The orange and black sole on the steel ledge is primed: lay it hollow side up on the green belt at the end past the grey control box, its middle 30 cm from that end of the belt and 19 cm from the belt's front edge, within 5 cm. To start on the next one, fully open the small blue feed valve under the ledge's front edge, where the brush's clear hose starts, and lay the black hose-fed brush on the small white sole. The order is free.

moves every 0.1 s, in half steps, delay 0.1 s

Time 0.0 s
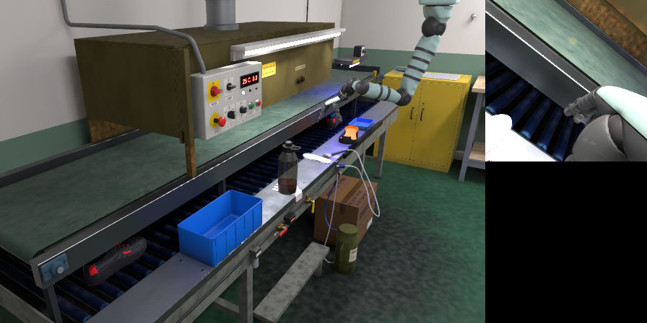C523 R626660790500600500417500556096t515488623i526605624m505606625r484606622l460602603e718626769

hold
B501504500
B502515500
B503530500
B505544500
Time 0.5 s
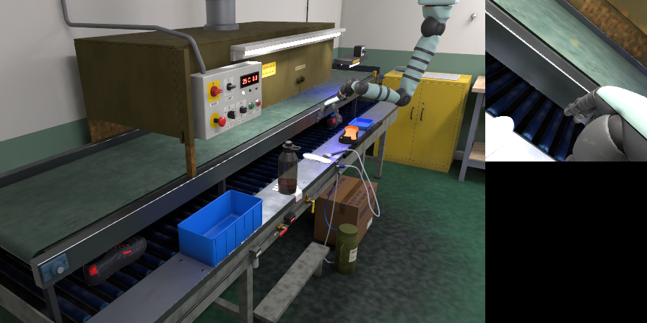C523 R624660787500600500417500556096t515488623i526605624m505606625r484606622l460602603e716626767

B507552500
B507556500
B507556500
B506552500
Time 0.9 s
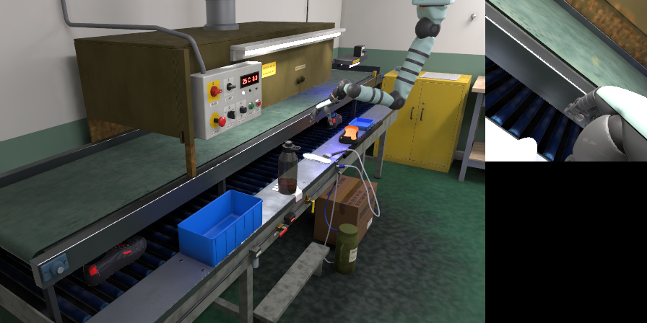C523 R608660769500600500417500556096t515488623i526605624m505606625r484606622l460602603e702626751

B505543500
B504531500
B502516500
hold
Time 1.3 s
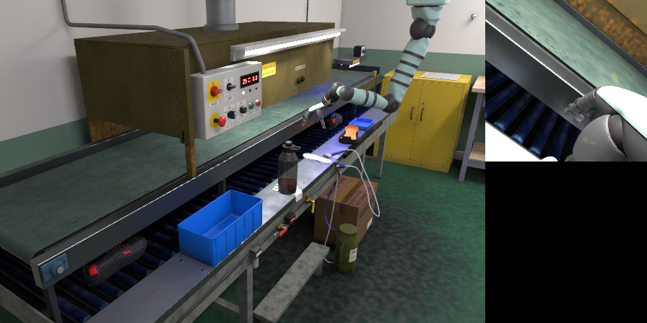C523 R597660756500600500417500556096t515488623i526605624m505606625r484606622l460602603e689626736

hold
hold
hold
hold
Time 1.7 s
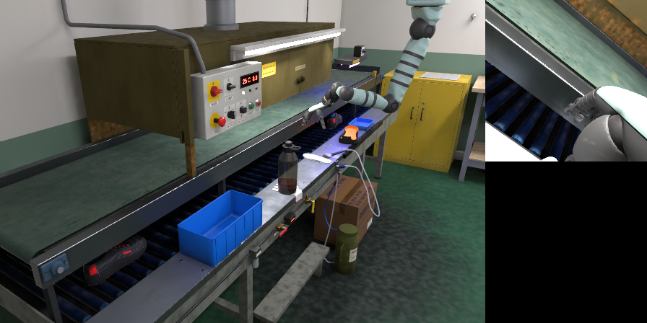C523 R597660756500600500417500556096t515488623i526605624m505606625r484606622l460602603e689626735

R540528510500506500500t500502501i500499501m500498500r500498500l500499501
R579558522500512500500t500505501i500495501m500495500r500495500l501496502
R598570531499516498500t500508501i499492501m500492500r501492500l501494503
R587566536500518500500t500509501i499492500m500490500r501491500l501493503
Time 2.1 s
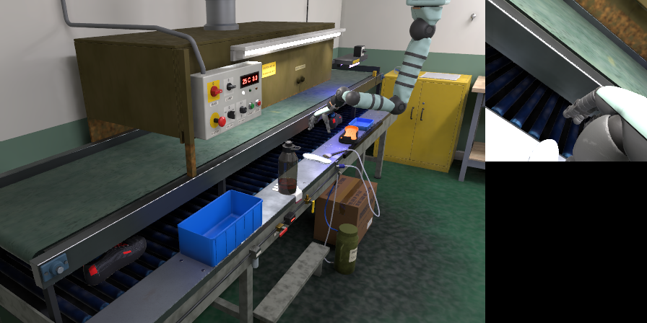C523 R608668759501600500420500561094t515492624i525600626m505603625r484602622l461599605e698629737

R582566542502518499500t500510500i500495498m500489500r501490500l501494503
R586566547502518499500t500510500i500497498m500489500r501490500l501494502
R584564548500518500500t500510500i500496499m500490500r501489500l502493502
R585564545500520500500t500511500i499493500m500490500r501489500l502492502
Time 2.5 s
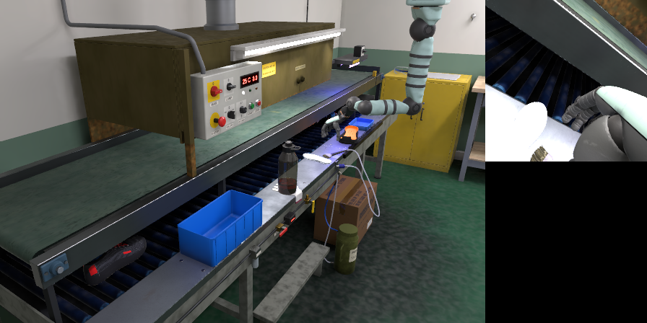C523 R627683769501600500430500571071t515505624i525592625m505589625r485589622l463591608e720631740

R575556540501518502500t500511500i499490500m500489500r501489500l502491501
R563546533501514502500t500510500i499490500m500489500r501490500l502490500
R548534522501510502500t500509500i499489500m500495500r500495500l502490500
R528522513500508500500t500502500i499490500m500495500r500495500l501497500
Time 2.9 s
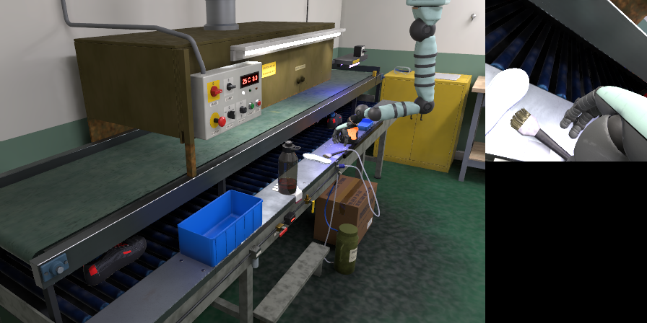C523 R643694777500600500439500579045t515517625i523580625m505575625r487576622l465578609e735629740

R512510507500504500500t500503500i500495500l501496500
R503502503t500500499i500499500m500499500
Rt500509498i500496499m500498499r500499500
Rt500501500i500498500m500499500
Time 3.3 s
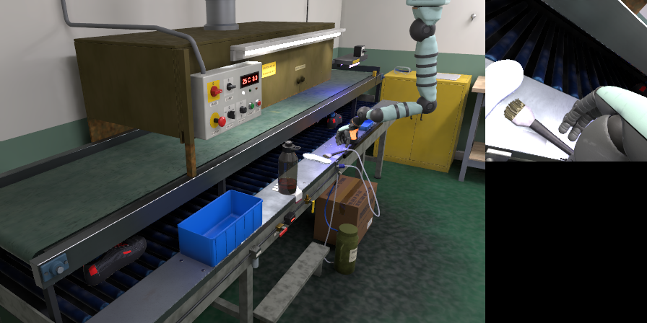C523 R645696778500600500441500581037t515521624i523573625m505573625r487572622l466573609e738629739

R497500503t500503500i500498500r500498500l501497500
R486510518500502500500t500498501l500499500
R474522532500504500500t500503500i500498500m500499500r500498500l500498500
R472530533500506500500t501514497i499492499m500496499
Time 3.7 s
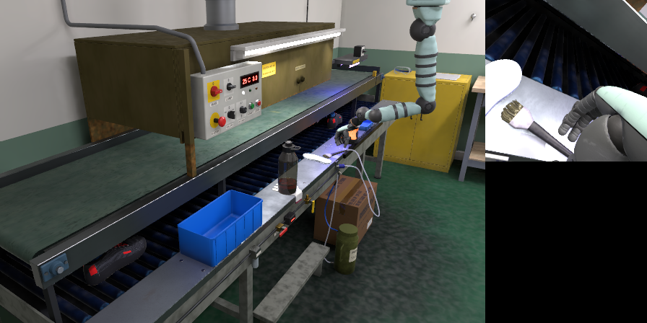C523 R643698780500600500442500581032t515524624i523570625m505571625r487570622l467571609e736629738

R480536524t500502500i500498500m500497500r500498500l500498500
R490540515500502500500t500502500i500498500
R496540507t499494502i500502501
R499534502
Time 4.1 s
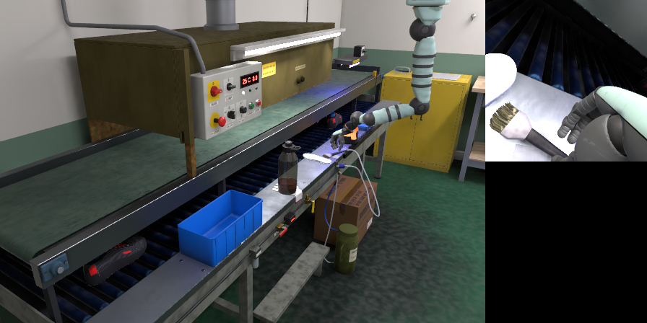C523 R639706785500600500444500583023t515529624i522566625m505568625r487568622l467570609e729630738

R500526500i500501500
R500514500t500499500
R500508500
hold
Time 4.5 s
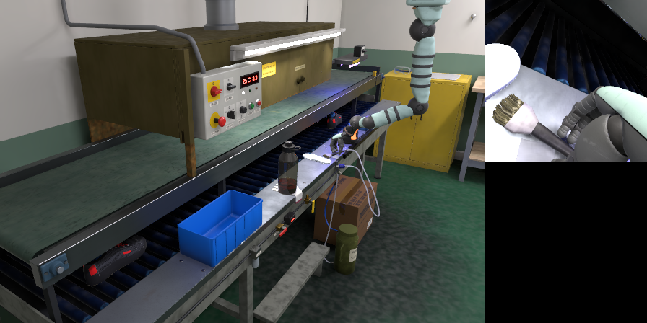C523 R639711785500600500444500583027t515526625i522567625m505568625r487568622l467569609e727630738

hold
Rt500502500i500499500m500498500r500498500l500498500
Rt500506500i500495500m500495500r500495500l501495500
Rm500495500r500495500l501495500
Rt500505500i500495500m500495500r500495500l501495500
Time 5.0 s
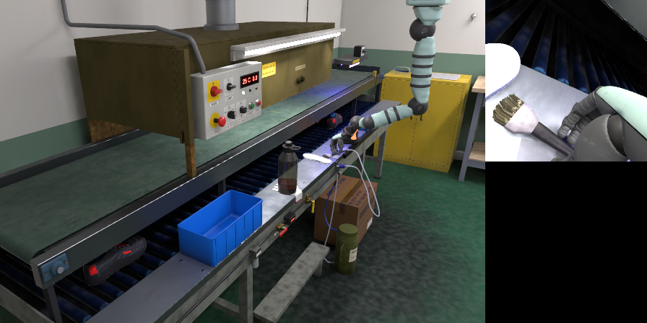C523 R639711785500600500444500583023t515528625i522566625m505566625r488566622l468567610e727630738

Rt500505500i500495500m500495500r500495500l501495500
Rt500505500i500495500m500495500r500495500l501494500
Rt500505500i499495500m500495500r500495500l501494500
Rt500501500i500499500m500499500r501494500l501495500
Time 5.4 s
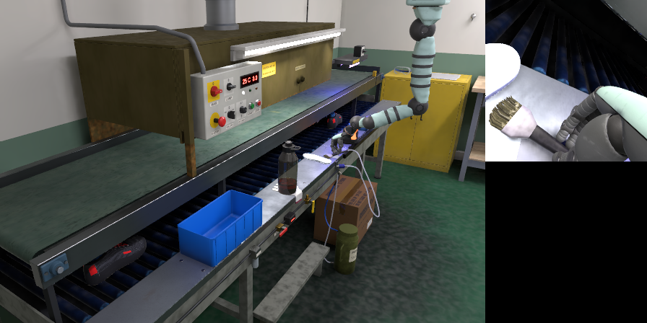C523 R639711785500600500444500583011t515534625i522560626m505560626r488559622l469560610e727630738

Rt502516494i499492497m500496498
R502502499t504532485i499484493m500492496r500498500
Rt503527488i499486494m500493496r500495498
Rt503520492i499488495m500493497l500498500
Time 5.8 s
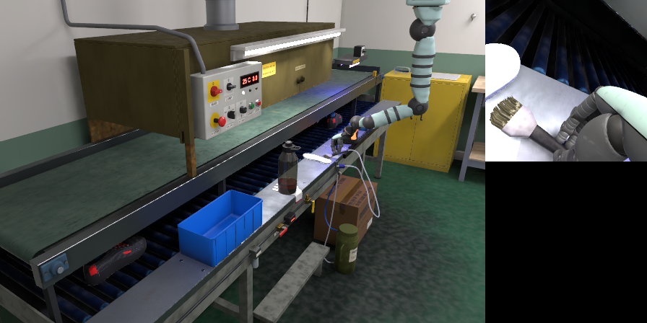C523 R639711785500600500444500583006t515538624i521558625m505559625r489555622l470555610e727630738

Rt502513495i499490497m500495498r500496498
Rr500497499
Rt502512495i499491497r500498499
Rt502506498i500494498m500497499r500499500
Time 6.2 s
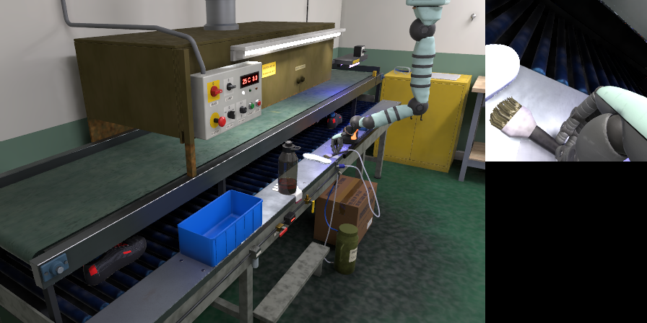C523 R639711786500600500444500583001t515542623i521557625m505557625r489554622l471554610e727630738

Rt501503500i500496499m500499500
hold
hold
Rt501504499i500495498m500497499r500498499l500499500
R500500500
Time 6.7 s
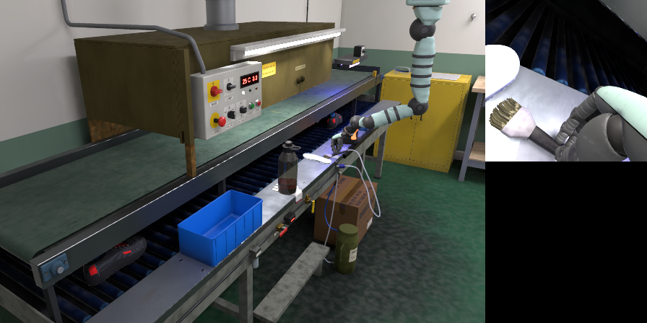C523 R639711786500600500444500583002t515541623i521558626m505558626r489554622l471554610e727630738

Rl500499500
hold
hold
R500500500
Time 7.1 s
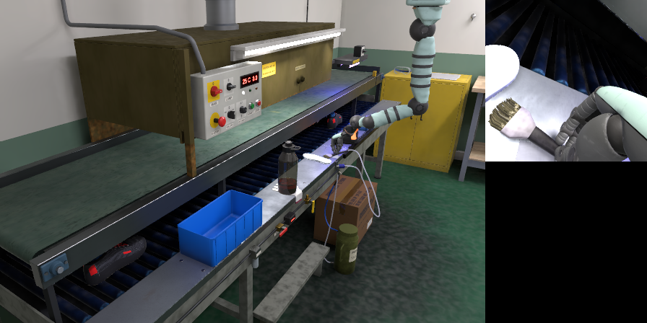C523 R639710786500600500444500583001t515541623i521557625m505557625r489552621l471553610e727630738

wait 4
R500500500
hold
hold
hold
Ri500498500r500501500
Rt500497500i500502500m500503500r500505501l499505500
Rt500489501i501509501m500508501r499509500l497513500
Rt500485501i501512501m500511501r499509500l497515500
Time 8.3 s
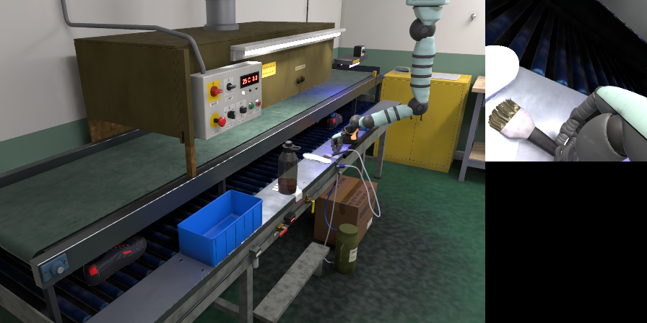C523 R639710786500600500444500583000t515542623i521555625m505556625r489554621l471554610e727630738

Ri501510501r499510500l498510500
Rr499507500
hold
Rt500499500r500502500
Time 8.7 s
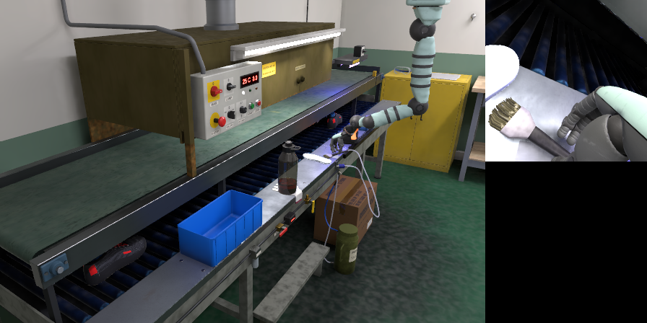C523 R639710786500600500444500583025t515527624i522567626m505567626r488566621l468568610e727630738

R500502500
R502512499
R502518499
R502512499
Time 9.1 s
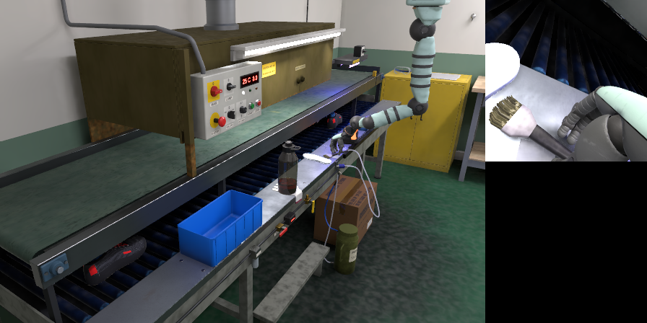C523 R639712786500600500444500583026t515527624i522568626m505567626r487568621l468568610e727630738

R500508500
Rm500501500
Rt500502500i500498500m500497500r500498500l501497500
Rt501505500i500495500m500495500r500496500l501494500
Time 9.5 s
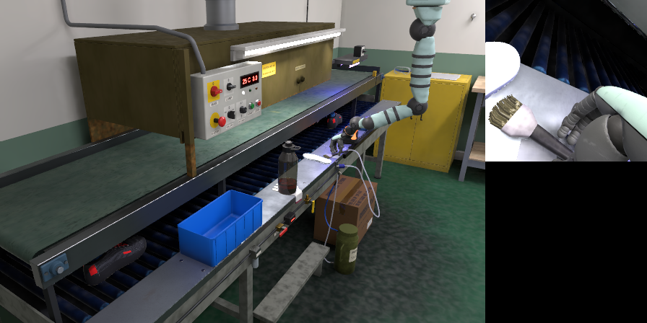C523 R639712786500600500444500583026t514526624i522566625m505567625r487568621l468568610e726630738

Rm500495500r500496500
Ri499495500m500495500r500496500l501494500
R504508499t501506500i499495500m500495500r500496500l501494500
Rt501506500i499495500m500495500r500496500l501494500
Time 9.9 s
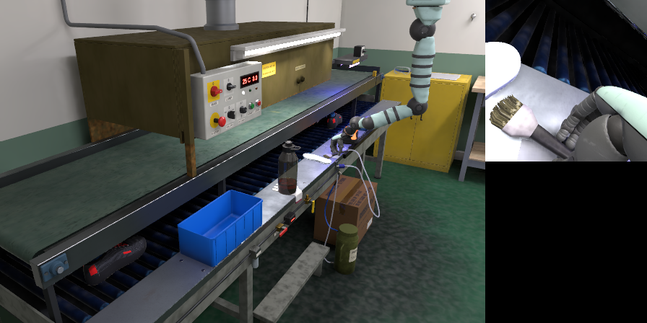C523 R639712786500600500444500583019t514527625i522561626m505560626r488563621l469560610e726630738

Rt501506500i499494500m500494500r500496500l501494500
R504508499t501507500i499494500m500494500r500496500l501495500
Rt501502499m500500499r500496500
Rt502516495i499494497m500497498r501493500l501497499
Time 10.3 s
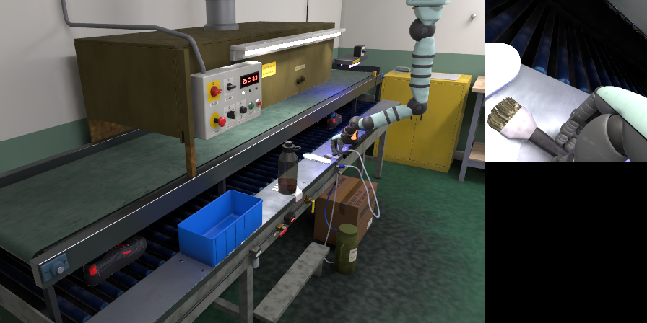C523 R639712786500600500444500583012t514529626i521556626m505555626r488557621l471553610e726630738

Rt504531487i499486493m500492495r501493500
Rt506543478i498479489m500488494l500499500
Rt506542478i498477489m500488494r501494497
Rm500487494r501492496
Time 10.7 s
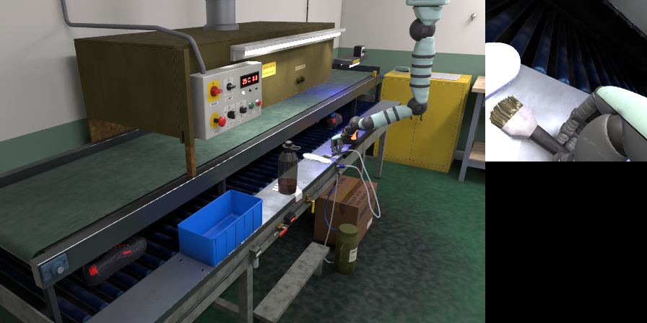C523 R639712786500600500444500583008t514533624i521556626m505556625r489554623l471551609e726630738

Ri498476488
Rr501493497
hold
R501502498
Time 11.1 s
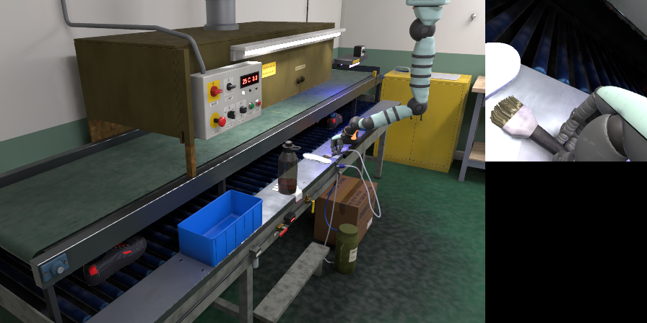C523 R639712786500600500444500583008t514533624i521556626m505556626r489553622l471551609e726630738

R492482494
R476464490500504500500
R455460486500510500500
R440470479500516500500
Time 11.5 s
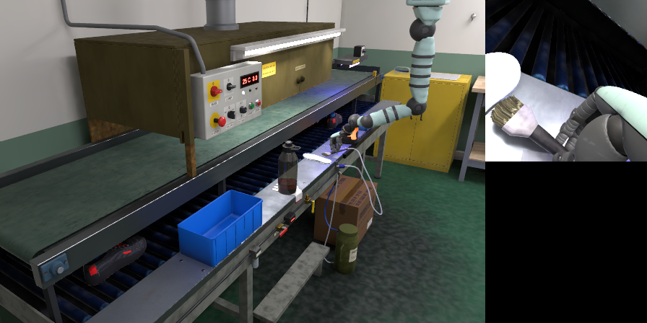C523 R635707784500600500446500584008t514533624i521556626m505555626r489553622l471551609e725630739

R430484472500522500500
R425494469500526500500
R423498469500528500500
R428502472499526498500
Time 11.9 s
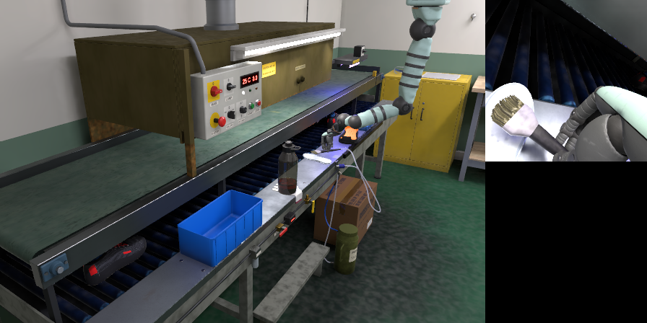C523 R620704778499600500461499592008t514533624i521556626m505555626r489553622l471551609e707630740

R439508475499520498500
R453514482500514500500
R474518488
R486516494
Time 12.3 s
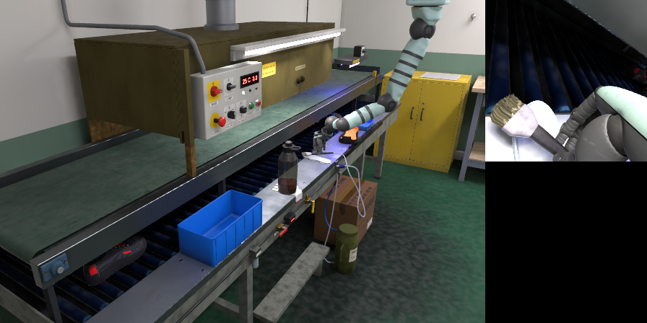C523 R608707774500600500474499597008t514533624i521556626m505556626r489553622l471551609e687625737

R495512497
R496506499
Rt506540480m500487493r501493496
hold
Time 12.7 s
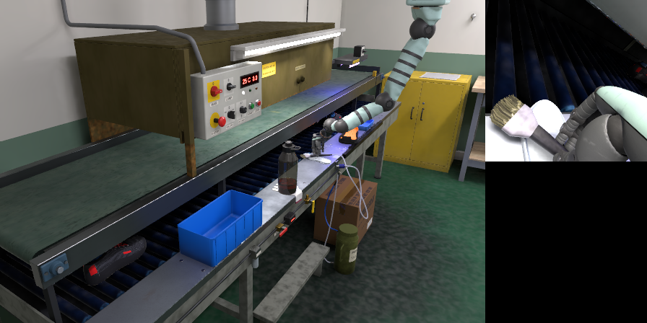C523 R607709773500600500474500597008t514533624i521556626m505556626r489553622l471551609e683624736

R502500499499502498500
hold
hold
Rr500495497
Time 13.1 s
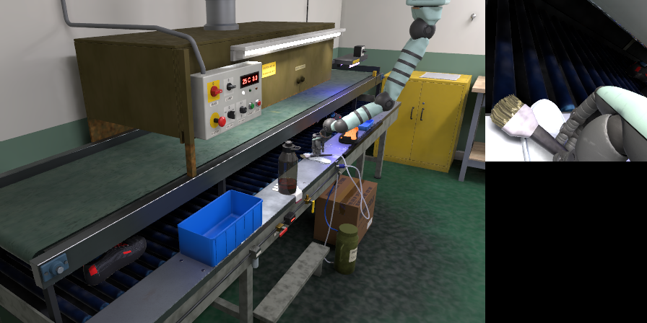C523 R607709773500600500475500597008t514533624i521556626m505556626r489552621l471551609e683624736

hold
hold
Rt505533485i498480491m500489494r500496498
Rt502513496i499492497m500496498r500499500
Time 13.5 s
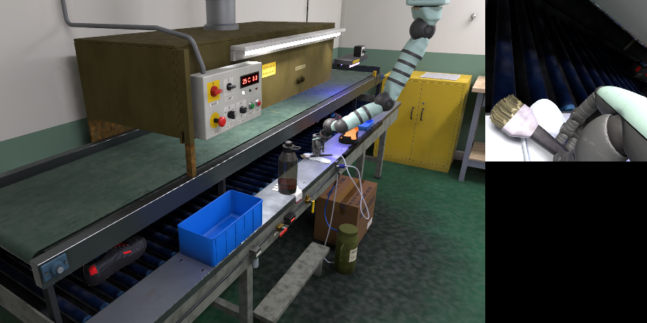C523 R607709773500600500475500597008t514533624i521556626m505556626r489552621l471551609e683624736

Rt500499500i500501500m500501500r500501500
Rl500501500
R498500501i500501500m500501500r500501500l500502500
Rt500501499i500501500r500502500
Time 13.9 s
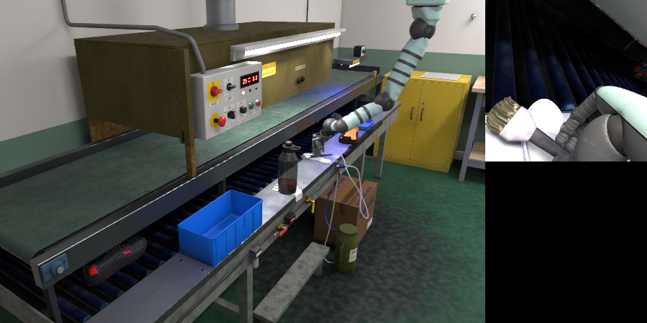C523 R607709773501600500475500597012t513530624i521557626m505557626r489553620l471552609e683624736

Rt500499499i500503500m500503500r500503500l499503500
Rt501496500i501507500m500507500r499506500l498507500
Rt502495500i501507500m500508499r499511501l498511500
Rt501498500m500505499l498508500
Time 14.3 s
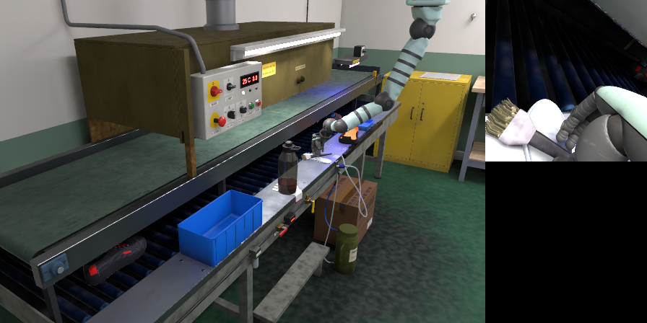C523 R607709773501600500475500597020t514527624i522562626m505562626r488558621l470557609e682624736

Rt500501501l499507500
Rt500502500
R500498500t500501500i500502500m500501500r500502500l499504500
R500480500t500496500i500505500m500505500r500505500l499506500
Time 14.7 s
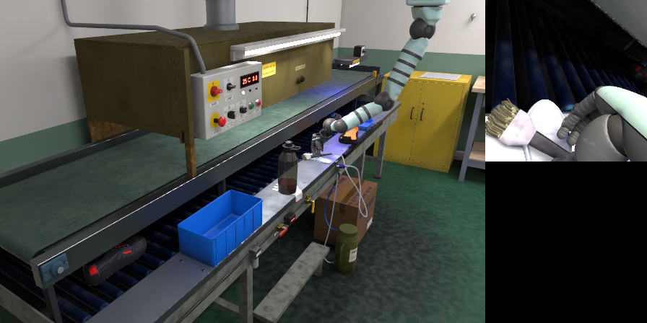C523 R607709773501600500475500597023t515527624i522565626m505566625r488566621l468566609e682624736

R502460499t500492500i501508500m500508500r499508500l498508500
R500456500i501507500m500507500r499507500
R500462500
R498472501
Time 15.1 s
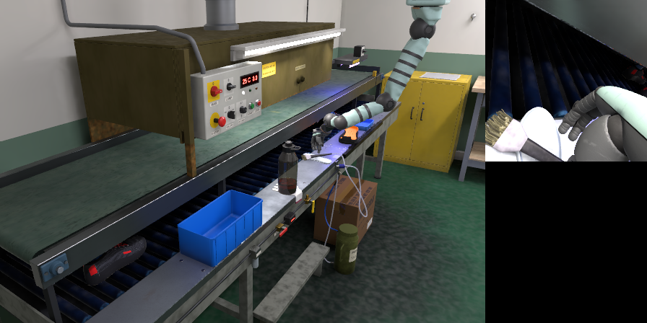C523 R607701773500600500475500597038t515520624i523574626m505573625r487574622l466574609e684624736

R500482500
hold
R500498500
hold
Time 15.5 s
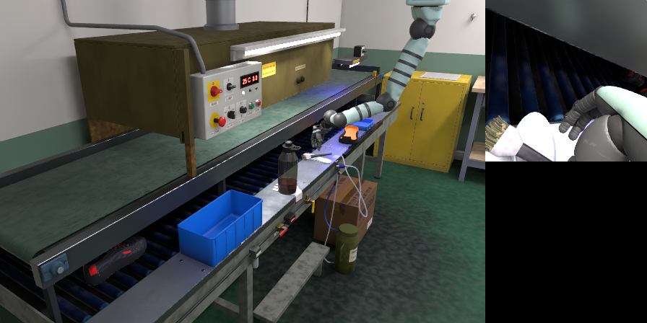C523 R607698773501600500475500597040t515520624i523574626m505574625r487575622l466575609e684624736

hold
R531486529502490499500t500497500i500502500m500503500r500502500l499503500
R560474558503480497500t500494500i501506500m500506500r499506500l499506500
R580474573505476495500t500491500i501509500m500509500r499509500l499507500
R570470568505476496500t500489500i501510500m500510500r499510500l498509500
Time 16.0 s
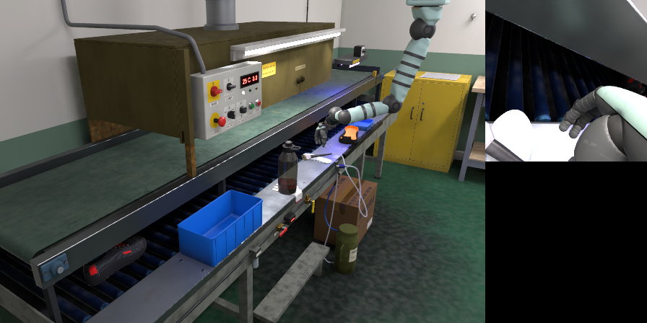C523 R615694781502600502465499594048t515516624i523578626m505579625r486579622l465579610e693627739

R572470567505478496500t500489500i501510500m500511500r499510500
R573470569507478496500t500489500i501510500m500511500r499511500l499507499
R571474570507476496500t500489500i501511500m500511500r499511500l498508498
R569478570505476496500t500489500i501511500m500510500r499510500l498511496
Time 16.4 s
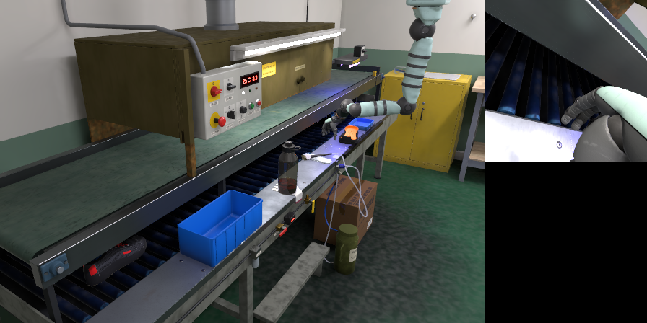C523 R631687797505600507449496586076t515502624i525592626m505593625r485593622l463590609e713631741

R565484569505476496500t501489499i501510499m500510500r499510500
R558492567507474496500t501492499i501507499m500509500r499509500l498507497
R553498566507474496500l499506497
R551502565507474496500r500502500
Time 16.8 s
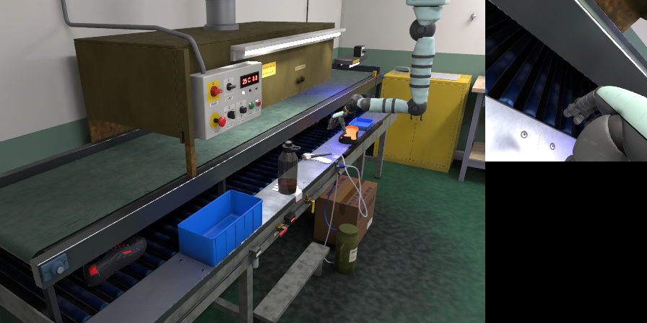C523 R645685812506599512433495574096t515489623i526604625m505605625r484606622l461599605e724630736

R549504565507474496500
R549506565505472495500
R550504569505472495500
R554506574507472496500
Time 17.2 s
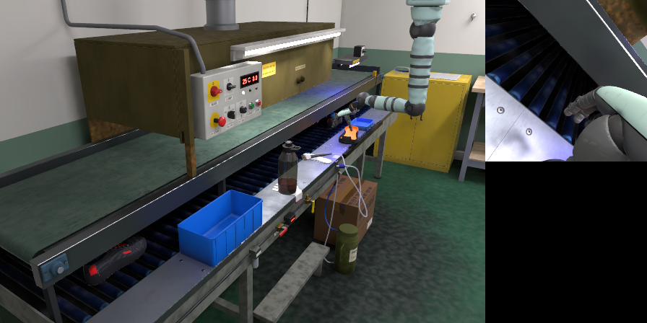C523 R656686827508598518419496559096t515488623i526605624m505607625r484607622l460602603e722630734

R559508579507470496500
R562510583505474495500
R561512585505480495500
R554516576503486497500
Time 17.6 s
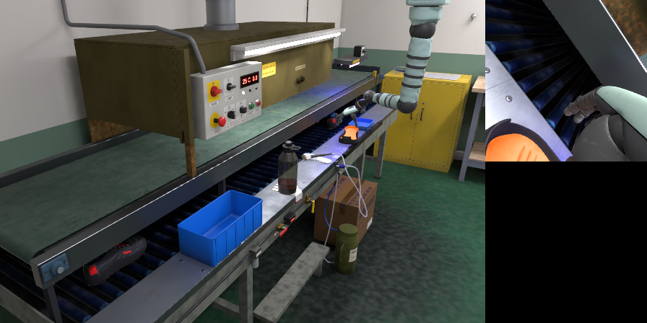C523 R670687845507597524409496541096t515488623i526605624m505607625r484607622l460602603e717630748

R548516568
R535514553500498500500
R522510533
R511504516
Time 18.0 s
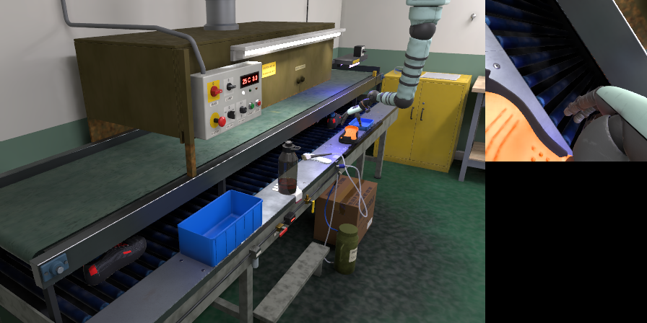C523 R679691858506596526407496537096t515488623i526605624m505607625r484607622l460602603e718628763

hold
R500500500
hold
hold
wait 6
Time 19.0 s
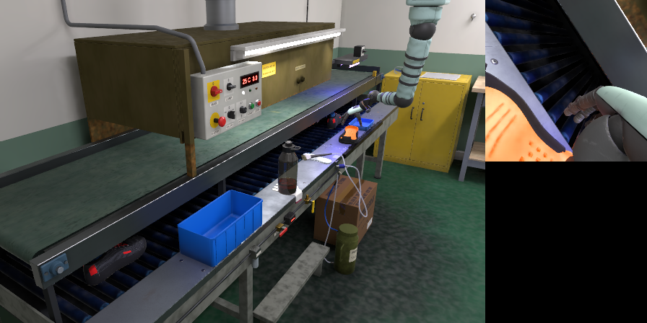C523 R680691859506596525407496537096t515488623i526605624m505607625r484607622l460602603e718627765

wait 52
R498530499
R493558496
R493564496500498500500
R496556499
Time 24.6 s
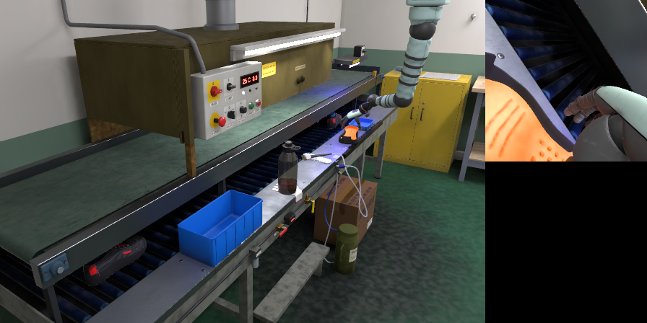C523 R679699859506597525407496536096t515488623i526605624m505607625r484607622l460602603e718627766

R500546500
R499536496
R500524500
R501514502
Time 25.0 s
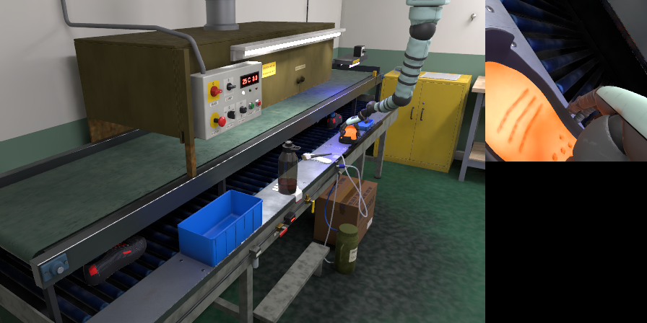C523 R678709859506597525407496536096t515488623i526606624m505607625r484607622l460602603e717626769

hold
hold
Rt500505502i499495502m500498500r500498500l500499501
Rm500495500r500495500l501497502
Rt500501501
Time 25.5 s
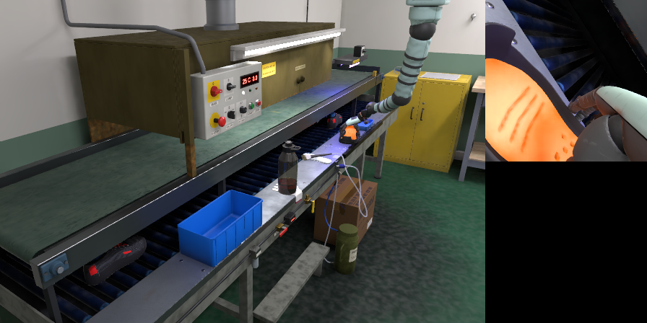C523 R679709859506596526407496536096t515487623i526606624m505606625r484606622l460602603e717626770

Ri500499501m500495500r500496500l501497501
Rm500495500r500495500l501496502
Rm500495500l501495502
Rt501514505i500495502m500499501r500499500l500501500
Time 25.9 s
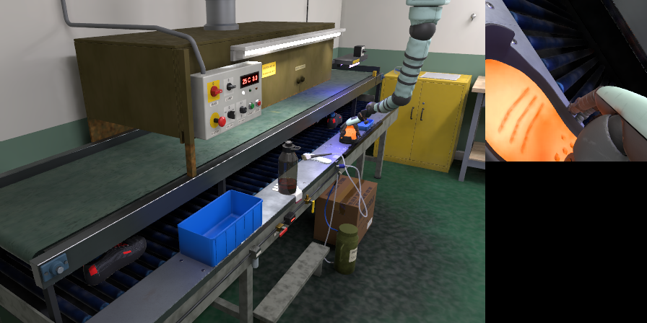C523 R678709859506596526407496536096t514484621i526607624m505601625r485600622l462595607e717626770

hold
Rt501512504m500499500
R499504496t501508503i500494502m500497500
hold
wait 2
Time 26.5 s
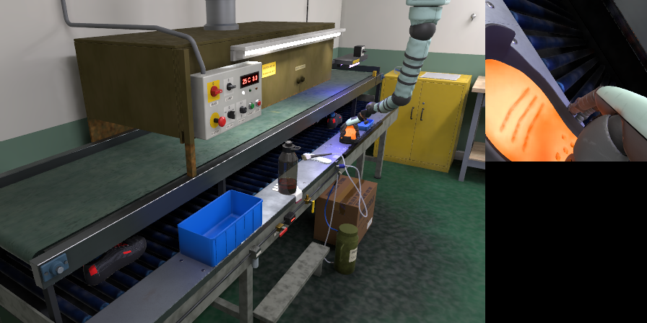C523 R678709859506596526407497536096t513490624i526605625m505601626r485598622l462596606e717626769

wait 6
Rt502504501
hold
hold
Rt501506502i500494502m500498500r500497500l500498501
hold
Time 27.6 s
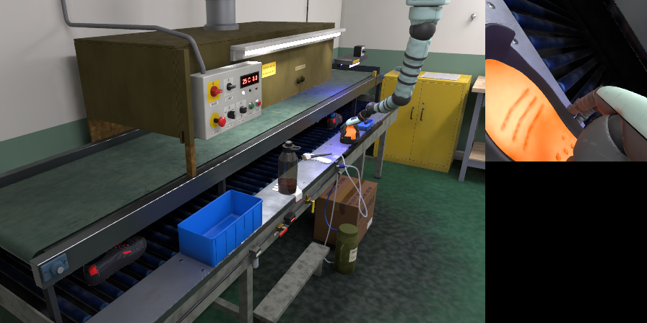C523 R678710859506597525407497536094t514492624i526603625m505599626r485598622l462596606e717626769

Rm500498500
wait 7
Rt501503501i500497501
Rt500501500i500499500m500501500
Rt500499500i500501500r500501500
Rl500501500
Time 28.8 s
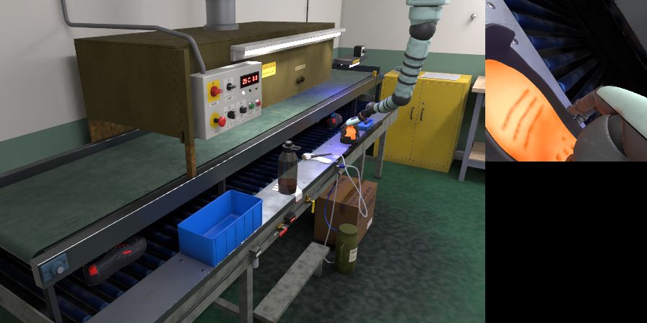C523 R678710859506597525407497536093t513492624i526602626m505598626r485596622l462594607e717626769

Rt501500500i500502499m500502500r500502500l500502499
Rt501500500m500502500r500502500
Rt501498499m500504500r500503500l499504498
Ri500503499r500503500
hold
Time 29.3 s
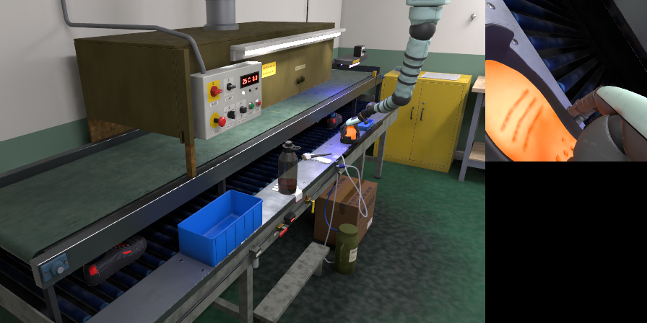C523 R678710859506597525407496536096t514489623i525601626m505601626r485598622l462594607e717626769

Ri500504499
hold
Rt500500501
Ri500499500
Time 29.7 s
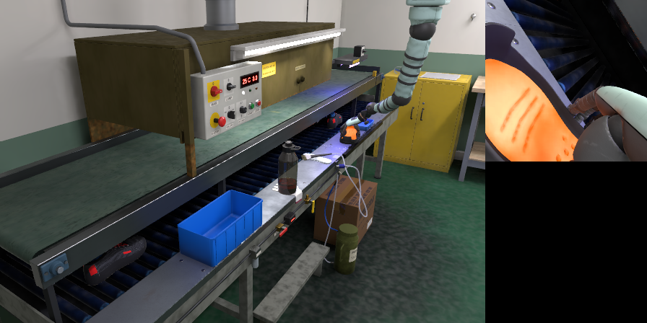C523 R679710859506597525407496536096t514488623i526604625m505603626r484600622l462595607e717626769

Ri500499500
hold
Rt500502500
hold
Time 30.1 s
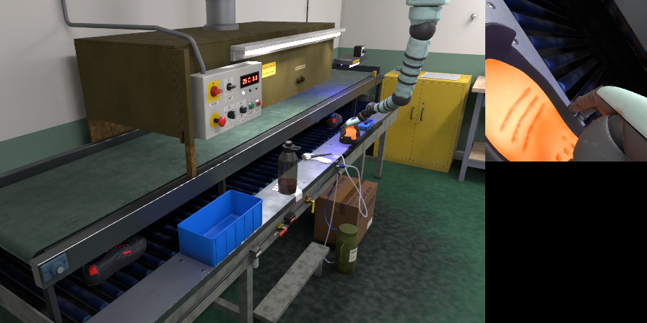C523 R678710859506597525407497536096t514489623i526604624m505603626r484600622l462596606e717626769

hold
Rt500501500
Ri500499500
hold
Rt500503501i500499500
Rt500504501i500498501
Ri500495502
Ri499494502
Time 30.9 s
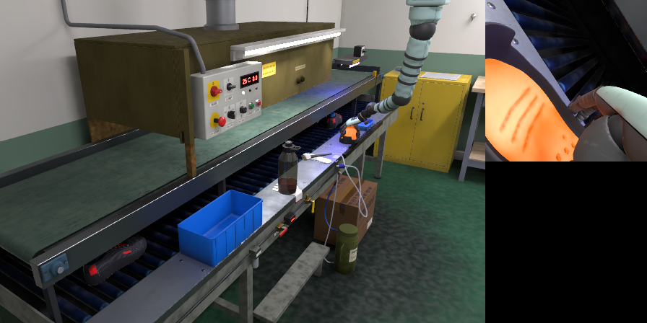C523 R679710859506597525407496536096t514490623i526604624m505603626r484600622l462596606e717626769

Ri499492502
Ri499492502
Ri499492502
Ri499492502
Ri499491502
Ri499491502
Ri499490502
Ri499490502
Ri499490502
Ri499490502
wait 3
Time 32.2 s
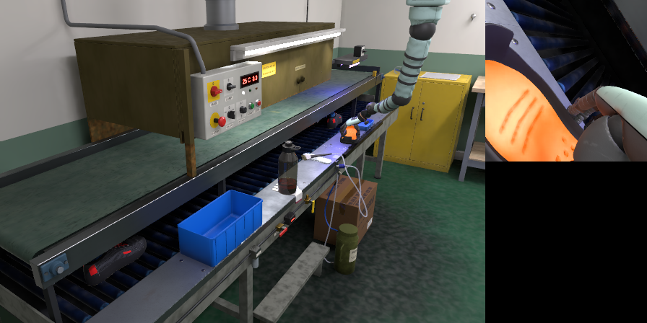C523 R678710859506597525407496536095t514490623i525597627m505603626r484600622l461597606e717626769

hold
hold
Rt501503500
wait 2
Ri499494501
Rt500503501
hold
Ri500495501
hold
Ri500496501
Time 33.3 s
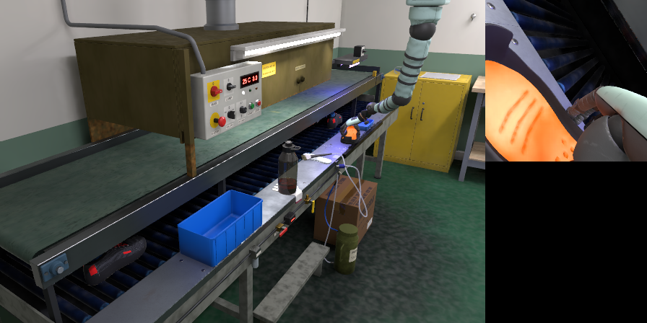C523 R679710859506597526407496536094t514490623i525595627m505603626r484600622l461597606e717626769

hold
R501500504
R505498511i500496500
R507496517i500497500
R507496517
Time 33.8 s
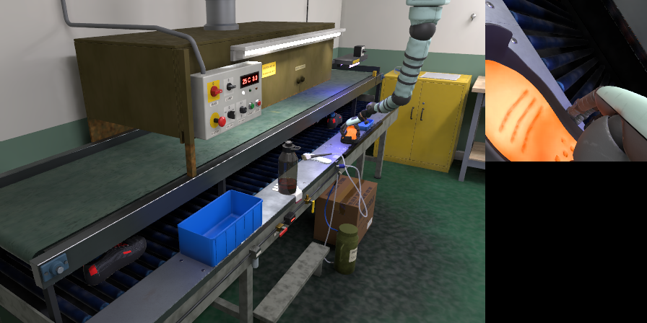C523 R679710860506597525407496536093t515491623i525596627m505603626r484600622l461597606e717626770

R504494514t499502500
R502496508i500496501
R502498506
hold
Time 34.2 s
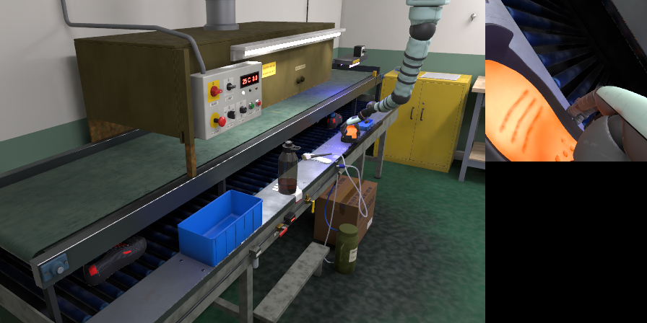C523 R680709862506597525407496536093t514492623i525596627m505603626r484600622l461597606e717625773

hold
Rt501507503i500499501r500499500l500498501
Rt501506502i500503499m500496499r500496500l501495502
Rt501505502i500505499
Rt500501500i500503499m500496500r500496500
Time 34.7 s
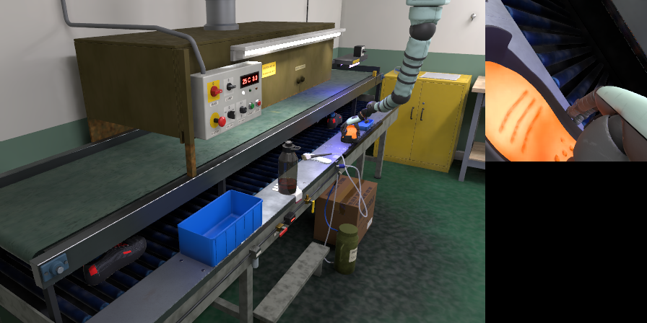C523 R680709863506597525407496536093t515492624i525599626m505602625r485599622l462594607e717625773

Rm500494501r500496500l501497501
Ri500501500r500496500l501495501
Rm500495500r500496500l502492501
Rm500496499r500495500l501493501
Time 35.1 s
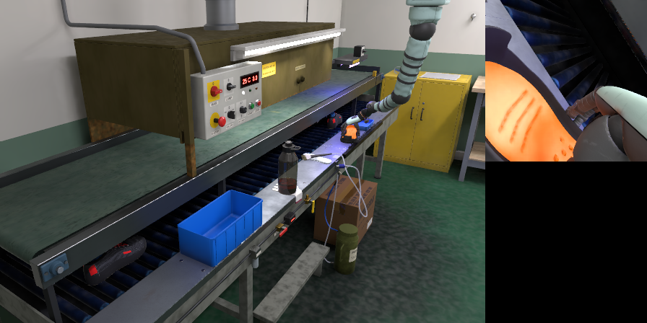C523 R680709863506596526407496536091t515491624i525601626m505595626r485593622l463589609e717625773

Rt500510502i500498501m500499500r500502500l498507498
Rt501512502m500499500
Rt501513502i500497501m500498500r500503500
Ri500496501m500496500
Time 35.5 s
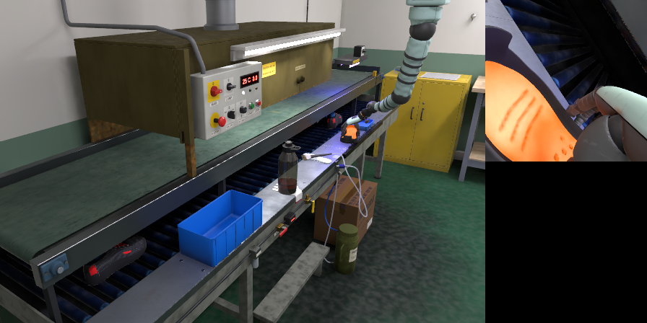C523 R680709863506596526407496536089t515494624i525601626m505595625r485593622l463591608e718625773

Rt500511502i500493502m500495500
Rt500512502m500494500
Rt500514502i500493502l500500501
hold
Rt501516502i500492502m500495500
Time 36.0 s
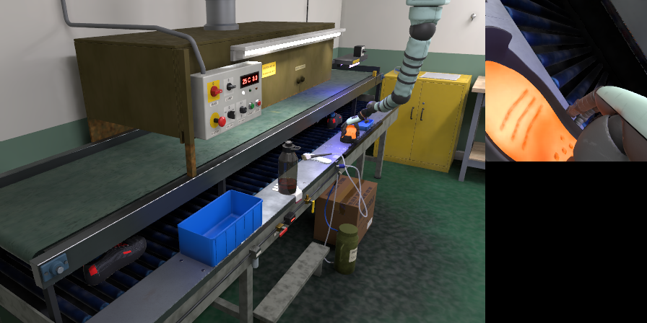C523 R680709863506596526407496536086t514496625i525601626m505594625r485594622l462593607e718625773

Rt501517502i500492502m500494500
Rt501518501i500491502
Rt501519501
Rt501520501i499490502m500493500
Rt502521501i499489502m500492500r500499500l500499500
hold
R500498500t502523501i499488502m500491500
R500480500t502524500r500499500
R500458500t502525500i499487502m500491500
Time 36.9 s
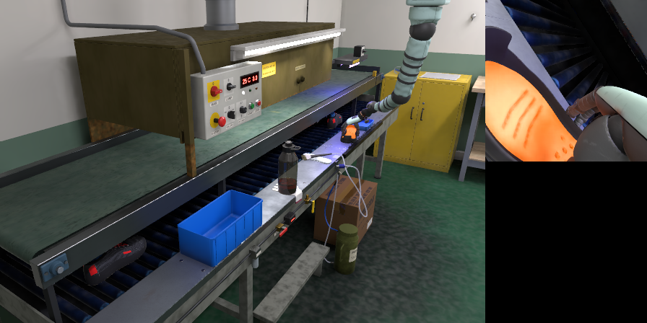C523 R680709862506596526407496536080t514500625i525598627m505592625r485593622l463592608e718625773

R498438499
R496430493500502500500t502525499i499485502m500490499r500499500l500499501
R490426480500504500500t502526499i499485502m500490499
R484426465502506499500t502527498i499484501m500489499r500499500
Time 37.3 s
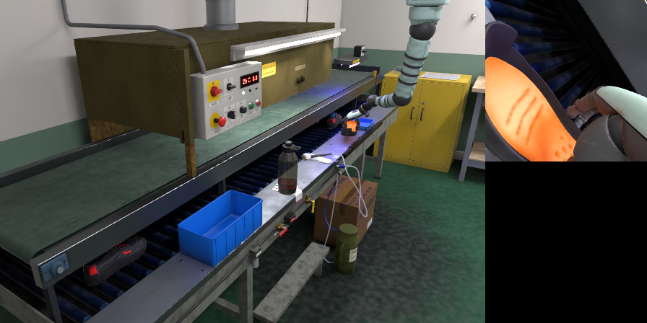C523 R680697862506596526407496536076t515503625i525597627m505591625r485592622l463592608e718626768

R476430451502508499500t502528498i499483501m500489499r500499500
R470434438501510498500t502529497i499483501m500488499r500498500l500499500
R468436430503512497500t502530497i499482501m500488499l500498501
R467434426504514499500t502531496i499481500m500487498r500498500
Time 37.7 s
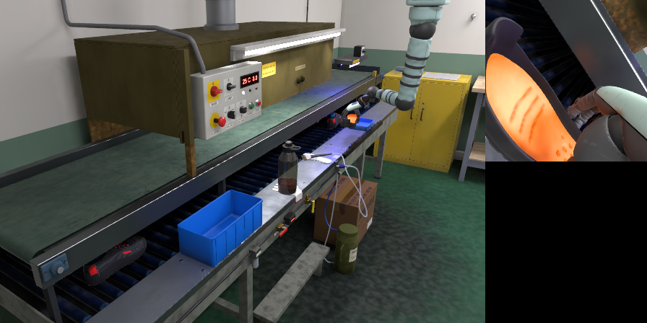C523 R675681851509596526409497542072t514505625i525595627m505590625r485591622l463590609e717630755

R468434428504512499500t502532495i499480500m500486498
R466436430504512499500t503533495i499480500m500486498r500498500l500499500
R468442436502512499500t503535494i499478500m500485498r500498500l500498500
R473448441502510499500t504536493i499477499m500483498r500497500l501498500
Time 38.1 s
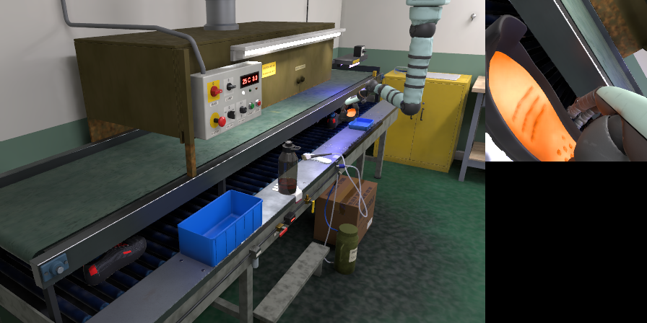C523 R668667835513595528414497551068t514508625i525593626m505589625r485589622l463588609e718631738

R480460458502506499500
R488476472502504499500t504537492i499477499l500499500
R495486489t504539491i499477499m500484497
Rt504539491i499476499m500483497r500499500
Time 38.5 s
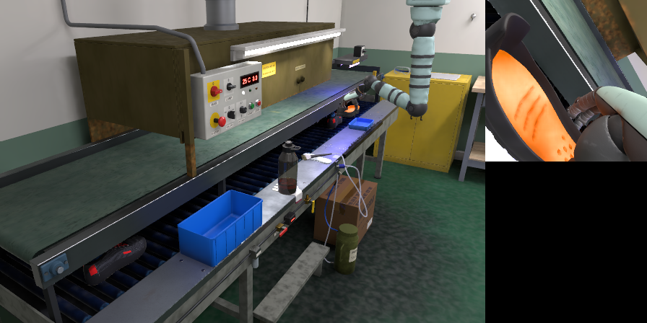C523 R664659825515595528417496555065t514509625i525592626m505587625r486586622l464586609e723630731

hold
hold
hold
R498492501e501492502
R498478501e501480502
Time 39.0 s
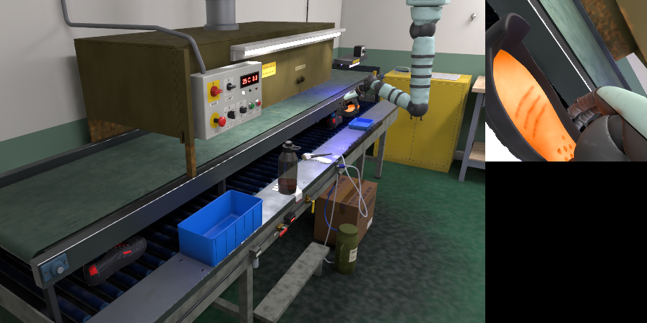C523 R663658825515595528417496556064t514511625i525592626m505587625r486586622l464586609e724630731

R500462500e498466501
R500452500e499460502
R500450500e499458502
R500452500e499460502
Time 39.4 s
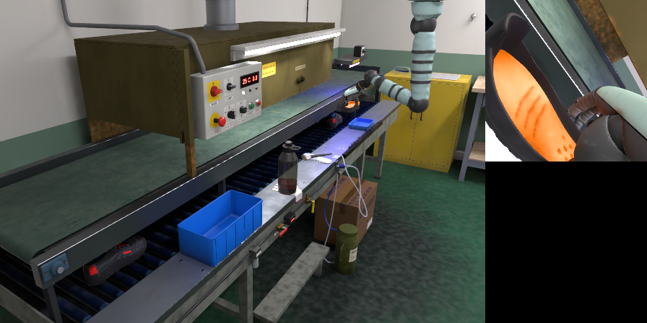C523 R663651825515595528417496556063t514511625i525592626m505587625r486586622l464586609e723624731

R500458500e499460502
R498460501e500460500
R500460500e500460500
R500460500e500460500
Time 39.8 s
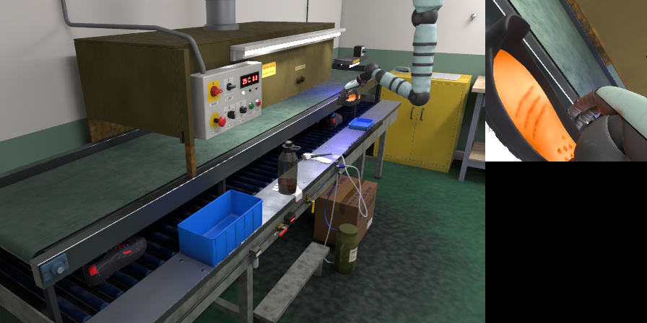C523 R663641825515595528417496556063t514511625i525592626m505587625r486586622l464586609e723615731

R500462500e500460500
R500472500e501460498
R500486500e501474498
hold
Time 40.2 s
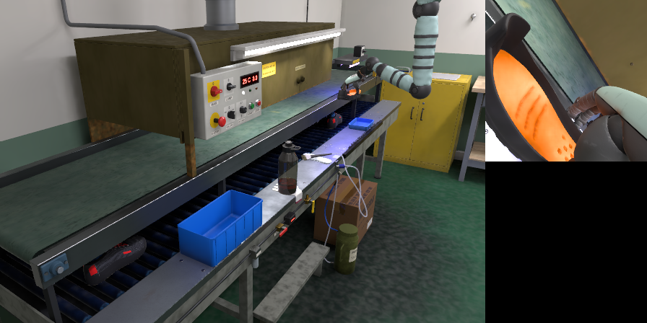C523 R663633825515595528417496556063t514511625i525592626m505587625r486586622l464586609e723606731

Ri499476499
Ri499476499
Ri499476499
Ri499476499 E501499
Ri499476499 E515494
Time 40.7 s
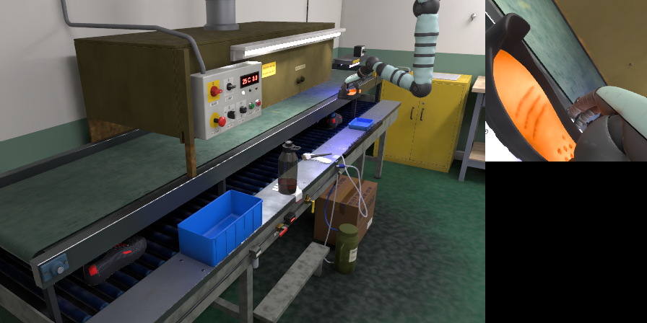C523 R663633825515595528417496556063t514511625i525592626m505587625r486586622l464586609e724605731

Ri499476499 E539484
Ri499476499 E560476
Ri499476499m499483497 E564474
Ri499476499m499483497 E547482
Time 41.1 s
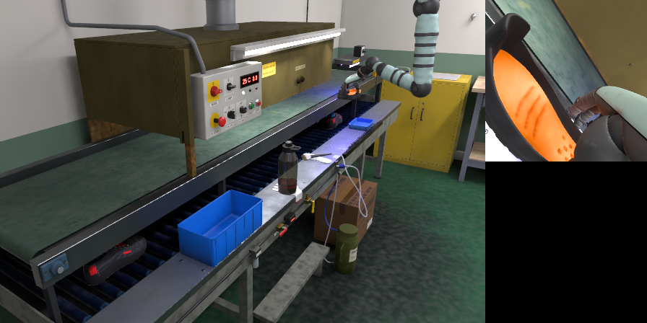C523 R663633825515595528417496556063t514511625i525592626m505587625r486586622l464586609e723605731

Ri499476499m499483497r499499500
Ri499476499m499483497r499499500
Ri499476499m499483497r499499500
Ri499476499m499483497r499499500
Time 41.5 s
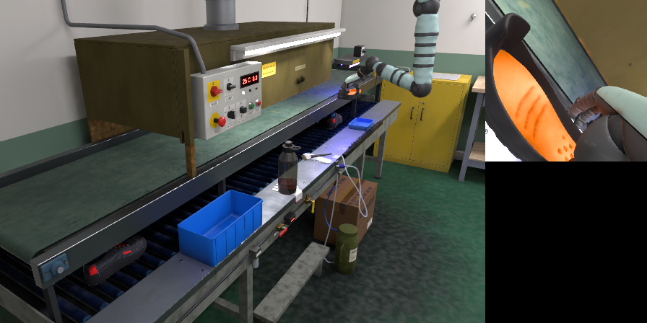C523 R663633825515595528417496556063t514511625i525592626m505587625r486586622l464586609e723605731

Ri499476499m499483497r499499500
Ri500476499m499483497r499499500
Ri500477499m499483497r499499500
Ri500477499m499483497r499499500 B500502500
Ri500476499m499483497r499499500 B500505500
Ri500477499m499483497r499499500 B500509500
Ri500477499m499483497r499499500 B500513500
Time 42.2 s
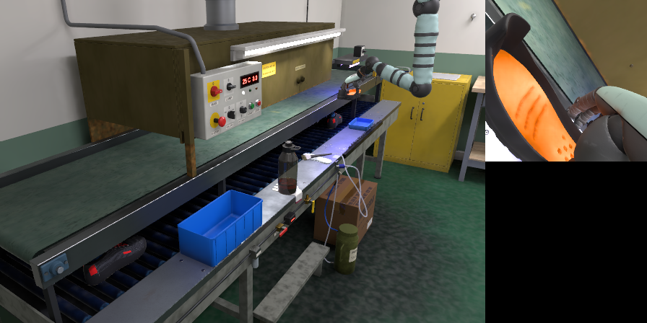C523 R663633823515595528417496556063t514511625i525592626m505587625r486586622l464586609e723605730

Ri500477499m499483497r499499500 B500517500
Ri500477499m499483497r499499500 B500520501
Ri500477499m499483497r499499500 B499524501
Ri500477499m499483497r499499500 B499528500
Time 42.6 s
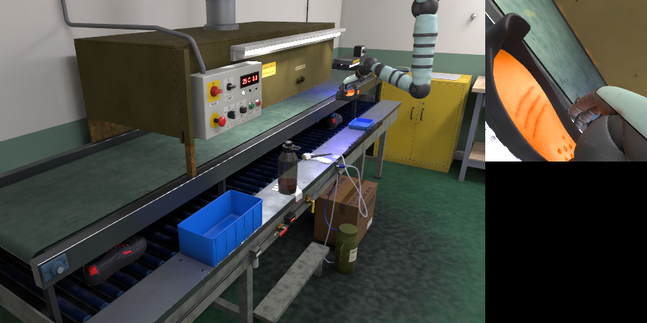C523 R658633817515595528417496555063t514511625i525592626m505587625r486586622l464586609e719605724

Ri500477499m499483497r499499500 B500531500
Ri500477499m499483497r499499500 B500534501
Rt505538491i500477499m499483497r499499500 B500537501
Ri500477499m499483497r499499500 B499541501
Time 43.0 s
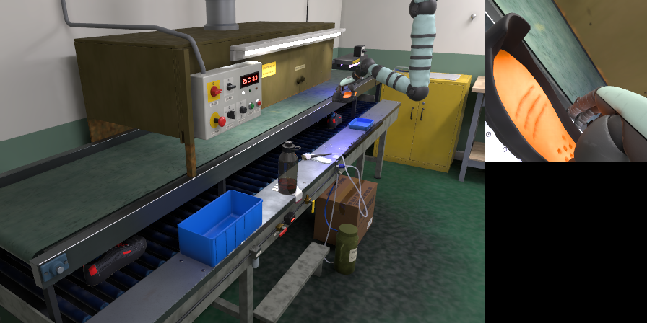C523 R650633805515595528417496555063t514511625i525592626m505587625r486586622l464586609e712605713

Ri500477499m499483497r499499500 B499544501
Rt504537491i500477499m499484497 B500548501
Ri500477499m499484497 B500550501
Rt503538491i500477499m499484497 B499553501
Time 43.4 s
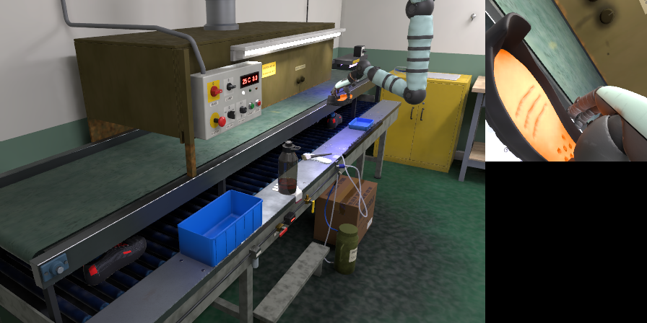C523 R639633788515595528417496555063t515511625i525592626m505587625r486586622l464586609e701605697

Ri500477499m499484497 B499556501
Ri500477499m499484497 B500558501
Ri500477499m499484497r500494500 B500560501
Ri500477499m499484497 B499563501
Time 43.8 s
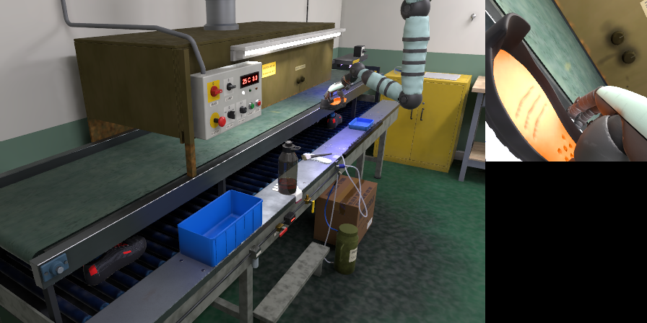C523 R625633767515595528416496555063t514511625i525592626m505587625r486586622l464586609e688605676

Rt504538491i500477499m499484497 B499565501
Ri500477499m499484497r500496500 B499567501
Ri500477499m499484497 B499568501
Ri500477499m499484497 B499570501
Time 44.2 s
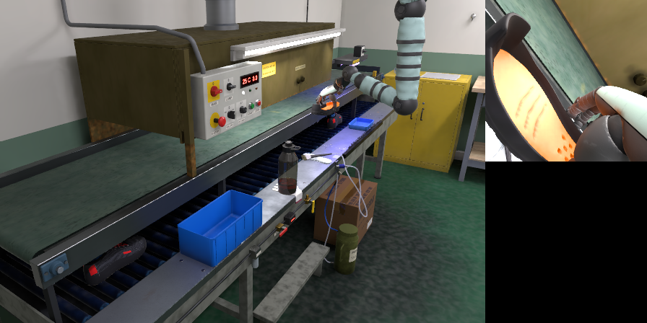C523 R609633742515595529416496554063t514511625i525591626m505586625r486585622l464586609e673605652

Ri500477499m499484497 B499571501
Ri500477499m499484497 B499572501
Ri500477499m499484497 B500573501
Ri500477499m499484497 B500574502
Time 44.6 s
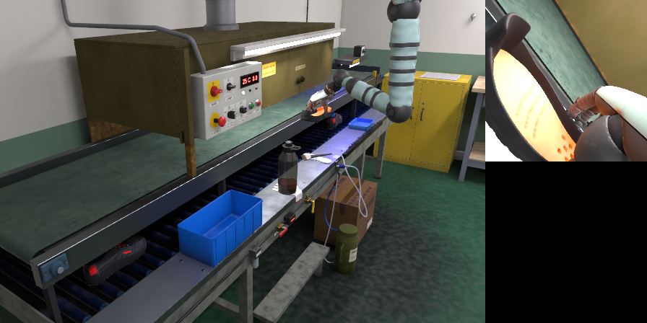C523 R592633715514595529416496554063t514511625i525591626m505586625r486585622l464586609e656605625

Ri500477499m499484497 B499574502
Ri501477499m499484497 B499575501
Ri501477499m499484497 B499575501
Ri501477499m499484498 B499575501
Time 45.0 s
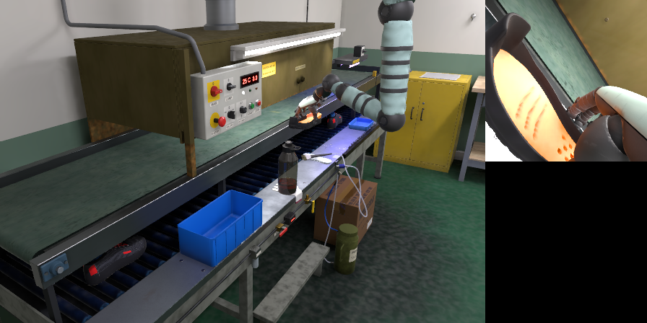C523 R574633687514595529416496554063t514511625i525591626m505586625r486585622l464586609e638605598

Ri501477499m499484498 B499574501
Ri501477499m499484497 B499574502
Ri501477499m499484497 B499574502
Ri501477499m499484497 B499573501
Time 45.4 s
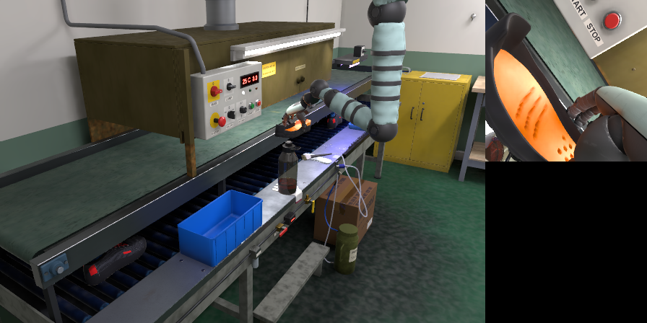C523 R556633658514595529416496553063t514511625i525591626m505586626r486585622l464586609e621605569

Ri501477499m499484497r500497499 B499571501
Ri501477499m499484497 B499570501
Ri501477499m499484497r500497500 B500569501
Ri501477499m499484497r499498500 B500567501
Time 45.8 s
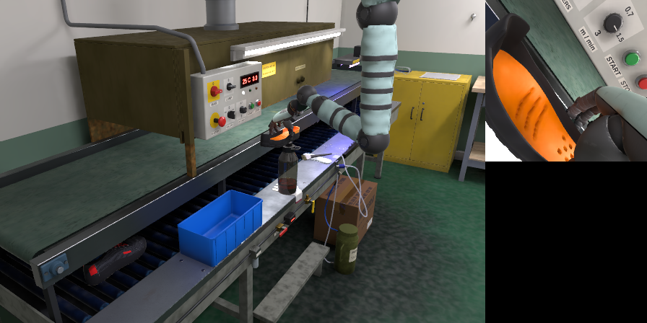C523 R539633631514595529415496553063t514511625i525591626m505586626r486585622l464586609e604605542

Ri501477499m499484497r500497500 B499566501
Ri501478499m499484497r500496500 B499564501
Ri501478499m499484497r500496500 B499562501
Ri501478499m499484497r499497500 B499559501
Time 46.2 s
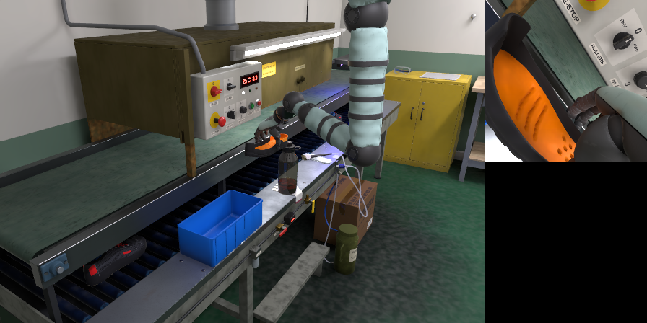C523 R524633606514595529415496553063t514511625i525591626m505586626r486585622l464586609e589605517

Ri501478499m499484497r499497500 B499557501
Ri501478499m499484497r499497500 B500554501
Ri501478499m499484497r499497500 B500551501
Ri501478499m499484497r499497500 B499549501
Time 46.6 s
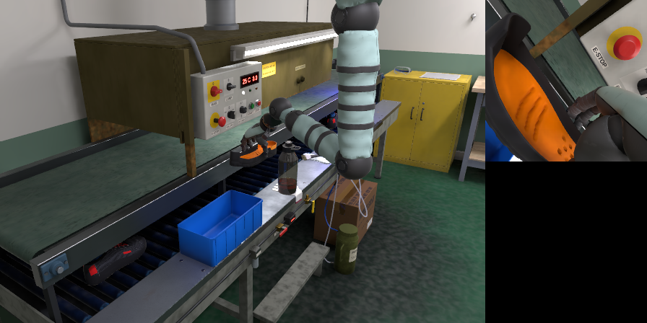C523 R510633585514595529415496553063t514511625i525591626m505586626r486585622l464586609e575605496

Ri501478499m499484497r499496500 B499546501
Ri501478499m499484497r499496500 B500543501
Ri501478499m499484497r499497500 B500540501
Ri501478499m499484497r499497500 B499536501
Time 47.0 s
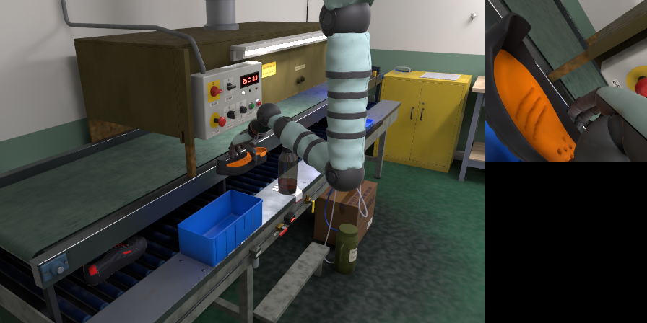C523 R500633568514595529415496552063t514511625i525591626m505586626r486585622l464586609e565605478

Ri501478499m499484497r499497500 B499533501
Ri501478499m499484497r499497500 B500529500
Ri501478499m499484497r499496500 B500526500
Ri501478499m499484497r499496500 B500522500
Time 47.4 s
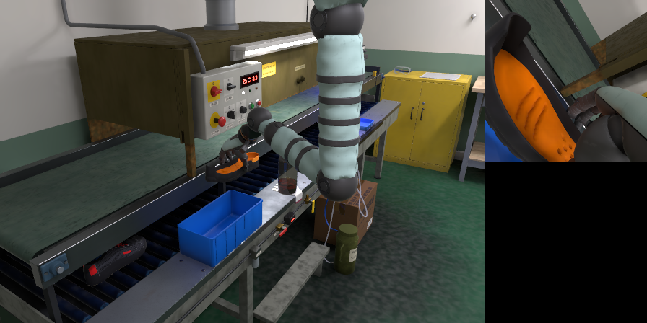C523 R492633555514595529415496552063t514511625i525591626m505586626r486585622l464586609e557605465

Ri501478499m499484497r499497500 B500519501
Ri502478499m499484497r499497500 B500515501
Ri502478499m499484497r499497500 B500511500
Ri502478499m499484497r499496500 B500507500
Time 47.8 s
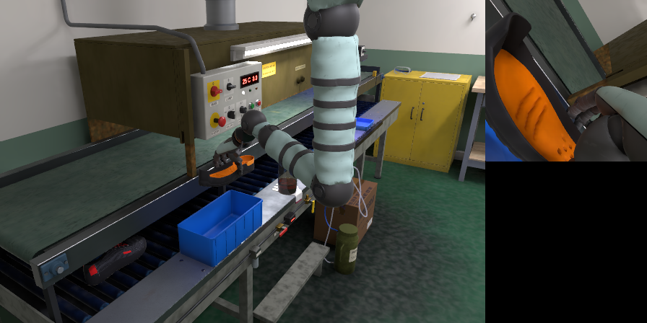C523 R488633548514595529415496552063t514511625i525591626m505586626r486585622l464586609e553605458

Ri502478499m499484497r499496500
Ri502478499m498484497r499497500 B501504500
Ri502478499m498484497r499497500 B506512500
Ri502478499m498484497r499497500 B512524500
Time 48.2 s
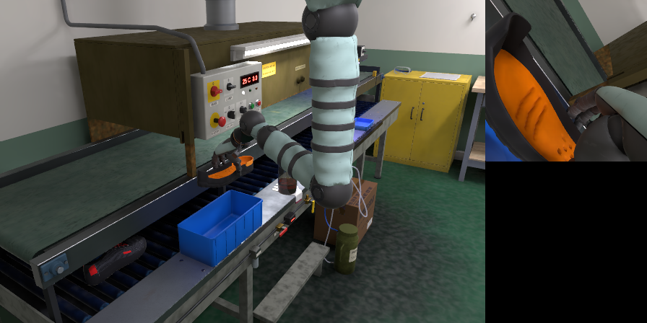C523 R487633547514595529415496552063t514511625i525591626m505586626r486585622l464586609e551605456

Ri502478499m498484497r499496500 B517535500
Ri502478499m498484497r499496499 B520544500
Ri502478499m498484497r499496500 B524550501
Ri502478499m498484497r499498500 B526554501
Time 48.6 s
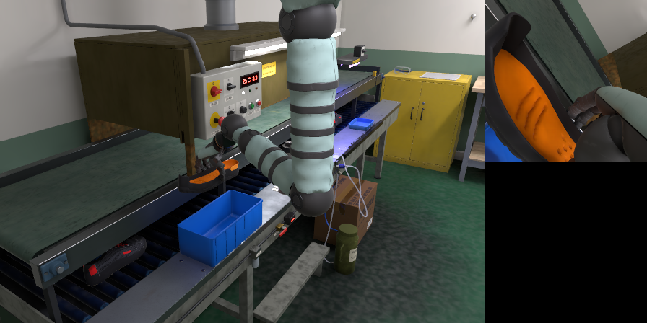C523 R472633537514595529415496552063t514511625i525591626m505586626r486585622l464586609e538605447

Ri502478499m498484497r499498500 B528557501
Ri502478499m498484497r499496500 B528557501
Ri502478499m498484497r499496500 B526554500
Ri502478499m498484497r499496500 B523549500
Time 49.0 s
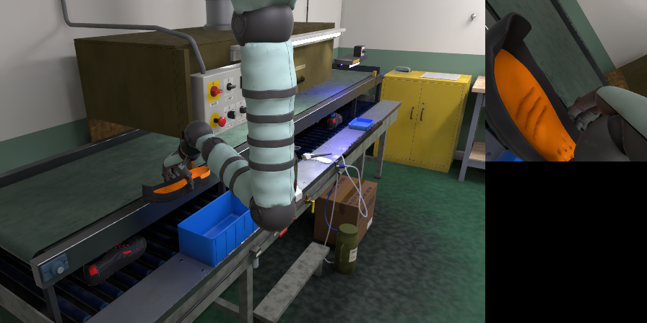C523 R448633522514595529415496552063t514511625i525591626m505586626r486585622l464586609e515605433

Ri502478499m498484497r499497500 B520542501
Ri502478499m498484497r499497500 B517534501
Ri502478499m498484497r499497500 B512524500
Ri502478499m498484497r499497500 B506513500
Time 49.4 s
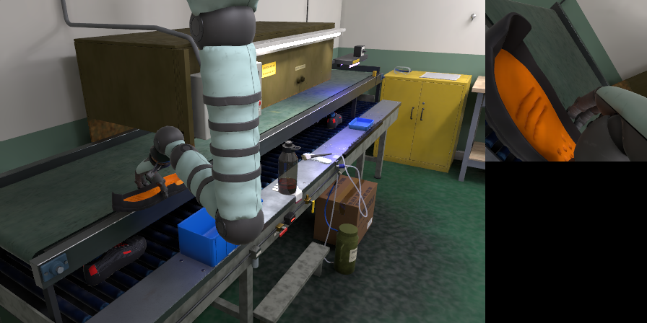C523 R431633511514595529414496552063t514511625i525591626m505586626r486585622l464586609e497605421

Ri502478499m498484497r499497500
Ri502478499m498484497r499496500
Ri502478499m498484497r499496500
Ri502478499m498484497r499497500
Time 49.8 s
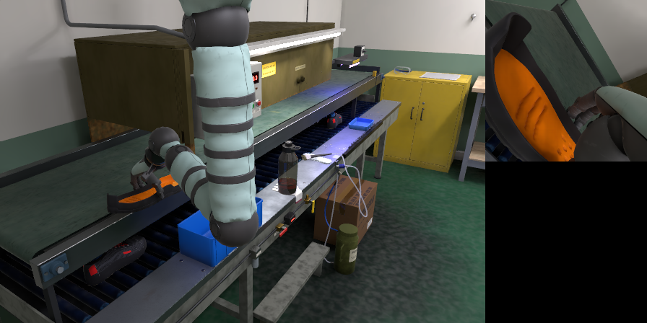C523 R430633510514595529414496552063t514511625i525591626m505586626r486585622l464586609e494605419

Ri502478499m498484497r498497500
Ri502478499m498484497r498497500
Ri502478499m498484497r498497500
Ri502478499m498484497r498497500
Ri502478499m498484497r498497500
Ri503478499m498484497r498496500
R485500509i503478499m498484497r498496499
R454502529502502500500i503478499m498484497r498497500
R426500547504502498500i503478499m498484497r498498500
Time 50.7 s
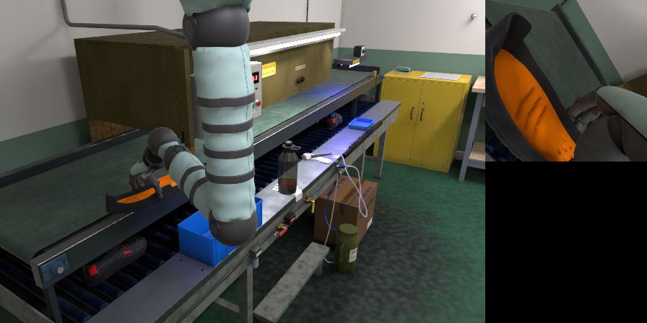C523 R427634512514595529415496552063t514511625i525591626m505586625r486585622l464586609e494605420

R416502550504502498500i503478499m498484497r498498500
R416504552504502498500i503478499m498484497r498496500
R414502552504502498500i503478499m498484497r498496500
R412500552504502498500i503478499m498484497r498496500
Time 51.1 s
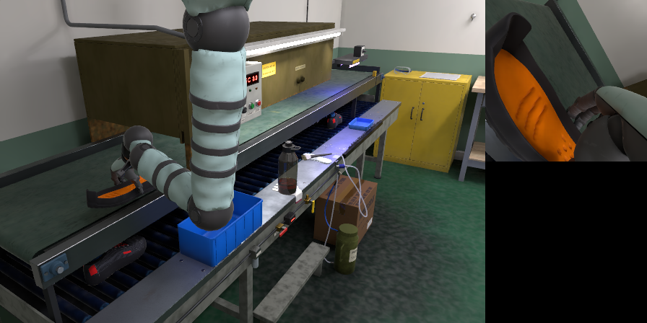C523 R409635523516594531415496553063t514511625i525591626m505586626r486585622l464586609e481605435

R414502552502502498500i503478499m498484497r498497500
R416504554504502498500i503478499m498484497r498497500
R418504552504502498500i503478499m498484497r498497500
R420506546i503478499m498484497r498497500
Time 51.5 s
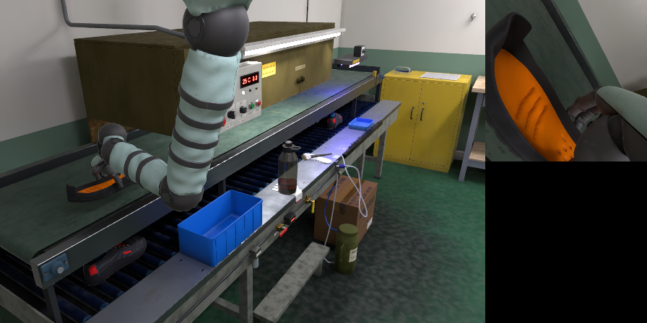C523 R391636535518593533416497555063t514511625i525591626m505586626r486585622l464586609e464600448

R425508545502502500500i503478499m498484497r498497500
R433514541i503478499m498484497r498497500
R439516538i503478499m498484497r498497500
R443518536i503478499m498484497r498497500
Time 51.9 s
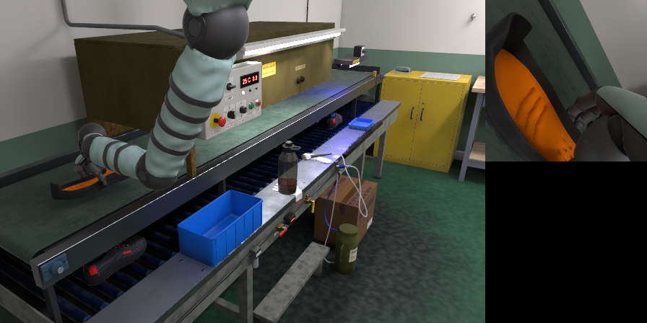C523 R375638545520592534417497556063t514511625i525591626m505586626r486585622l464586609e449592458

R445520534i503478499m498484497r498497500
R450522532502500502500i503478499m498484497r498497500
R462526527i503478499m498484497r498497500
R475528518i503478499m498484497r498497500
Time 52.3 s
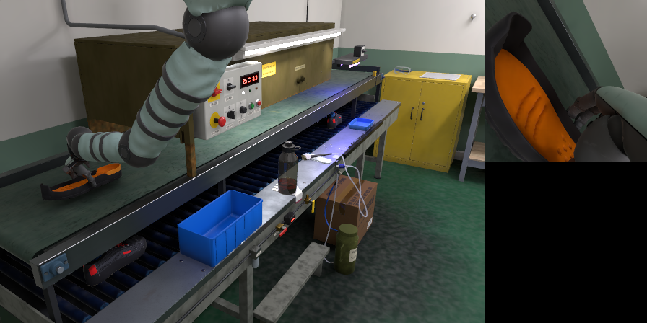C523 R363643552520592534417497556063t514511625i525591626m505586626r486585622l464586609e438581467

R487528509i503478499m498484497r498497500
R494522504i503478499m498484497r498497500
R498516500i503478499m498484497r498497500
R498506500i503478499m498484497r498497500
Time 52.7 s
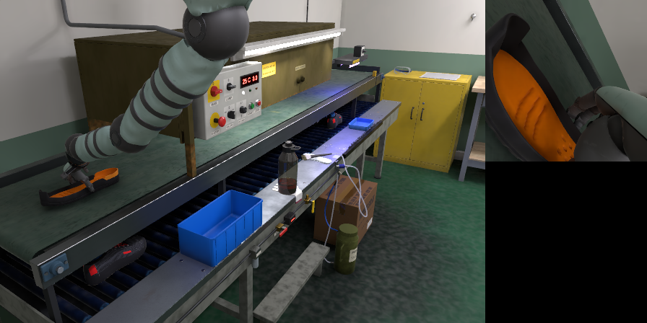C523 R361649554519592534417496556063t514511625i525591626m505586625r486585622l464586609e432574471

R500504498i503478499m498484497r498497500
Ri503478499m498484497r498497500
Ri503478499m498484497r498497500
Ri503478500m498484498r498497500
Rt503526496i501485500m499490499r498498500
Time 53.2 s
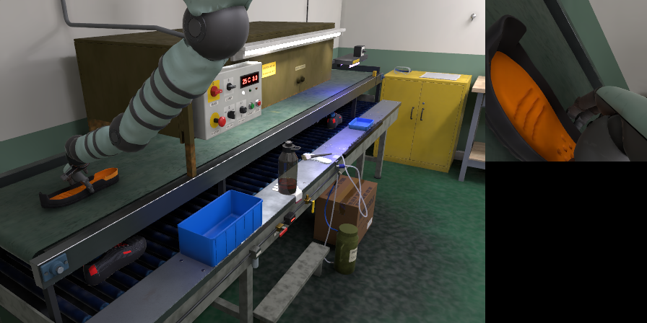C523 R361649554519592535417496556063t514511625i524591626m505586625r486585622l464586609e432573472

Rt501506500i501497500m500498500r499500500
Rt500499500i500501500m500501500
Rr500501500l500501500
R502502500t499501500m500502500r500501500l500502500
Rt500501500i500500501r500502500l500501500
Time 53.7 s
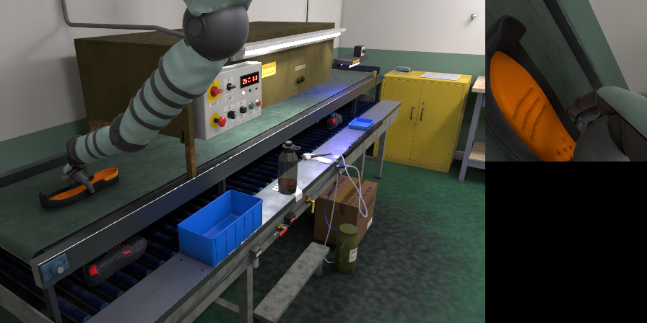C523 R360649554519592535417496556068t515507625i525593626m505587625r486585622l464586609e432574472

Rt500499499i500503500m500504500r500504500l500501500
R500502500t500495499i501505500m500508500r499507500l499503499
Rt500489499i501510498m500513500r499509500l499506498
Rt500486499i501510497m500516500r499510500l498508497
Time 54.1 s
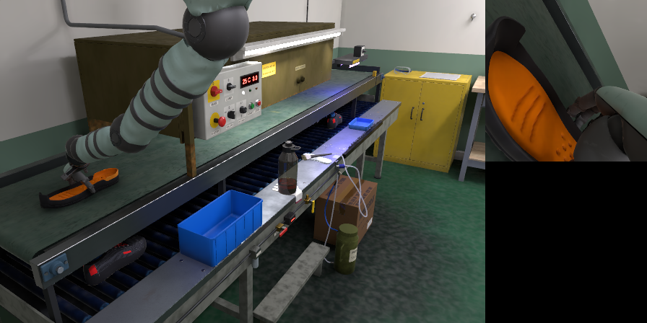C523 R361649554518592535417495556077t515503624i525598626m505591625r485590622l463588609e432574472

Ri501508497m500517499r499510500l498509497
Rt500493499m500509500r499509500l498508496
Rm500501500l499505497
Ri500498501m500496501l499504498
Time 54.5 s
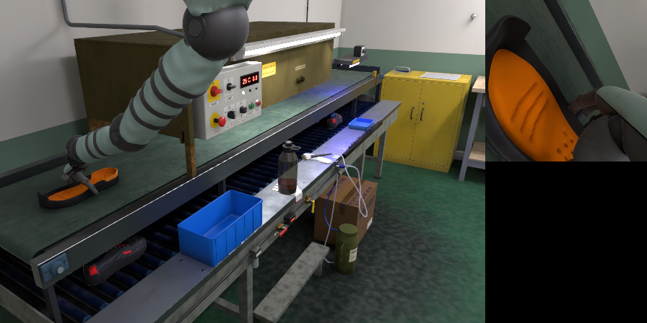C523 R361650554519592534417496556096t514489623i526609623m505610625r484603622l461598605e432573472

Ri500497501
Ri500496501
Ri500496501
Ri500495502
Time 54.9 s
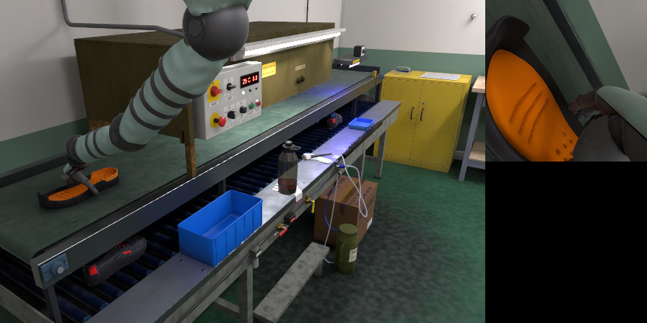C523 R360649554519592534417496556096t514487623i526608623m505607625r484606622l460602603e432573472

Ri499493503
Ri499492503
Ri499492502
Ri499493502
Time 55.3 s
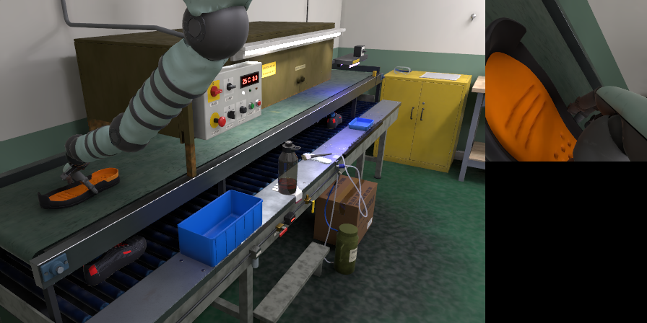C523 R360649554518592535417495556096t514487623i526604625m505607626r484606622l460602603e432573472

hold
Ri499495501
Rt501501501
hold
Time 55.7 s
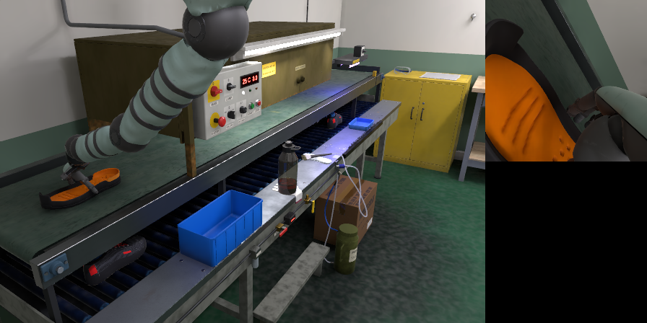C523 R360649554518592535417495556096t514487622i525600626m505607626r484606622l460602603e432574472

Ri500496501
Rt501503501
R502496498t502504501i500495501
R502472498t502504502
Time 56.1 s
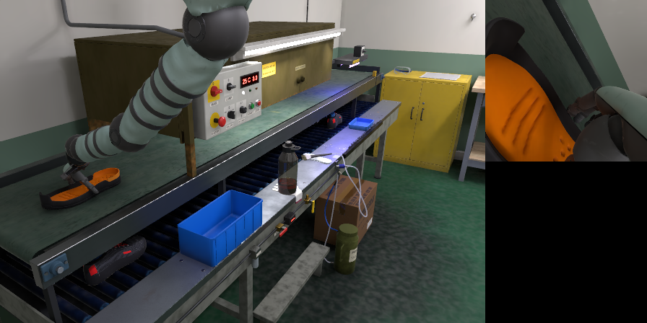C523 R360649554519592534417496556096t514486622i525600626m505607626r484606622l460602603e432573472

R502448500
R502436500i500496501
R508440495t499499500i501507499
R521452485i501510498
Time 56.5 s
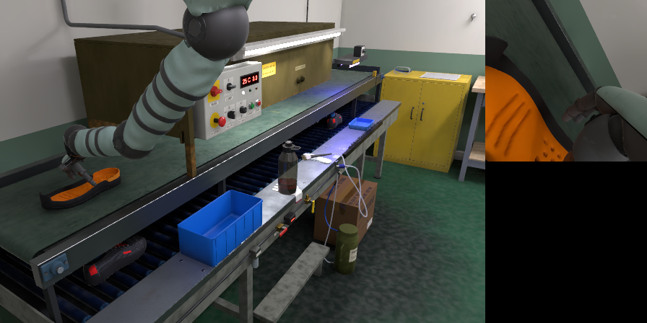C523 R361640554519592534417496556096t516490624i525595627m505607626r484606622l460602603e435578469

R538462475i501509498
R559474462t500499500
R569482455t500499500
R570490453
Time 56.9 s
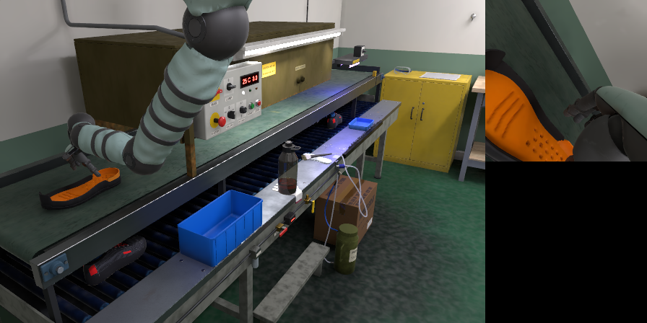C523 R369631548518592534417496556096t515488623i526604625m505607626r484606622l460602603e443587462

R559492460
R544494471
R527496484
R511498493
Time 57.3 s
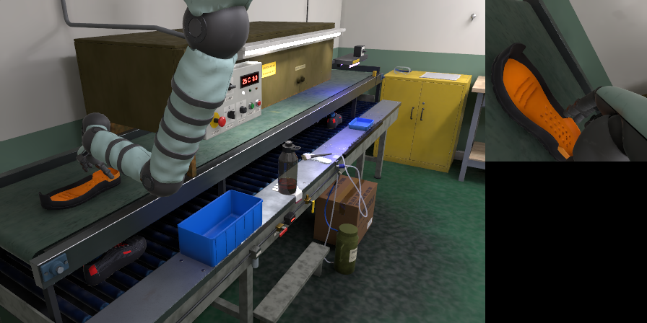C523 R382629539518592535417496556096t515488623i526604625m505607626r484606622l460602603e453595454

hold
hold
hold
hold
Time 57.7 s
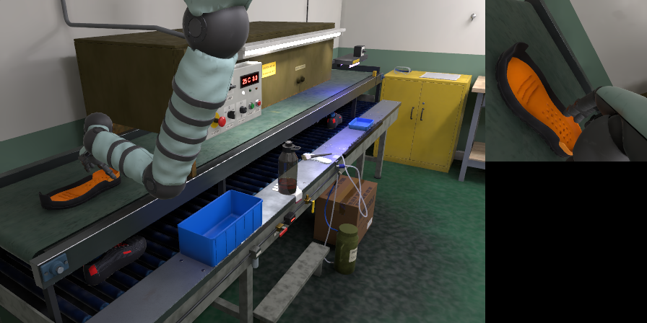C523 R384628538519592534417496556096t515488623i526604625m505607626r484606622l460602603e454596453

Rm500489500r500497500
Rm500461491r502473499l503488505
Rm500443468r505445481l509457503
Rm500454453r504444456l512439479
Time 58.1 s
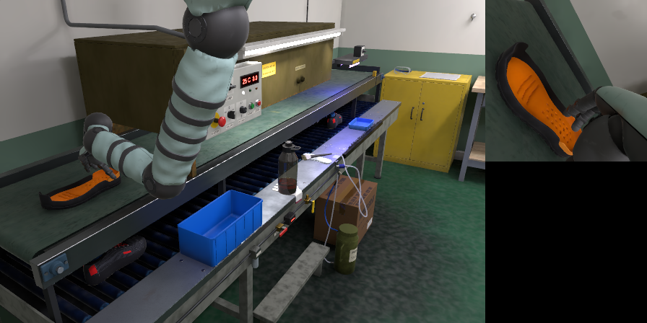C523 R384628539519592534417496556087t515488623i526604625m505577621r486586622l462593607e454595453

Rm500479462r502466451l509453452
Rl503480459
Rm500499494
Rr500500494l500500495
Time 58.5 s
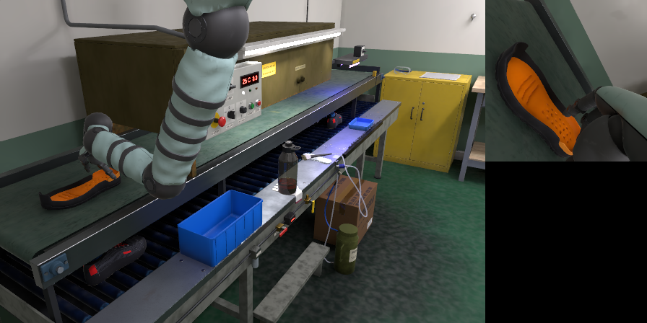C523 R384628539519592534417496556071t515488623i526604625m505544576r489540571l473536564e454595453

Rl500501497
Rl500501497
hold
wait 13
R518506447506472494500t500505501i500499500
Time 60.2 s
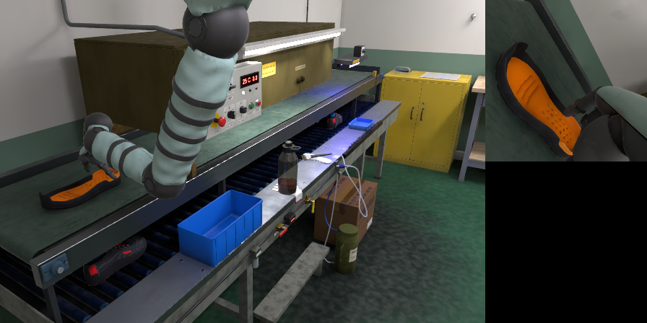C523 R384628539519592534417496556071t515488623i526604625m505543575r489540566l473537559e454595453

R536510394511446489500t500509502i500495501
R549520369513438483500t499511501i499493500
R545514377515438483500t500511500i500493499
R547520377513440481500t500510500i500494499
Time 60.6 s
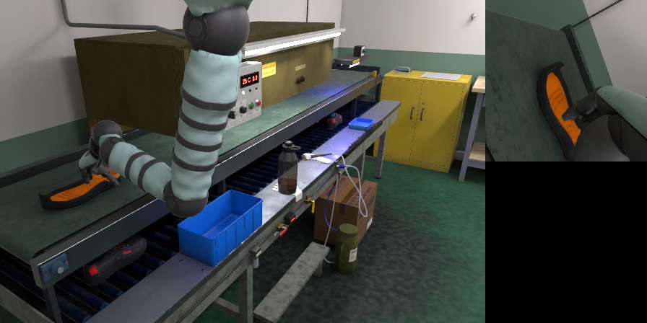C523 R389630521513588546404500527058t515496625i525597627m505543575r489540566l473537559e470603441

R549526377512442479500t500510500i499494499
R547532379512442479500t500510500i499492500
R547540381510442479500t500511500i499490500
R544548385508442476500t500510500i499490500
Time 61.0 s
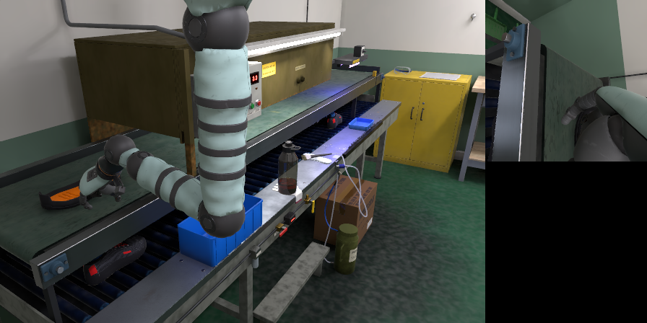C523 R399635495503581559402515484041t515509625i524587626m505543575r489540566l473537559e490606427

R542558389506440476500t500509500i499490500
R540566393504438478500t500506500
R540572397502438478500t500506498i499490498m500500498r500500499l500501499
R539578401500438478500t500497500i500499500m500500499l500501500
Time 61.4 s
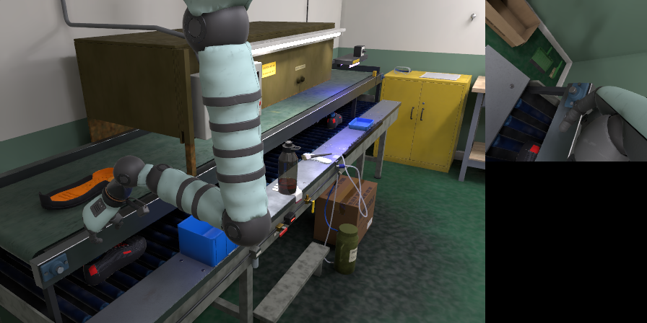C523 R408646471489578561423532445023t515521625i523575626m505543575r489540566l473537559e501604418

R541580405495438480500t500499500i500498500
R543580407491436481500t500508499i499492499
R544578411491436483500t502524494i498477493m500500497r500500498l500500498
R544570419489440485500t500500501i500501500m500500501r500500501l500499500
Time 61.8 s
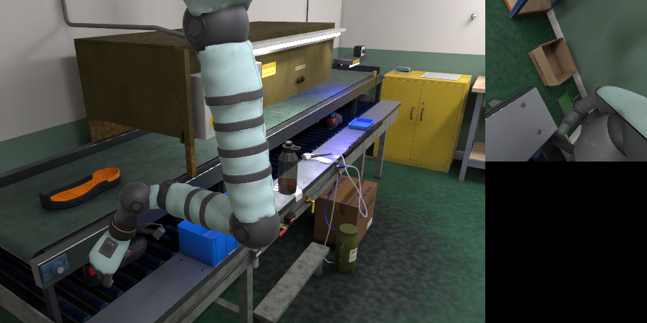C523 R416663450474582551462540417018t515523624i522569625m505543574r489540566l473538559e504603415

R541560427487448487500i501510503r500500501
R528542450491462491500t499487503
R520528467492474493500
R509514485i500501500
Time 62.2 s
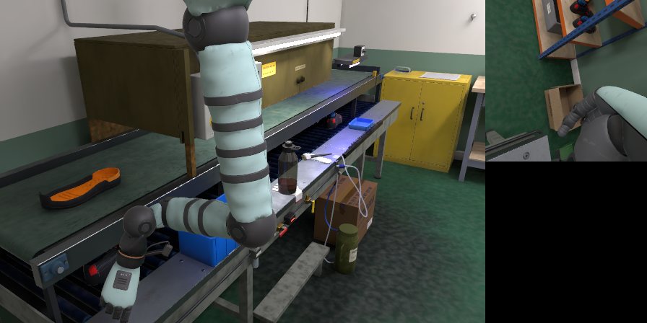C523 R424676434465587534499536407017t515524625i522570626m505543574r489540566l473537559e503604416

R500504496498496500500
hold
hold
B500499500
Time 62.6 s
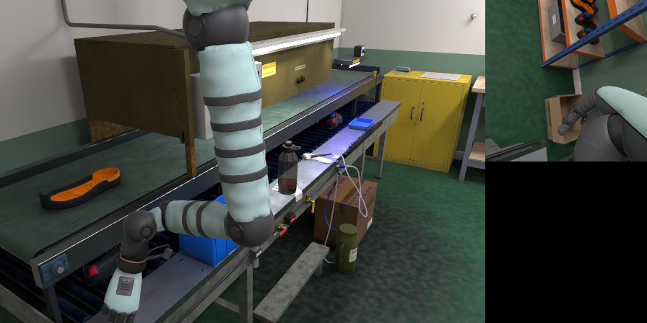C523 R426678432464588530506534406020t515522625i523571626m505543574r489540566l473537559e502604417

B498493500
B493481500
B489468500
B486456499
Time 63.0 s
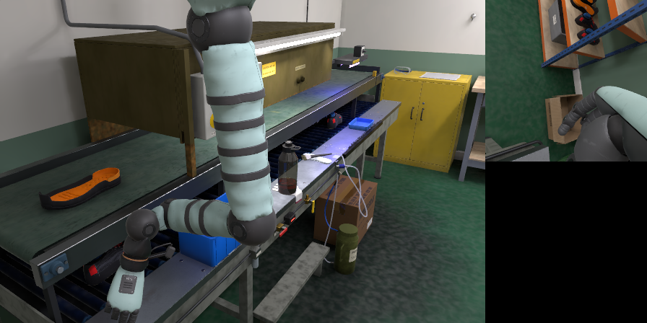C523 R428678434464588530505534406020t515522625i523571626m505543574r489540566l473537559e505604420

B483448499
B481444500
B481443500
B482446499
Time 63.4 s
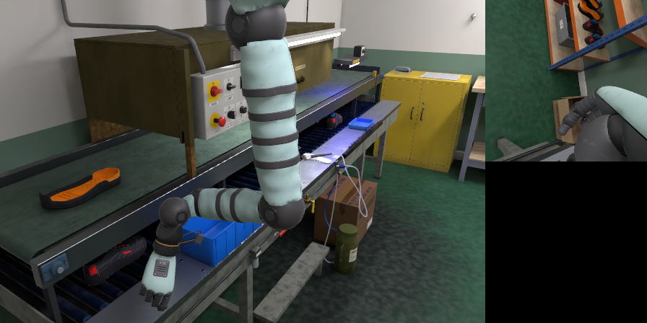C523 R446678449464588530505534406020t515522625i523571626m505543574r489540566l473537559e522604435

B484453499
B487462500
B491473500
B496487500
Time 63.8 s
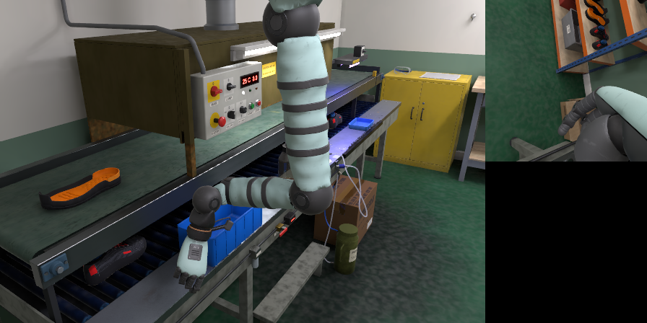C523 R463678464464588530505534406020t515522625i523571626m505543574r489540566l473537559e539604449

R498500498 B499496500
B500498500
B500494500
B500489500
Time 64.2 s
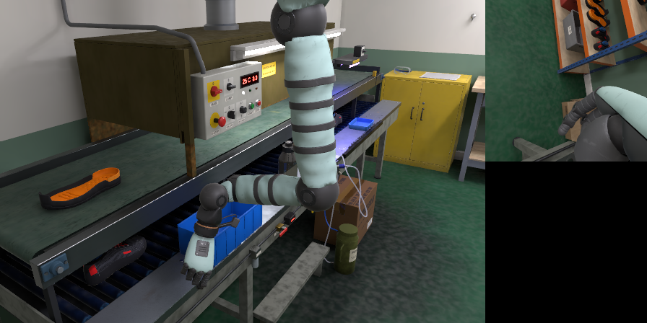C523 R466678467464588530505534406020t515522625i523571626m505543574r489540566l473537559e542604452

B499484500
B499480500
B499477500
B499474500
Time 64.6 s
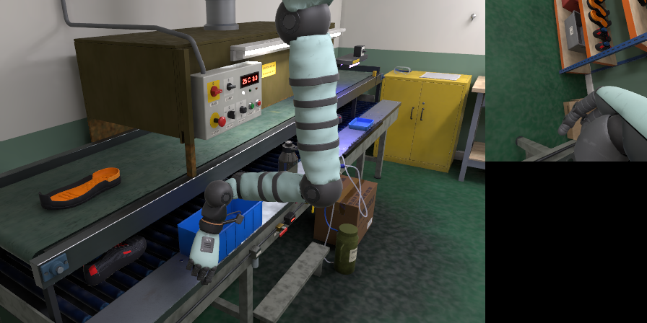C523 R470678472464588530505534406020t515522625i523571626m505543574r489540566l473537559e546604457

B499471500
B498467500
B498464500
B498460500
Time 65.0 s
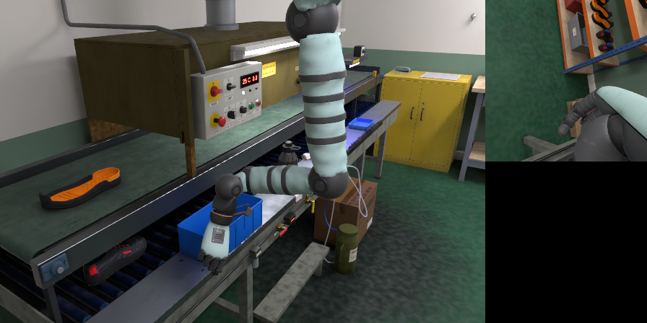C523 R477678482464588530505534406020t515522625i523571626m505543574r489540566l473537559e553604468

B498457500
B498455500
B498452500
B498449500
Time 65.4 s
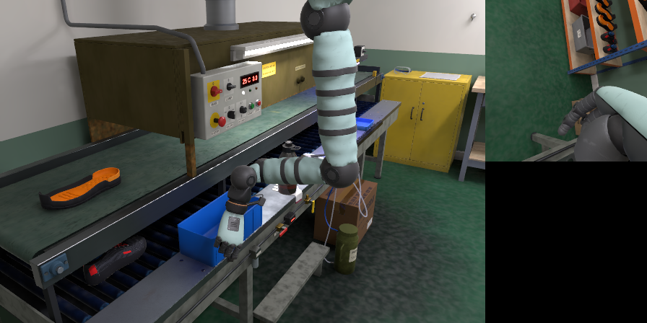C523 R487678498464588530505534406020t515522625i523571626m505543574r489540566l473537559e564604483

B498446500
B498444500
B497441501
B497439501
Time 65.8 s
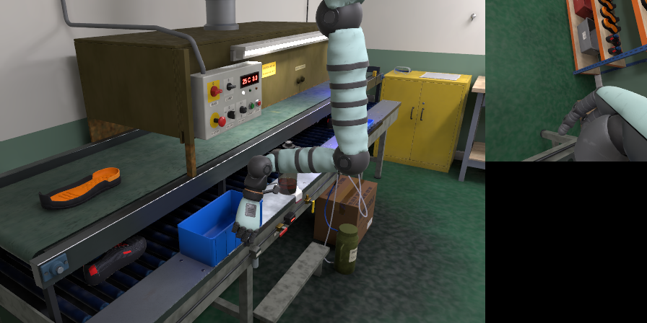C523 R500678518464588530505534406020t515522625i523571626m505543574r489540566l473537559e577604503

B497437500
B497435500
B497433500
B497431500
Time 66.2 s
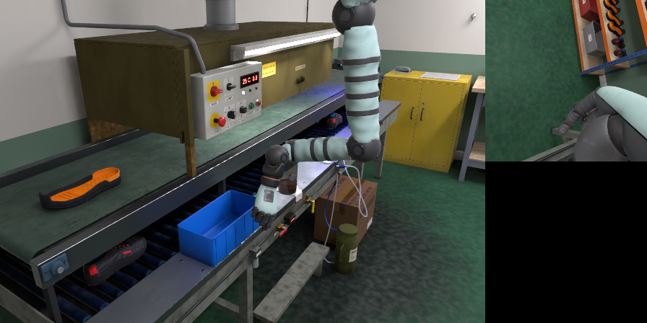C523 R516678541464588530505534406020t515522625i523571626m505543574r489540566l473537559e592604526

B497430500
B497429500
B497428500
B497427500
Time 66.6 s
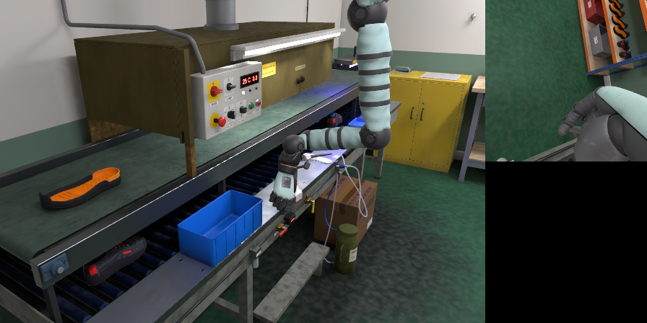C523 R533678567464588530505534406020t515522625i523571626m505543574r489540566l473537559e610604552

B497426500
B497426500
B496426500
B496425501
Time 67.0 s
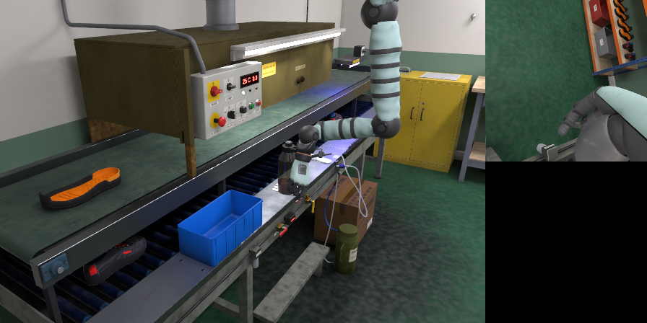C523 R551678594464588530505534406020t515522625i523571626m505543574r489540566l473537559e628604579

B497425501
B497425500
B497426500
B497426500
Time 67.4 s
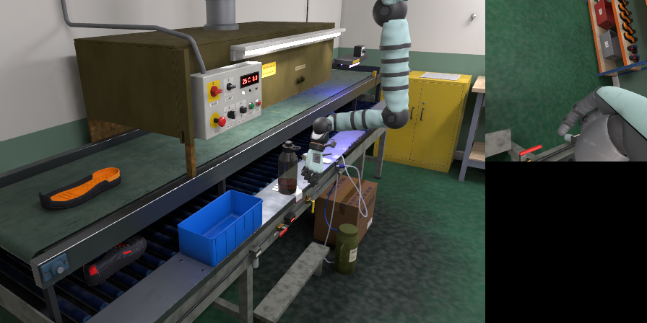C523 R570678621464588530505534406020t515522625i523571626m505543574r489540566l473537559e646604607

B497427500
B496428500
B497429500
B497431500
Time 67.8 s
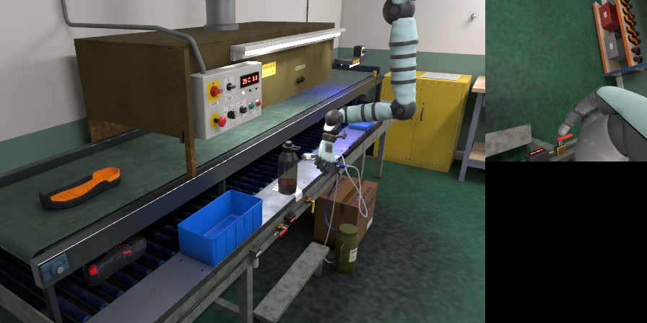C523 R588678648464588530505534406020t515522625i523571626m505543574r489540566l473537559e664604634

B497433500
B497434500
B497435500
B497437500
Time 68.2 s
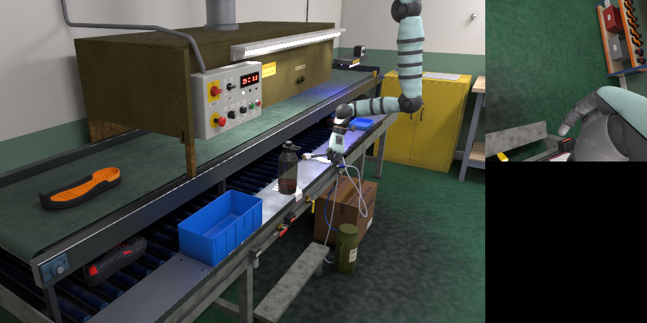C523 R605678674464588530505534406020t515522625i523571626m505543574r489540566l473537559e681604659

B497440501
B498442501
B498445500
B498447500
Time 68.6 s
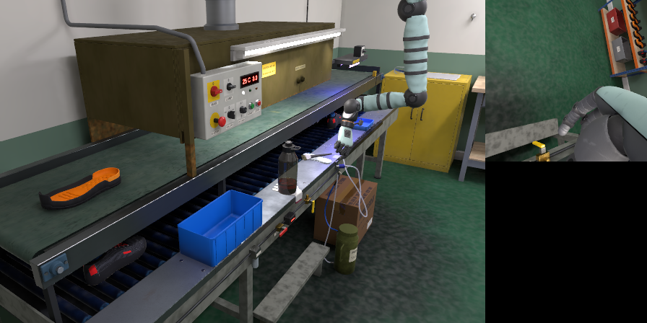C523 R620678696464588530506534406020t515522625i523571626m505543574r489540566l473537559e696604682

B498450500
B498453500
B498456500
B498458500
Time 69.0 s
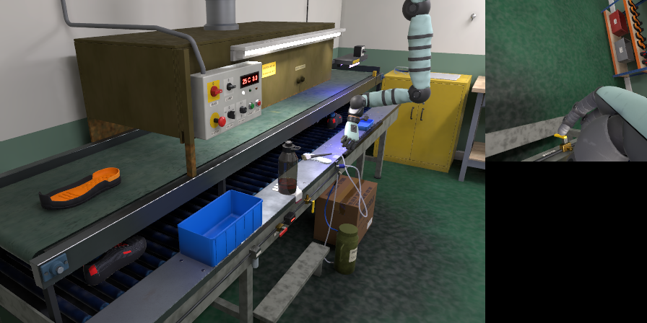C523 R632678715464588530506534406020t515522625i523571626m505543574r489540566l473537559e708604700

B498462500
B498465500
B498469500
B499472500
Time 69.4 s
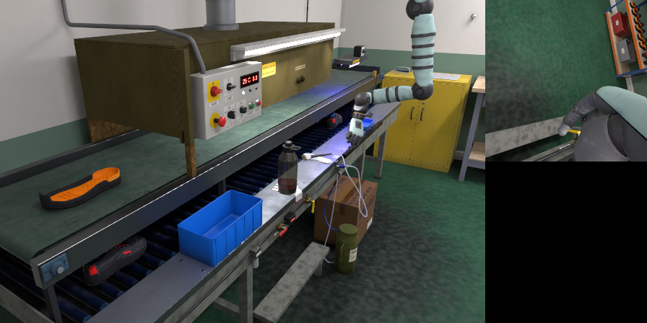C523 R642678729464588530506534406020t515522625i523571626m505543574r489540566l473537559e718604715

B499475500
B499479500
B499483500
B500486500
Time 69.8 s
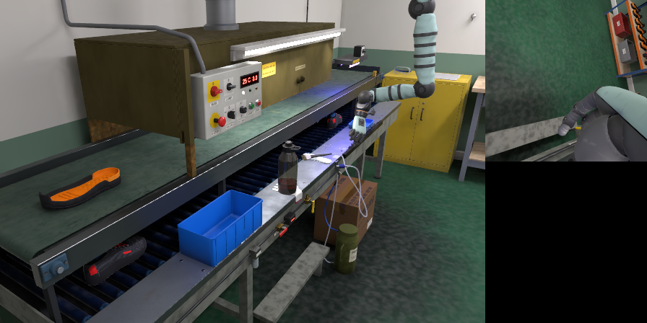C523 R648678738464588530506534406020t515522625i523571626m505543574r489540566l473537559e724604724

B500490500
B500494500
B500497500
B502492500
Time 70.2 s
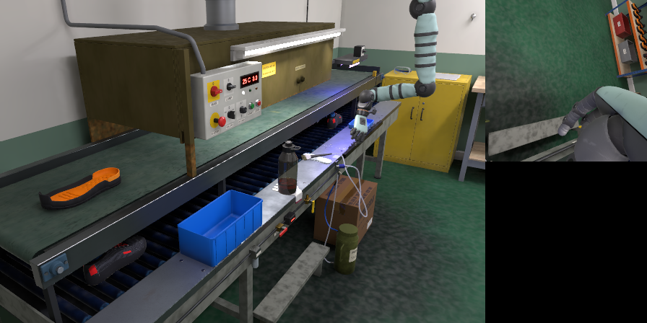C523 R651678742464588530506534406020t515522625i523571626m505543574r489540566l473537559e727604728

B507479500
B513464500
B516454500
B517452499
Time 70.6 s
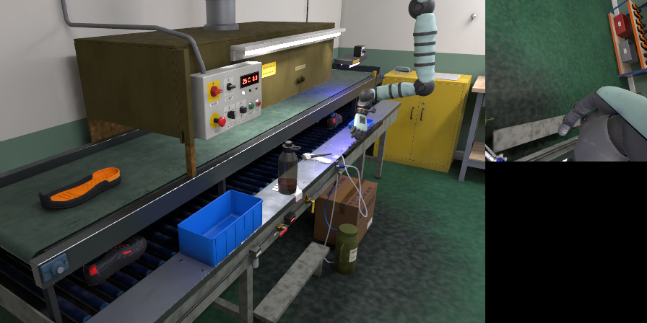C523 R652678751464588530506534406020t515522625i523571626m505543574r489540566l473537559e729604737

B515457499
B512468500
B506483500
hold
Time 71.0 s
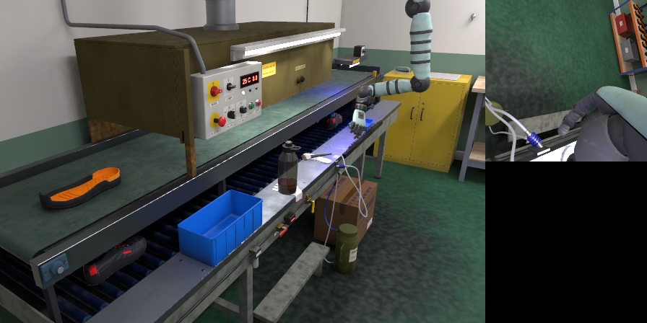C523 R657678771464588530506534406020t515522625i523571626m505543574r489540566l473537559e733604756

hold
hold
hold
hold
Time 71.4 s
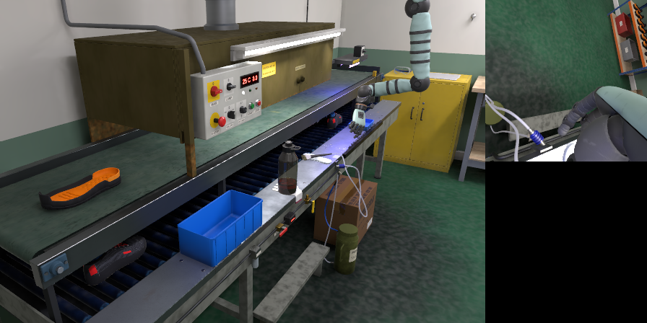C523 R657678772464588530505534406020t515522625i523571626m505543574r489540566l473537559e733604757

hold
R500504500
R500512500e500512500
R500524500e500526500
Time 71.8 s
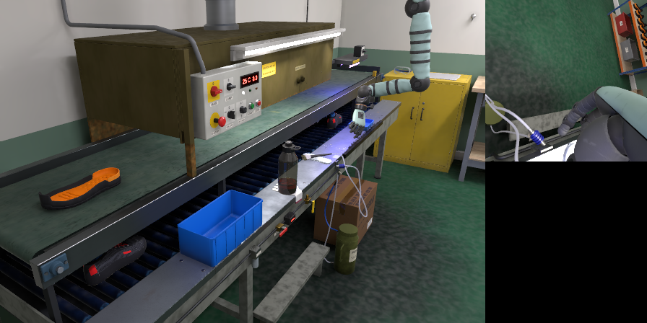C523 R657678772464588530505534406020t515522625i523571626m505543574r489540566l473537559e733604757

R500536500e500536500
R500546500e502540500
R500550500e502542498
R500548500e502542498
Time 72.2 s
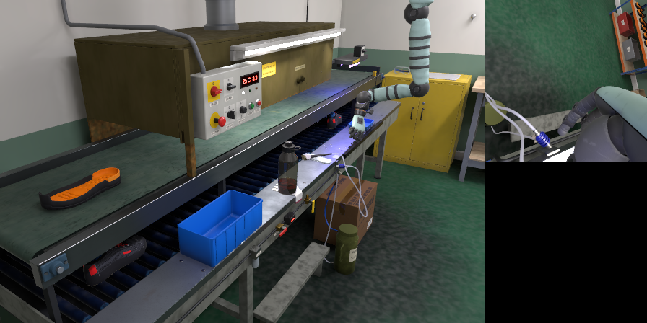C523 R657687772464588530505534406020t515522625i523571626m505543574r489540566l473537559e733611757

R500542500e502540500
R500538500e500540500
R500538500e500540500
R500540500e500540500
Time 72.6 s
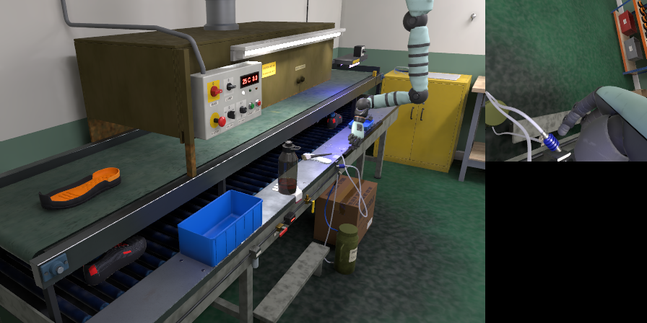C523 R657697772464588530505534406020t515522625i523571626m505543574r489540566l473537559e733620757

R500540500e500540500
R500540500e500540500
R500540500e500540500
R500538500e500540500
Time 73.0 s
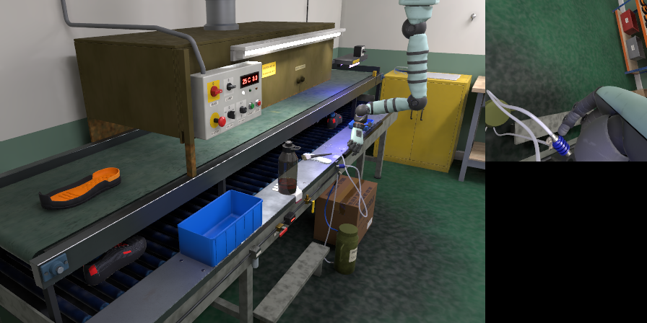C523 R657706772464588530505534406020t515522625i523571626m505543574r489540566l473537559e733629757

R500538500e500540500
R500540500e500540500
R500540500e500540500
R500536500e500540500
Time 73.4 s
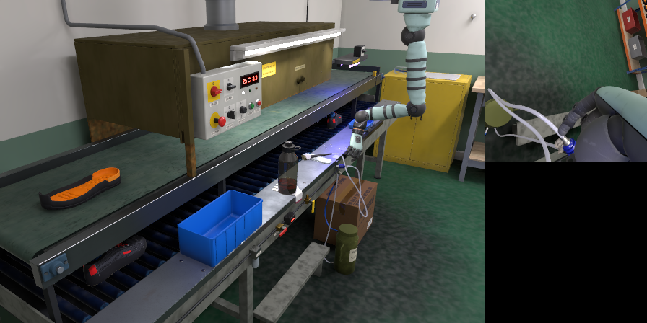C523 R657715772464588530505534406020t515522625i523571626m505543574r489540566l473537559e733638757

R500528500e498540502
R500518500e496530502
R500506500
hold
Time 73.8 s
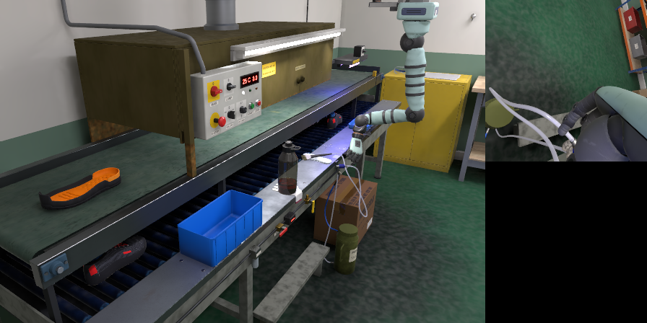C523 R657720772464588530505534406020t515522625i523571626m505543574r489540566l473537559e733646757

hold
hold
hold
R493488489
R486476477
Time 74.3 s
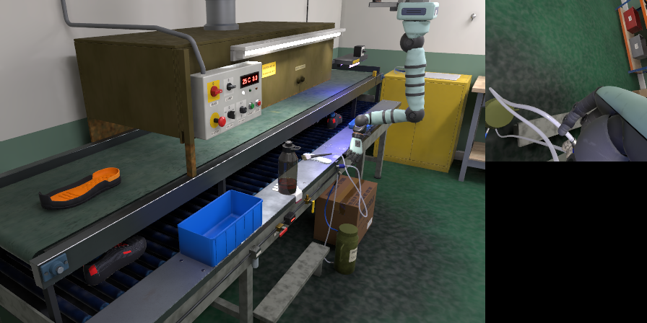C523 R657720772464588530505534406020t515522625i523571626m505543574r489540566l473537559e733646757

R478478470
R474486470
R474492472
R476498474
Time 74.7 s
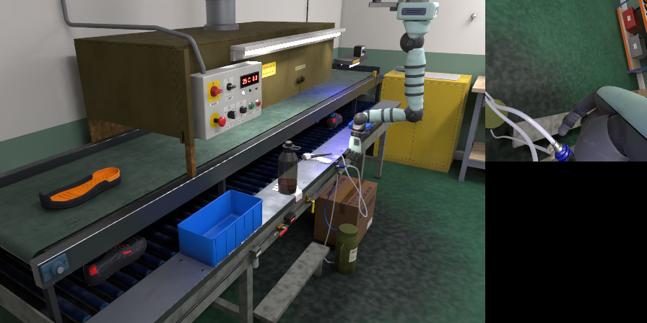C523 R652715766464588530505534406020t515522625i523571626m505543574r489540566l473537559e732646760

R483502479
R489500487
R494500494
hold
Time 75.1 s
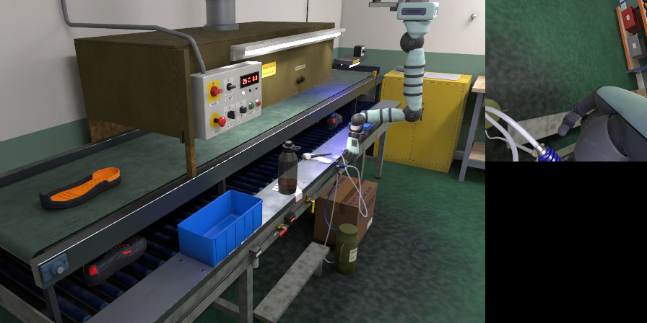C523 R648715761464588530505534406020t515522625i523571626m505543574r489540566l473537559e731647763

hold
hold
R493516508494500500500t500501500i500499500
R487532513490500499500t500502500
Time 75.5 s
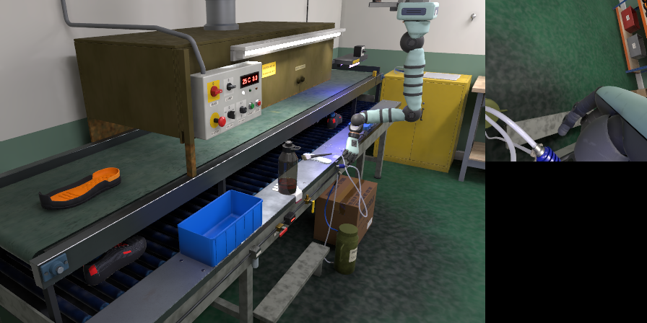C523 R648715761464589529506534406020t515522625i523571626m505543574r489540566l473537559e731647763

R483534515488502499500i500498500
R487532511488502499500
R487528509490500499500
R489526507490500499500
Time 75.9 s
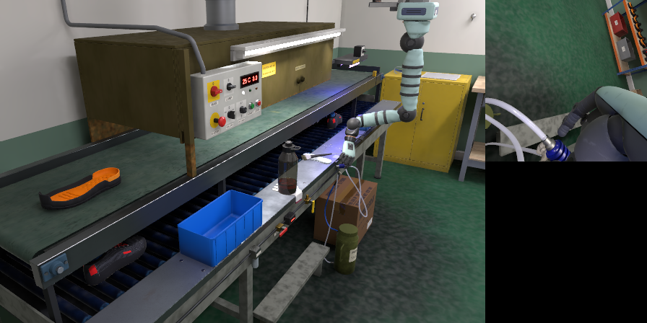C523 R645723764465591522505525403017t515524625i522569626m505543574r489540566l473537559e725647764

R492522505490500499500
R494518506492500499500
R496514504494500500500
R496508504
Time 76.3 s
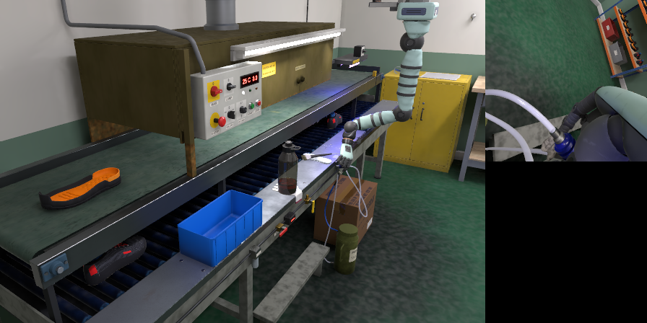C523 R643728765465592516505518402017t515524625i522569626m505543574r489540566l473537559e720648767

R498504502498500500500
hold
hold
Rt500503500i500498500
Rt500506500i500494500
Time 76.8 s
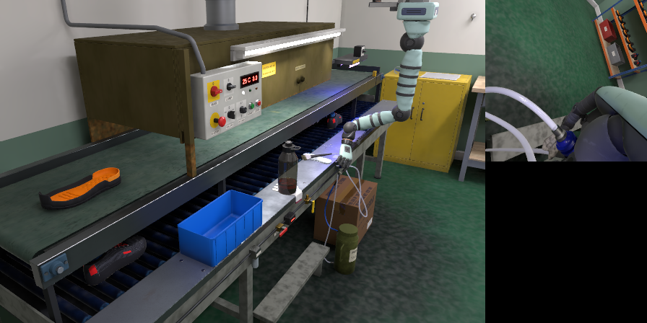C523 R643728765465593514505517402017t515524625i522568626m505543574r489540566l473537559e719648768

Rt500506500
Rt500506500i500494500
Rt500505500i500494500
Rt500505500i500494500
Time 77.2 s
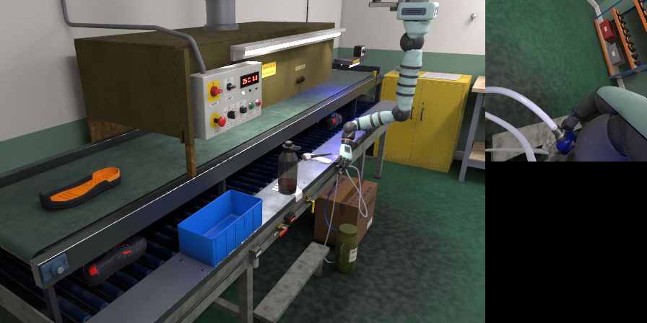C523 R643728765465593514505517402006t515531625i522562626m505543574r489540566l473537559e719648768

Ri500494500
Rt500500499i499494499
Ri500494499
Rt502519494i499484493m500500499r500500499l500501499
Rt504534486i498471484m500500497r500500497l500500498
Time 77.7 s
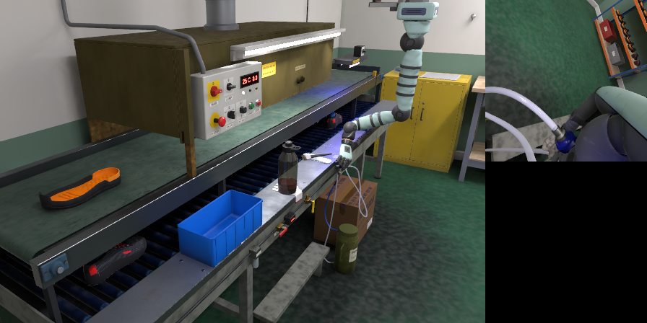C523 R643728765465593514505517402002t515532625i521556626m505543574r489540566l473537559e719648768

Rt506544476i497463473m500500497l500500497
Ri497466476m500500497r500500497
Rt506540477i497468478m500500497r500500497l500500498
Rt506539478i498470480m500500497r500500497l500500498
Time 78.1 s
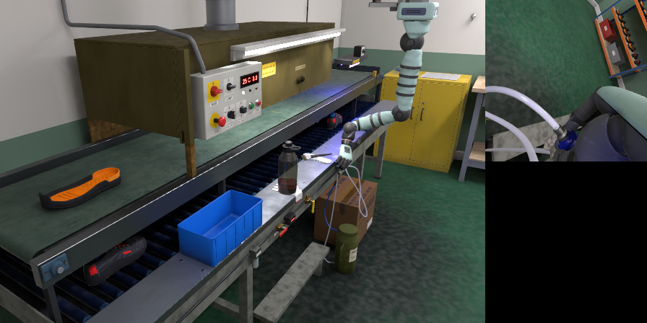C523 R643729765465593515505517402000t515537623i521549622m505544569r489540563l473537556e719648768

Rm500500497r500500497l500500498
hold
R500496498i497468479m500500497r500501497l500501498
R498506500
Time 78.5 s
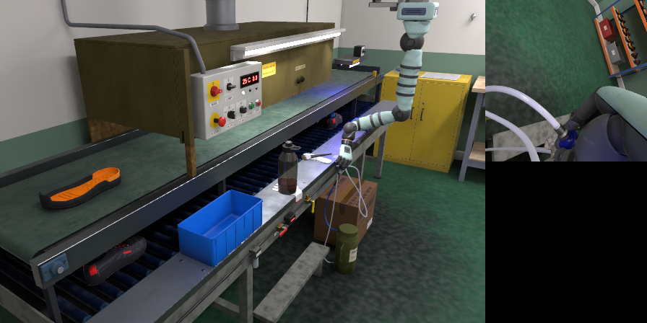C523 R643729765465593515504517402000t515538623i521550623m505544566r489540559l473537554e719648768

R496516504
R494516504m500501499r500501499l500501498
R494520506502498500500t506536480i497469478
R493520508
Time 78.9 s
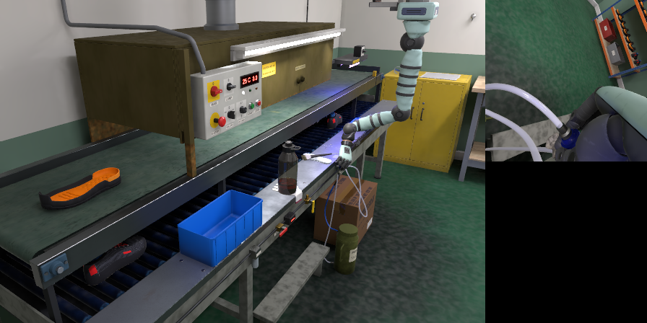C523 R642730765465593514505517402000t514539622i521548622m505546561r488541557l473539552e719647768

R495522508r500502499l500501499
hold
Ri498473480l500501500
R495520510
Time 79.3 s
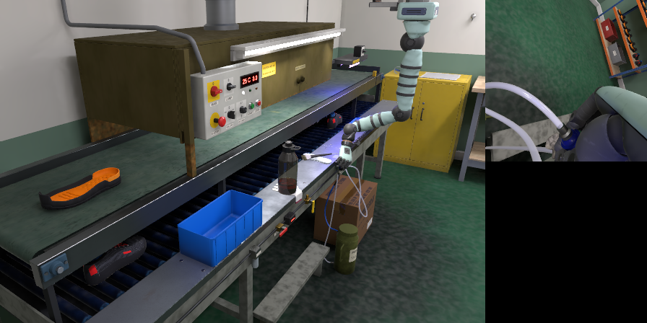C523 R642730765464592515505518402000t514538623i520545621m505546560r488543556l472540551e719648768

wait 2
R493522512
R493524512498500498500
hold
R493526512502500498500
R493528516518500497500
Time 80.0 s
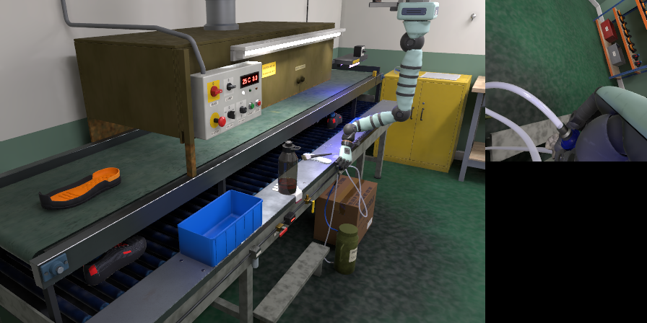C523 R642731765464592514505518402000t514538623i520545621m505546560r488543556l472540551e719648768

R493530520534502498500
R494528522538502501500
R494526524536502501500i498475482
R496526528536502499500
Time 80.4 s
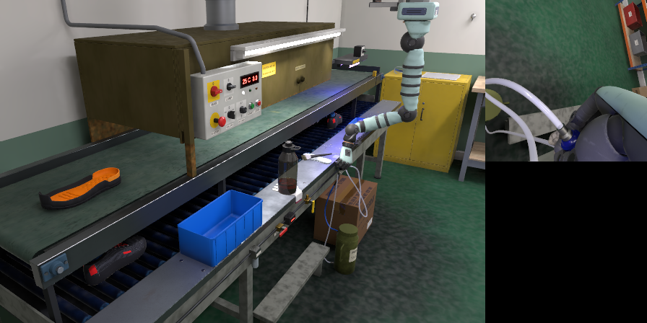C523 R642731766463587532505537407000t514536623i520543620m505545557r488543556l472540551e727647765

R496524530536500499500
R498522532538500501500t506540478
R500520534538502501500t506541478i498476481
R500520534538502501500
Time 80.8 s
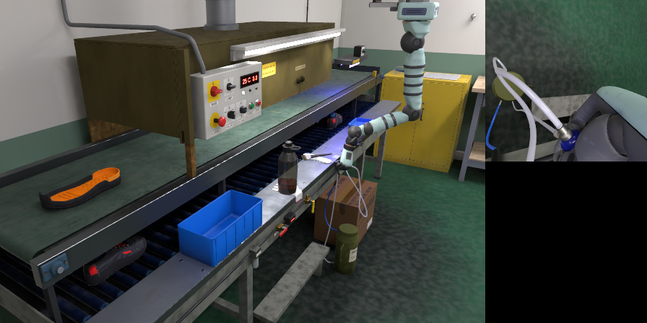C523 R642731767462575554504559420000t515536623i520543620m505544556r488543556l472540551e733647768

R499518536538502501500
R501516540538500501500i498476482
R501516542540502501500
R503514544540502499500
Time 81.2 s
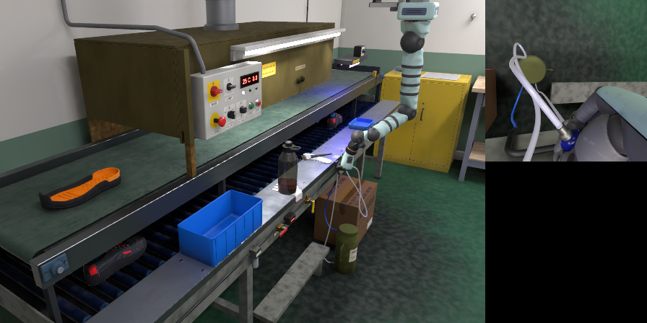C523 R641730768460559571503578437000t515536623i520542620m505544556r488543556l472540551e727647772

R503512546540502499500
R505510548540502501500
R504506552542502501500
R506504555542502501500
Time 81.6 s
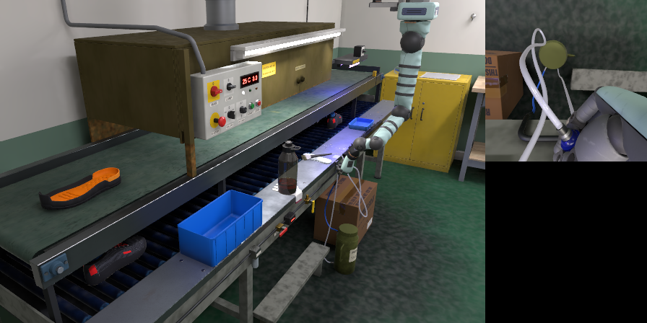C523 R641729769460538583502591459000t515535623i520542620m505544556r488543556l472540551e717648765

R506502557540502501500
R506500557540504501500
R506496557538504501500
R506496557526502500500
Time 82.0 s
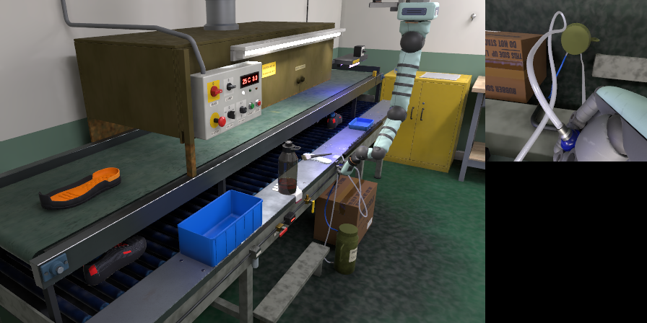C523 R641727770460514590500599485000t515536623i520542620m505544556r488543556l472540551e705645752

R506496555t505535483i498479485m500500504
R505498544t502515495i499490494m500500502
R504498528t500499500i500499500m500499500
R505498512t500499500i500499499m500499500
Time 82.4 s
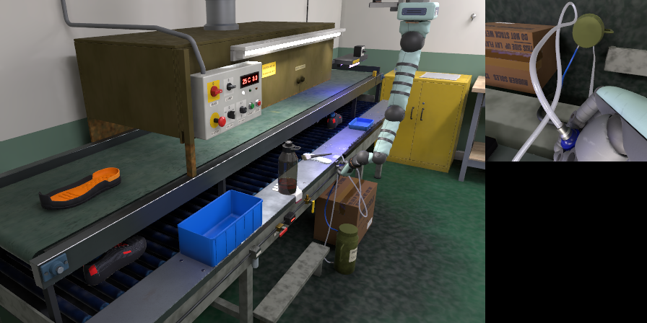C523 R641726770460505591500600495000t515536623i520545621m505545557r488543556l472540551e700643745

R504498494498502498500t500499500m500499500
R505500490488500497500t500499500i500497498m500500499
R503502490478500498500t500497500i500502500m500499502r500499502l500499502
R503500492472500498500t500495500i500507500m500499505r500498504l500499503
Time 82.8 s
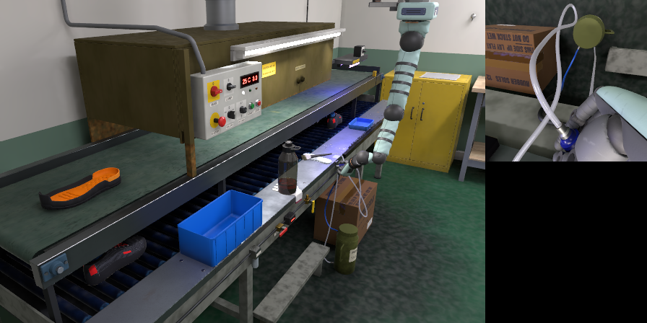C523 R642726769461506592500600493000t515534624i521549623m505544557r488543556l472540551e700642744

R501498492472500498500i501512502m500498507r500499505l500499504
R500500500472500498500t500498501i501513503m500499508r500499505l500499505
R500500500464500497500i501508503m500499506r500499505l500499504
R500500502456500499500i500504501m500501510r500498505l500499504
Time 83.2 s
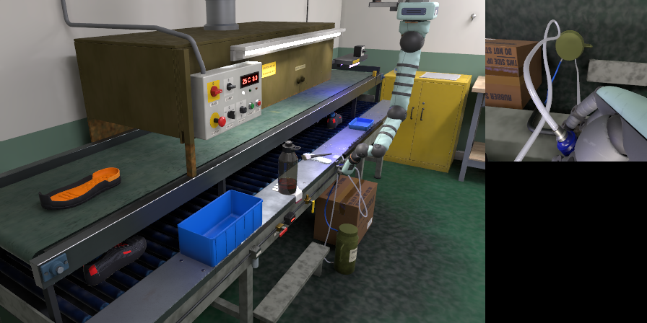C523 R642727768461526588502596473007t514530624i522561624m505543565r488542561l473539555e709646757

R502500504456500499500t501504500i500497500
R500498502460500497500t501506500i500495500
R500500504464500497500t500506500
R500502504466500500500t500500499i499495500
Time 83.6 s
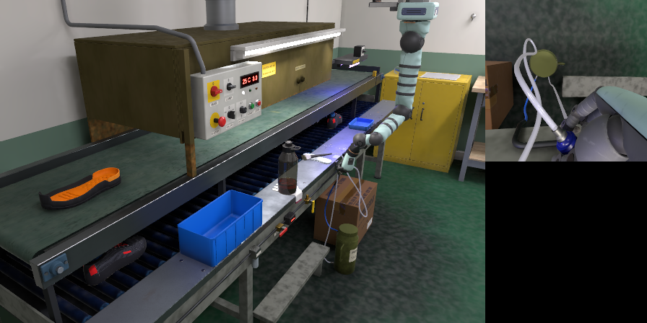C523 R642727767462553576503583444005t515532625i522561626m505543573r489540566l473538559e722648770

R500502504468500500500t500499500i499494500m500500501
R500502504468500498500i499494500
R500502504470500498500i499494500
R500502506470500498500t501510497i499491496
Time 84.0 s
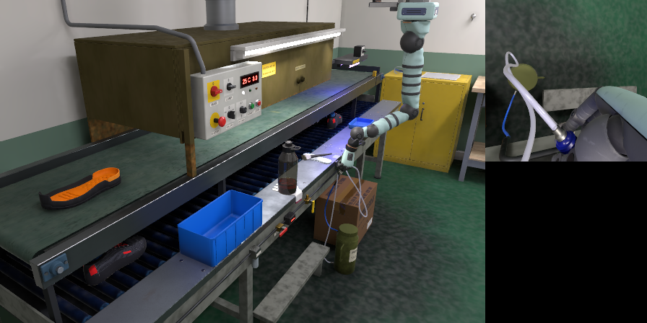C523 R642728766463570561504566425003t515532625i521556626m505544574r489540566l473538559e732647771

R500502506470500498500t503525490i498475486m500500497r500501498l500500498
R500502506470500498500t505538481i497463475r500500497
R500502504468500498500t505538479i497465474m500500497r500500497l500500497
R500500502466500498500i497468478m500500497r500500497
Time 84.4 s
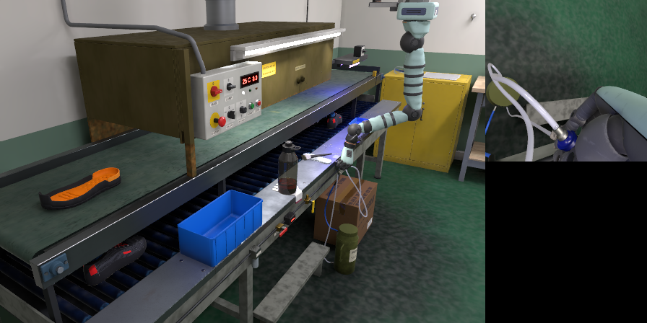C523 R642729766463582544505549413000t515537623i521550623m505545571r489540564l473538558e733647766

R500498502464500497500t506536480m500500497r500500497l500500498
R500498502460500497500i498470480m500500498r500500497l500500498
R498500502466500498500m500500498r500501497l500500498
R496508504480498497500
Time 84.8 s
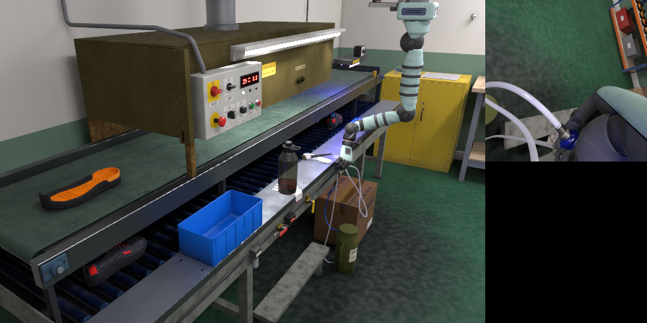C523 R642729766464591522505526403000t514539622i521549623m505546565r489540560l473538555e723648766

R496516504m500499499r500501498l500501498
R496520506498500498500
R495522508i498470478m500498500r500501498l500501498
R495524510500500498500
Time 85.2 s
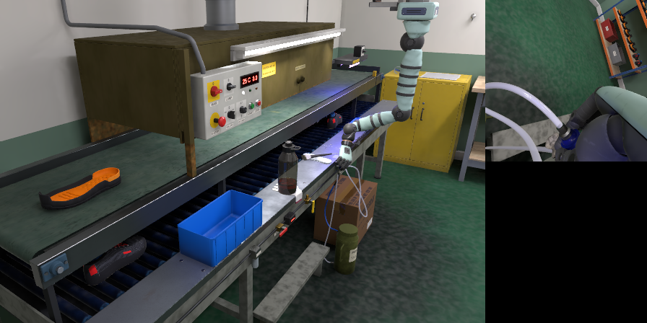C523 R642730765464592515505518402000t514538622i520547622m505547562r488541557l473539553e719647768

R495524510
R495524512i498473481r500501499l500501499
hold
hold
hold
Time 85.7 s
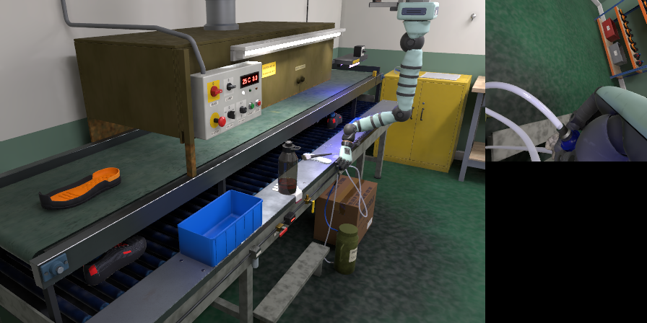C523 R642731765464592515505519402000t514536622i520544621m505546561r488543555l472540551e719648768

R495524514
R493526518516500497500
R492528522534502498500
R494528524540502501500
R496526526538502501500
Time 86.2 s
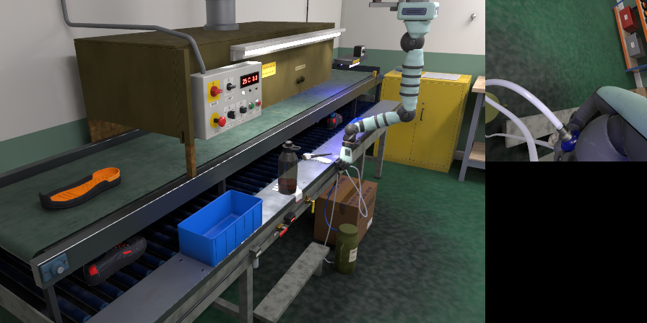C523 R642731765463588531505535406000t515535623i520543620m505545558r488543555l472540551e724647765

R496524528536500501500
R498524530536500501500
R498522532536502501500
R500520534536502501500i498476481
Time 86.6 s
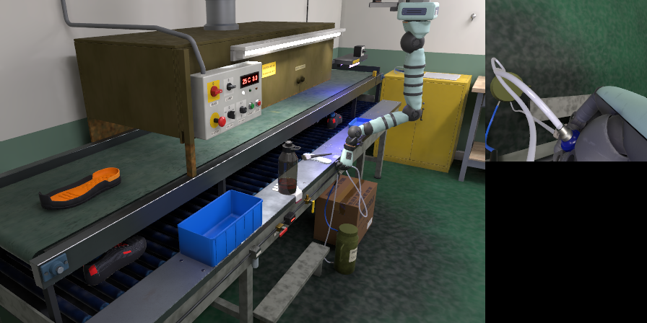C523 R642731767462576552504558419000t515535623i520542620m505544556r488543555l472540551e733647767

R499518536538502499500
R499516538540502499500
R501514540542502501500
R503514542542502501500
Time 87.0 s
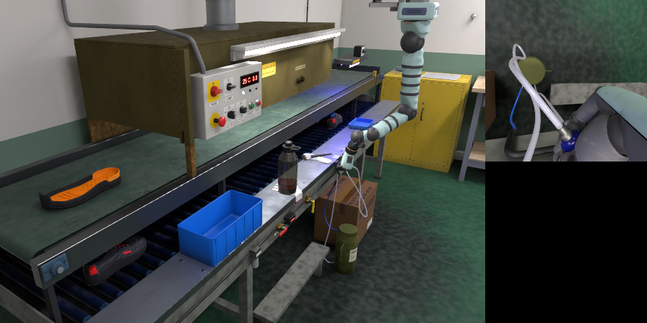C523 R641730768461560570503577436000t515535623i520542620m505544556r488543555l472540551e728647772

R503512546542502501500
R505510548542502499500
R504506550542502499500
R506504553542502501500
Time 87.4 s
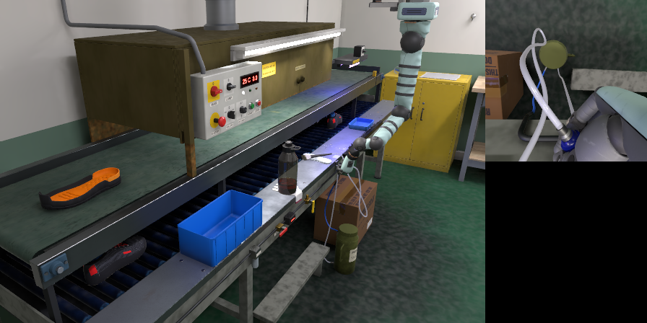C523 R641729769460538583502591460000t515535623i520542620m505544556r488543555l472540551e718648766

R506502555544502501500
R506498557544504501500
R508496557538504501500
R506496555532502500500
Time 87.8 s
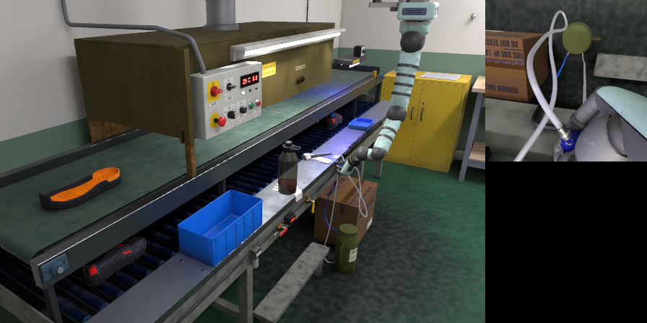C523 R641727770460513591500599486000t514536623i520543621m505544556r488543555l472540551e706646753

R506494555530502500500
R506492557524502500500
Rt506535482i498475482m500500505
R505496548t503517494i499486492m500500502
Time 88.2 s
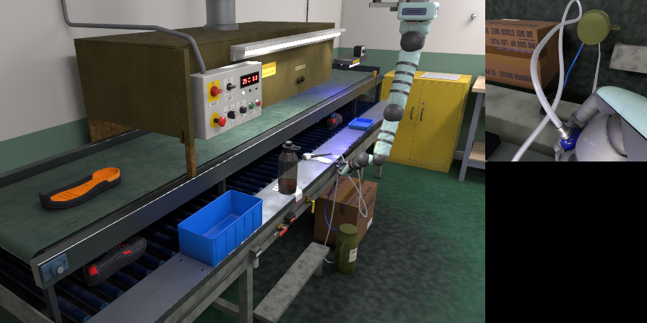C523 R642726770460499592499600500000t514538622i520545621m505545557r488543555l472540551e696641740

R504498532t501498500i500498499m500500499
R505500516502502498500t500498500i500498499
R504500498494502498500m500499500
R505502490488500499500
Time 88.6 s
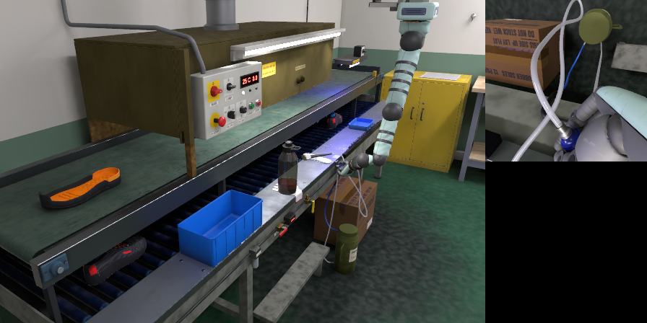C523 R642726769461499592500600501000t514536622i521548622m505545557r488543555l472540551e694638735

R505500488482500499500t500499500i500499499m500499501r500499501l500500501
R505498486478500498500t501495501i501505500m500499503r500499502l500499502
R503498486478500498500t501490501i501513501m500498506r500499505l500499504
R505496484476500498500t501485501i502521502m500499508r500499505l500499504
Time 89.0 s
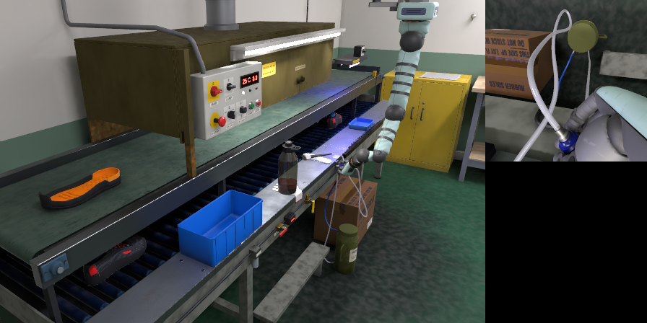C523 R643726768461512591501599487001t514532623i521553623m505544560r488542557l472539552e702643746

R507490482468500498500t501489501i502520502m500500511r500499505l500499505
R511488481464500497500t500496501i501509502r500499505l500499504
R516480471460500499500m500501506r500499504l500499503
R519464459456500499500t500497500i500502500m500501503
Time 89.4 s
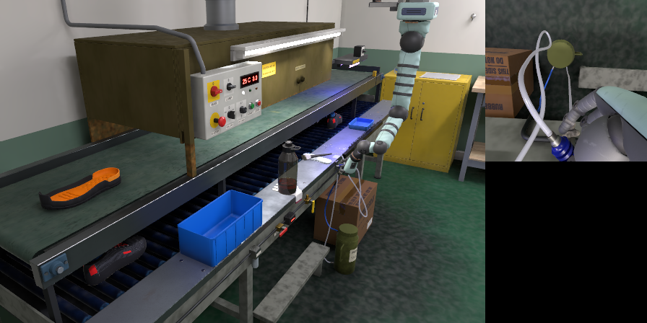C523 R645725763462535586502593463023t515520624i523572625m505543571r489541564l473538558e712647759

R525450456454500499500t500493500i500506500m500500502
R530434452456500499500t500490500i501509500r500500501
R531434456464500497500t500491500i501509500m500500501
R518460473480500499500t500495500
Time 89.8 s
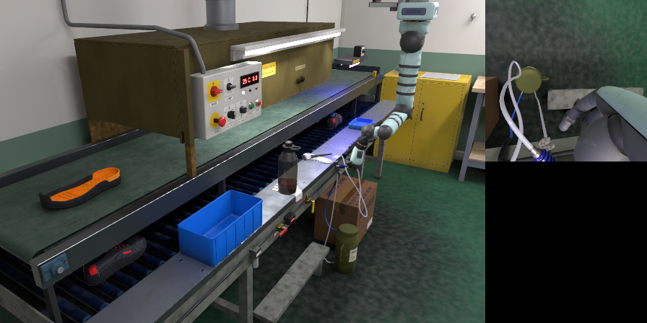C523 R651714752462562569503575434034t515513625i523579626m505543574r489540566l473538559e723647772

hold
hold
hold
hold
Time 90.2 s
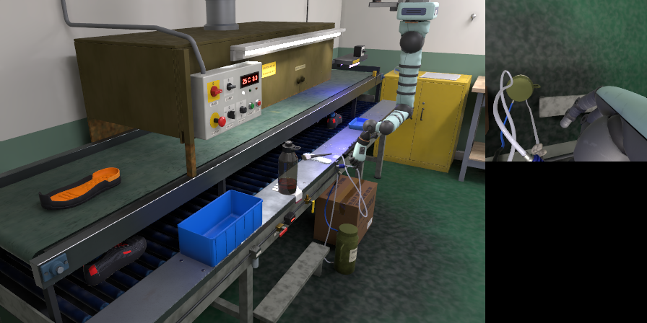C523 R652711750462565566504572430039t515509625i524583625m505543574r489540566l473538559e725647775

hold
hold
hold
hold
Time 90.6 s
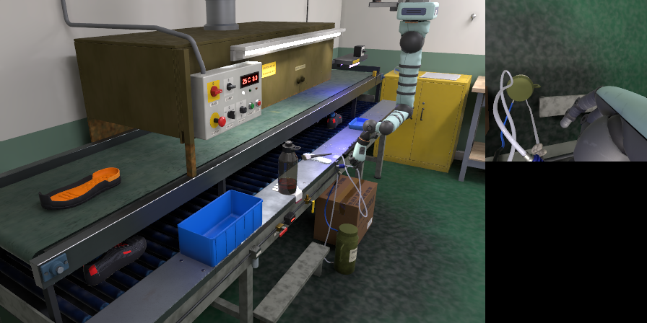C523 R652711750462565566504572431039t515509625i524583625m505543574r489540566l473538559e725647774

hold
hold
hold
hold
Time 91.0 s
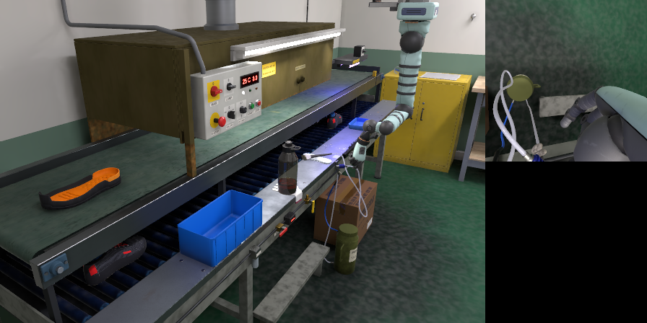C523 R652711750462565566504572431039t515509625i524583625m505543574r489540566l473538559e725647774

done
